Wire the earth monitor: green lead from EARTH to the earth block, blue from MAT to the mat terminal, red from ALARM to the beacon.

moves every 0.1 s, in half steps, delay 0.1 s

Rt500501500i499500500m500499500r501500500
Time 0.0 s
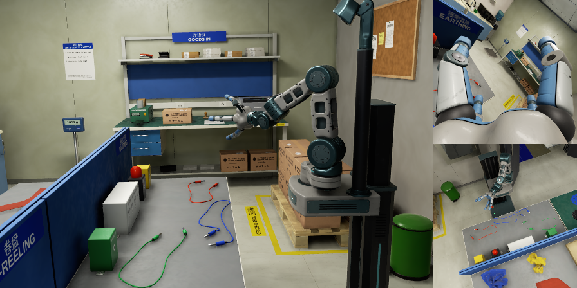C511 R512565714441507580580504559160t500407658i593500658m500593658r407500658e594520622

Rt500509501i498500500m500498500r502500500
Rt500530507i480500506m500480506r520500506
Rt500536506i480500506m500480506r520500506
Rt500536502i480500505m500480505r520500505
Rt500535497i485500502m500480503r520500503
Rt500533494i489500501m500480502r520500502
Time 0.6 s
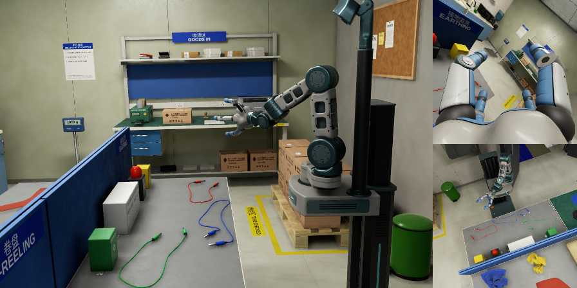C511 R512565714441507580580504559110t500445664i574500663m500574663r426500663e594520622

Ri491500500m500480501r520500501
Ri493500499m500480499r520500499
Ri493500499m500480498r520500498
Ri493500499m500480497r520500497
Ri493500499m500484497r520500496
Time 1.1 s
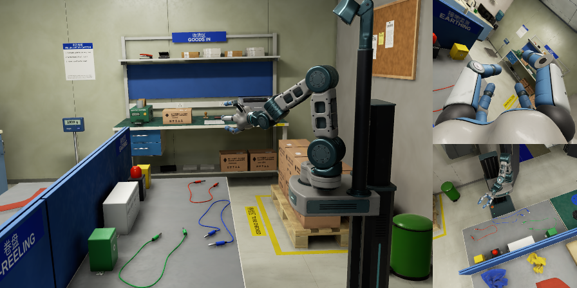C511 R512565714441507580580504559047t500478658i559500663m500544664r456500664e594520622

Ri494500498m500488496r519500494
Ri494500498m500492496r519500493
Ri494500498m500494497r518500493 B500500502
Ri494500497m500496497r517500491 B500500507
Ri494500497r517500490 B500500514
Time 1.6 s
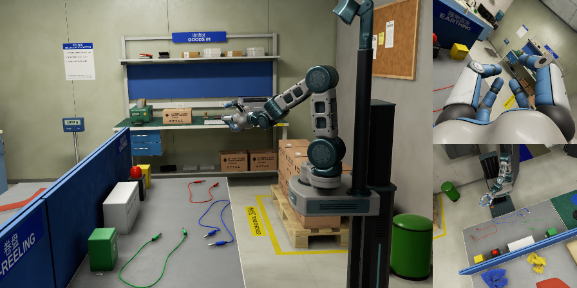C511 R512565714440507580580504559028t500478658i549500661m500525659r486500656e594520622

Ri494500497r516500489 B500500521
Rr515500489 B500500528
Rr514500487 B500500534
R499500498r513500487 B500500540
Rr512500486 B500500546
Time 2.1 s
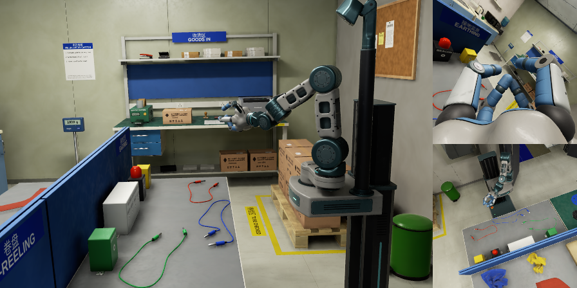C511 R508565704434507575575504566026t500478658i542500657m500522657r510500640e598520621

Rr509500488 B500500552
Rr506500490 B500500556
Rr503500492 B500500561
R500500500r502500493 B500500565
Rr501500493 B500500569
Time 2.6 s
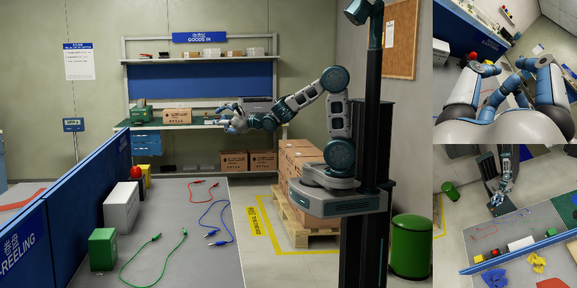C511 R501565681420507559560504580026t500478658i542500657m500522657r523500623e606520617

Rr501500493 B500500573
R500500500r501500493 B500500576
Rr501500493 B500500579
Rr500500493 B500500581
Rr500500493 B500500582
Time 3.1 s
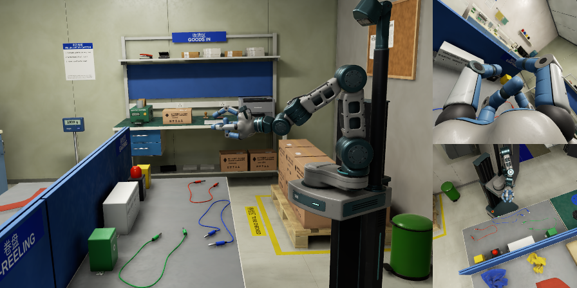C511 R500565648406507535535504594026t500478658i542500657m500522657r524500612e618520616

Rr500500493 B500500583
Rr500500493 B500500583
Rr499500493 B500500583
B500500582
B500500581
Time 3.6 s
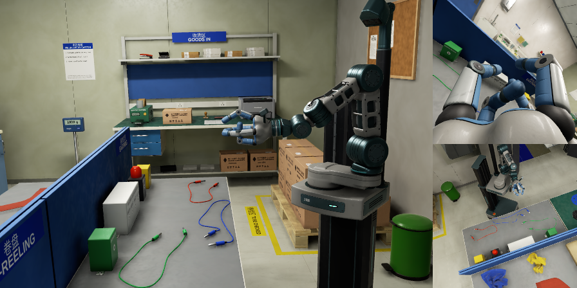C511 R510565612400507503504504600026t500478658i542500657m500522657r524500602e632520619

B500500578
Rr500500499 B500500575
B500500573
B500500569
B500500565
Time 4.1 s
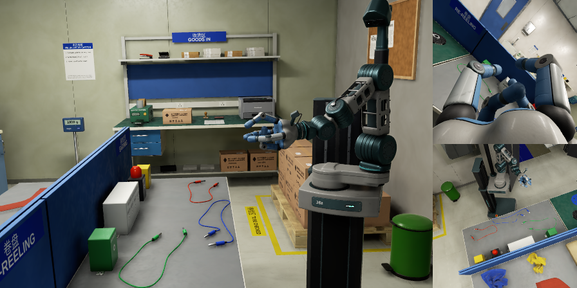C511 R529565582404507474474504597026t500478658i542500657m500522657r524500599e643520626

B500500560
B500500556
B500500550
B500500544
R498500501 B500500538
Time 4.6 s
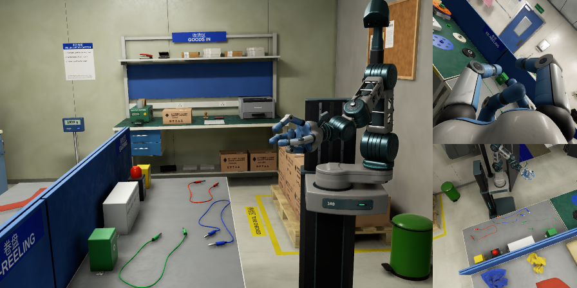C511 R549565564412507453453504588026t500478658i542500657m500522657r524500598e650520633

B500500532
B500500526
B500500519
B500500513
R498500501
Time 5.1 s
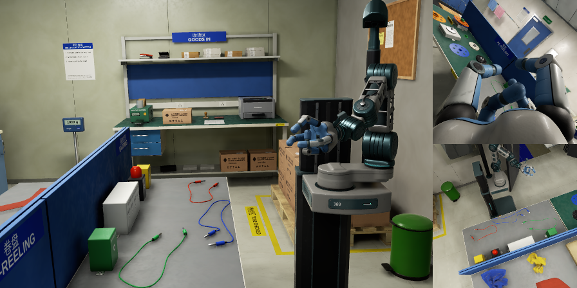C511 R560565557418507443443504582026t500478658i542500657m500522657r524500598e653520637

B502500498
B507500488
B513500478
R499502496 B518499467
B524499458
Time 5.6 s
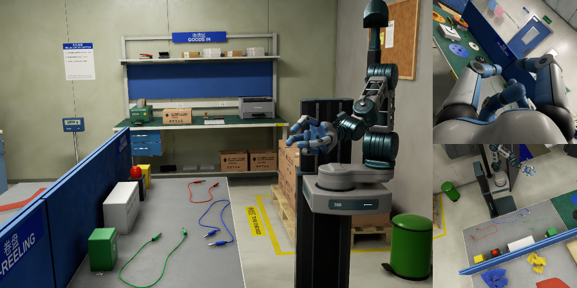C511 R558565556417507444445504583026t500478658i542500657m500522657r524500598e653520633

R497500499 B529499451
B534498444
B537498436
R497500499 B541497432
R498500501 B543497428
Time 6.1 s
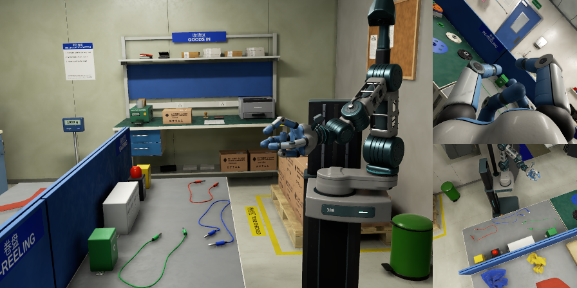C511 R535565553408507462462504593026t500478658i542500657m500522657r524500598e644520610

B545497425
B546496423
B547496422
B546496424
B545497428
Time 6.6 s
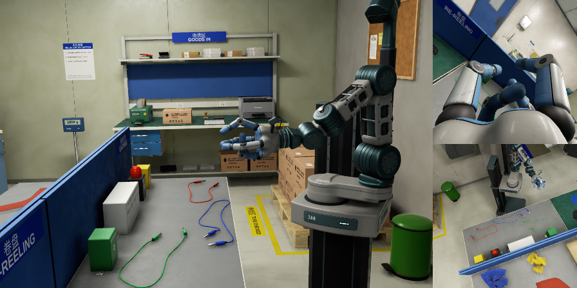C511 R503565557401507491491504600026t500478658i542500657m500522657r524500598e624520579

B543497430
B540497434
B536497439
B532498448
B527498456
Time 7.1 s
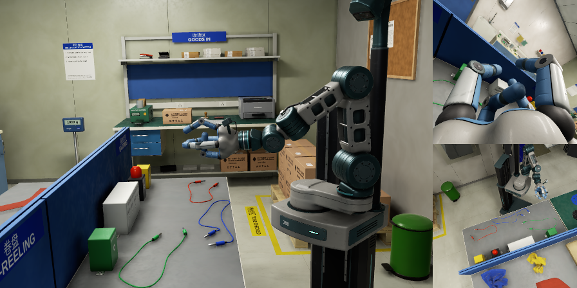C511 R475565568402507518518504598026t500478658i542500657m500522657r524500598e597520557

B522498463
R502500501 B517499472
B511499483
R502498499 B505499491
hold
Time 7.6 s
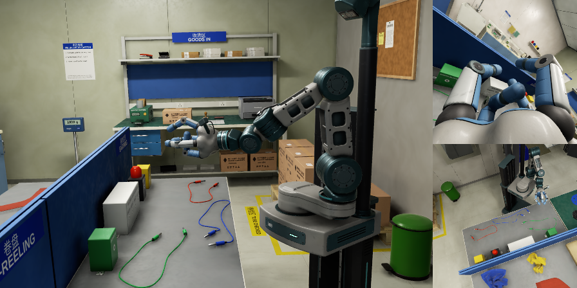C511 R463565576405507530531504595026t500478658i542500657m500522657r524500598e583520549

hold
hold
hold
hold
hold
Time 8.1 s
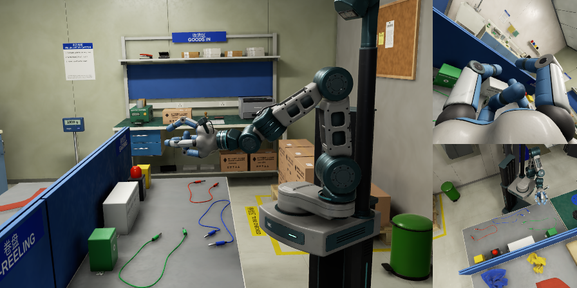C511 R463565576405507531531504595026t500478658i542500657m500522657r524500598e583520549

hold
hold
Ri492500502 B500500500
hold
Ri482500495
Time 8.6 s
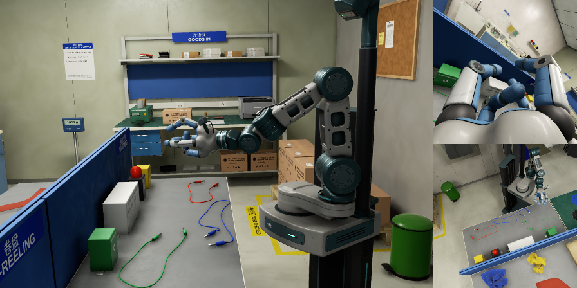C511 R463565576405507531531504595026t500478658i538500658m500522657r524500598e583520549

Ri482500494
Ri482500493
Ri483500492
Ri484500491
Ri484500490
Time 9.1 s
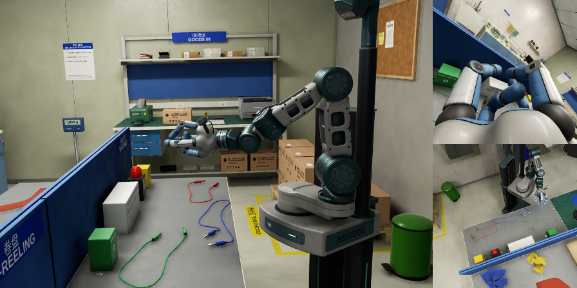C511 R463565576405507531531504595026t500478658i513500650m500522657r524500598e583520549

Ri486500491
Ri488500492
Ri489500493
Ri489500493
R498502501i490500493
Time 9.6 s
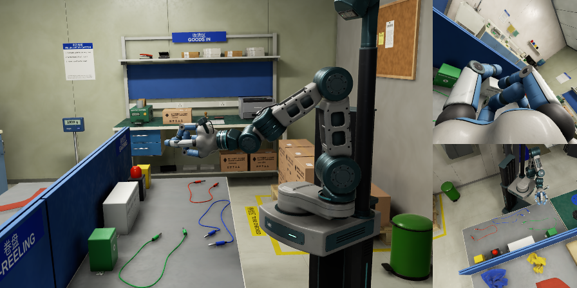C511 R463565576405507531531504595026t500478658i493500637m500522657r524500598e583520549

R491514510499504498500i494500495
R482530520499512496500
R474550526495528488500
R470562525492544483500
R467566526490554483500
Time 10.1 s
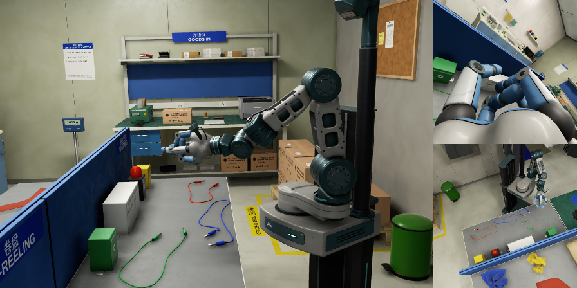C511 R459573581411514544545504589026t500478658i487500633m500522657r523500598e574521546

R469570527490556485500
R471576529488558484500
R469582528485558485500
R466588530483556487500
R466592532481554488500
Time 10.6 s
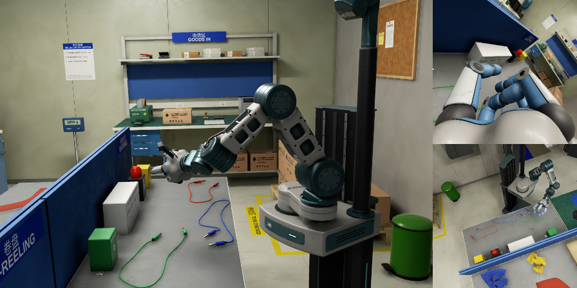C511 R452594589447532578583503555026t500478658i487500633m500522657r523500598e539530534

R465594534480554490500
R465594534479556492500e366584501
R466594532479556494500
R468594530478554496500
R468592530477554500500
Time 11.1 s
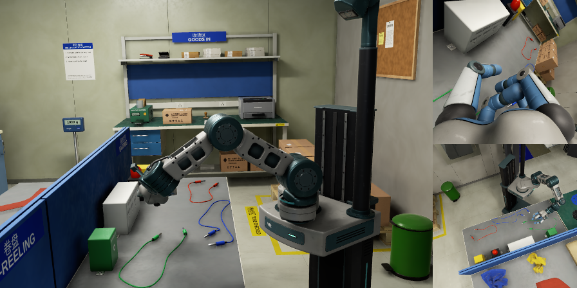C511 R444619598494550586600501507026t500478658i487500633m500522657r523500598e503551533

R470590531479554502500
R472596531480548503500e393576559
R475600528482540503500e407568563
R481586522489526503500e438554549
R490564514e467538526
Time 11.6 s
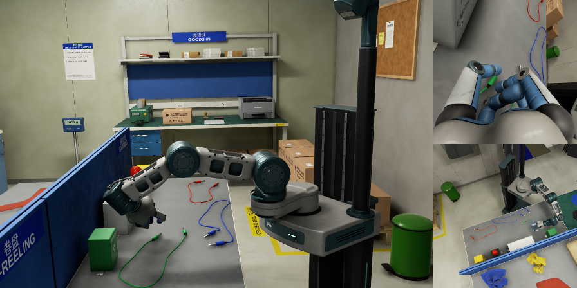C511 R438645605528564572593500464026t500478658i487500633m500522657r523500598e473572545

R495534503
R498512499
hold
hold
hold
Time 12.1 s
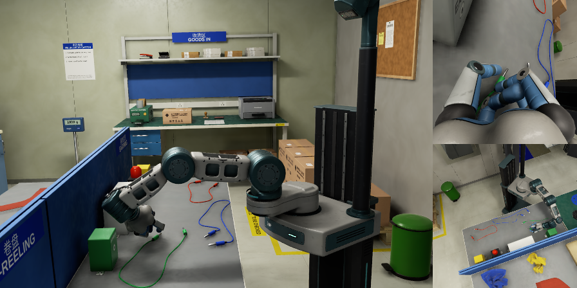C511 R437652606529565571593500462026t500478658i487500633m500522657r523500598e469578549

hold
R507506496498502499500
R514516489
R514524494
R510526501
R505524506500502500500
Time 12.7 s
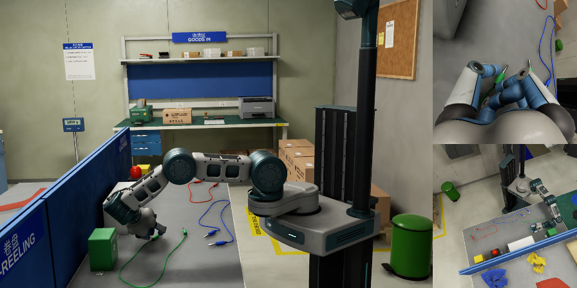C511 R439655604529565570592500462026t500478658i487500633m500522657r523500598e470578547

R501520502
R500514500500500500500
R499510496i496500498
Ri495500499
Rt500500499i494500499
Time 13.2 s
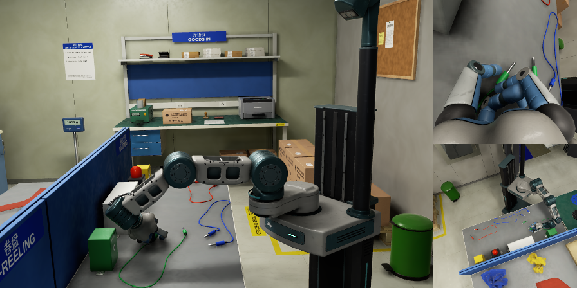C511 R440659604529565570592500461025t500478658i486500631m500522657r523500597e470581548

Rt500499499i494500499
hold
Ri496500500m500499501
Ri497500500
Rt500500501i498500500m500499501
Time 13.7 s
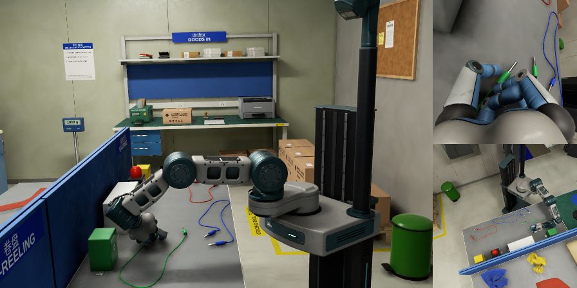C511 R440659604529566570592500461026t500477657i484500631m500522657r521500597e470581547

Ri499500499
Ri500500498
Rt500501500i500500498m500501500
hold
Rm500501499
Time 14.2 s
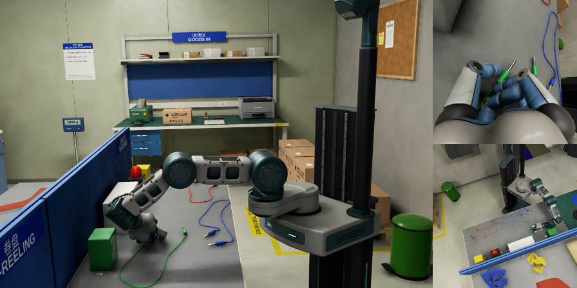C511 R440659604530565570592500461025t500478658i485500632m500522658r522500597e470581547

Rt500501500i498500498m500501499
Ri497500497
Ri496500498
Rt500499500i495500498m500499500
hold
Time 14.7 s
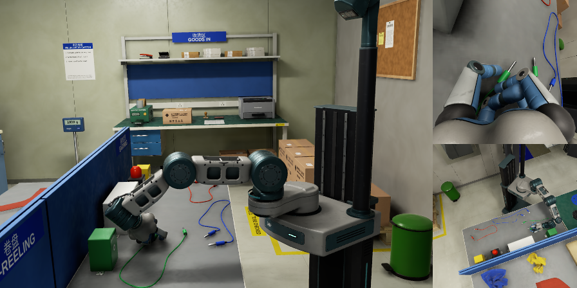C511 R440659604529565570592500461025t500479657i486500631m500523657r523500597e470581547

R501502502
R501500502i500500499m500499501
Rt500499501
hold
hold
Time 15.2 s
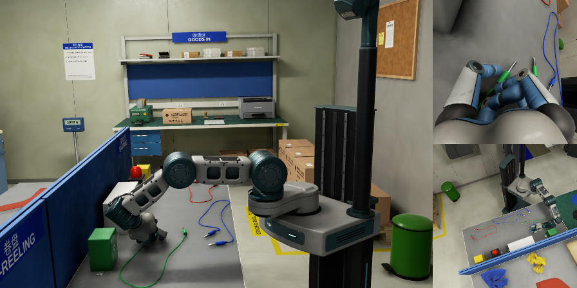C511 R440659604529565570592500461025t500478657i486500632m500522658r522500597e470581547

Ri497500498
Rt500504500i496500498m500496500
Rt500514499i495500498m500492500
Ri494500497m500492500
Rt500509499i494500497m500493499
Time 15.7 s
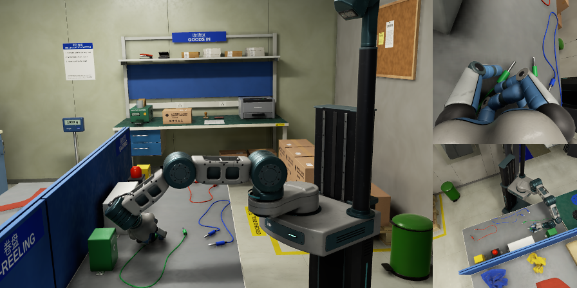C511 R440658604529565570592500461017t500482658i485500632m500518658r522500597e470581547

Rt500505499i494500496m500491498
Ri494500495m500490498
Ri494500494m500489497
Ri494500493m500486495
Ri498500497m500484492
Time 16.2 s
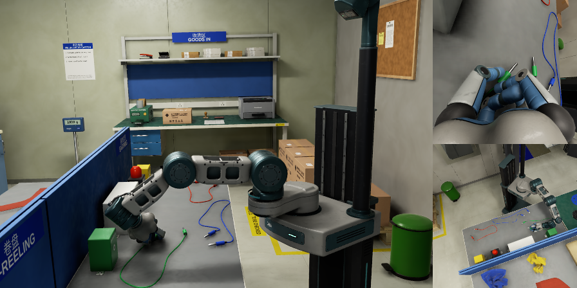C511 R440658604530565570592500461010t500487659i485500632m500515660r522500597e470581547

Ri500500499
Rm500486492
hold
Rm500487493
Rm500486493
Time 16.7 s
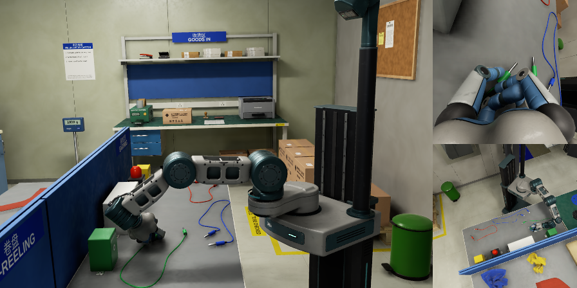C511 R440658604530565570592500461009t500486660i486500633m500514659r523500597e470581547

R499498502m500486492
R499492502
R499482502
R500470500
R500460500
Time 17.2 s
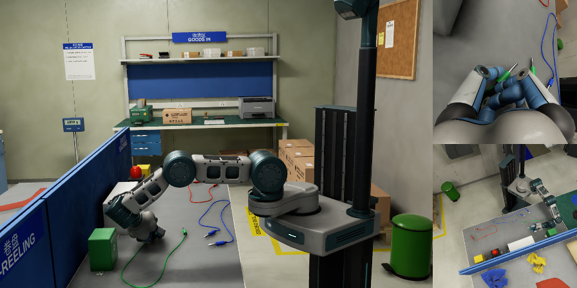C511 R440657605530565570592500461009t500485660i486500633m500513658r523500597e470580548

R500456500
R500460500
R500470500
R500482500
hold
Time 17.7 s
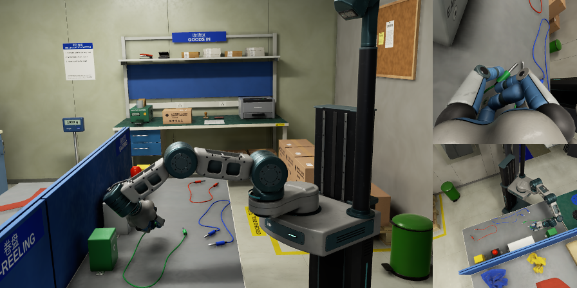C511 R440647605529565570592500461009t500485660i486500633m500513658r523500597e471573547

hold
R502498501493492496500
R501494502483482493500
R503490505476472491500
R502488509470462489500
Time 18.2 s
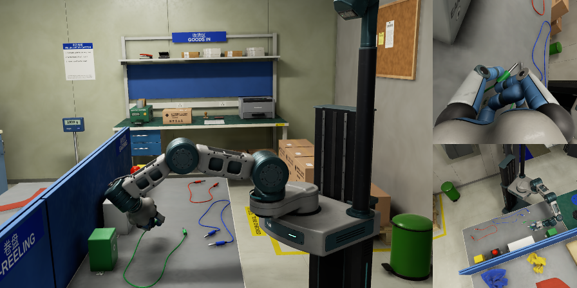C511 R440645605527568568594495467009t500485660i486500633m500513658r523500597e474569548

R500488515468456489500
R499488516468454489500
R500492521469454491500
R499494525473452494500
R499494527474450495500
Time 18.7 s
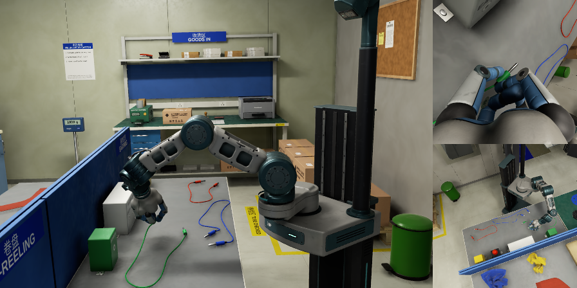C511 R439643608511583554598481509009t500485660i486500633m500513658r523500597e486553554

R497496526476448497500
R496498528477448500500
R495498530481448501500
R495500532482448503500
R493502531484446506500
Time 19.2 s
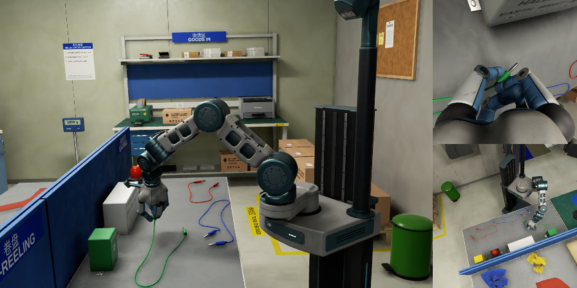C511 R438643615492593537582485556009t500485660i486500633m500513658r523500597e496542565

R493502531486446506500
R491504531489446509500
R490506528490446512500
R490506526492446512500
R487506523496446515500
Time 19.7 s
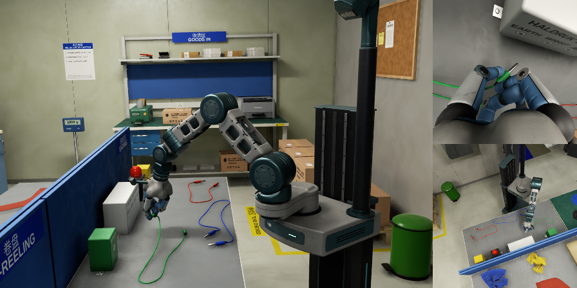C511 R435644622472595517545497589009t500485660i486500633m500513658r523500597e502539578

R486508521497446518500
R484510518498448520500e509522557
R485510515500450521500e505526554
R487508509501458519500e503524547
R488506505502470515500
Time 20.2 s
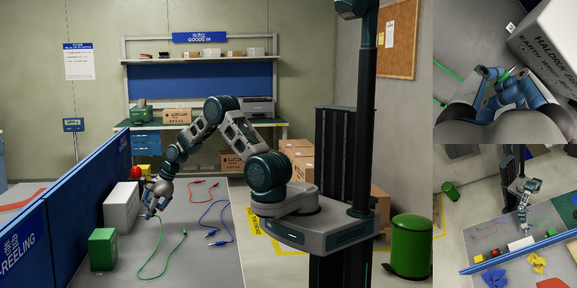C511 R431645626454589498498502600009t500485660i486500633m500513658r523500597e503543592

hold
R498502499501496502500
hold
hold
R494502500498498499500
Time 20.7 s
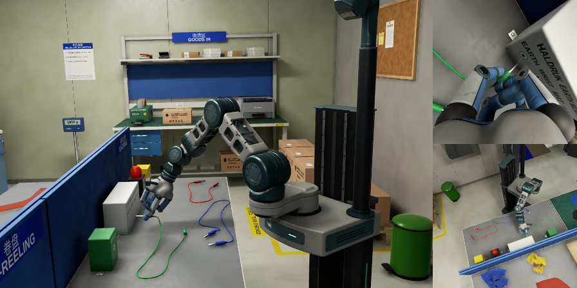C511 R429646627449585492484500599009t500485660i486500633m500513658r523500597e503545596

R486502498
R482500497498496499500
R485498496
R484500497
R482500499
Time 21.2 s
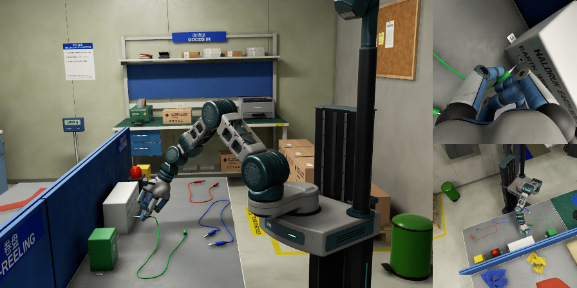C511 R426646626449586490482501598009t500485660i486500633m500513658r523500597e501546597

R484500499
R485498500
R485498500
R485500500
R486500498
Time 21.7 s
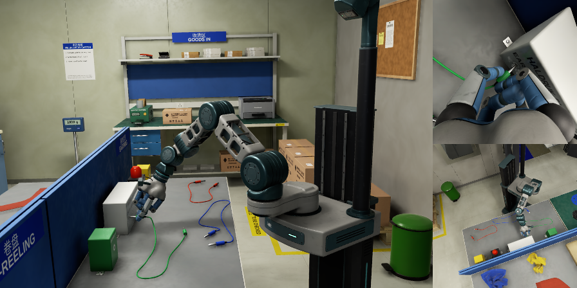C511 R422646626449586490482501598009t500485660i486500633m500513658r523500597e499547598

R486500498
hold
R492498500
hold
hold
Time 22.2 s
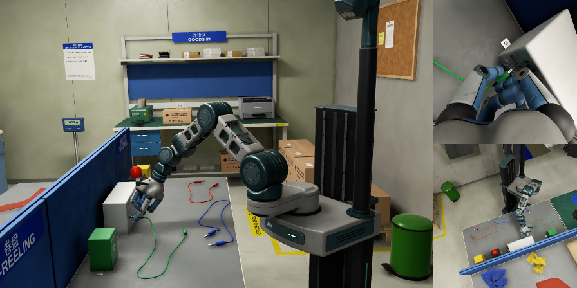C511 R420646626450586490482501598009t500484660i486500633m500512658r523500597e497548598

R498500499
R502500501
hold
hold
R500500500
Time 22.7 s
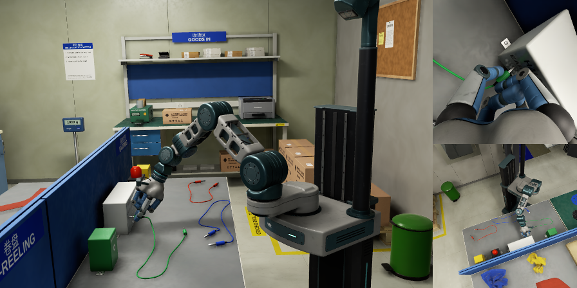C511 R421646626449586490482501598009t500484660i486500633m500512658r523500597e498548598

hold
Rt500493500m500508500
Rt500489498
Rt500489498m500508500
Rt500492498m500508500
Rt500500499m500504500
Rt500504500m500501500
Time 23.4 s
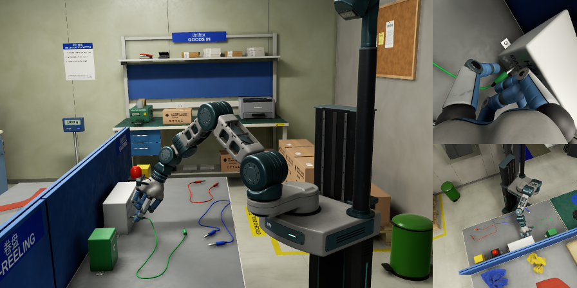C511 R421646626449586490482501598029t500473658i486500633m500521657r523500597e498548598

Rt500505500
hold
hold
hold
R515504498500508506500t500501500
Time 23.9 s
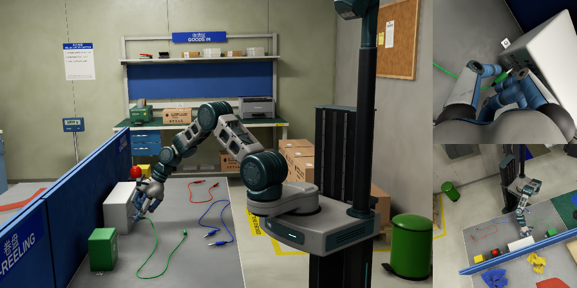C511 R421646626449586490482501598026t500477658i486500633m500522657r523500597e498548598

R530508496499518510500
R537510496500522515500
R532510497500520515500
R521506498500512508500
hold
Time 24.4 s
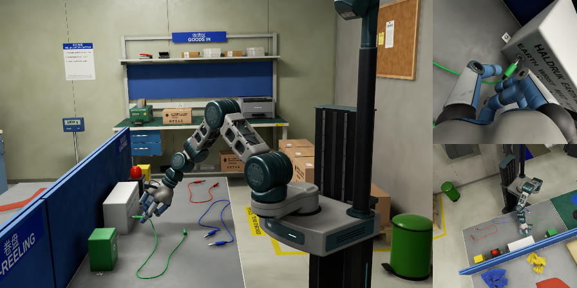C511 R428648625440580498497500600025t500478658i486500633m500522657r523500597e504546595

hold
hold
R500500500
Rt500511500m500492500
Rt500512500
Rm500492500
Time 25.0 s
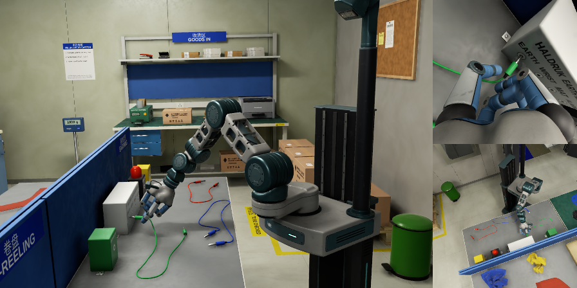C511 R428648625440580498497500600021t500481658i486500633m500520657r523500597e505546595

Rt500504499m500491499
hold
Rm500494499
Rt500503499m500491497
Rt500504498m500489495
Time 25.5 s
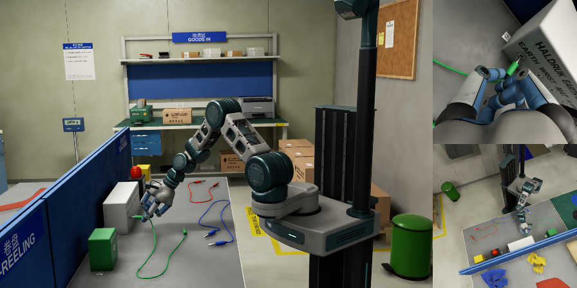C511 R428648625440580498497500600003t500489658i486500633m500511658r523500597e505546595

Rt500506498m500487493
Rt500508497m500487492
Rt500509496m500488493
Rt500510494m500489493
hold
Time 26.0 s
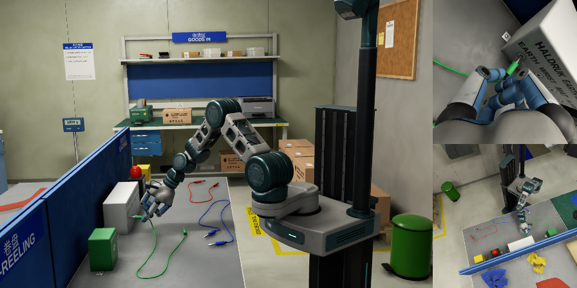C511 R428648625440580498497500600000t500489659i486500633m500509657r523500597e505546595

hold
R498494499
R498488501
R494490500
R488496499
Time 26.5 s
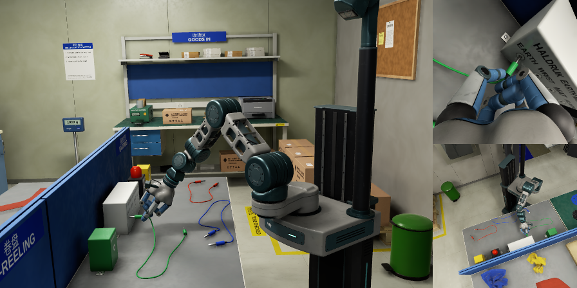C511 R428647625440580498497500600000t500490657i486500633m500509657r523500597e505545594

R484498499
R480498498t500500501m500497499
R476498497m500495498
R474498497m500493497
R473496499m500491495
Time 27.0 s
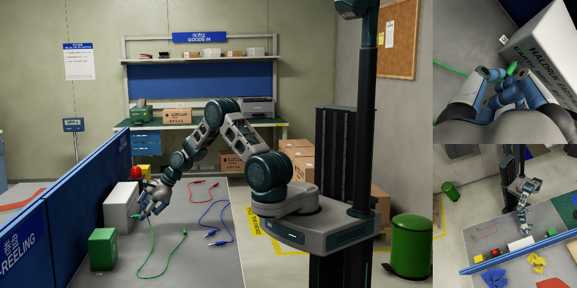C511 R425647625440580498498501600001t500490658i486500633m500510657r523500597e503545594

R470496497t500503498m500490494
R464496496m500489494
R460494495
hold
hold
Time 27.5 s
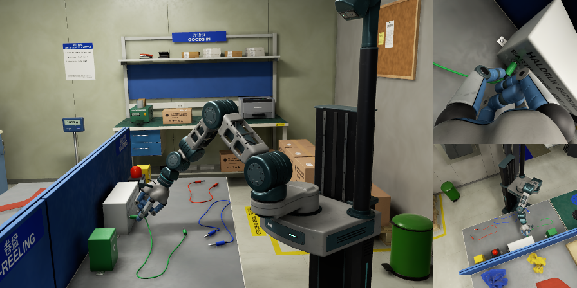C511 R423647625441581498498501600000t500489658i486500633m500508656r523500597e501546594

R491494495
R501496498
R502496501
Rt500503499m500498499
R501496498t500505498m500496498
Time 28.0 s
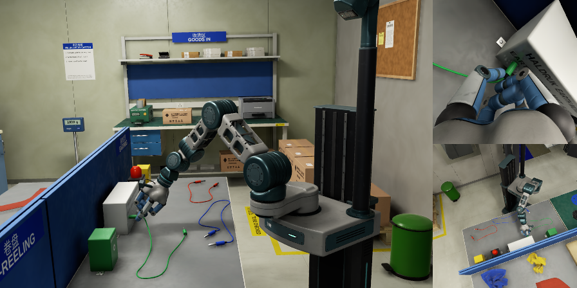C511 R423647625440580498498500600001t500489658i486500633m500509657r523500597e502546595

Rt500507498m500495497
Rt500495499m500508500
Rt500489499
Rt500489498m500508500
Rt500487499m500508500
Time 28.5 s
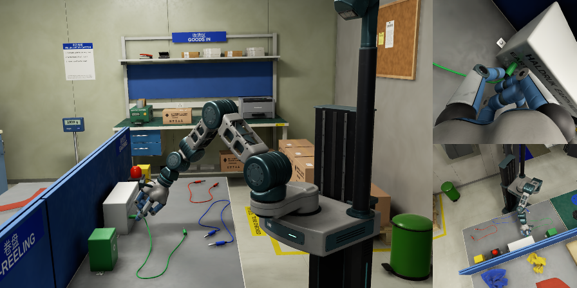C511 R422646625440580498497500600011t500485657i486500633m500515657r523500597e502546594

Rt500495501m500506500
Rt500500501
Rm500501500
hold
Rt500501500
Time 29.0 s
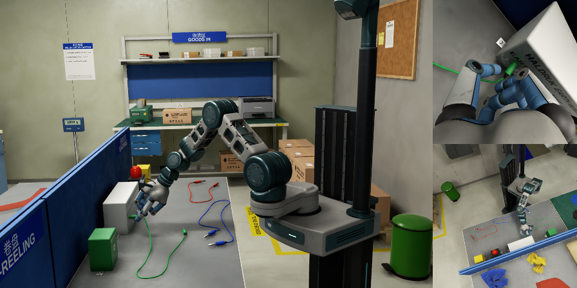C511 R423646625440580498497500600027t500477657i486500633m500522657r523500597e502546594

hold
hold
R499488498499512496500
R499474496500524494500
R505464489501538490500
R513460485501550488500
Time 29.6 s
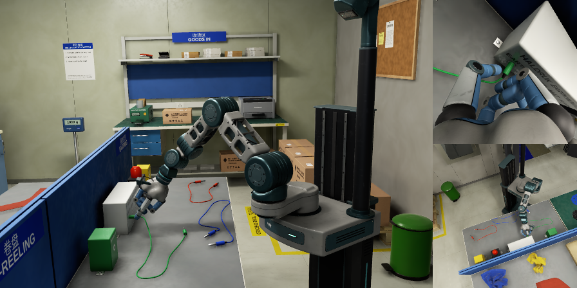C511 R423643625442582505509501600026t500478657i486500633m500522657r523500597e502544591

R522464475503556488500
R532472470507556492500
R541484466507556496500
R549492462509558498500e521494421
R555500460512558503500
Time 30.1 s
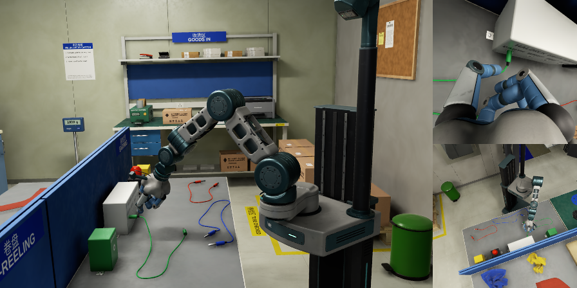C511 R431636619457584533555496583026t500478657i486500633m500522657r523500597e507536571

R562506460515556506500
R564516460516556509500
R566524461518554511500
R570530460521552514500
R571534462520550516500i498500499
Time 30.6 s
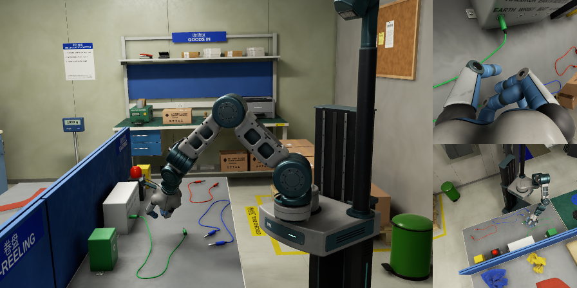C511 R448639609474575560589494546026t500478657i486500633m500522657r523500597e509538553

R578544467518540516500
R582552470513526512500
R570550481508514507500i498500498
R550540492
R526524497
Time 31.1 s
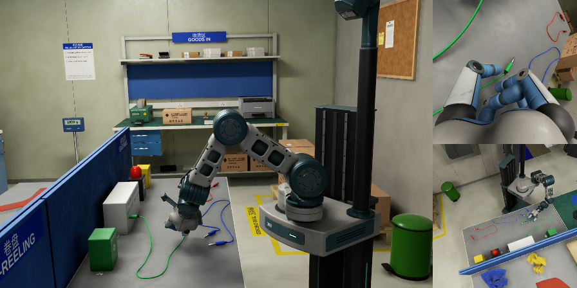C511 R467651602484565574598501521026t500478657i487500633m500522657r523500597e508549541

hold
hold
hold
R497500512
R495500526
R493502540
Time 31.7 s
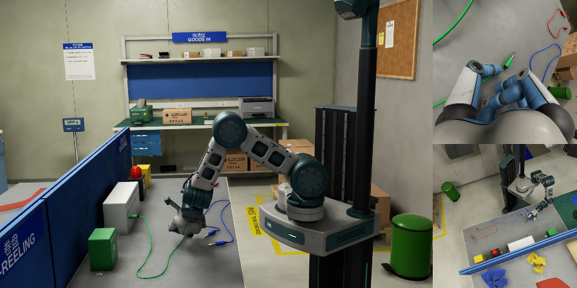C511 R469652603484565574598500521026t500478657i487500633m500522657r523500597e507550542

R493504546
R491508545501500498500
R492510543501502498500
R494516534
R496520520
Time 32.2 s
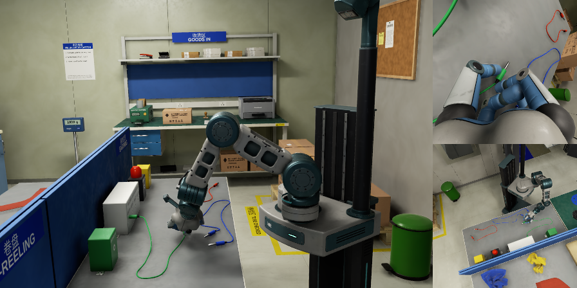C511 R467654614485565574598499520026t500478657i487500633m500522657r523500597e503551549

R497520510
R499518502
R501512498
R502510494i497500498
R501508496i495500497
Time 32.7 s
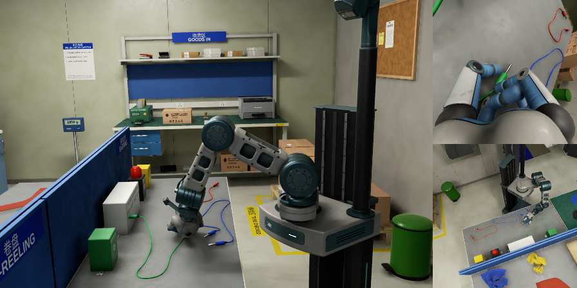C511 R466658617485565575598499520026t500478657i486500632m500522657r523500597e500555551

Ri495500498
Ri494500499
Ri495500500
Rt500505500m500495500
Rt500509500i497500500m500492500
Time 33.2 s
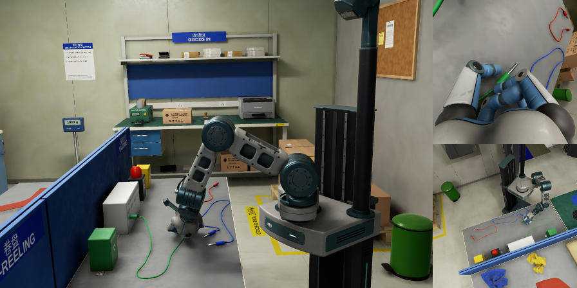C511 R466658616485565574598499520026t500478657i484500631m500522657r522500597e500555551

Rm500492500
Ri498500500m500493500
Ri499500500m500495500
Rt500503499i500500499m500492499
Rt500504498i500500499m500491498
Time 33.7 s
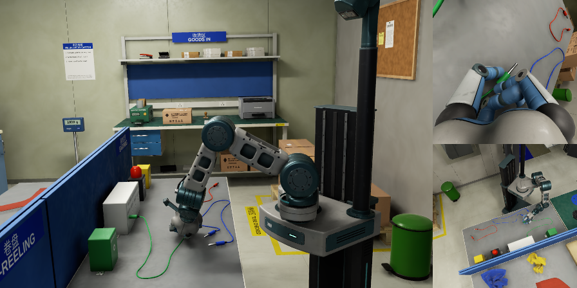C511 R466658616485565574598499520011t500485658i484500632m500515658r522500597e500555551

Rt500505498i500500499m500489497
Rt500507497m500488495
Rt500508496i498500499m500487493
Rt500510495i497500498m500489494
hold
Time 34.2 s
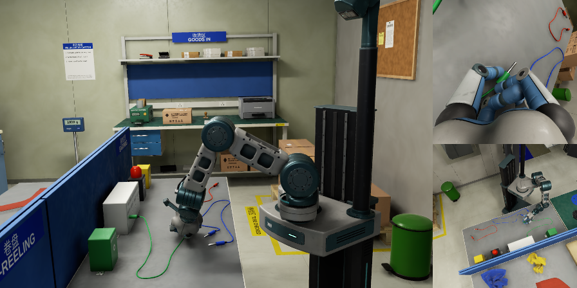C511 R467658616486565575598499520009t500485658i486500632m500513659r523500597e500555551

Rt500502499i498500499m500498497
Rt500503499i497500499m500498497
R499500502
R500494500t500505498i496500499m500494496
R500482500i495500498m500491495
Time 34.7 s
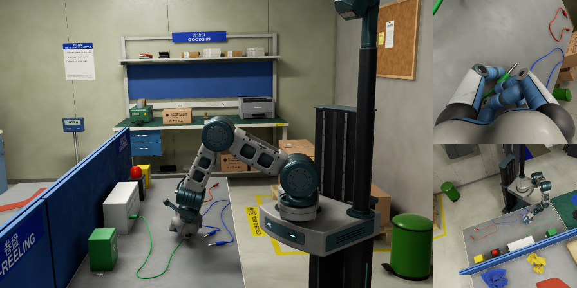C511 R466658616485565574598499520011t500485658i485500632m500515658r523500597e500555551

R500470500t500506497m500488495
R500460500
R500456500
R500460500t500501500i500500498m500498500
R500470500t500501499i499500497m500496499
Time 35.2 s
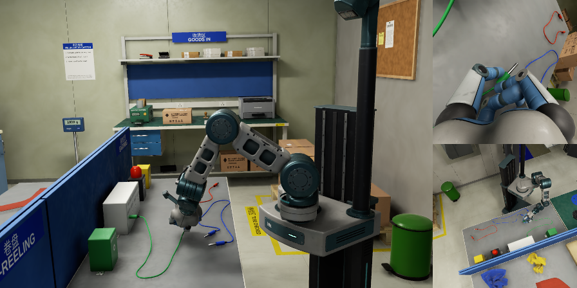C511 R466650616485565574598499520009t500486658i485500633m500514658r522500597e504549550

R500482500t500502499i499500495m500493498
Rt500504498i498500498m500490496
Rt500505497m500489495
Rt500507496i499500500m500488493
Rt500508496
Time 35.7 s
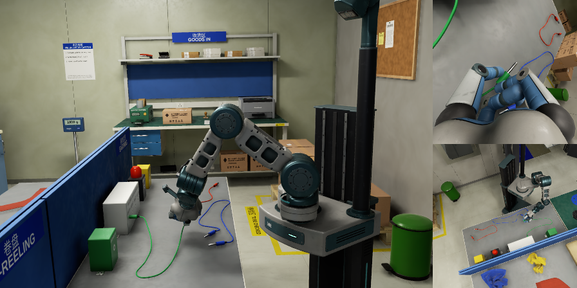C511 R466646616485565574598499520009t500485658i486500632m500513659r523500597e507546550

R495494490
R485486473499496498500
R473484450492484491500
R465488434484470483500
R461492426479462477500
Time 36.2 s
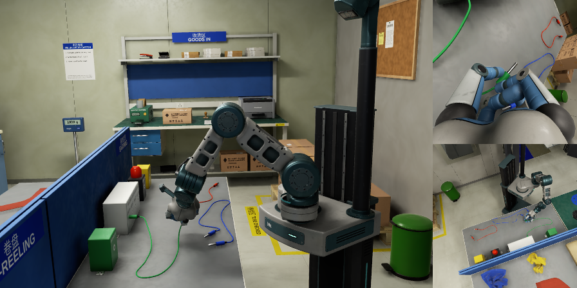C511 R463644610484567572597497525009t500485657i487500632m500513658r523500597e508543547

R459494426480456475500
R457496425479454479500e528478498
R456498423480452482500
R452498422482450484500
R450502421483450487500
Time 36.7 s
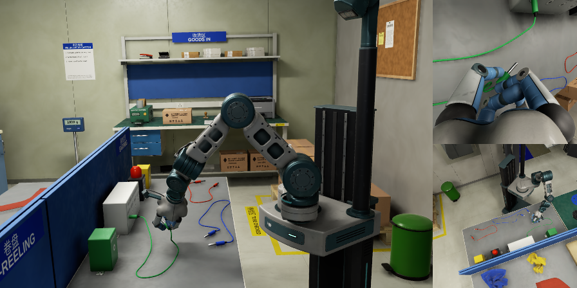C511 R452643590474582550578487562009t500485657i487500632m500513658r523500597e515537545

R449504425484450491500
R452504428485448494500
R454506437487448496500
R454506443487448500500
R456508456489448503500
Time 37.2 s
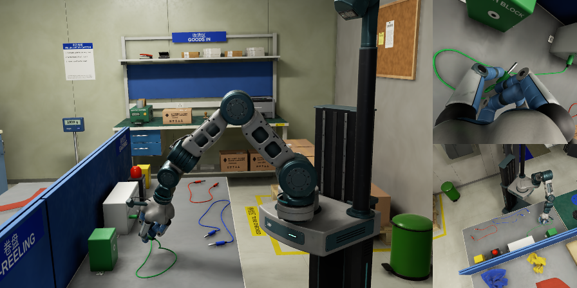C511 R439644569464590524540491591009t500485657i487500632m500513658r523500597e513535546

R462508466490448505500
R470508481490454507500
R479508492492466506500
R488506499494480505500
hold
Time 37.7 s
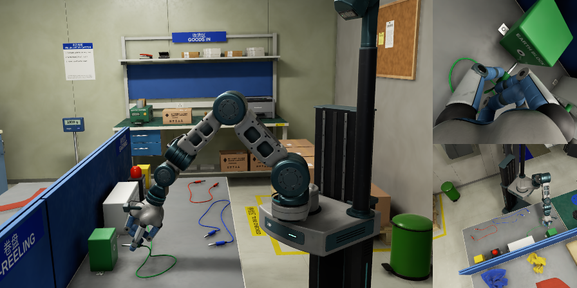C511 R430646560455589500499500600009t500485657i487500632m500513658r523500597e509536553

hold
R492502500501502496500
R482504499500502492500
R478502498
R482500499
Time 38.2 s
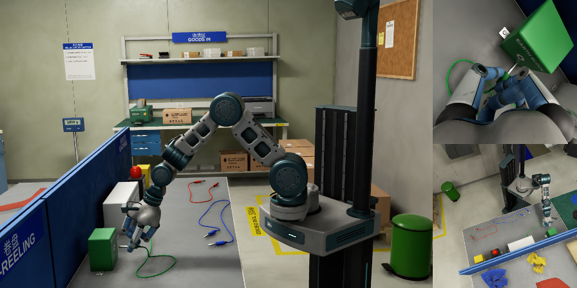C511 R427647560457590498496501600009t500485657i487500632m500513658r523500597e506537554

R485498500501500498500
R485500500500500500500
R484500499501500504500
R485500500501500511500
R487500500500500513500
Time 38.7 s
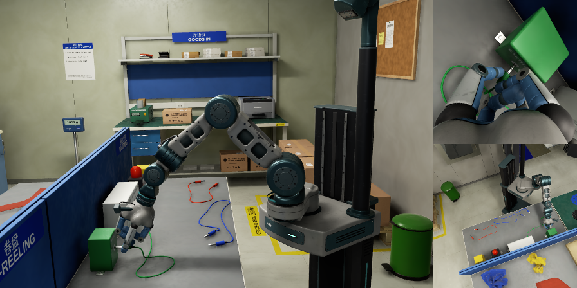C511 R423647560457590498496500600009t500485657i487500632m500513658r523500597e503539554

R489500501500500515500
R489498501t500502500i497500499m500498499
Rt500503500i496500498m500497499
Rt500504500i495500498m500496498
Rt500506498i494500497m500494497
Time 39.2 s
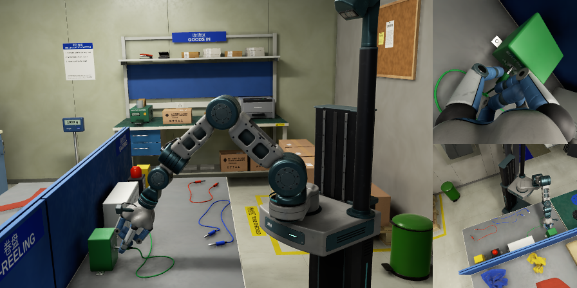C511 R421647559450587498496500600010t500484658i486500632m500514658r523500597e504539554

Rt500508497m500492497
R498498501t500509495i494500496m500490496
R502500501
R502500501499502502500
hold
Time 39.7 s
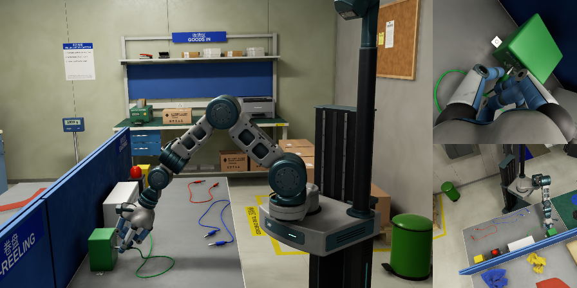C511 R421647559450586498496500600009t500486658i484500632m500514659r522500597e504539554

hold
Rt500489500i501500499m500508500
Rt500489498i501500498
Rt500489497i502500498m500508500
R500500500t500495500i500500498
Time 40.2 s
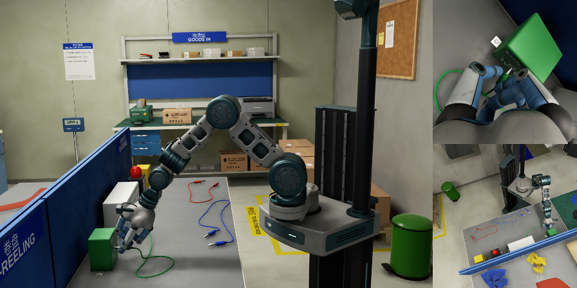C511 R421647560449586498497500600021t500479657i486500632m500518659r522500597e504539554

Rt500500502i498500499m500501500
Rt500503502i498500500
Rt500504501
Ri498500499
Rt500501500i496500498
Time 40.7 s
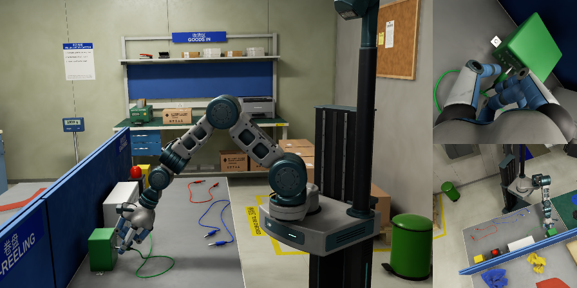C511 R421647560449586498496500600026t500477658i487500632m500522659r523500597e505539554

Ri494500498
Ri492500497
Ri492500495
Ri492500493
Ri493500491
Ri494500490
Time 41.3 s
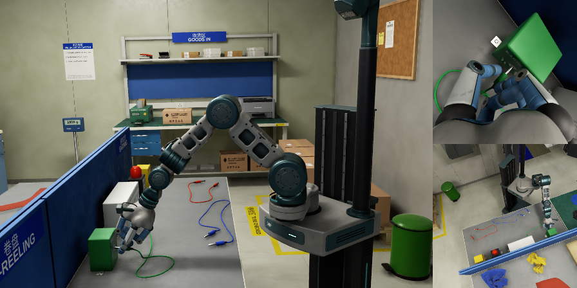C511 R421647560449586498496500600025t500478658i484500633m500522659r521500597e505539554

R504500499499500502500i497500494m500500499
R517502499500500508500i500500499
R532506497500502513500i501500502
R538508497500502515500
R534506497499502512500
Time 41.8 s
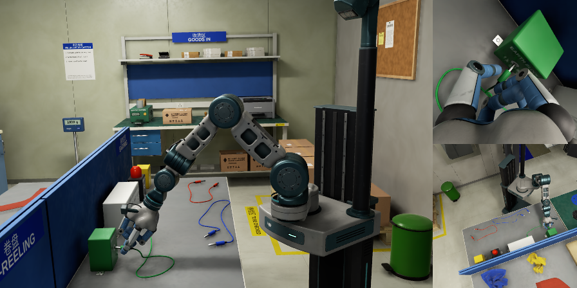C511 R425647559445583498497500600025t500478658i485500631m500522658r522500597e507538554

R519504499500500508500i499500499
hold
R500500500500500500500
hold
Rt500513499m500492500
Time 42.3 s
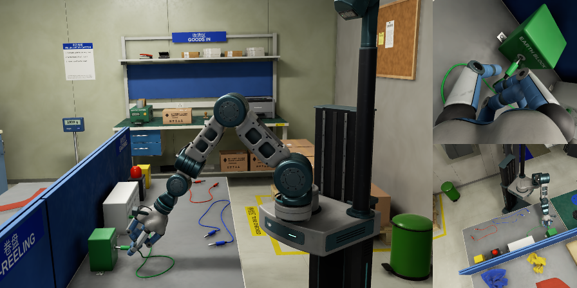C511 R429648559440580498497500600025t500478658i487500633m500522658r523500597e510538554

hold
Rm500492500
Rt500503500m500491498
Rm500491497
Rt500502500m500487495
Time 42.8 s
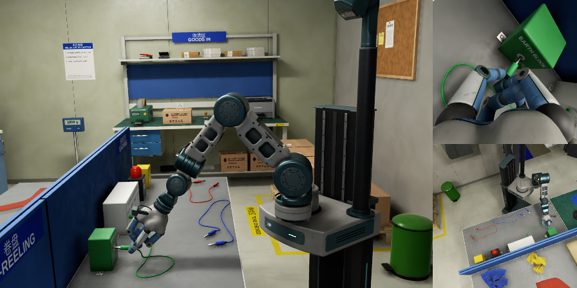C511 R429648559440580498498500600005t500489658i487500633m500514658r523500597e510538554

Rt500504499m500487494
Rt500506498m500486493
Rt500509496m500485492
Rt500510495m500484491
Rt500512493m500484490
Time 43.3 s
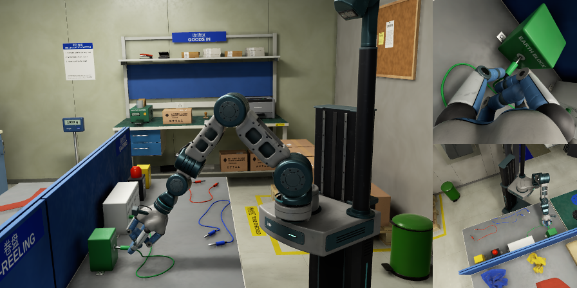C511 R429648559440580498498500600001t500489659i487500633m500509657r523500597e510538554

hold
hold
R499496502t500502499m500498498
R497492503t500503498m500496497
R493492504m500494496
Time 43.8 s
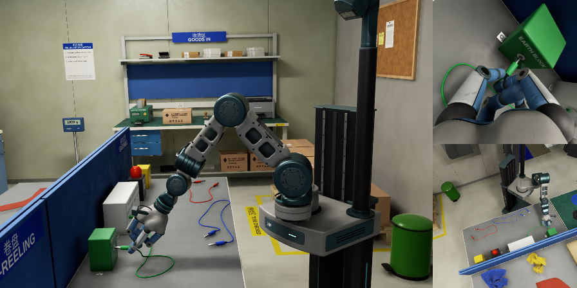C511 R429648559440580498498500600001t500489658i487500633m500510657r523500597e510537554

R487494502t500505497m500491495
R481496501t500507496m500489494
R479498500t500508497m500487494
R475498501
R477496502
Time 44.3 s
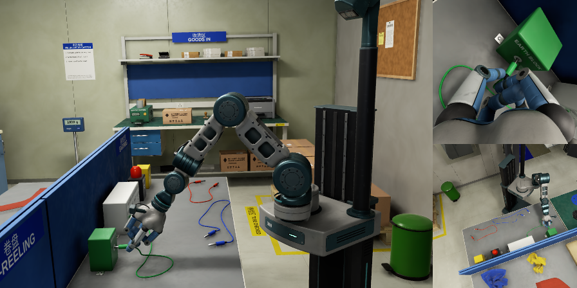C511 R427647559440580498497500600001t500489658i487500633m500509657r523500597e510538554

R472494502
R466494501t500502499m500497499
R462494501t500503498m500496498
R466494501t500505497m500494496
R475492501t500506497m500492495
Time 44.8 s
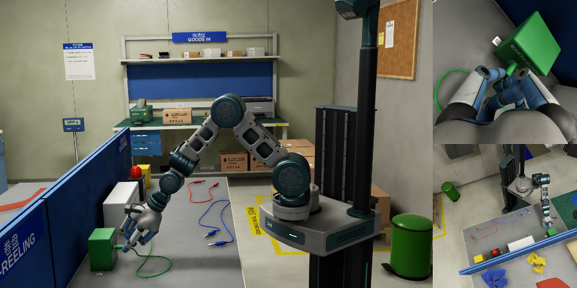C511 R424647559441581498497500600002t500489658i487500633m500510657r523500597e507538554

R479492502t500507496m500490494
R489494501t500508497m500488494
R502498501e513500498
R502498501e509504498
Rt500501499m500497499
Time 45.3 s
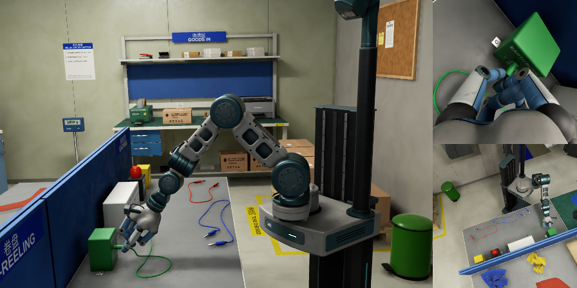C511 R424647559441580498497500600001t500490658i487500633m500510657r523500597e508539554

Rt500502499m500495498
Rt500503498m500492497
Rt500492498m500508500
Rt500489498m500508500
Rt500489498m500508500
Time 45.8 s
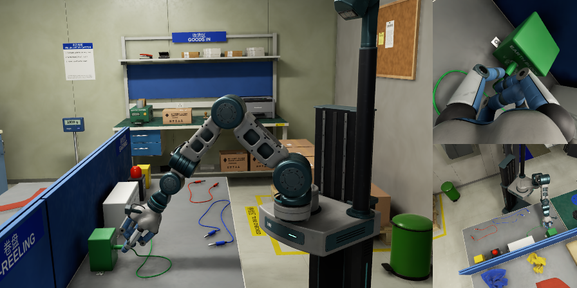C511 R424647559440580498498500600009t500485657i487500633m500512657r523500597e508539554

Rt500490500m500508500
Rt500497501m500506500
Rt500501501m500504500
Rt500503501
R502500501
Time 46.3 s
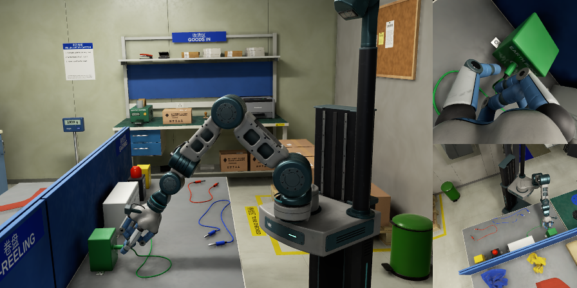C511 R424647559440580498498500600027t500476657i487500633m500522657r523500597e508539554

hold
Rt500501500
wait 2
R510486501
R525470501
R544452500
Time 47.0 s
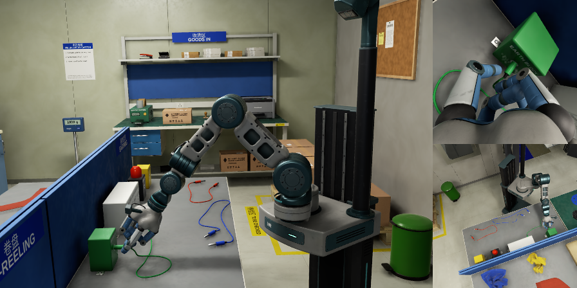C511 R425646559440580498498500600025t500478657i487500633m500522657r523500597e510538554

R556442502
R560438501
R560440501
R551452502
R539468503
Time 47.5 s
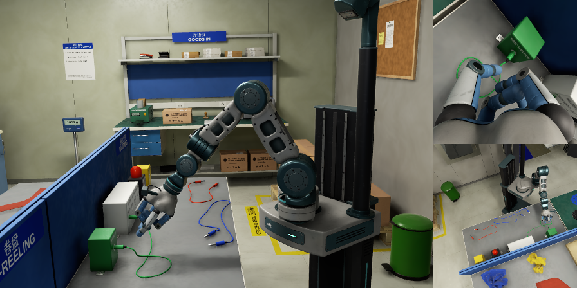C511 R439631559440580498497500600025t500478657i487500633m500522657r523500597e527527551

R521484500
hold
hold
hold
hold
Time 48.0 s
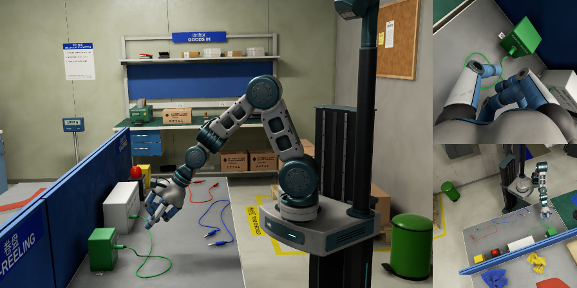C511 R444627559440580498497500600025t500478657i487500633m500522657r523500597e534525550

B499500505
B498500513
B497500524
B495500533
B494500541
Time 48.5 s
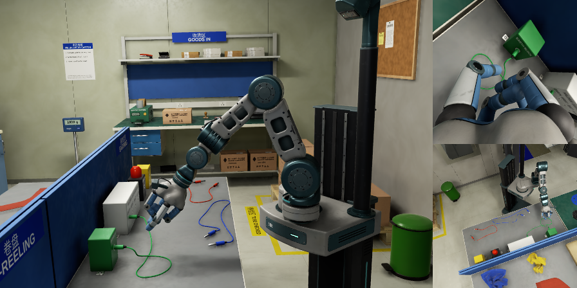C511 R446627555440580496494500600025t500478657i487500633m500522657r523500597e536525549

R503500499 B493500549
B492500556
B491499562
B490499567
B489499572
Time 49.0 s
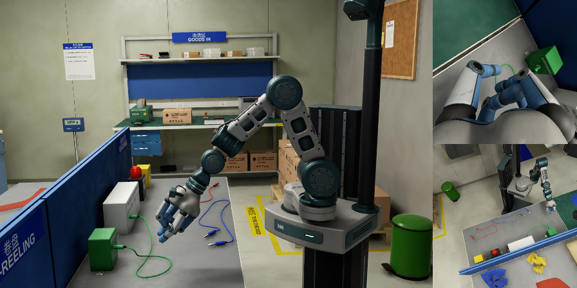C511 R459627532442580484475500597025t500478657i487500633m500522657r523500597e549525544

B489499575
B489499578
B488499579
R501500499 B488499580
B488499579
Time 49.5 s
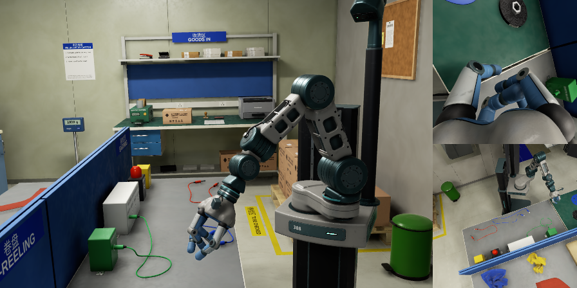C511 R486627504449580468448500585025t500478657i487500633m500522657r523500597e569525542

B489499577
R498500501 B489499573
B490499569
B491499564
B492499559
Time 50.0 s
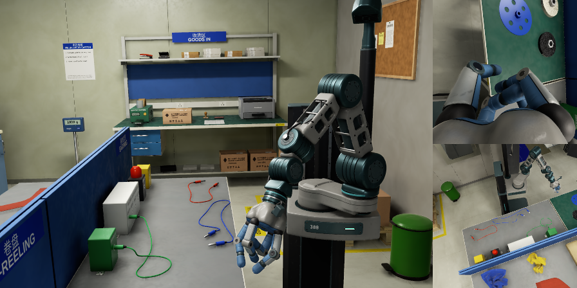C511 R521627485460580455425500566025t500478657i487500633m500522657r523500597e589525545

B492499552
R498500501 B493499544
B495499535
B496499527
B497500518
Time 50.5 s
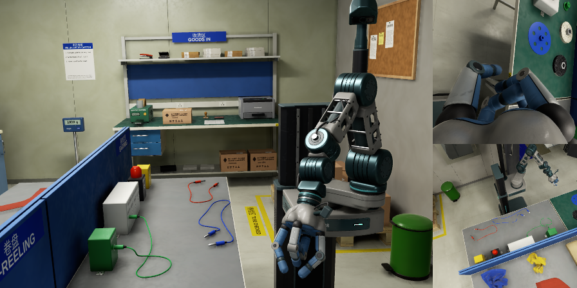C511 R545627479469580448414500551025t500478657i487500633m500522657r523500597e601525550

R498498501 B499500509
B498500502
B492500500
R499500502 B484500500
B476500499
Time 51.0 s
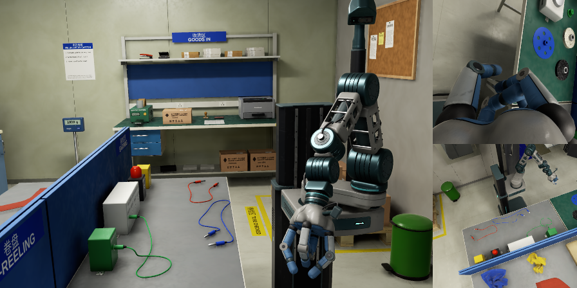C511 R549627479471580447412500548025t500478657i487500633m500522657r523500597e603525553

B469500498
B462500497
B455500497
B449500497
B445500498
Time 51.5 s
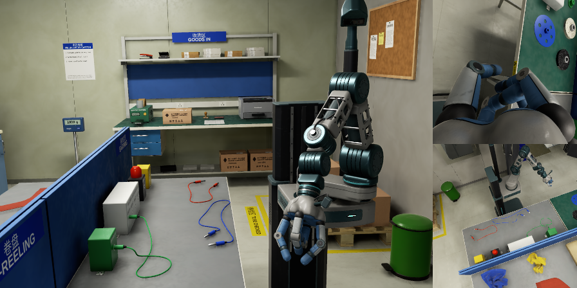C511 R548627498471580447412500548025t500478657i487500633m500522657r523500597e601525572

B440500498
B436500498
B434500498
B432500499
B431500499
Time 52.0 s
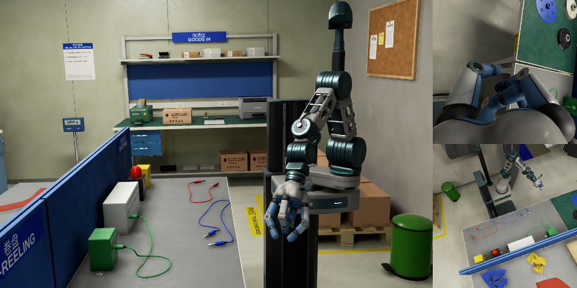C511 R545627532471580447412500548025t500478657i487500633m500522657r523500597e598525605

B430500499
B431500499
B433500499
B436500499
B440500499
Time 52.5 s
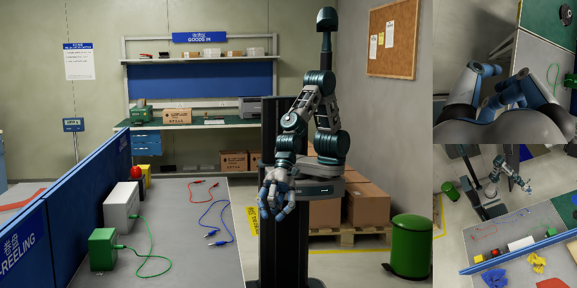C511 R542627571471580447413500549025t500478657i487500633m500522657r523500597e596525644

B444500499
B449500499
B455500499
B461500500
B468500500
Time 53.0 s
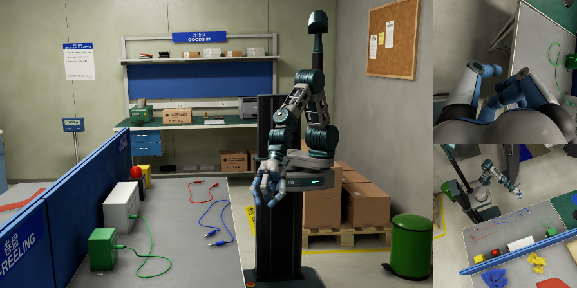C511 R540626601471580447413500549025t500478657i487500633m500522657r523500597e594525674

B475500500
B483500500
B491500500
B497500498
B500500492
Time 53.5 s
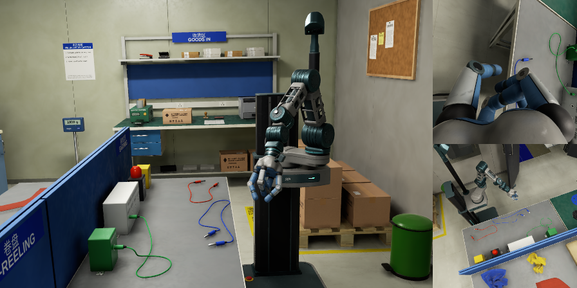C511 R539626614471580447413500549025t500478657i487500633m500522657r523500597e593525686

B500500482
R500500500 B500500470
R498500501 B500500458
B500500449
B500500441
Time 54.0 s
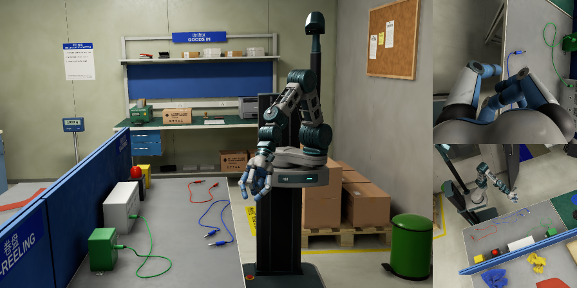C511 R527627618466580450418500557025t500478657i487500633m500522657r523500597e588525685

B500500435
R498500501 B500500430
B500500426
B500500423
B500500423
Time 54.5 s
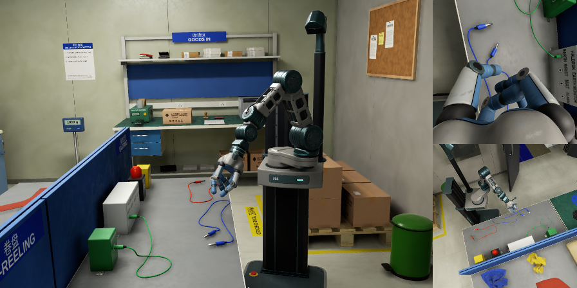C511 R496627635455580461435500576025t500478657i487500633m500522657r523500597e572525685

B500500424
B500500427
B500500431
B500500438
B499500445
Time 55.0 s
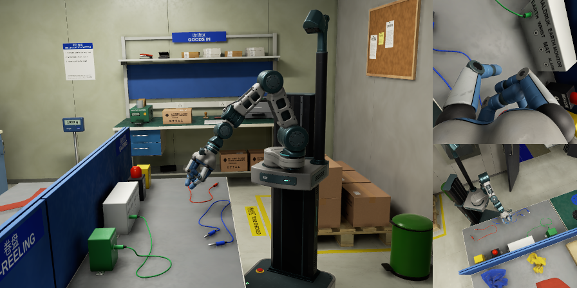C511 R468627664445580475459500591025t500478657i487500633m500522657r523500597e555525690

B499500454
B500500463
R501500498 B500500474
B500500485
R504498498
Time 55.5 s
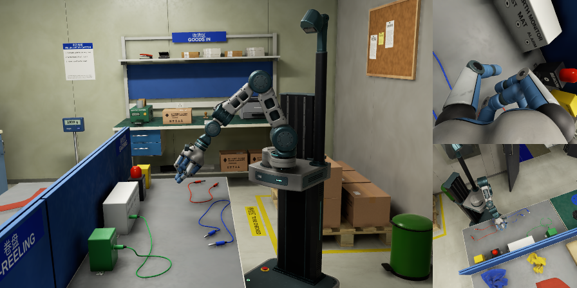C511 R456627684442580484475500597025t500478657i487500633m500522657r523500597e546525695

hold
hold
hold
R480498496
R459494487
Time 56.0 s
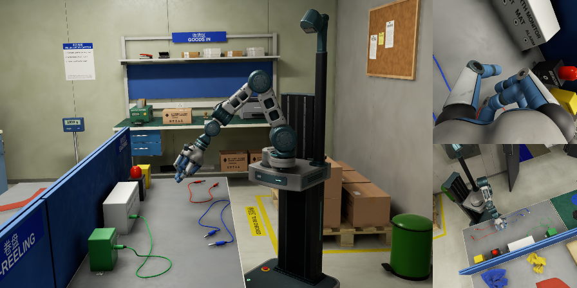C511 R456627684442580485475500597025t500478657i487500633m500522657r523500597e546525695

R451498461499494502500
R459504434500486504500
R488512414498480508500
R516518408497474510500
R541522410495472509500
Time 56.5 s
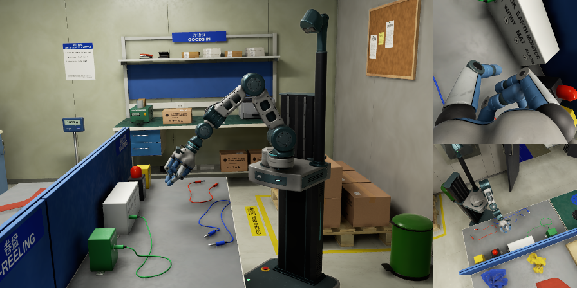C511 R447627671441578480467500594025t500478657i487500633m500522657r523500597e538528692

R551526416496474507500
R555528421496478507500
R561528424496480507500
R564530430497480505500
R569532433495478504500
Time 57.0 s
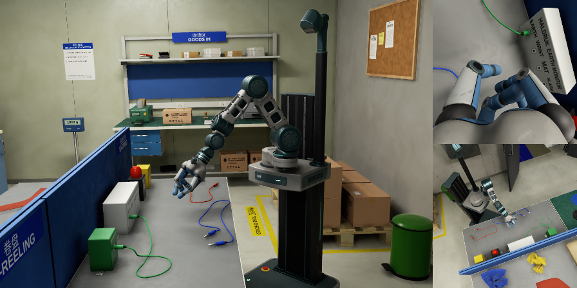C511 R460634649442573464447500585025t500478657i487500633m500522657r523500597e540530686

R572532437495478504500e512518482
R576534441495480504500
R580534446494480506500
R581538453494478506500
R583540461495478504500
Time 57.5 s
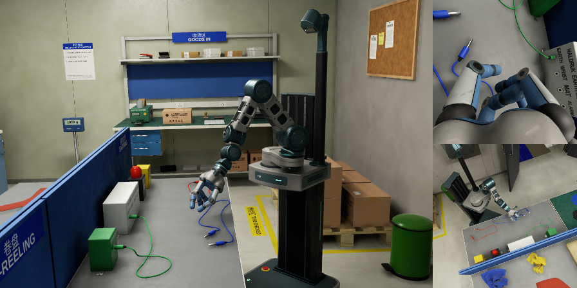C511 R480643632447569451432500573025t500478657i487500633m500522657r523500597e542534681

R584540471495478504500
R571534482495482504500
R550524493496486503500
R526512498497492501500
hold
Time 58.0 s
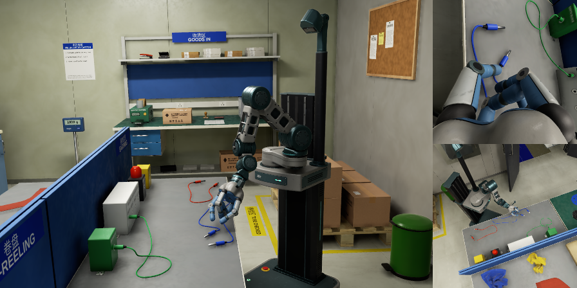C511 R499652625454565440420499561025t500478657i487500633m500522657r523500597e540541678

hold
hold
hold
hold
R492500489
R485502478
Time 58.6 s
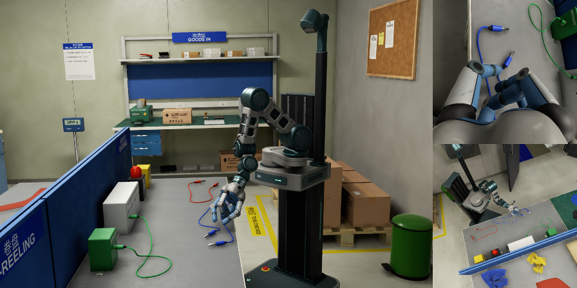C511 R500652625455565439420500559025t500478657i487500633m500522657r523500597e539542679

R478504470
R474504465
R473506462
R475510463
R481516473
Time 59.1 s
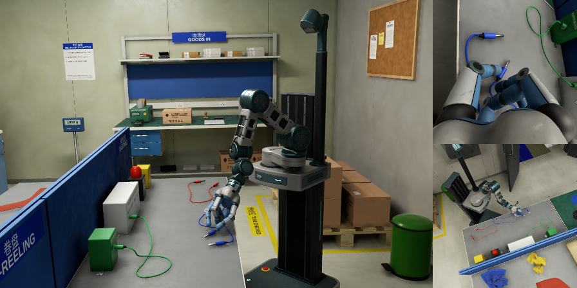C511 R493654615455565439420500559025t500478657i487500633m500522657r523500597e538544671

R486520483
R493520492
R499518497
R501510503
R504508505i497500498
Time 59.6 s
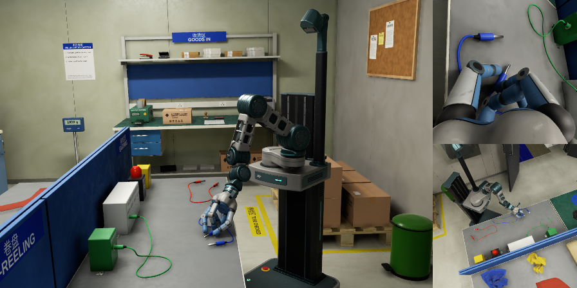C511 R491658612454565439420500559025t500478657i487500632m500522657r523500597e535548669

Ri495500498
Ri494500498
Ri494500499
hold
Rt500502500m500498500
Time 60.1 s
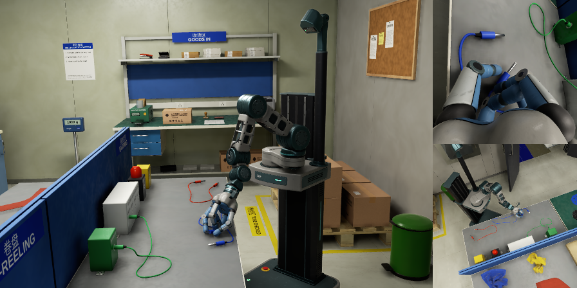C511 R492658613455565439420500559025t500478657i484500631m500522657r522500597e535548669

Rt500508500i496500499m500492500
Ri497500499
Ri498500499m500492500
Rt500503500i499500499
Rt500505499m500495499
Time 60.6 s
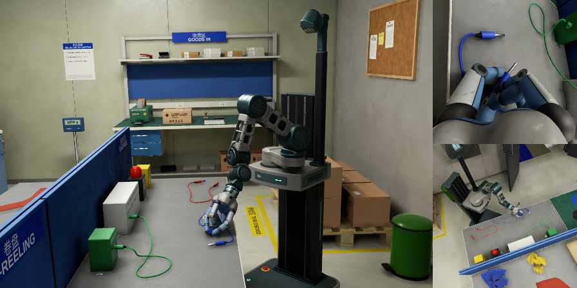C511 R492658613455565439420500559011t500485658i484500631m500515658r522500597e535548669

Rt500506499i500500499m500492499
Rt500507498m500490498
Rt500507496m500489496
Rt500508494m500487494
hold
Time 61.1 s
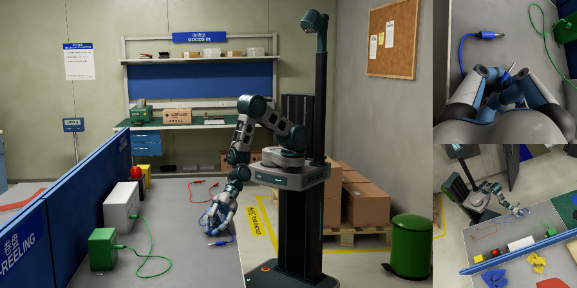C511 R491658613454565439420500560009t500485658i486500632m500513660r523500597e535548669

hold
hold
R501498498
R501490498499498497500
R500478500e516484513
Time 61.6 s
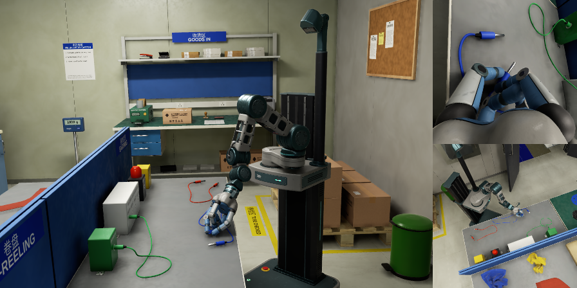C511 R492658613455565439420500559009t500486657i486500632m500513660r523500597e535548669

R499466502
R502458501
R500456500
R499462502
R499472502
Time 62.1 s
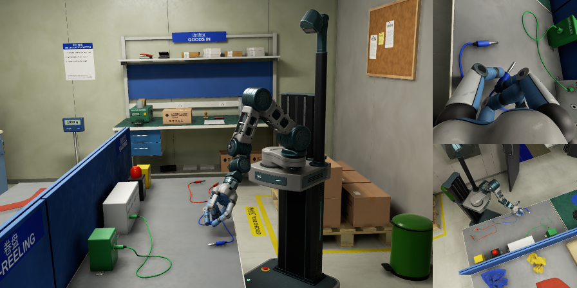C511 R492648613456565438419501559009t500486657i486500632m500513660r523500597e540541672

hold
R498496499
hold
hold
R485492503503508499500
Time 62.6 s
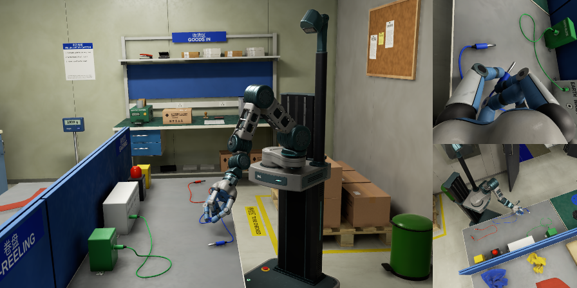C511 R492646613456565438419501559009t500486657i486500632m500513660r523500597e543539674

R469484506504516497500
R445478517507526495500
R420474533508534493500
R405476548508534493500
R403482556507532492500
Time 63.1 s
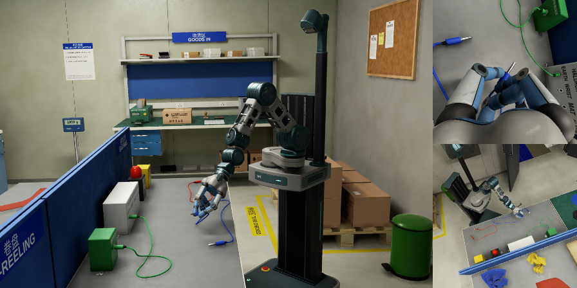C511 R478641618447570452433501574009t500486657i486500632m500513660r523500597e545536673

R404488561507532492500
R407492565507530492500
R410496564505528491500
R410498567505528491500
R411502570505530491500
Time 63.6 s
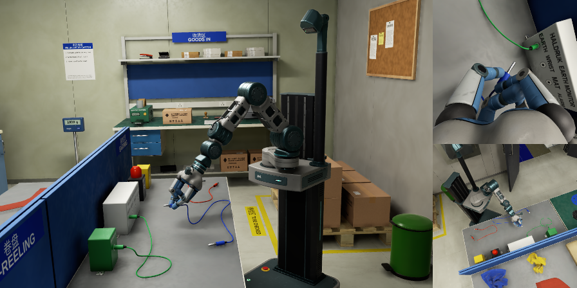C511 R452639636442576471456501590009t500486657i486500632m500513660r523500597e536536675

R413504571505530491500
R417510571503532490500
R423514569503536490500e452530503
R439520560501536489500
R459522546501536489500
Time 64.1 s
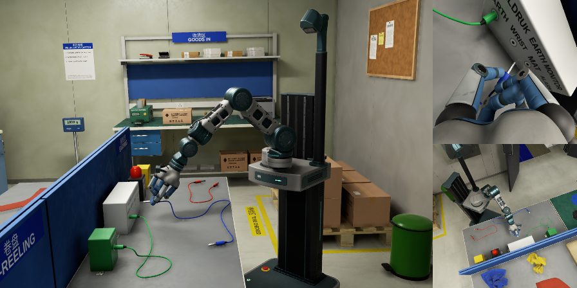C511 R430642655444582491485500599009t500486657i486500632m500513660r523500597e522541677

R478520527502530492500
R496516511501522494500
R503508502
hold
hold
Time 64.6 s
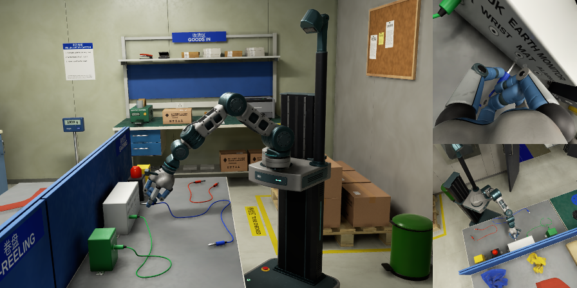C511 R427646660449586502505500600009t500486657i486500632m500513660r523500597e515546675

R503500499500500500500
R500500500
R491502500
R484504500
R481502501
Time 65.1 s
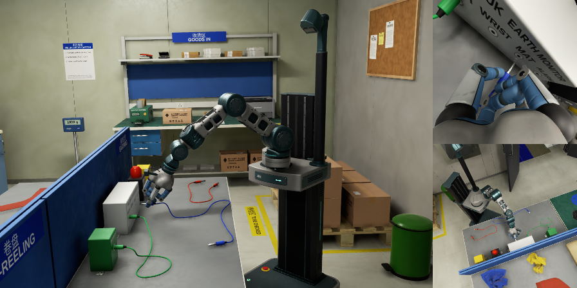C511 R426646660449586502505500600009t500486657i486500632m500513660r523500597e515547675

R481498501
R482498499
R485500498
R485500498
R485498498
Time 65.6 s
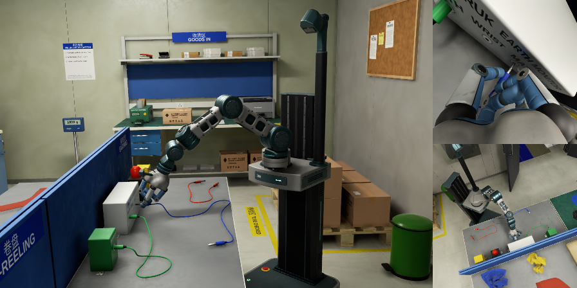C511 R421646660449586502505500600009t500486657i486500632m500513660r523500597e511549675

R486498501
R488498500
R490498501
hold
R492498502
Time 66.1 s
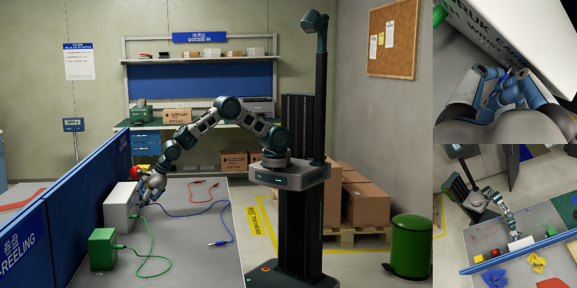C511 R419646660449586502504500600009t500486657i486500631m500514660r523500597e509550675

hold
hold
R499500502
R504500500
hold
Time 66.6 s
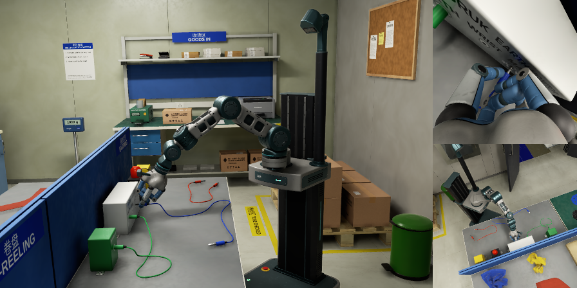C511 R419646660449586502504500600009t500486657i486500632m500514660r523500597e510550675

hold
hold
R501500498t500489500i498500499m500508500
Rt500488498i497500499
Rt500488498i495500499m500508500
Rt500497500i497500498m500505500
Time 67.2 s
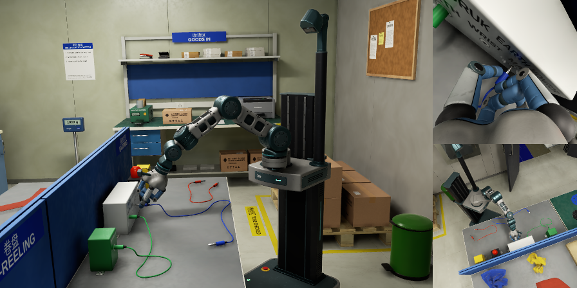C511 R420646660449586502505500600021t500478656i486500632m500518659r523500597e510549675

Rt500503502m500501500
Rt500505502i497500495m500499500
Rt500504501i498500497
Ri499500498
Rt500500501i499500499m500500499
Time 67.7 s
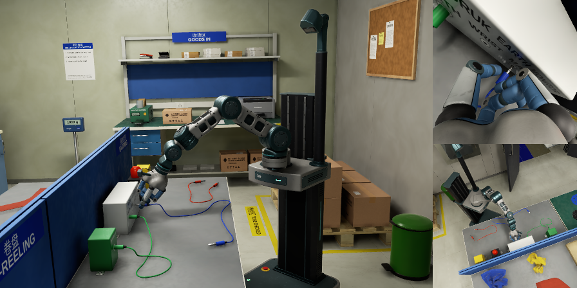C511 R420646660449586502505500600024t500478657i486500632m500521660r522500597e510550675

Rt500499500i499500499m500501498
hold
hold
hold
Ri498500499
R499500502
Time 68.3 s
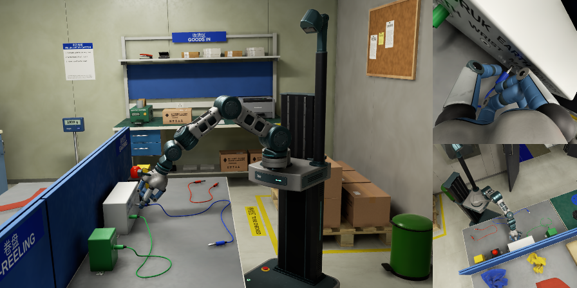C511 R420646660449586502505500600025t500478657i487500632m500522658r523500597e510550675

R498500503
hold
hold
hold
R514502499501498507500
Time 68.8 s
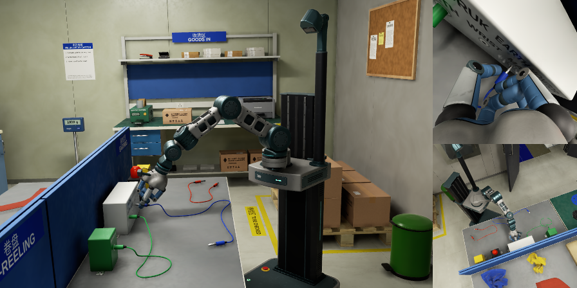C511 R420646660449586502505500600025t500478657i487500633m500522658r523500597e510550676

R530506499501494514500
R539506496499490518500
R534506496500492516500
R521506500500496509500
hold
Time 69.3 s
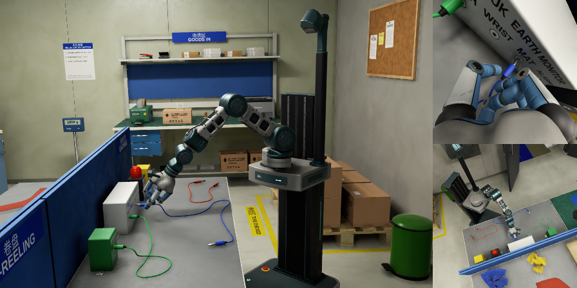C511 R426647660439580499499500600025t500478657i487500633m500522658r523500597e517547675

R500500500
hold
hold
hold
Rt500513500m500492500
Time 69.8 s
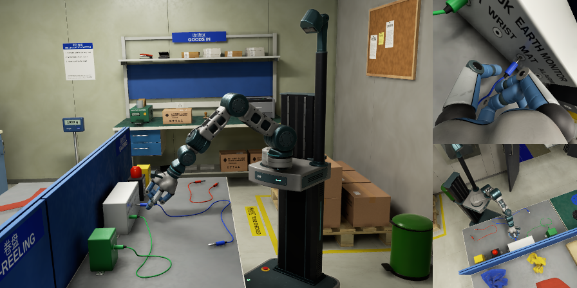C511 R427648660438579499499500600025t500478657i487500633m500522658r523500597e517547675

hold
Rm500492500
Rm500491498
Rt500503500
Rt500503500m500494498
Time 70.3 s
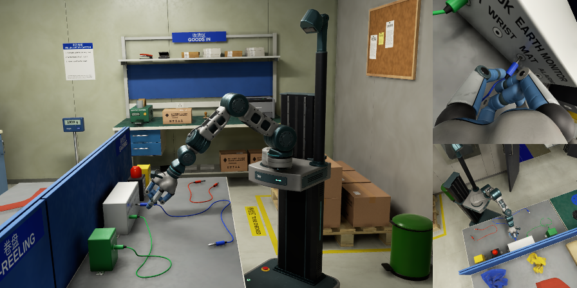C511 R427648660439579499499500600003t500490658i487500633m500512657r523500597e517547675

Rt500504499m500491497
Rt500504498m500488496
R499500502t500504497m500488495
Rt500505496m500486493
Rt500506495m500486492
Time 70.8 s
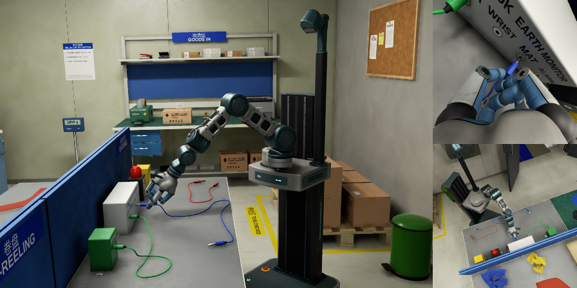C511 R427648660439579499499500600000t500489658i487500633m500509658r523500597e517547675

hold
hold
R501500498
hold
R502500497
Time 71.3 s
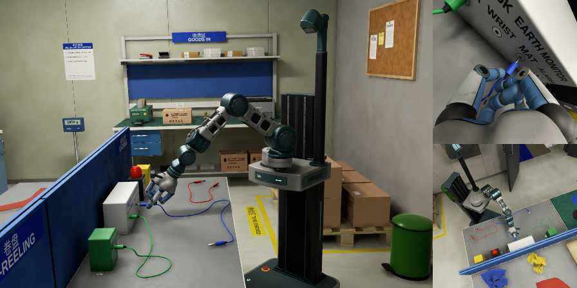C511 R427648660439579499499500600000t500489657i487500633m500507657r523500597e517547675

hold
hold
hold
R499496502
R498492503
R493492505
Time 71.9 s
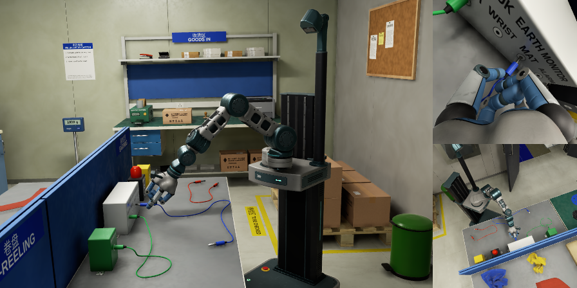C511 R427647660439579499499500600000t500488657i487500633m500507657r523500597e518547675

R486494504
R483496502
R477496504t500503501m500501499
R471494502t500505501m500502498
R469494503t500506501m500502499
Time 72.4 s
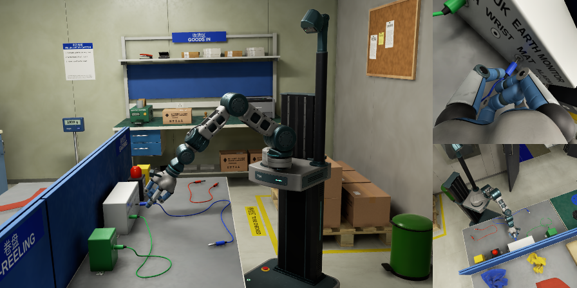C511 R426647660439580499498500600000t500489657i487500633m500508657r523500597e517547676

R468494505t500505500m500498498
R467492507t500503499m500493497
R461490508t500500498m500488496
R457488511
R463488509
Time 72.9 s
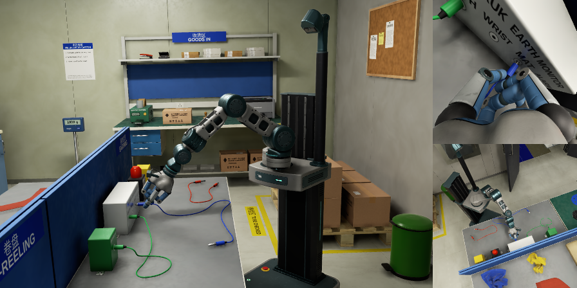C511 R423647660440580499498500600000t500492658i487500633m500511657r523500597e514548676

R475488504
R490490501
R501494498
R503496499
R501496498501500503500t500502498m500497497
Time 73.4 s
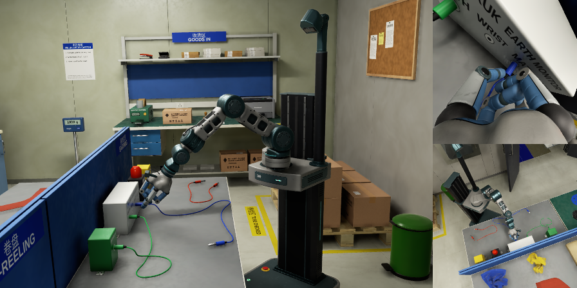C511 R422647660439579499499500600001t500489659i487500633m500509658r523500597e514548676

R501496498t500503497m500496496
Rt500505496
Rt500493498m500508500
Rt500489498
Rt500489498m500508500
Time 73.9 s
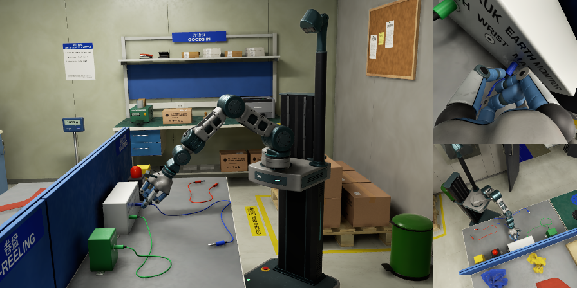C511 R422647660439579499498500600004t500488656i487500633m500511657r523500597e514548676

R502502501500500500500t500489501m500508500
Rt500496502
Rt500500502m500504501
Rt500503501m500501501
hold
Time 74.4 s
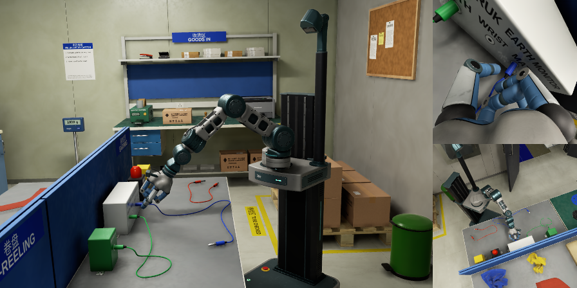C511 R422646660438579499498500600028t500475657i487500633m500522657r523500597e515548676

hold
hold
R515482502499498502500
R535464499500494504500
R561452486501490507500
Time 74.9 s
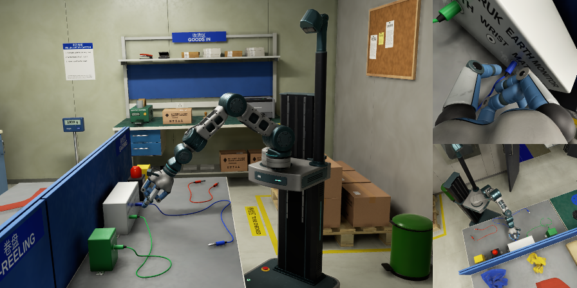C511 R424644660438578498497500600026t500478657i487500633m500522658r523500597e516547676

R580454471501486507500
R591468455501486507500
R593484444499490506500
R592496437499492506500
R589502435500494504500
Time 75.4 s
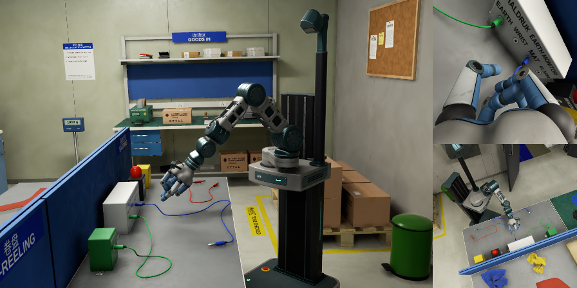C511 R446636649433574490486500599026t500478657i487500633m500522658r523500597e535537675

R587506434500494504500e564502471
R586512431500494504500e561508468
R588514432501494503500e560510467
R587512429499494502500
R587516429498494503500
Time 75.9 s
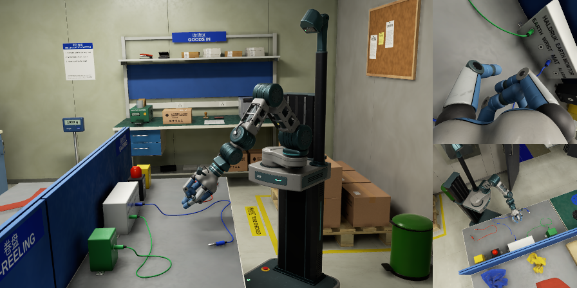C511 R469638631431571486480500598026t500478657i487500633m500522658r523500597e551537667

R587516429500494504500
R587518429500496504500
R584518430500496504500
R584522430498494503500
R584524430499494502500
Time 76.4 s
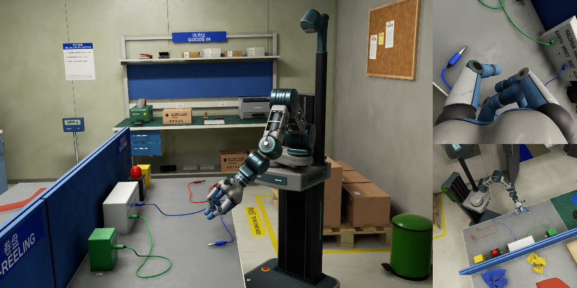C511 R492642612429568482476500597026t500478657i487500633m500522658r523500597e566542657

R583528432500492504500
R580532434500492504500
R562534450498492503500
R541532468498494503500
R519520486498496503500
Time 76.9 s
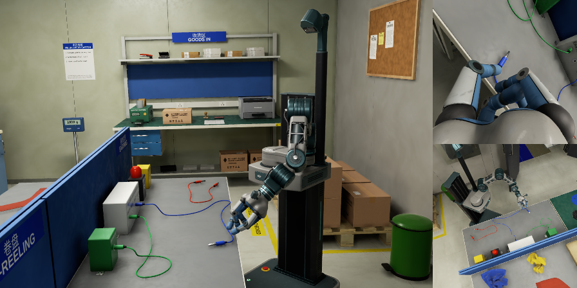C511 R512650596428566477469500595026t500478657i487500633m500522658r523500597e579551647

R505506496
hold
hold
hold
R500500500
R494500499
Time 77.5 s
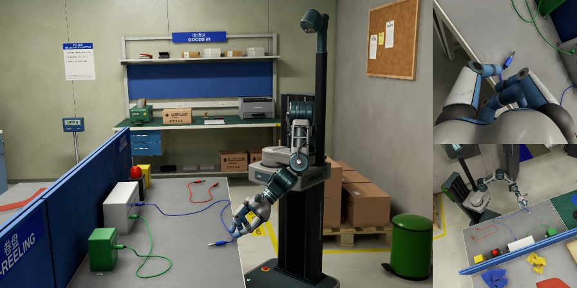C511 R513652595428565475468501595026t500478657i487500633m500522658r523500597e581554646

R481500494
R469502490
R459504487
R458506486
R456508485500502500500
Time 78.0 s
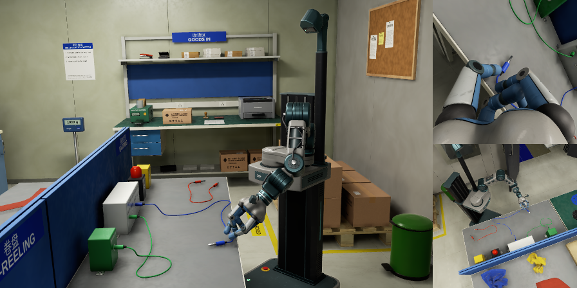C511 R507653593428565476468500595026t500478657i487500633m500522658r523500597e577555644

R461514488
R473520492
R484520496
R494520499
R500514500500500500500
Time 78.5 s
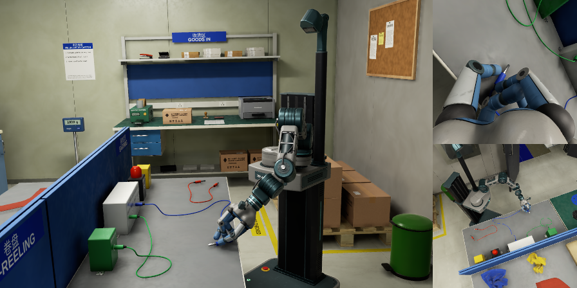C511 R499657590428565476469500595026t500478657i487500633m500522658r523500597e570560641

R503508502i497500497
R505508503i496500497
Ri494500496
R499504502i493500496
hold
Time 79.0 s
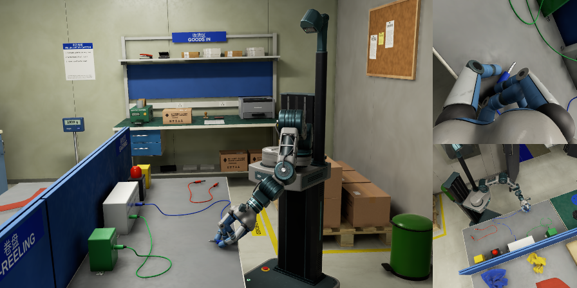C511 R500659590428565476469500595026t500478657i485500631m500522658r522500597e570561641

Ri494500497
Rt500509500i495500498m500492500
Ri496500498
Ri497500499m500492500
Rt500503500i498500499m500494500
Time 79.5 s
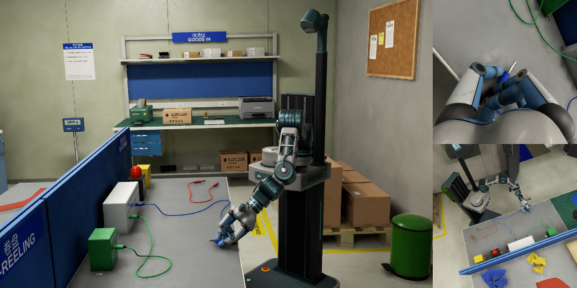C511 R500659590428565476469500595012t500485658i484500631m500516658r522500597e570561641

Rt500503499i499500499m500493499
Rt500504499m500490498
Rt500506498i499500499m500488496
Rt500507497i499500498m500487494
Rt500508495m500486492
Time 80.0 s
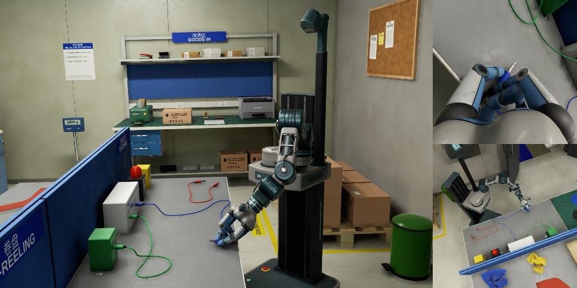C511 R499658591428565477469500595010t500485659i485500632m500513659r522500597e570561641

Rt500509494i497500496m500488493
hold
hold
hold
R500498500
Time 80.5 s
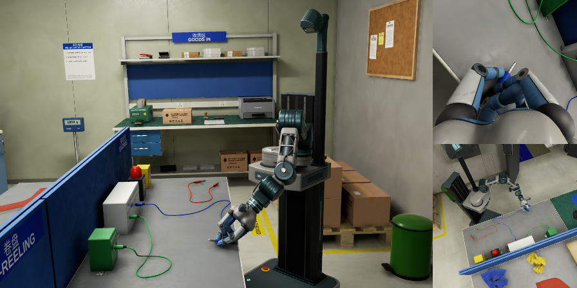C511 R499658591428565477469500595009t500486657i485500631m500513659r523500597e570561641

R500490500
R500476500t500501501i499500501m500497498
R500466500m500496497
R500458500t500502501i499500500m500493496
R499456502t500504500m500491495
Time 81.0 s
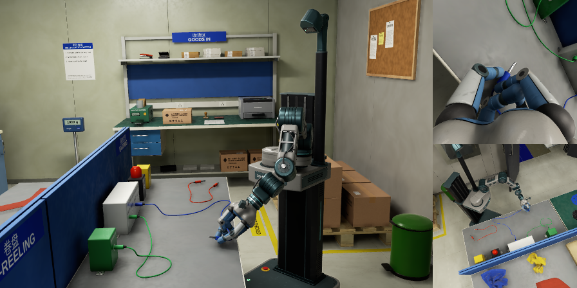C511 R499654590428565476469500595011t500485658i486500633m500514659r523500597e571558642

R500462500t500506498m500490494
R500472500t500507496m500488494
hold
R500496500
hold
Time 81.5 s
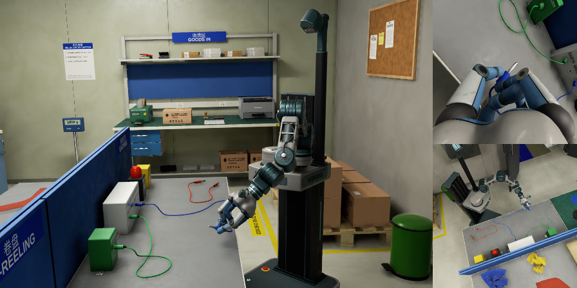C511 R499646591428565476469500595009t500485659i486500633m500512657r523500597e572552645

Rt500503497m500499500
Rt500505496m500498501
Rt500507495i498500498m500497500
Rt500507496m500493498
Rt500506498m500489496
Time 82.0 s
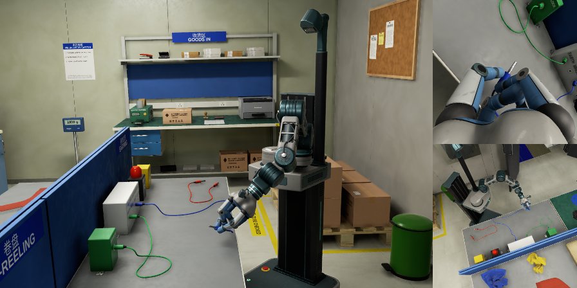C511 R499646590428565476469500595010t500487656i486500633m500515660r523500597e572552645

R499498502t500505500m500485493
R493486505501502498500
R483466509503504495500
R470450529502506492500t500500499m500497497
R460442556503506490500t500501498m500498497e483448552
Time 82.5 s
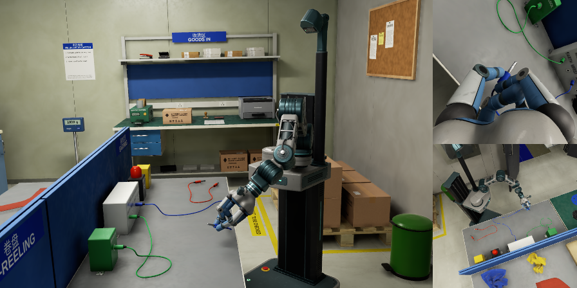C511 R498643591428566478470500596009t500486658i486500633m500514660r523500597e571550647

R452444579503508490500t500502497
R453454588501506489500t500504497m500495496
R453466593503506490500t500505498m500492495
R454472596502506492500t500505499m500489495
R456476597501506494500
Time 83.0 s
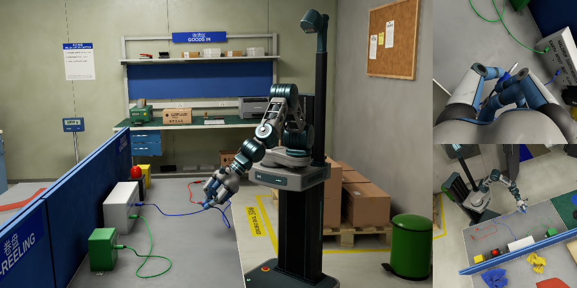C511 R486630611433573483476500597010t500486657i486500632m500514657r523500597e566536662

R455480598501506494500
R456484599502504492500
R458486600502504492500
R458488600501504494500
R458490600501504494500
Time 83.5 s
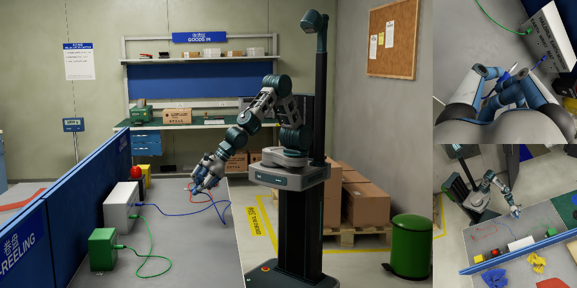C511 R475625638437577487480500598009t500485658i486500632m500513658r523500597e561528676

R457492602501504494500
R457492602501504494500
R458494600501504494500
R460496601501504494500
R459498603500504496500
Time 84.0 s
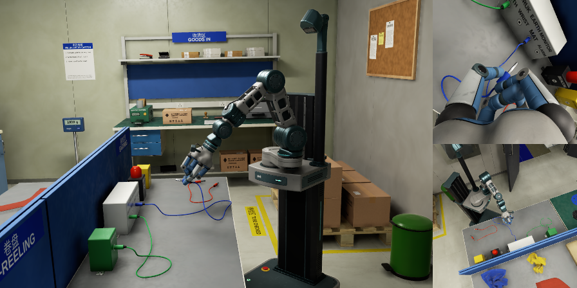C511 R464623665441580490483500599009t500485658i486500632m500513658r523500597e556524687

R459500603500504496500
R460502601501504494500e469506531
R460502601501504494500
R462502602500504496500
R459504603502504497500
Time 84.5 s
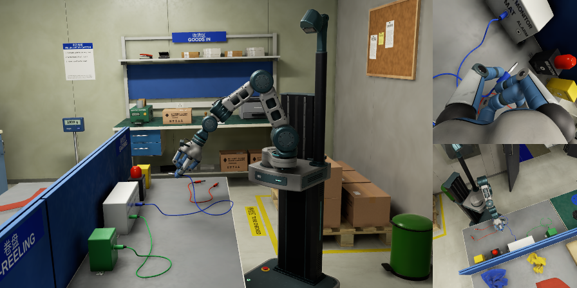C511 R454623692445583492487500599009t500485658i486500632m500513658r523500597e547525695

R459508603501504494500
R462508602500504496500
R461510604500504496500
R462512602500504496500
R463514600501504494500
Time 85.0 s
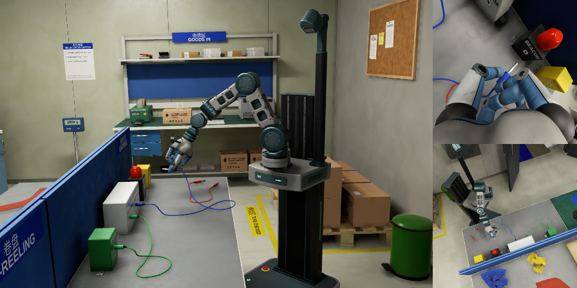C511 R443625719448585495490500600009t500485658i486500632m500513658r523500597e533527706

R463516600501504494500
R463520600500504496500
R463522600500504496500
R464526599500504496500e449536559
R465532597
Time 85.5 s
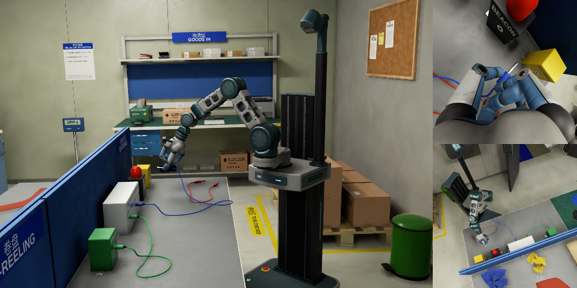C511 R433630746453588497494500600009t500485658i486500632m500513658r523500597e517533720

R467542592500502500500
R468552590
R478554568
R488550542
R496534516502500501500
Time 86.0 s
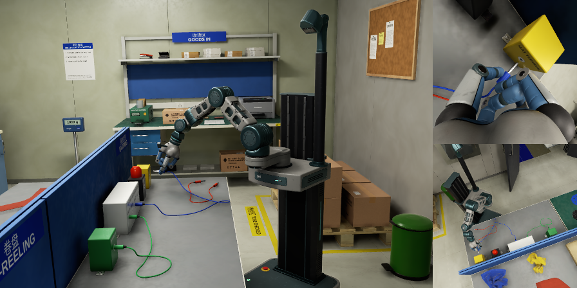C511 R425642770454589497495501600009t500485658i486500632m500513658r523500597e504545737

hold
R500502500
hold
hold
hold
hold
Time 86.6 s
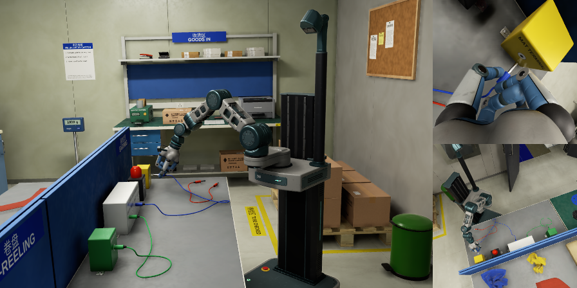C511 R425646772454589498495500600009t500485658i486500632m500513658r523500597e502547740

R500498500
R501498503
hold
hold
hold
R490502497499498493500
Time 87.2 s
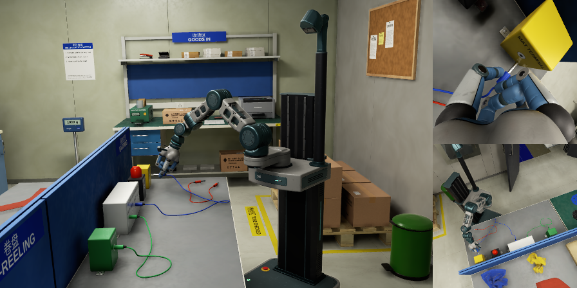C511 R425646772454589498495500600009t500485658i486500632m500513658r523500597e502547740

R480502496500498488500
R477502496
R483500497499500497500
R485498498
R484498500
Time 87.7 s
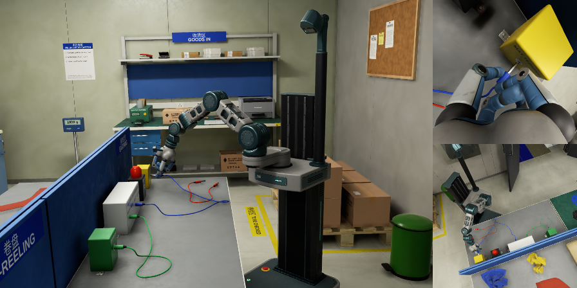C511 R421646771459591497494501600009t500485658i486500632m500513658r523500597e498549740

R485500498501500503500
R485500498501500507500t500502499m500498500
R488500498500500512500t500503499m500496500
R489500499499500513500t500504499m500494499
R491498500500500512500t500505498m500491497
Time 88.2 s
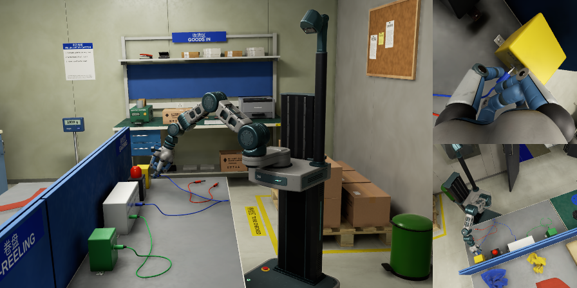C511 R417646771454589497495501600010t500485658i486500632m500514659r523500597e497550741

Rt500506498m500489495
Rt500507497i497500498m500488493
hold
Rt500498500i498500499m500502500
Rt500487499i498500498m500508500
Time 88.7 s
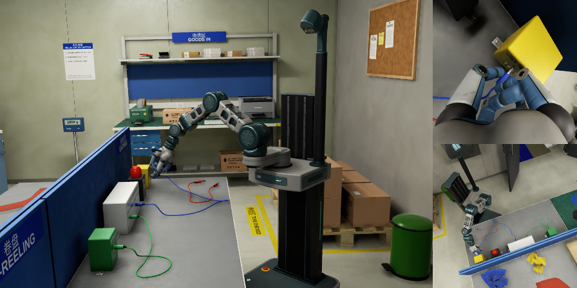C511 R416646771451587497495500600009t500485658i486500632m500514659r523500597e498550741

Rt500489498i497500498m500508500
Rt500490498i495500497m500508500
Rt500499500i495500496m500502500
Rt500502502i494500496m500499501
Rt500504502i494500495
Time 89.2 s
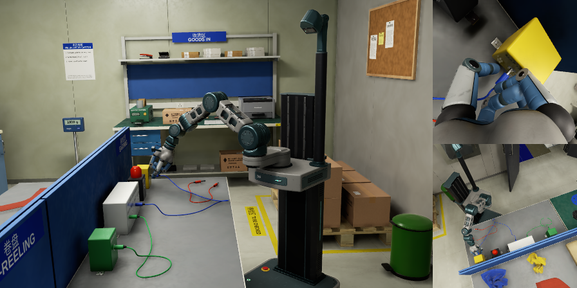C511 R416646771451587497495500600030t500474657i485500632m500522659r522500597e498550741

hold
Rm500499500
Ri498500498
Ri499500499
Ri499500498
hold
Ri498500497
R509500500500502504500i498500498
R522502501499504511500i499500499
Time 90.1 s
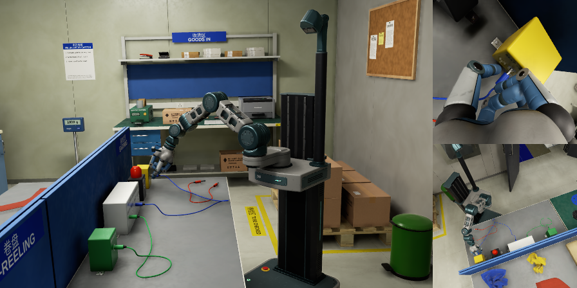C511 R416646771451587497495500600025t500477659i486500632m500520660r523500597e498550741

R532502500497504517500t500501499m500501498
R537502500499504518500
R528502499499502513500
Ri498500499m500501499
hold
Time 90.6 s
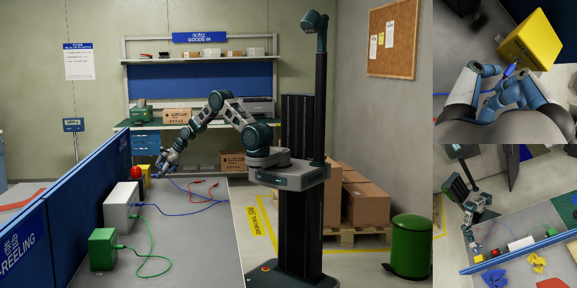C511 R423647771441580498498501600024t500478658i486500632m500521658r523500597e505548741

R500500500500500500500m500501500
hold
hold
Rt500512500m500492500
hold
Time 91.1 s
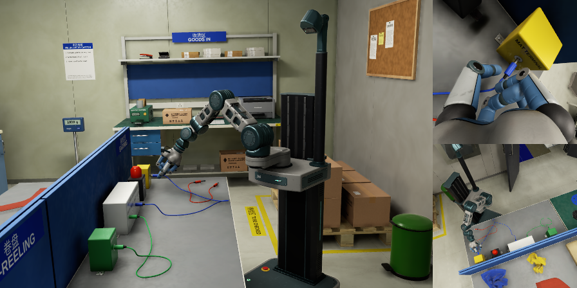C511 R423647771440580498498501600025t500478658i487500633m500522658r523500597e506548741

Rm500492500
Rm500491498
Rt500504499m500491498
Rt500506498m500489497
Rt500508497m500489496
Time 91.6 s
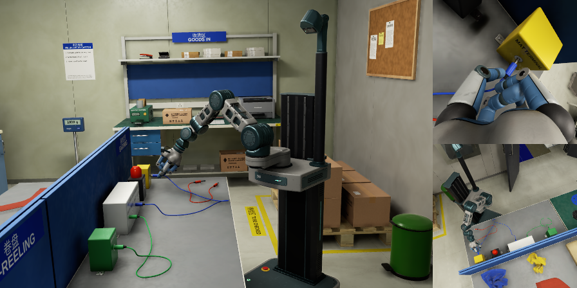C511 R423647771440580498498501600005t500489658i487500633m500512658r523500597e506548741

Rt500509496m500486494
Rt500510495m500484491
Rt500510494m500483490
Rt500511493
hold
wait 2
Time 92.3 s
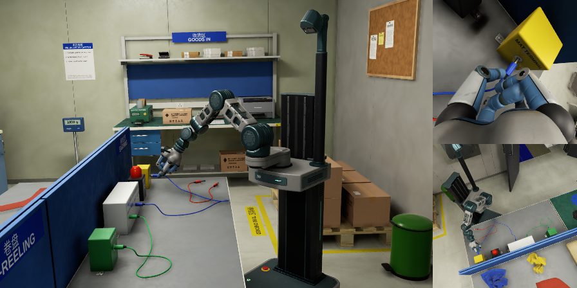C511 R423647771440580498498501600002t500489658i487500633m500510658r523500597e506548741

R493500501
R486498501
R479498500
R479498497
R474496497t500502500m500495497
R470498497m500492495e490512497
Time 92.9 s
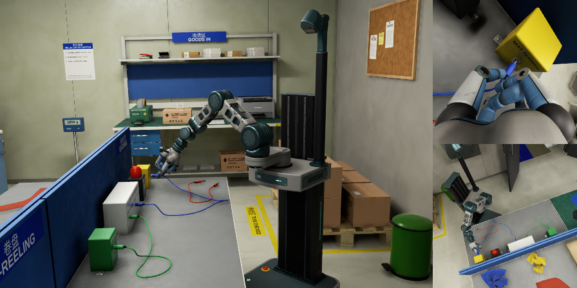C511 R422647772441581498498501600002t500490657i487500633m500510658r523500597e504549741

R468498496t500503500m500491494
R472496496t500505498m500488493
R475496495t500507497m500486492
R479498497t500508496m500484491
R489498499
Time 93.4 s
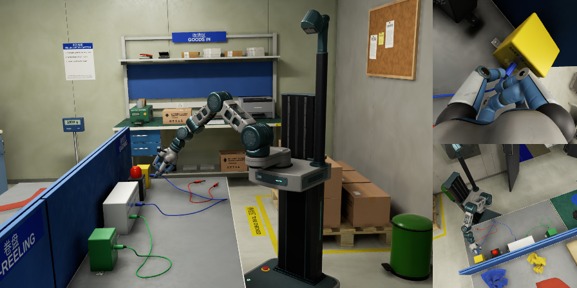C511 R419646771441581498498501600002t500489658i487500633m500511657r523500597e503550741

R501500503
R502502501
hold
R501500503t500502498m500495498
Rt500503498m500492497
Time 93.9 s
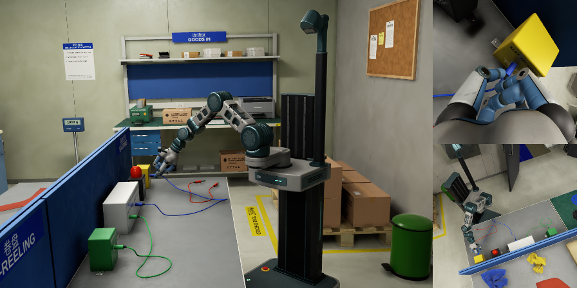C511 R419646771440580498498501600002t500490658i487500633m500510657r523500597e503550741

Rt500491499m500506500
Rt500489498m500508500
Rt500489498
Rt500491500m500508500
Rt500498501m500506500
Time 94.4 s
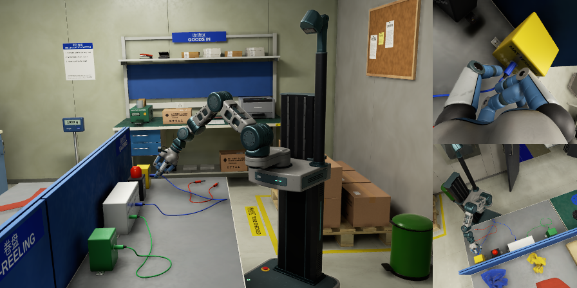C511 R419646772440580498498501600019t500478656i487500633m500517657r523500597e504550741

Rt500501501m500504500
Rt500503501
hold
Rt500501500
R501500498
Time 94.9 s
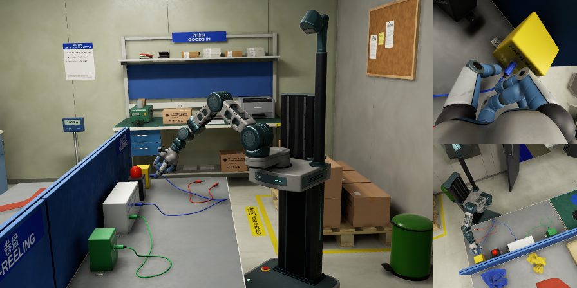C511 R419646772440580498498501600026t500477658i487500633m500522657r523500597e504550741

hold
hold
hold
R491488500498510495500
R483476497497522489500
R482466492495536484500
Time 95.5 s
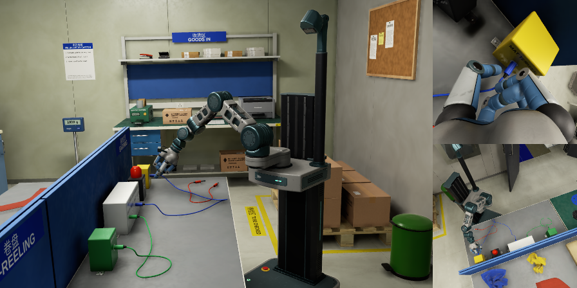C511 R419646772441581499500501600026t500478657i487500633m500522657r523500597e503549740

R489464487493548480500
R501466482496552479500
R516472479499554481500
R532480475501556482500
R545486472503556486500
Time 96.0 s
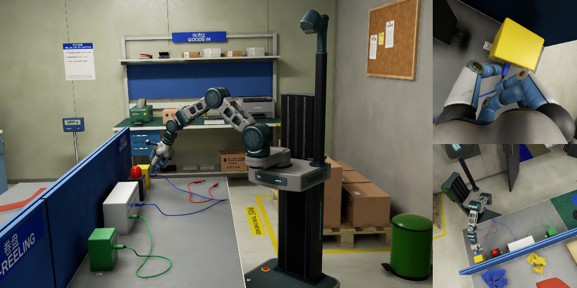C511 R418638769458589516541503591026t500478657i487500633m500522657r523500597e501544728

R559494471507556488500
R569500470509556489500
R579506468509556491500
R586512468513556493500
R594518470516556495500
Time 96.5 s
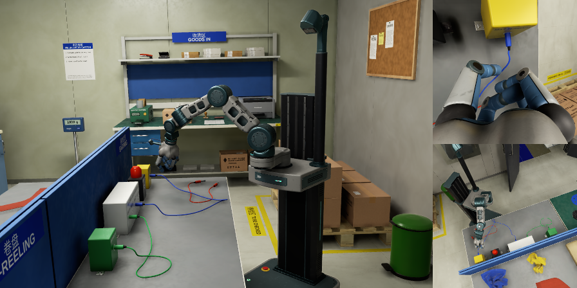C511 R435636762481591536580494559026t500478657i487500633m500522657r523500597e504541714

R599522470520554497500
R602528472522554498500
R605530476522552501500e513524457
R604534478526550503500e508534456
R605538480529550505500
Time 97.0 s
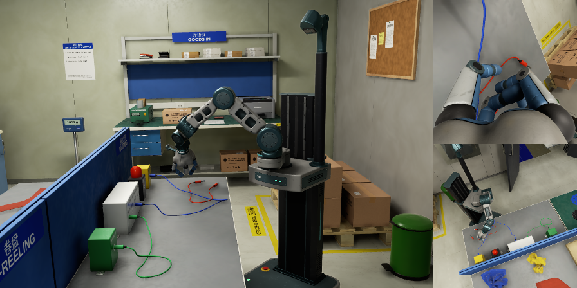C511 R461642755503584555598488513026t500478657i487500633m500522657r523500597e508543701

R601540483531548506500
R595542489530544508500
R575534493527536508500
R554526498522526505500
R526514498512514502500e507536488
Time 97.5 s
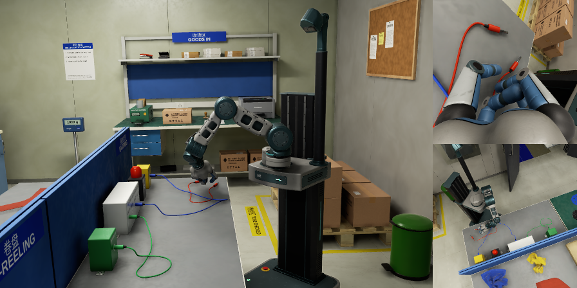C511 R486651752523568569595498470026t500478657i487500633m500522657r523500597e508553692

R510506499
R503500499
hold
hold
hold
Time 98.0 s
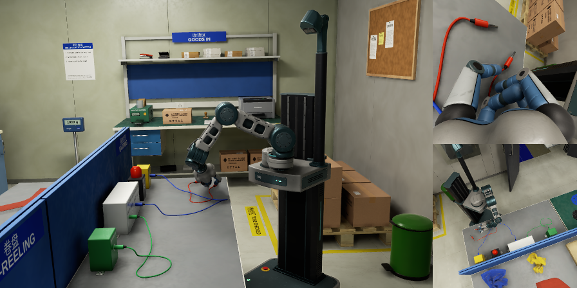C511 R490653751527565571593500464026t500478657i487500633m500522657r523500597e509558691

R505500512
R511500526
R516502537
R516504541
R517506544498500499500
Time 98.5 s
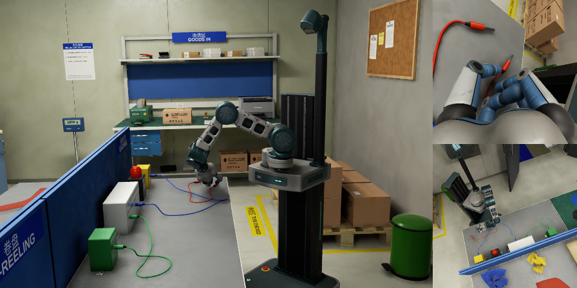C511 R492653756527565571593500464026t500478657i487500633m500522657r523500597e509557694

R518510542
R512516532
R507520520
R504520509
R503518504
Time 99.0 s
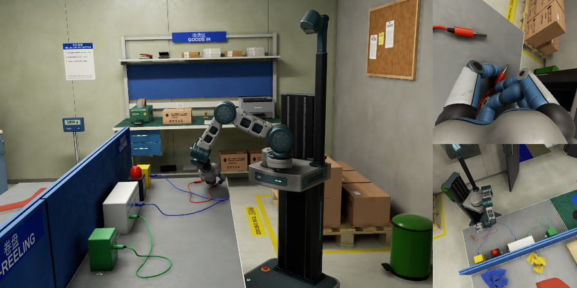C511 R495656765527565571593499464026t500478657i487500633m500522657r523500597e508558700

R499512497
R498508495i497500498
R499506497i496500498
Ri495500498
Ri495500499
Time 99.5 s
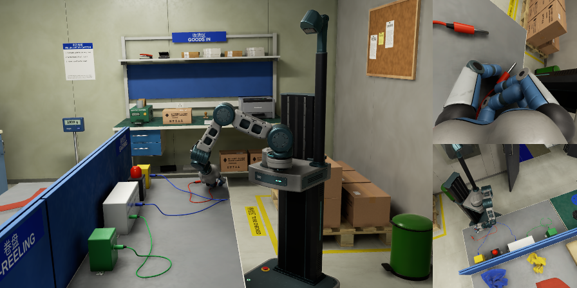C511 R495659765527565571593500464026t500478657i485500631m500522657r523500597e508560700

Ri495500499
Rt500502500i495500500m500498500
Rt500509500m500492500
Rt500508500i497500499
Rm500492500
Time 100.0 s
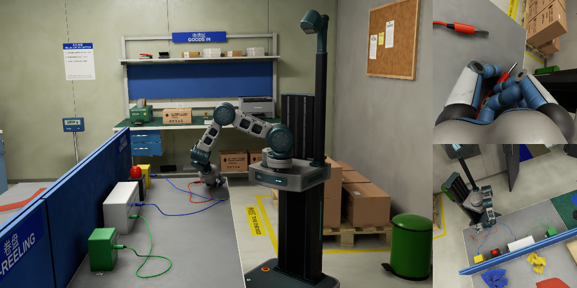C511 R495658765527566571593500464020t500481658i484500632m500520657r521500597e508559700

Rt500502500i498500498m500495500
Rt500503499i499500497m500493499
Rt500504499m500491499
Rt500505498i499500497m500490498
Rt500507497i499500498m500489496
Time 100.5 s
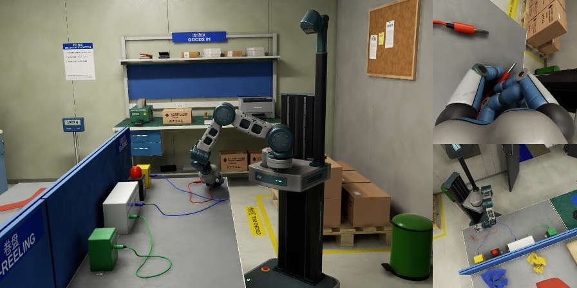C511 R495658765527565571593500464010t500485658i485500631m500514659r522500597e508559700

Rt500509496i499500500m500488494
Rt500510494m500490494
Rt500511494m500492495
Rt500512493m500494496
Ri497500498m500493495
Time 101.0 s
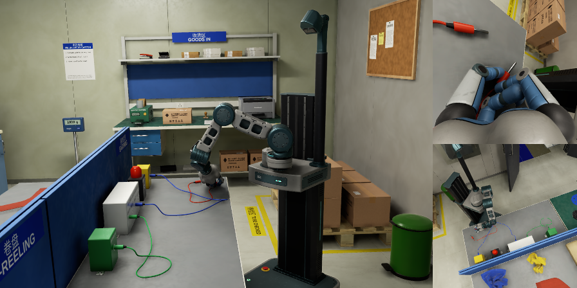C511 R495658765527565571593499464009t500486657i486500632m500514659r523500597e507560700

R502500501i496500498m500491495
R502494501t500510495i495500497m500488493
R502482501t500509497i494500497m500485492
R500470500t500507498i494500496m500483491
R500462500
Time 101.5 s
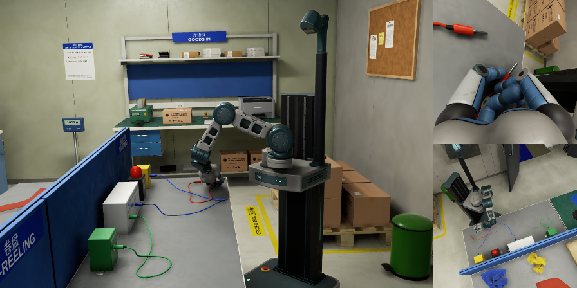C511 R495657765527565571593500464009t500488656i485500632m500516659r522500597e508558700

R500456500
R500460500t500498500i500500498m500495499
R500468500i500500497m500492498
R500480500t500498499m500489497
Rt500501498i499500499m500488495
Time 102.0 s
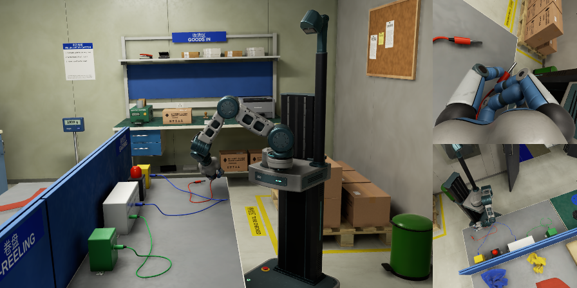C511 R495647765527565571593500464011t500484658i486500632m500514659r522500597e512551700

Rt500505497m500488494
Rt500509496m500492495
hold
R492496489
R479490472
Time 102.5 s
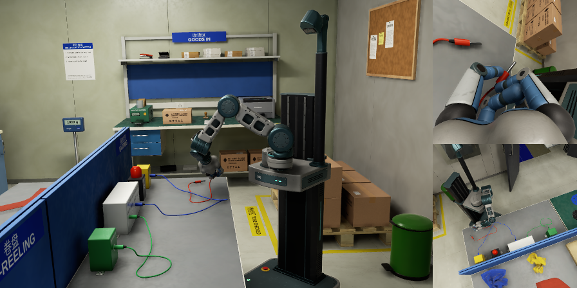C511 R495646765527565571593500464009t500483658i487500632m500512658r523500597e513551700

R462488449493490496500
R448488428482478492500
R443490418474468490500
R441492417470460488500
R440496419468456487500
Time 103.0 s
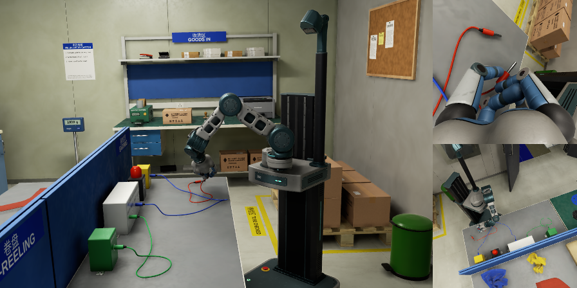C511 R485643750521572566597492478009t500484658i487500632m500512658r523500597e514548693

R438498418470454488500
R437498415473454492500
R436498414476454494500
R436500414477454496500
R436500414479452497500
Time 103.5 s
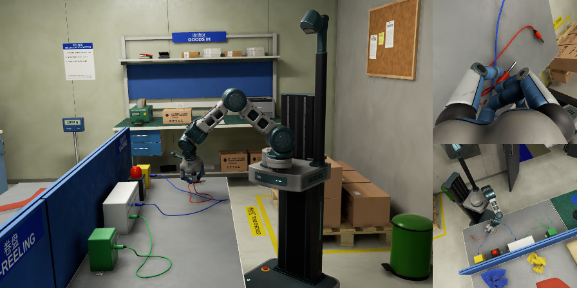C511 R468643727504585552596482523009t500484658i487500632m500512658r523500597e518543688

R435500416480450498500e509500489
R435502416481450501500
R434504417485450503500
R434504417485448506500
R435506423489446508500
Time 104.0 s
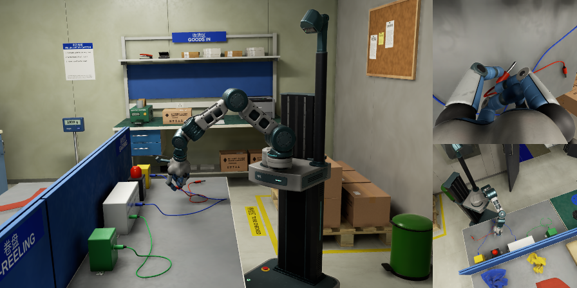C511 R450643704485593534575488565009t500484657i487500632m500512658r523500597e518543684

R437506428490444510500
R442506436491444511500
R446506445494444515500
R454506456497446517500
R461508467499446518500
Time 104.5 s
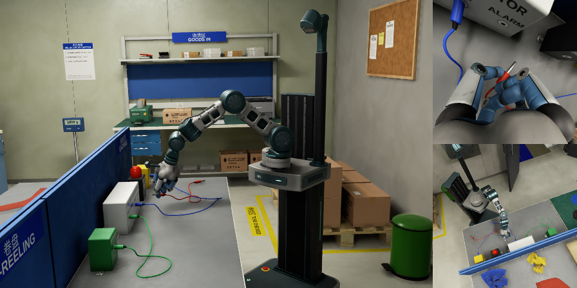C511 R434645685465593514534498594009t500484657i487500632m500512658r523500597e516544683

R469510481499454518500
R482508492500464516500
R491504500501478510500
Re506504506
hold
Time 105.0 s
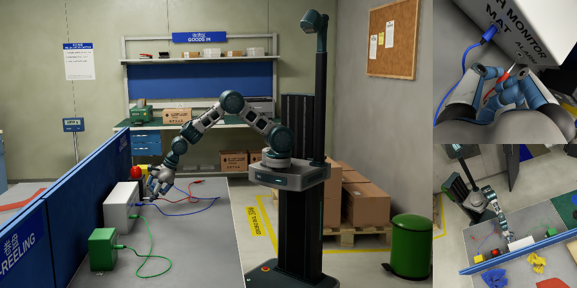C511 R426646679450587499497499600009t500484657i487500632m500512658r523500597e515545686

R500500500497500501500
hold
hold
R498500499
R493500496501502498500
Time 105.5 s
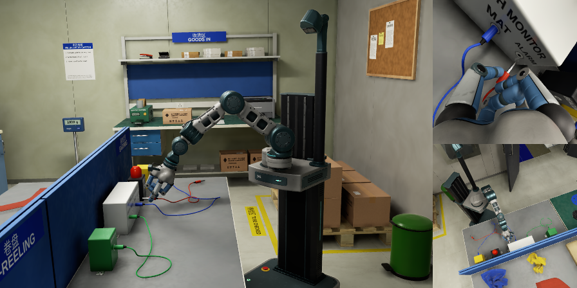C511 R426646679450587498497500600009t500484657i487500632m500512658r523500597e515546687

R485500494500504496500
R482500495
R482500499501502498500
R484500500
R485500498
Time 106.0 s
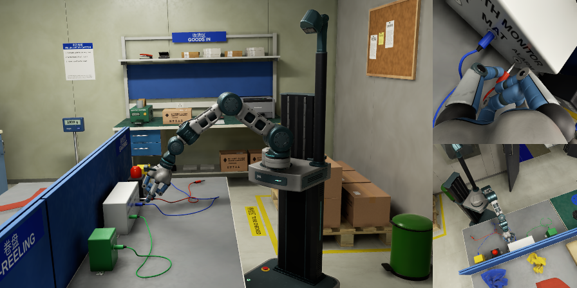C511 R423646678452588499499500600009t500484657i487500632m500512658r523500597e512547686

R484498500
R486498501
R487500499499500502500
R486498501499500506500
hold
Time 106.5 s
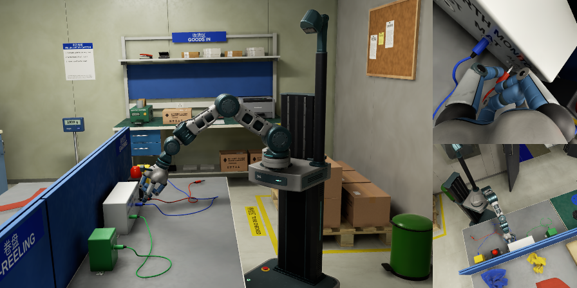C511 R419647678452588500499500600009t500484657i487500632m500512658r523500597e510549686

hold
R496498503t500504500i497500498m500499498
R499498502t500506500i495500497
R499500502t500508500i493500497m500497497
R499500502t500508499i497500498m500494497
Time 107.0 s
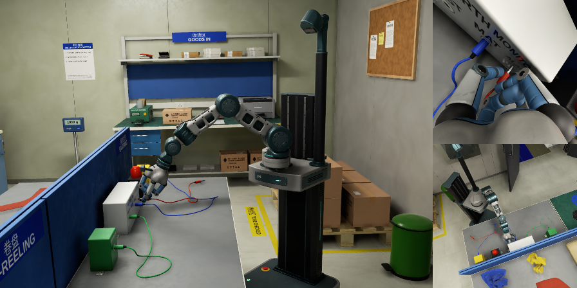C511 R419646678450587499499500600010t500485658i486500632m500514658r523500597e510549686

Rt500507497i498500498m500490496
Rt500506495i499500498m500487495
Rt500487500m500506500
Rt500489498m500508500
R499500502t500489497i497500497m500508500
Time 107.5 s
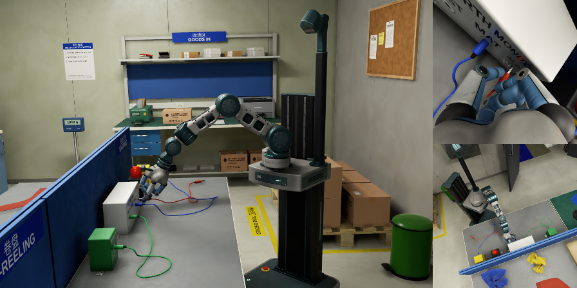C511 R419646678450587499499500600012t500484658i486500633m500515658r523500597e510548686

R503502499t500492500
Rt500497502m500500501
R501500498t500501503i498500498m500498500
Ri498500499
Ri499500499
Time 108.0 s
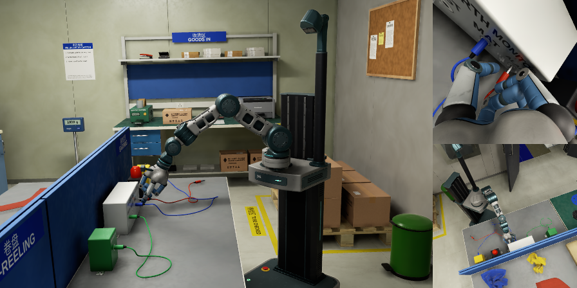C511 R419646678450586499499500600030t500473659i486500632m500522659r523500597e510549686

Rt500502499m500500499
hold
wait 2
R513502501501498507500
R529504502501498514500
R535502503499498518500
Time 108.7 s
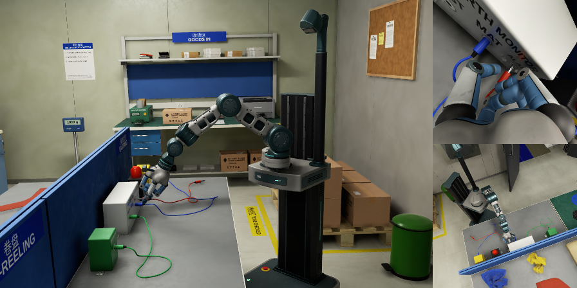C511 R421647678447585499498500600026t500476658i487500633m500521658r523500597e512548686

R530502503499500518500t500501500m500501500
R518504505
R508502502t500501499
Rt500501499
hold
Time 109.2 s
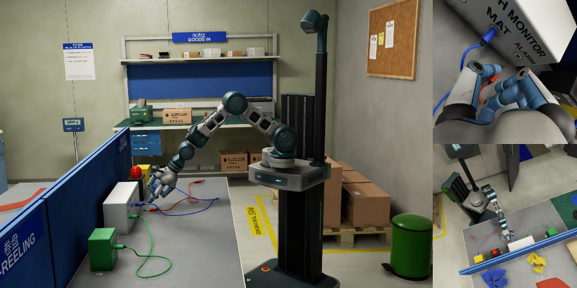C511 R426647679439579499498500600026t500477658i487500633m500522658r523500597e518546686

Rt500511500m500492500
Rt500513500
Rm500492500
Rm500491498
hold
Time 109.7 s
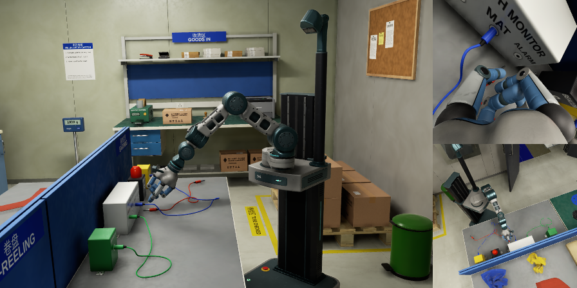C511 R426647679439579499498500600005t500490658i487500633m500514658r523500597e518546686

hold
hold
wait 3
R499496497
R497494494
R491494495
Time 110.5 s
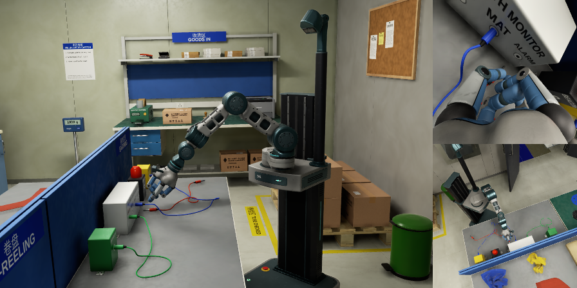C511 R426647679439579499498500600000t500490658i487500633m500508656r523500597e518546686

R487496499
R483498502
R482498499
R482498499
R483500502
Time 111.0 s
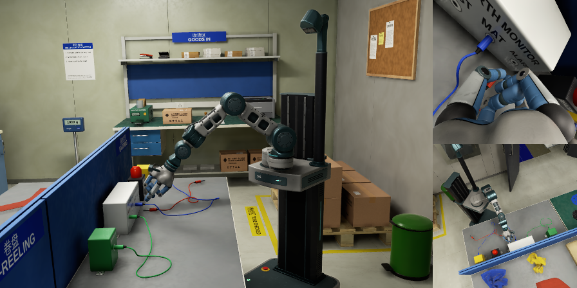C511 R422646678439579499498500600000t500490658i487500633m500508656r523500597e516547686

R481498501
R482496499
hold
hold
R513504498
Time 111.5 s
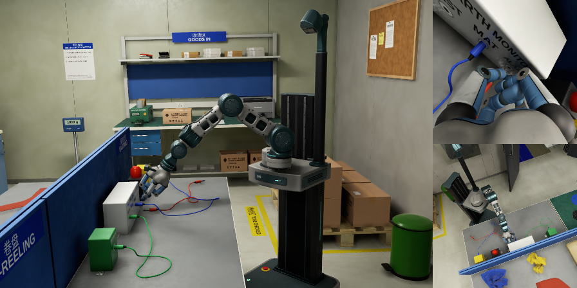C511 R418645678439579499498500600000t500490658i487500633m500508656r523500597e513548686

R524506497
R520504497
hold
hold
hold
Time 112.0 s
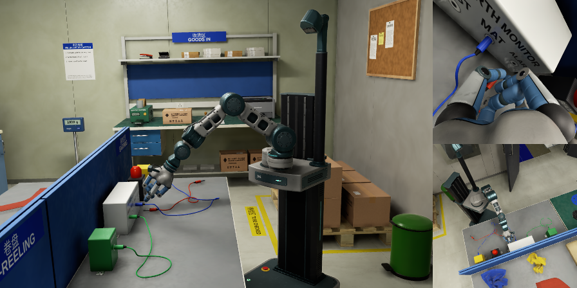C511 R421646678439579499498500600000t500490658i487500633m500508656r523500597e515547686

Rt500489500m500508500
Rt500488500
Rt500490500m500508500
Rm500509502
hold
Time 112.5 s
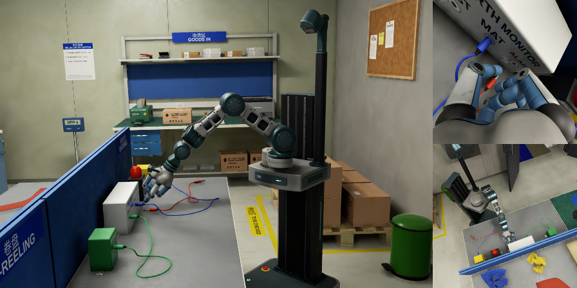C511 R421646678439579499498500600019t500479658i487500633m500516656r523500597e515547686

Rm500504501
Rm500502500
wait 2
R513512501501502507500
R524524502499506513500
R529534502500512521500
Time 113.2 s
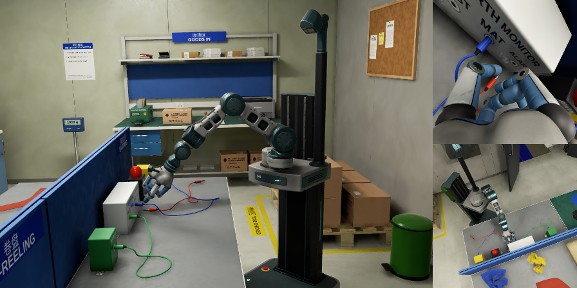C511 R422647678438578499498500600025t500478658i487500633m500522658r523500597e516548685

R522538501502516526500
R513538501501514523500e510542474
R504532500500508516500e501540482
R499526502e496530491
R499520502501502503500
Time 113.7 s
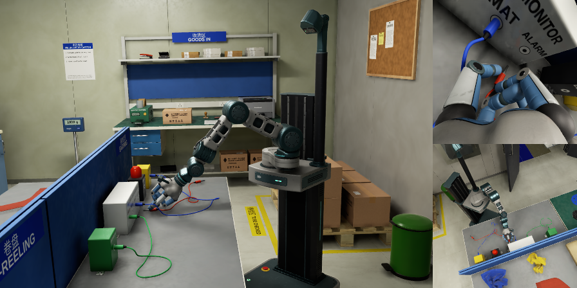C511 R427656678425566506509501600025t500478658i487500633m500522658r523500597e519556680

R502512501
R505508498i497500498
R505508498i495500498
R503506499i494500497
Ri493500497
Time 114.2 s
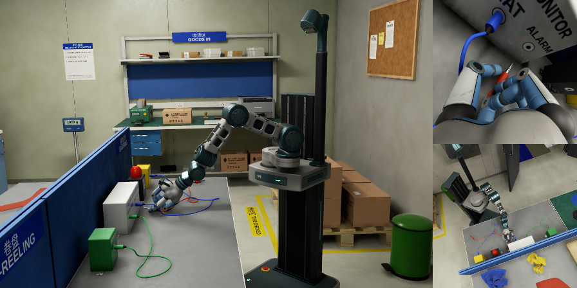C511 R427658678424565507510501600025t500478658i486500631m500522658r523500597e518558679

Ri493500497
Rt500502500m500498500
Rt500508500i495500498m500492500
Rt500508500i496500498
Ri497500498m500492500
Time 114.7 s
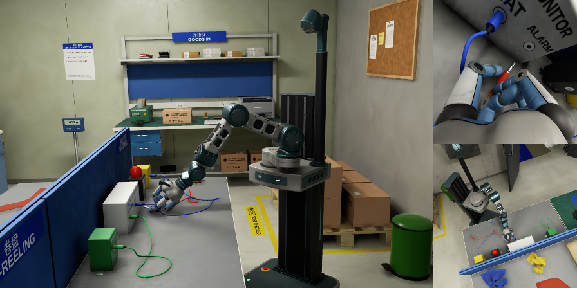C511 R427658678424565507510501600020t500481658i484500631m500520658r521500597e518558679

Rt500504499i498500498
Rt500504499i499500498m500494499
Rt500506498i500500498m500492498
Rt500507498m500490497
Rt500508496i499500499m500488495
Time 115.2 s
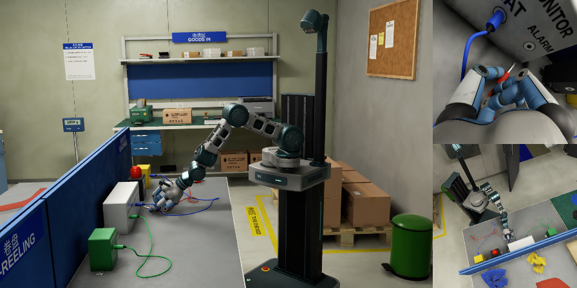C511 R427658678424565507509500600010t500485658i485500631m500514659r522500597e518558679

R498504499t500509495i498500500m500487494
hold
hold
R498498499t500501499m500497497
R500492500t500502498i498500500
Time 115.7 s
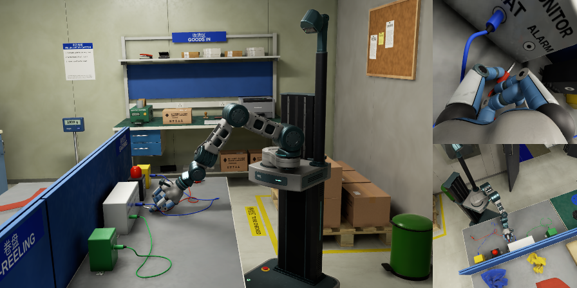C511 R427658678424565507510500600009t500486658i485500631m500513659r523500597e518558679

R500478500t500503498i497500500m500498497
R500466500t500505497i496500498m500494496
R500458500t500505498i494500496m500491495
R499456502t500506498i494500494m500489495
R499462502
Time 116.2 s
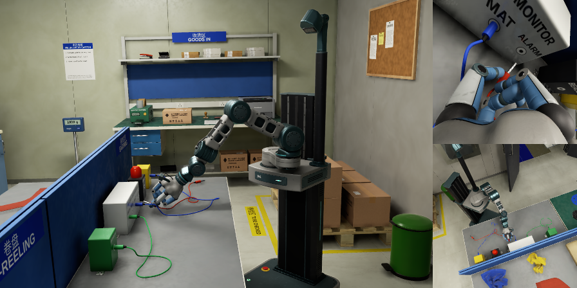C511 R427652678424565507509500600010t500486657i486500633m500514658r522500597e521554680

R500472500t500501500i499500497m500495500
Ri500500498m500493499
R500496500t500503499i499500499m500491498
Rt500504499i499500499m500488496
Rt500506498m500488494
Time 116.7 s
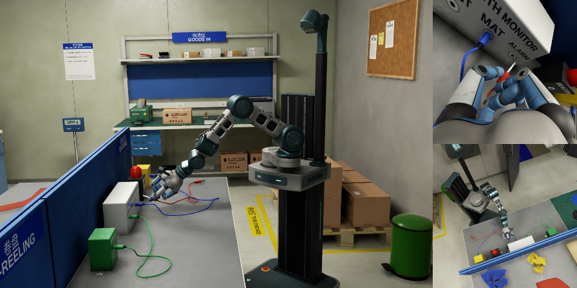C511 R427646678424565507509500600010t500484659i486500632m500513659r523500597e523550681

Rt500508496m500490494
hold
R500500500500498496500
R502498501501494487500
R499498502501490478500
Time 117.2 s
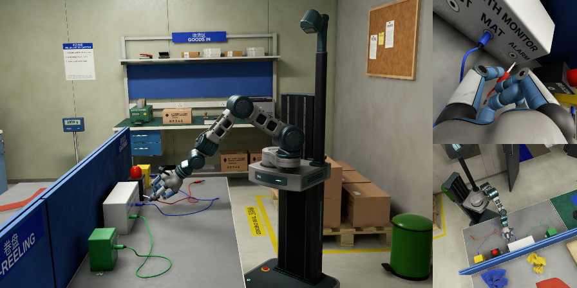C511 R427646678425566507509500600009t500485658i487500633m500513659r523500597e523549681

R496498503500488470500
R495498502499488470500
R493496501497488473500
R495498502497492480500
R496498500
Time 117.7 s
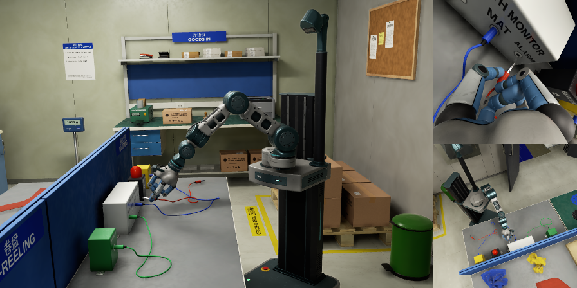C511 R427646679442581500499500600009t500485658i487500633m500513659r523500597e519545686

hold
hold
hold
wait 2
R499502502
hold
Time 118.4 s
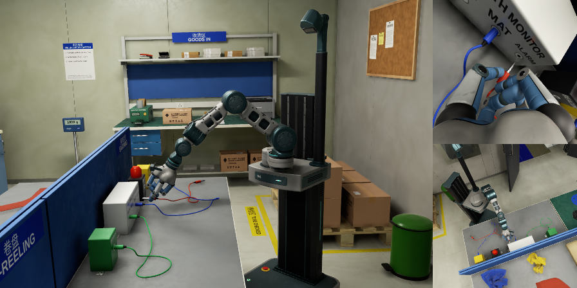C511 R427646678445584499498500600009t500485658i487500633m500513659r523500597e517545686

hold
hold
R492500498
R487500495501502498500
R483500497
R483498497
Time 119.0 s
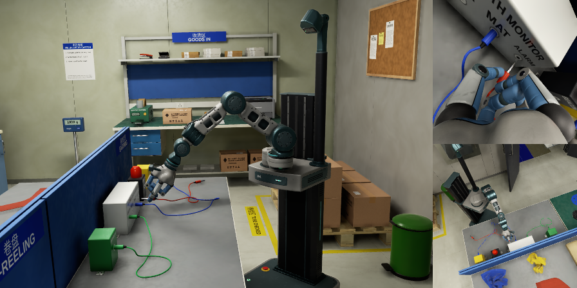C511 R425646678446584499499500600009t500485658i487500633m500513659r523500597e515546686

R482498499
R484500500
R487500499
R489500499
hold
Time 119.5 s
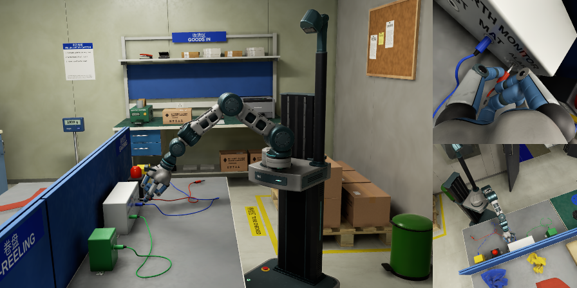C511 R421646678446584499498500600009t500485658i487500633m500513659r523500597e513548686

R497500501
hold
hold
Rt500489500m500508501
Rt500489498m500508500
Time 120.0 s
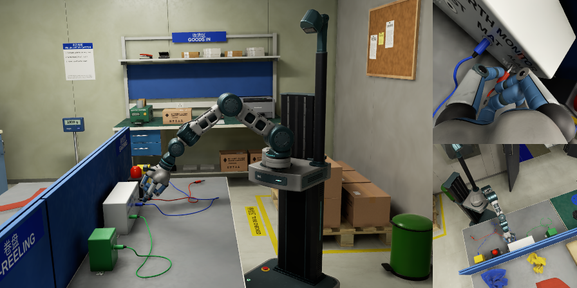C511 R420646678446584499498500600009t500485658i487500633m500513659r523500597e513548686

Rt500489497m500508500
Rt500496500m500506500
R500500500t500501502m500502499
Rt500504502
hold
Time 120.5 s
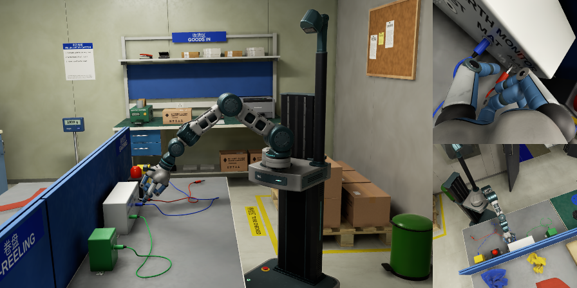C511 R420646678446584499498500600029t500474657i487500633m500522659r523500597e512548686

Rm500500499
hold
hold
R513504501500500504500
R527508501500500509500
R536508502498500512500
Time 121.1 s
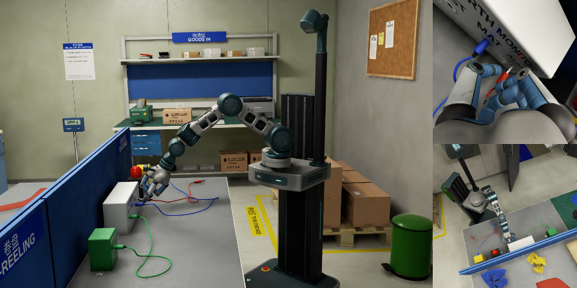C511 R421646678445583499498500600026t500478658i487500633m500522657r523500597e513548686

R531506501499500511500
R520506502501500507500
hold
hold
hold
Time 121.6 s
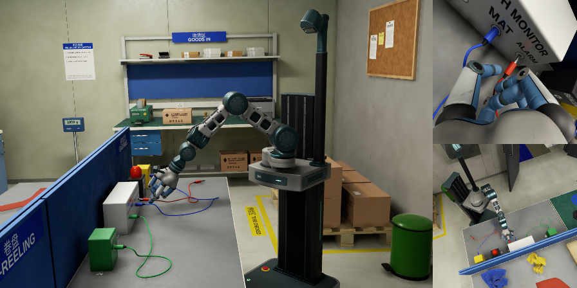C511 R427648678439579499498500600026t500478658i487500633m500522657r523500597e518546686

hold
R501500498
hold
R501500498
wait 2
Rt500513500m500492501
hold
Rm500492500
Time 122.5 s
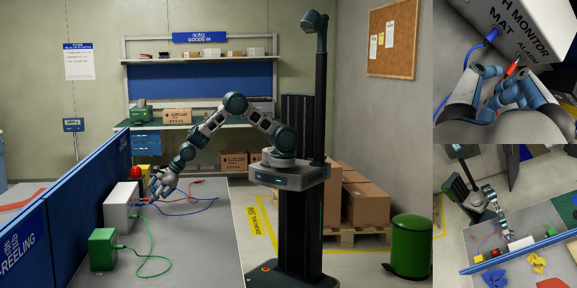C511 R427648678439579499498500600015t500484658i487500633m500519658r523500597e519546685

Rm500490498
hold
Rt500502499m500487495
Rt500504498m500485493
Rt500506496m500484491
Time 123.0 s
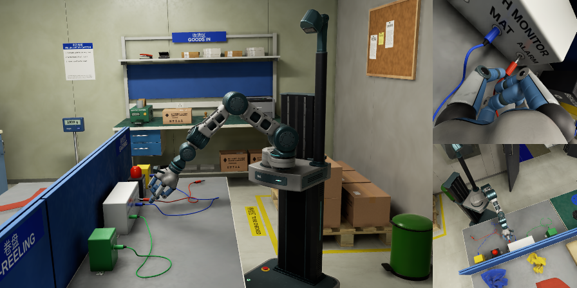C511 R427648678439579499498500600003t500488659i487500633m500510658r523500597e519546685

Rt500508495m500484490
Rt500511494
Rt500513494
hold
hold
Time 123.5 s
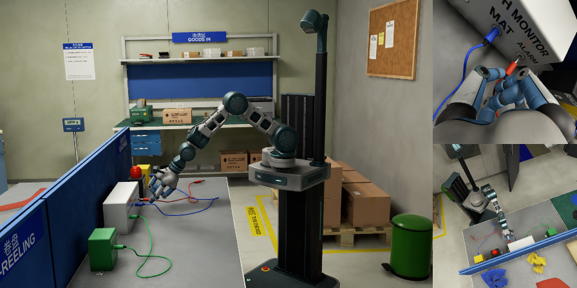C511 R427648678439579499498500600001t500489658i487500633m500509657r523500597e519546685

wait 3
R499498502
hold
hold
R500500500
R498498499
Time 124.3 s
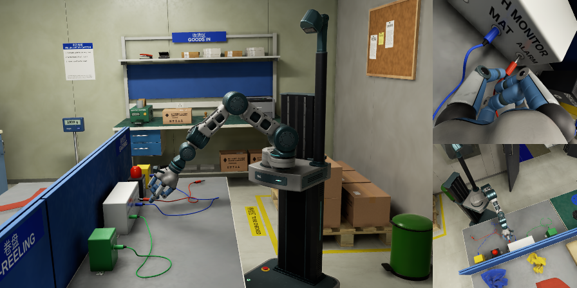C511 R427648678439579499498500600001t500489658i487500633m500510657r523500597e519546686

R498492499
R496490500
R491492500
R484496500
R481496501
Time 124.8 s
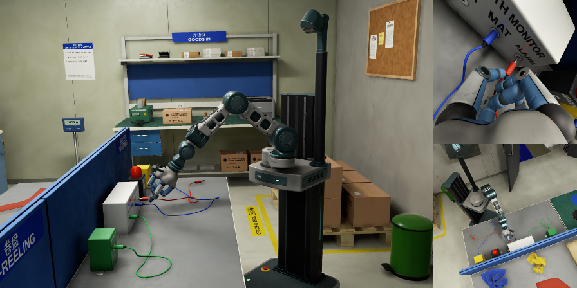C511 R426646678439579499498500600001t500489658i487500633m500510657r523500597e519546685

R476496503t500502499m500497498
R477498504m500495497
R476496503t500504498m500492496
R470496501t500505498m500489494
R466494504t500506497m500487493
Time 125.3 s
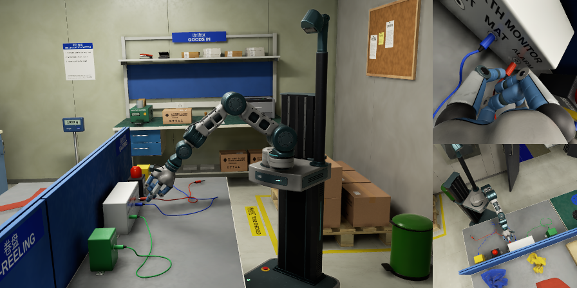C511 R424646678440580499498500600002t500489658i487500633m500510657r523500597e516547686

R460492505t500507497m500485492
R469494506
R476492505
R484494505t500503499m500496499
R497498501t500504499m500494498
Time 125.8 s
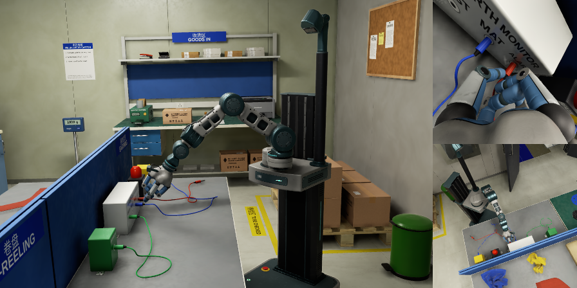C511 R421646678440580499498500600002t500489658i487500633m500510657r523500597e514548686

R502500501t500506498m500491496
R502502501t500508497m500489495
R500502500t500509495m500487493
Rt500510493m500486491
hold
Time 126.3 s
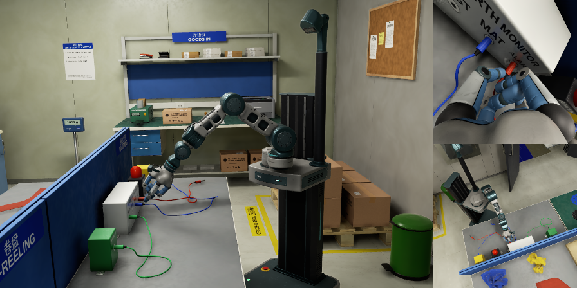C511 R421646678439579499498500600002t500489659i487500633m500510658r523500597e515547686

R500500500t500489498m500508500
Rt500489498
Rt500489498m500508500
Rt500491501m500509500
Rt500497502m500506501
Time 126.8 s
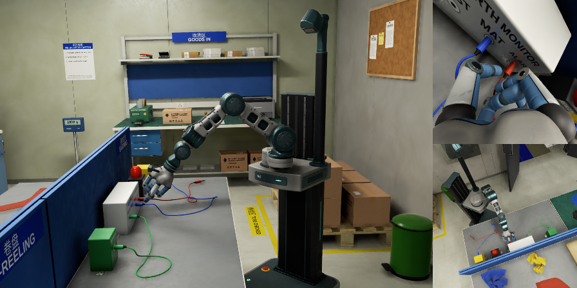C511 R421646678439579499498500600021t500477655i487500633m500517657r523500597e515547685

Rt500501502m500504501
Rt500503501
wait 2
Rt500501500
hold
R499500502
hold
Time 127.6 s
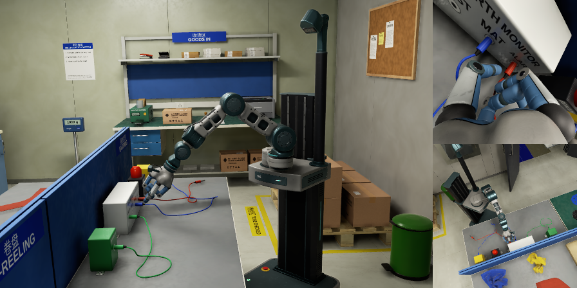C511 R422646678439579499498500600025t500478658i487500633m500522658r523500597e515547685

R504496500500506500500
R512486500499518502500
R520476497501532503500
R527470501501546503500
R530470503503556504500
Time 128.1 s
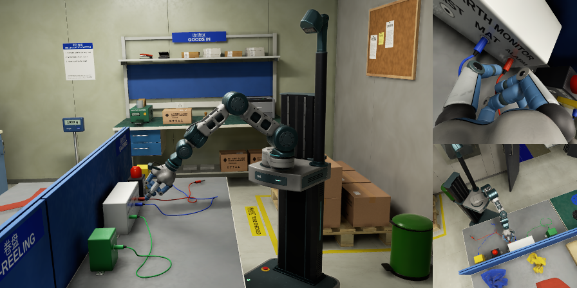C511 R424643678438578509515501599025t500478658i487500633m500522658r523500597e518546682

R530470512503558504500e523516454
R528476520503558504500e513522459
R527482533503560504500e496520466
R526488544505560503500
R527492558505560503500
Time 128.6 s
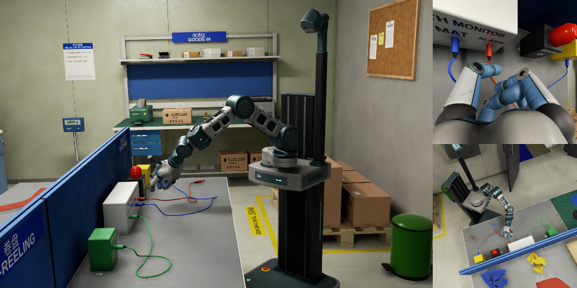C511 R432636685449576540562501578025t500478658i487500633m500522658r523500597e523549672

R529496571505558503500
R530502583505558503500
R529506592504558500500
R529508601504556500500
R530510603504552500500
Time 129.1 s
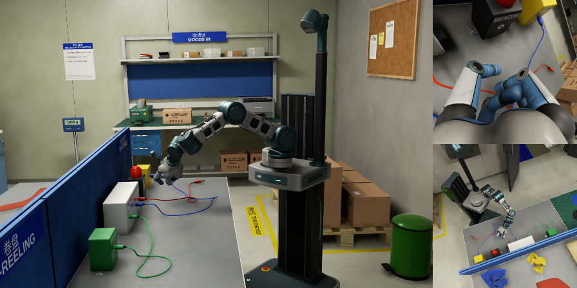C511 R441636706476573563593500536025t500478658i487500633m500522658r523500597e514554671

R529514605504550500500
R529516605504548500500
R528516607505546498500
R528516607505544498500
R526518606504544500500
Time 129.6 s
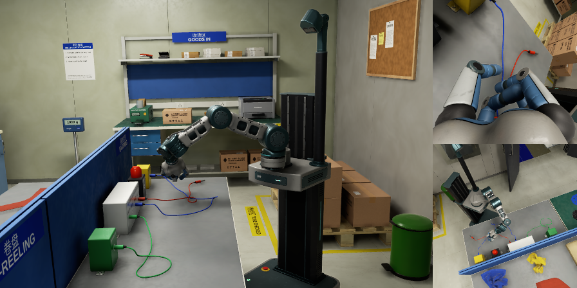C511 R449640734506571571600500492025t500478658i487500633m500522658r523500597e501560681

R526520606503544499500
R526522606504546497500
R524524605504548497500
R525528603504552497500
R523530595504554497500
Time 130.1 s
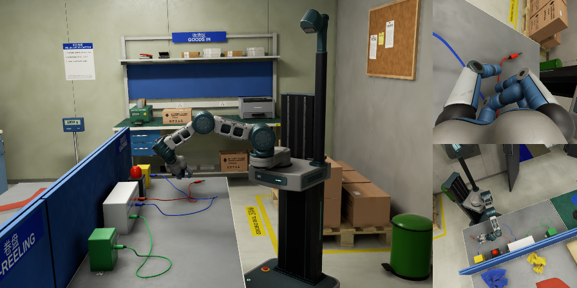C511 R457645762536568564587500451025t500478658i487500633m500522658r523500597e485568699

R517532580504556497500e417540609
R512528557504550497500e421526605
R506522535502540497500e442512592
R503512515501526498500e465506563
R503506506e485500531
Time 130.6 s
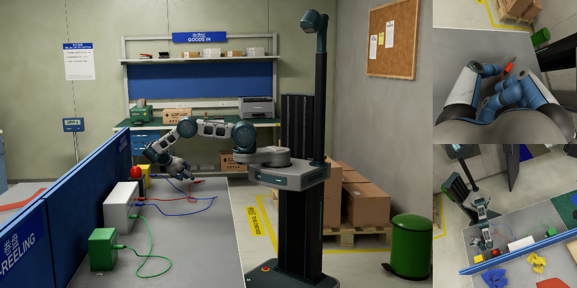C511 R461652777562565544558500419025t500478658i487500633m500522658r523500597e465577725

hold
hold
hold
R513498505
R528498511500500500500
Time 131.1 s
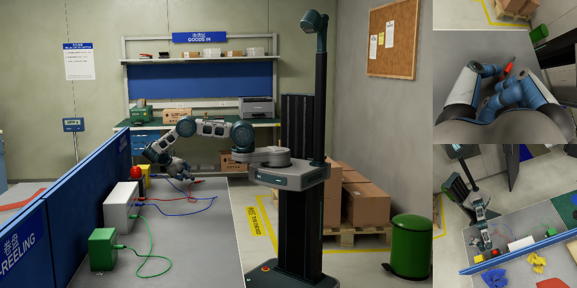C511 R461653778563565543556500417025t500478658i487500633m500522658r523500597e464577729

R542502514
R545508518
R535516515
R524522511
R510522506
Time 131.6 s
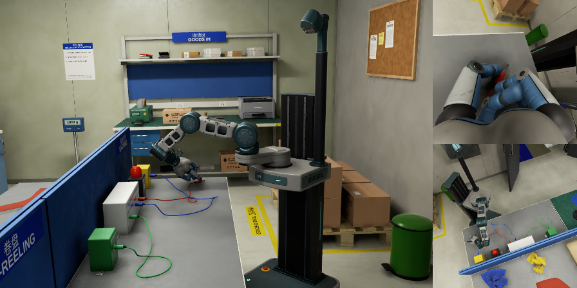C511 R471655781563565542556500417025t500478658i487500633m500522658r523500597e469572728

R504518500
R497512496
R495506497i497500499
Ri496500499
Ri495500499
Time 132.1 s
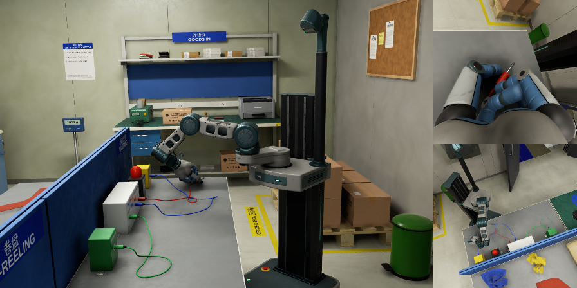C511 R471658781563565543556500417025t500478658i486500632m500522658r523500597e469574728

Ri494500498
R502502501i494500498
Rt500502500i494500497m500498500
Rt500508500m500492500
Rt500508500i495500496
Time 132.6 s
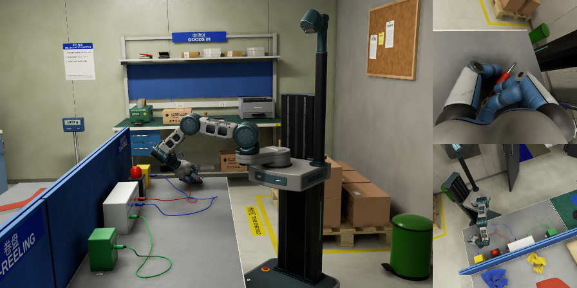C511 R471658781563565542556500417020t500481658i484500632m500520658r522500597e469574728

Ri496500495m500492499
Rt500503499
Rt500504499i497500496m500493499
Rt500505498i498500497m500490498
Rt500506498i499500498
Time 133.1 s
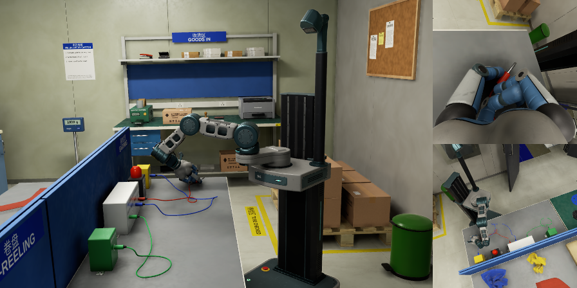C511 R471658781563565542556500417010t500485658i484500630m500514659r522500597e469574728

Rt500507497i499500500m500488496
Rt500508496i500500501m500487494
Rt500509494m500488493
Rt500510493m500490494
Rt500510493i497500498m500492495
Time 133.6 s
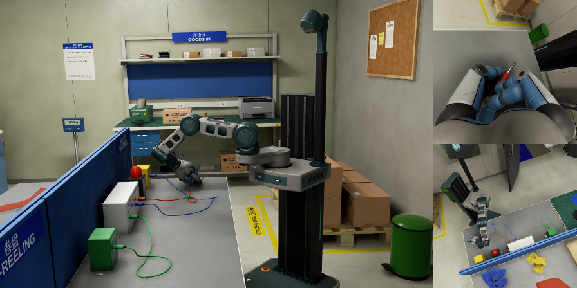C511 R471658781563565542556500417009t500486657i486500632m500513659r523500597e469574728

Rt500511494m500491495
R502498501t500510496i496500498m500490494
R502492501t500510497i495500497m500488493
R501482498t500509498m500486492
R499470497
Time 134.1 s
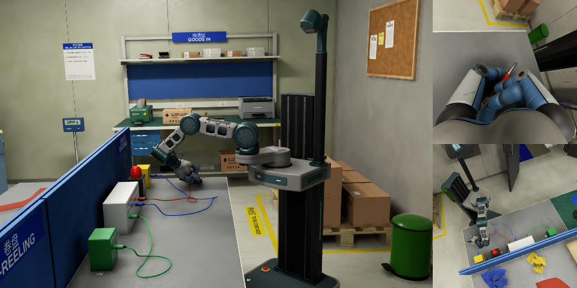C511 R472657781563565542556500417009t500488657i485500632m500516659r522500597e470573728

R498462499t500498500i499500498m500494498
R500456500t500496500m500491497
R502460501t500496499i499500497m500488495
R500468500t500499498i499500498m500486494
R500480500t500504497i499500499m500488494
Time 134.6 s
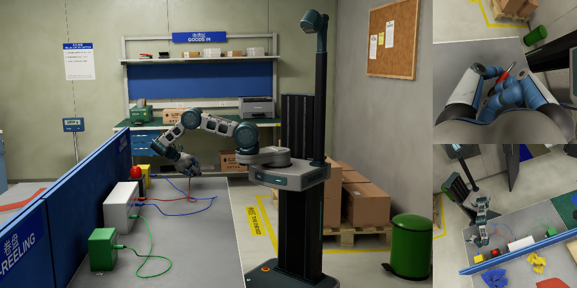C511 R472647781563565542556500417010t500481658i486500632m500511658r523500597e471567727

Rt500510497m500491495
hold
hold
hold
R499498497499488502500t500506498m500501500
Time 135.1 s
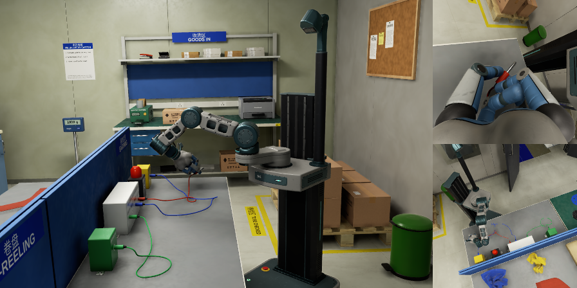C511 R472646781563565543556500417009t500483658i487500632m500511658r523500597e471566727

R498494495498474503500t500509497m500502499
R496490486495460504500t500511497
R493490480495448504500t500510497m500496497e564456437
R486492472495442504500t500507497m500489495e571452434
R480492462494440506500t500502497m500486494
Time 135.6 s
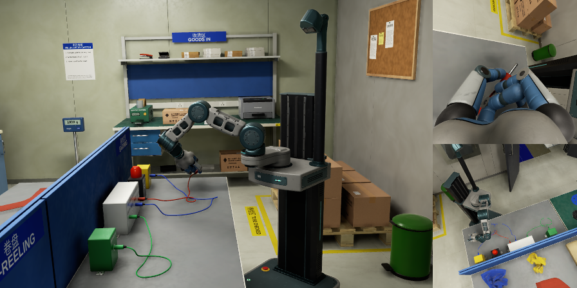C511 R470644779545568558580499440009t500490657i487500632m500518659r523500597e480558718

R474494456493440505500
R472494452492442502500
R468494446492442502500
R465496444492442502500
R461498442493440501500
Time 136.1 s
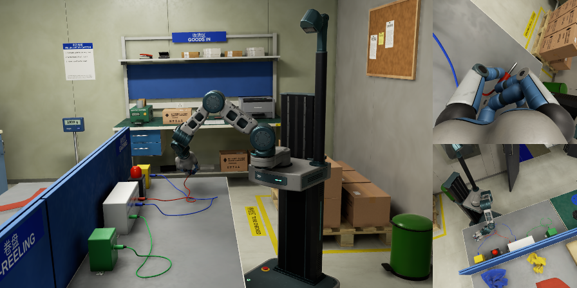C511 R461643767507573568599500490009t500487657i487500632m500515658r523500597e497546705

R459498438493440501500
R455500436491442500500
R455500436492442498500
R454502438493442496500
R453502440493442496500
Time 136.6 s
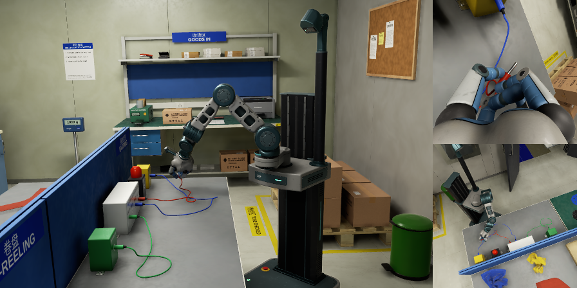C511 R449643750473578557590500543009t500487657i487500632m500515658r523500597e508538700

R454502443493442496500
R455504445493442496500
R455504450492442493500
R456506455492442493500
R458506461494440494500
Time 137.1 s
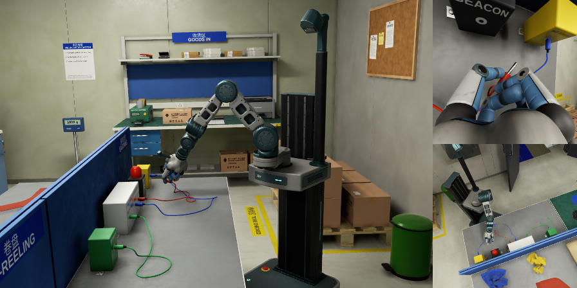C511 R436644734453582532556499583009t500487657i487500632m500515658r523500597e511535702

R461506467497440494500
R463506475497440494500
R469508483498444492500
R477508492497454494500
R485506498498466495500
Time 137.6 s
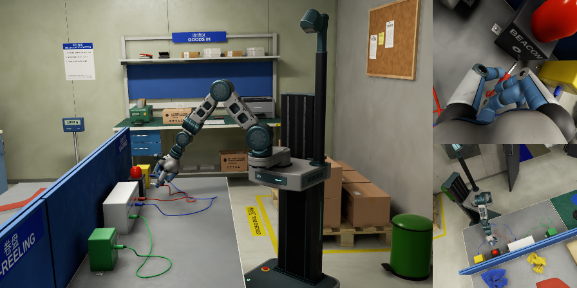C511 R427646726449586504507499600009t500487657i487500632m500515658r523500597e506534711

R493502501499480497500
R497500501
hold
hold
hold
R492500493498508495500
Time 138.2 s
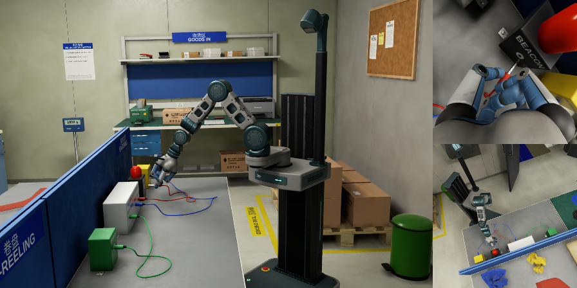C511 R425646725450587497494500600009t500487657i487500632m500515658r523500597e503535716

R483502489499514490500
R481502489499510493500
R483500497
R484498500
R484500500
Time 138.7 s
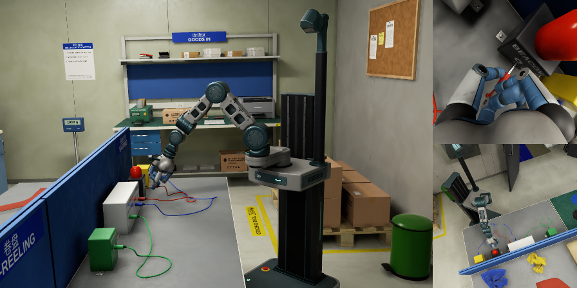C511 R422647724454589500501501600009t500487657i487500632m500515658r523500597e501537714

R487500499
R488500500
hold
R496500500
hold
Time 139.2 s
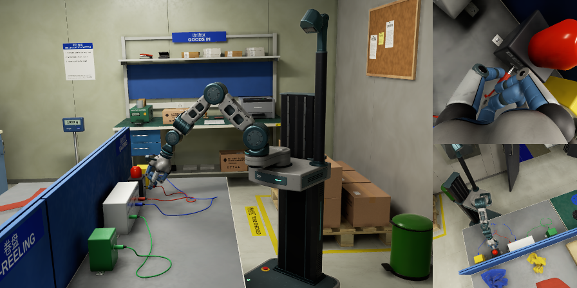C511 R419647724454589500501501600009t500487657i487500632m500515658r523500597e499538714

hold
Rt500489500i497500499m500508500
Rt500489497i496500498
Rt500489497i494500497
Rt500496501i497500498m500505500
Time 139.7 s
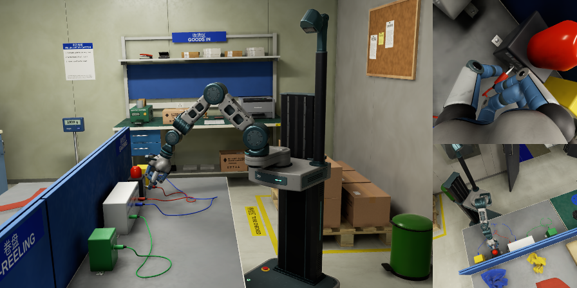C511 R418646724454589500501501600024t500478655i486500633m500521658r523500597e499538714

Rt500500503i498500498m500501500
Rt500503503
Ri499500498
hold
hold
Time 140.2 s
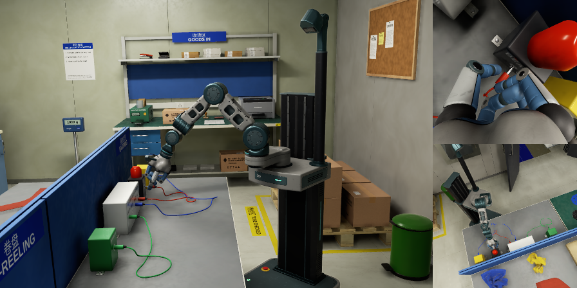C511 R418646724454589500501501600026t500478658i487500633m500523658r523500597e499538714

R516502500500498509500
R530504499501498519500
R537506500501496523500
R535506499500496521500
R521504503499498513500
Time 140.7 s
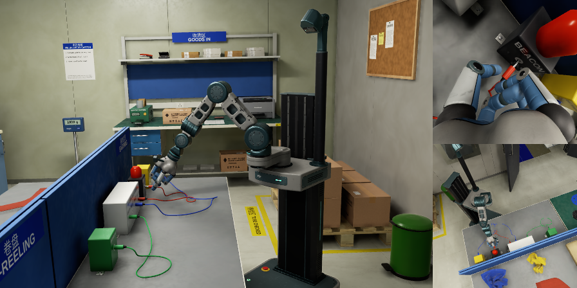C511 R424647724443582499499500600026t500478658i487500633m500523658r523500597e503536714

hold
hold
hold
Rt500510500m500492501
Rt500513500
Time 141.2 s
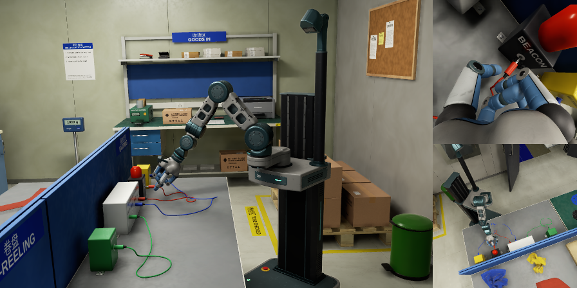C511 R426647724440580498498501600025t500478658i487500633m500522658r523500597e504536715

Rm500491499
Rm500490497
hold
Rm500490496
Rt500503498m500487494
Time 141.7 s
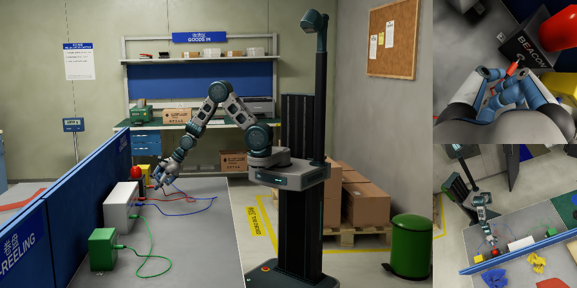C511 R426648724440580498498501600003t500489658i487500633m500511658r523500597e504536715

Rt500504497m500486494
Rt500506496m500485493
Rt500508496m500485492
Rt500511495m500486491
hold
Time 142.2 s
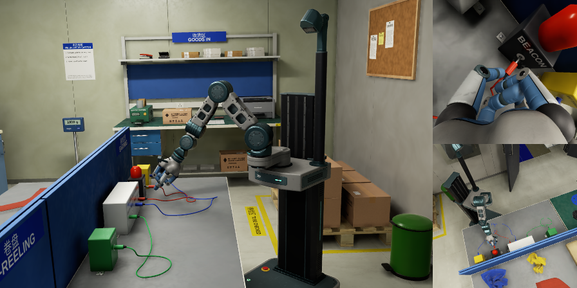C511 R426647724440580498498501600001t500488658i487500633m500508657r523500597e504536715

hold
R499496502
R498492503
R494492503
R488494500
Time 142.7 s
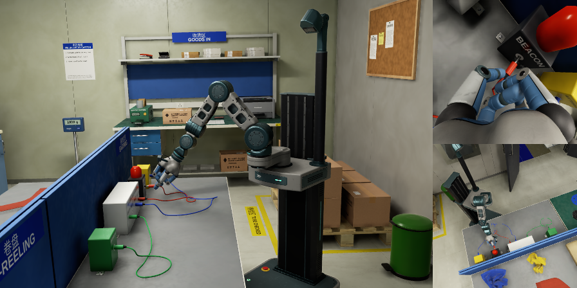C511 R425646724440580498498501600001t500489658i487500633m500509657r523500597e505536716

R484498500t500502500m500498499
R479498500t500503499m500497498
R474496502t500505498m500495497
R476496503t500506497m500492495
R474494502t500507496m500490494
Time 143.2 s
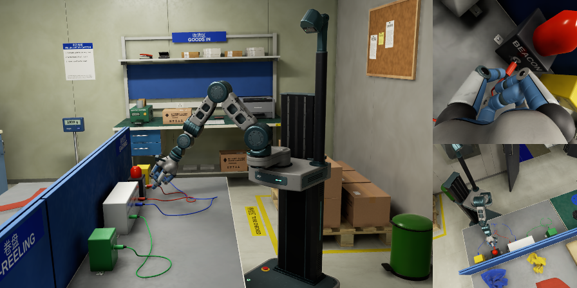C511 R423646724441581498498501600002t500489658i487500633m500510657r523500597e503536716

R470496501t500507496m500487493
R464494503
R461492504
R469490503
R478490502
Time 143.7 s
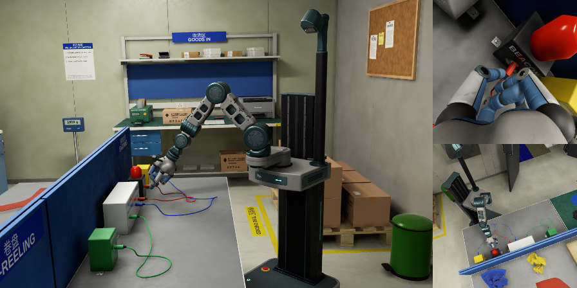C511 R420647724442581498498501600001t500490657i487500632m500510657r523500597e501537716

R492494502502502505500
R502496501
R504498500
hold
Rt500502500m500496499
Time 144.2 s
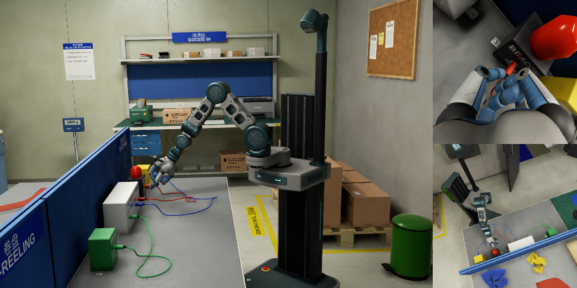C511 R420647724440580499499500600002t500489658i487500632m500510657r523500597e502537715

Rt500504499m500494498
Rt500505498m500492496
Rt500490499m500508500
Rt500489498
R501498498t500489498m500508500
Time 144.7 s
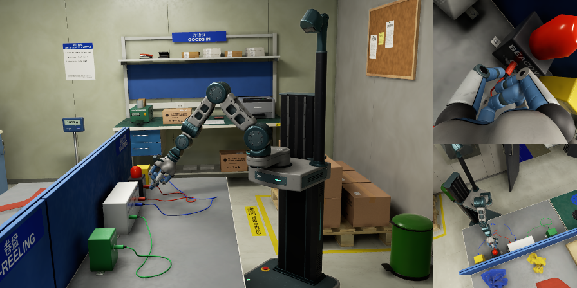C511 R420646724440580499499500600009t500484658i487500632m500513657r523500597e502537715

Rt500492500m500508500
Rt500498501
Rt500501501
Rm500501500
Rt500502500
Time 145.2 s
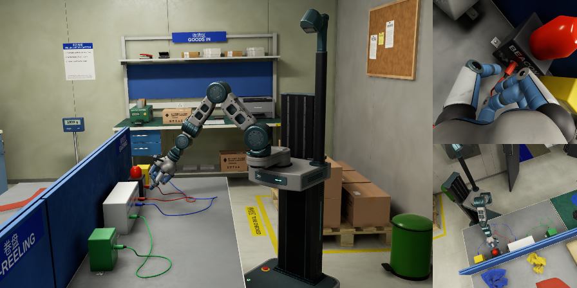C511 R421646724440580499499500600026t500477658i487500632m500522658r523500597e502537715

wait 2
R527466501
R549440502
R541450500
hold
R499500502
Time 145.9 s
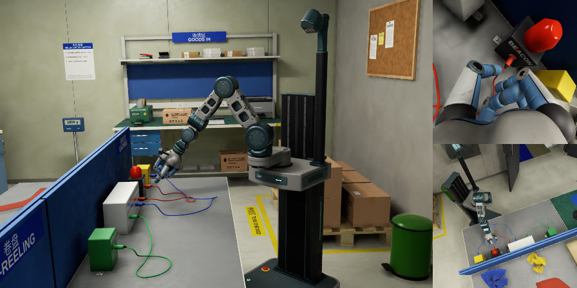C511 R428638724439580499499500600025t500478658i487500632m500522658r523500597e511531713

hold
R503494502t500494500i520500517m500506500r488500532
R514482499t500482500i546500524m500518500r444500558
R530464500t500472500i559500520m500529500r430500556
R552442501t500470500i549500507m500531500r435500538
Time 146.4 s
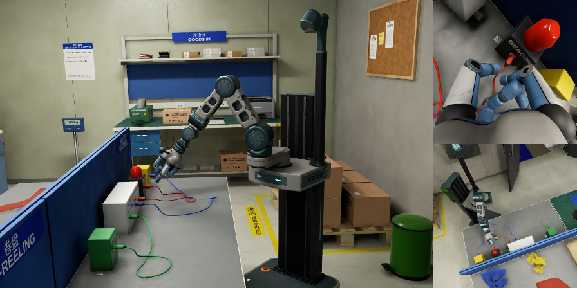C511 R429636724440580499499500600039t500471658i510500650m500528658r515500619e513529713

R565426502i533500502r454500510
R571418500
R571418500
R556434502
R540452502t500499500m500501500
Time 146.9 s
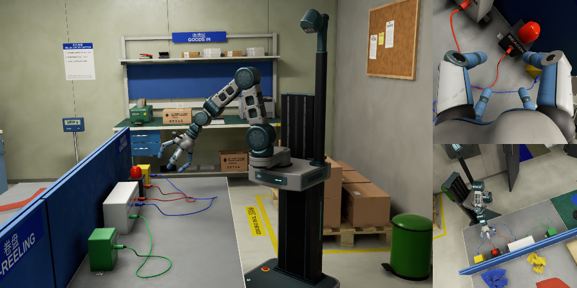C511 R445617725439579499499500600099t500441658i559500657m500559658r442500657e537521705

R520476502
R507492499
hold
R499500502
hold
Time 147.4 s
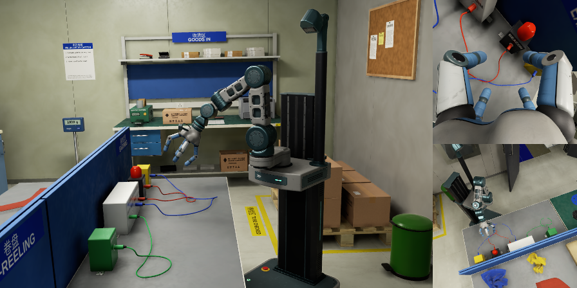C511 R451611725440580499499500600100t500440658i559500657m500559658r440500657e545520702

hold
R500500500
hold
hold
hold
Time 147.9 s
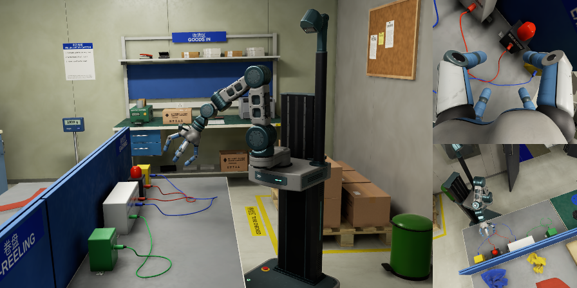C511 R451611725440580499499500600100t500440658i559500657m500559658r440500657e545520702

hold
hold
hold
hold
hold
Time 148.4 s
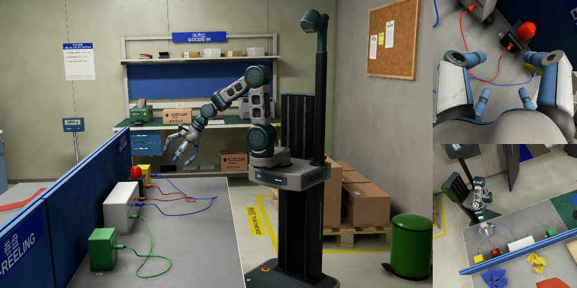C511 R451611725440580499499500600100t500440658i559500657m500559658r440500657e545520702

done
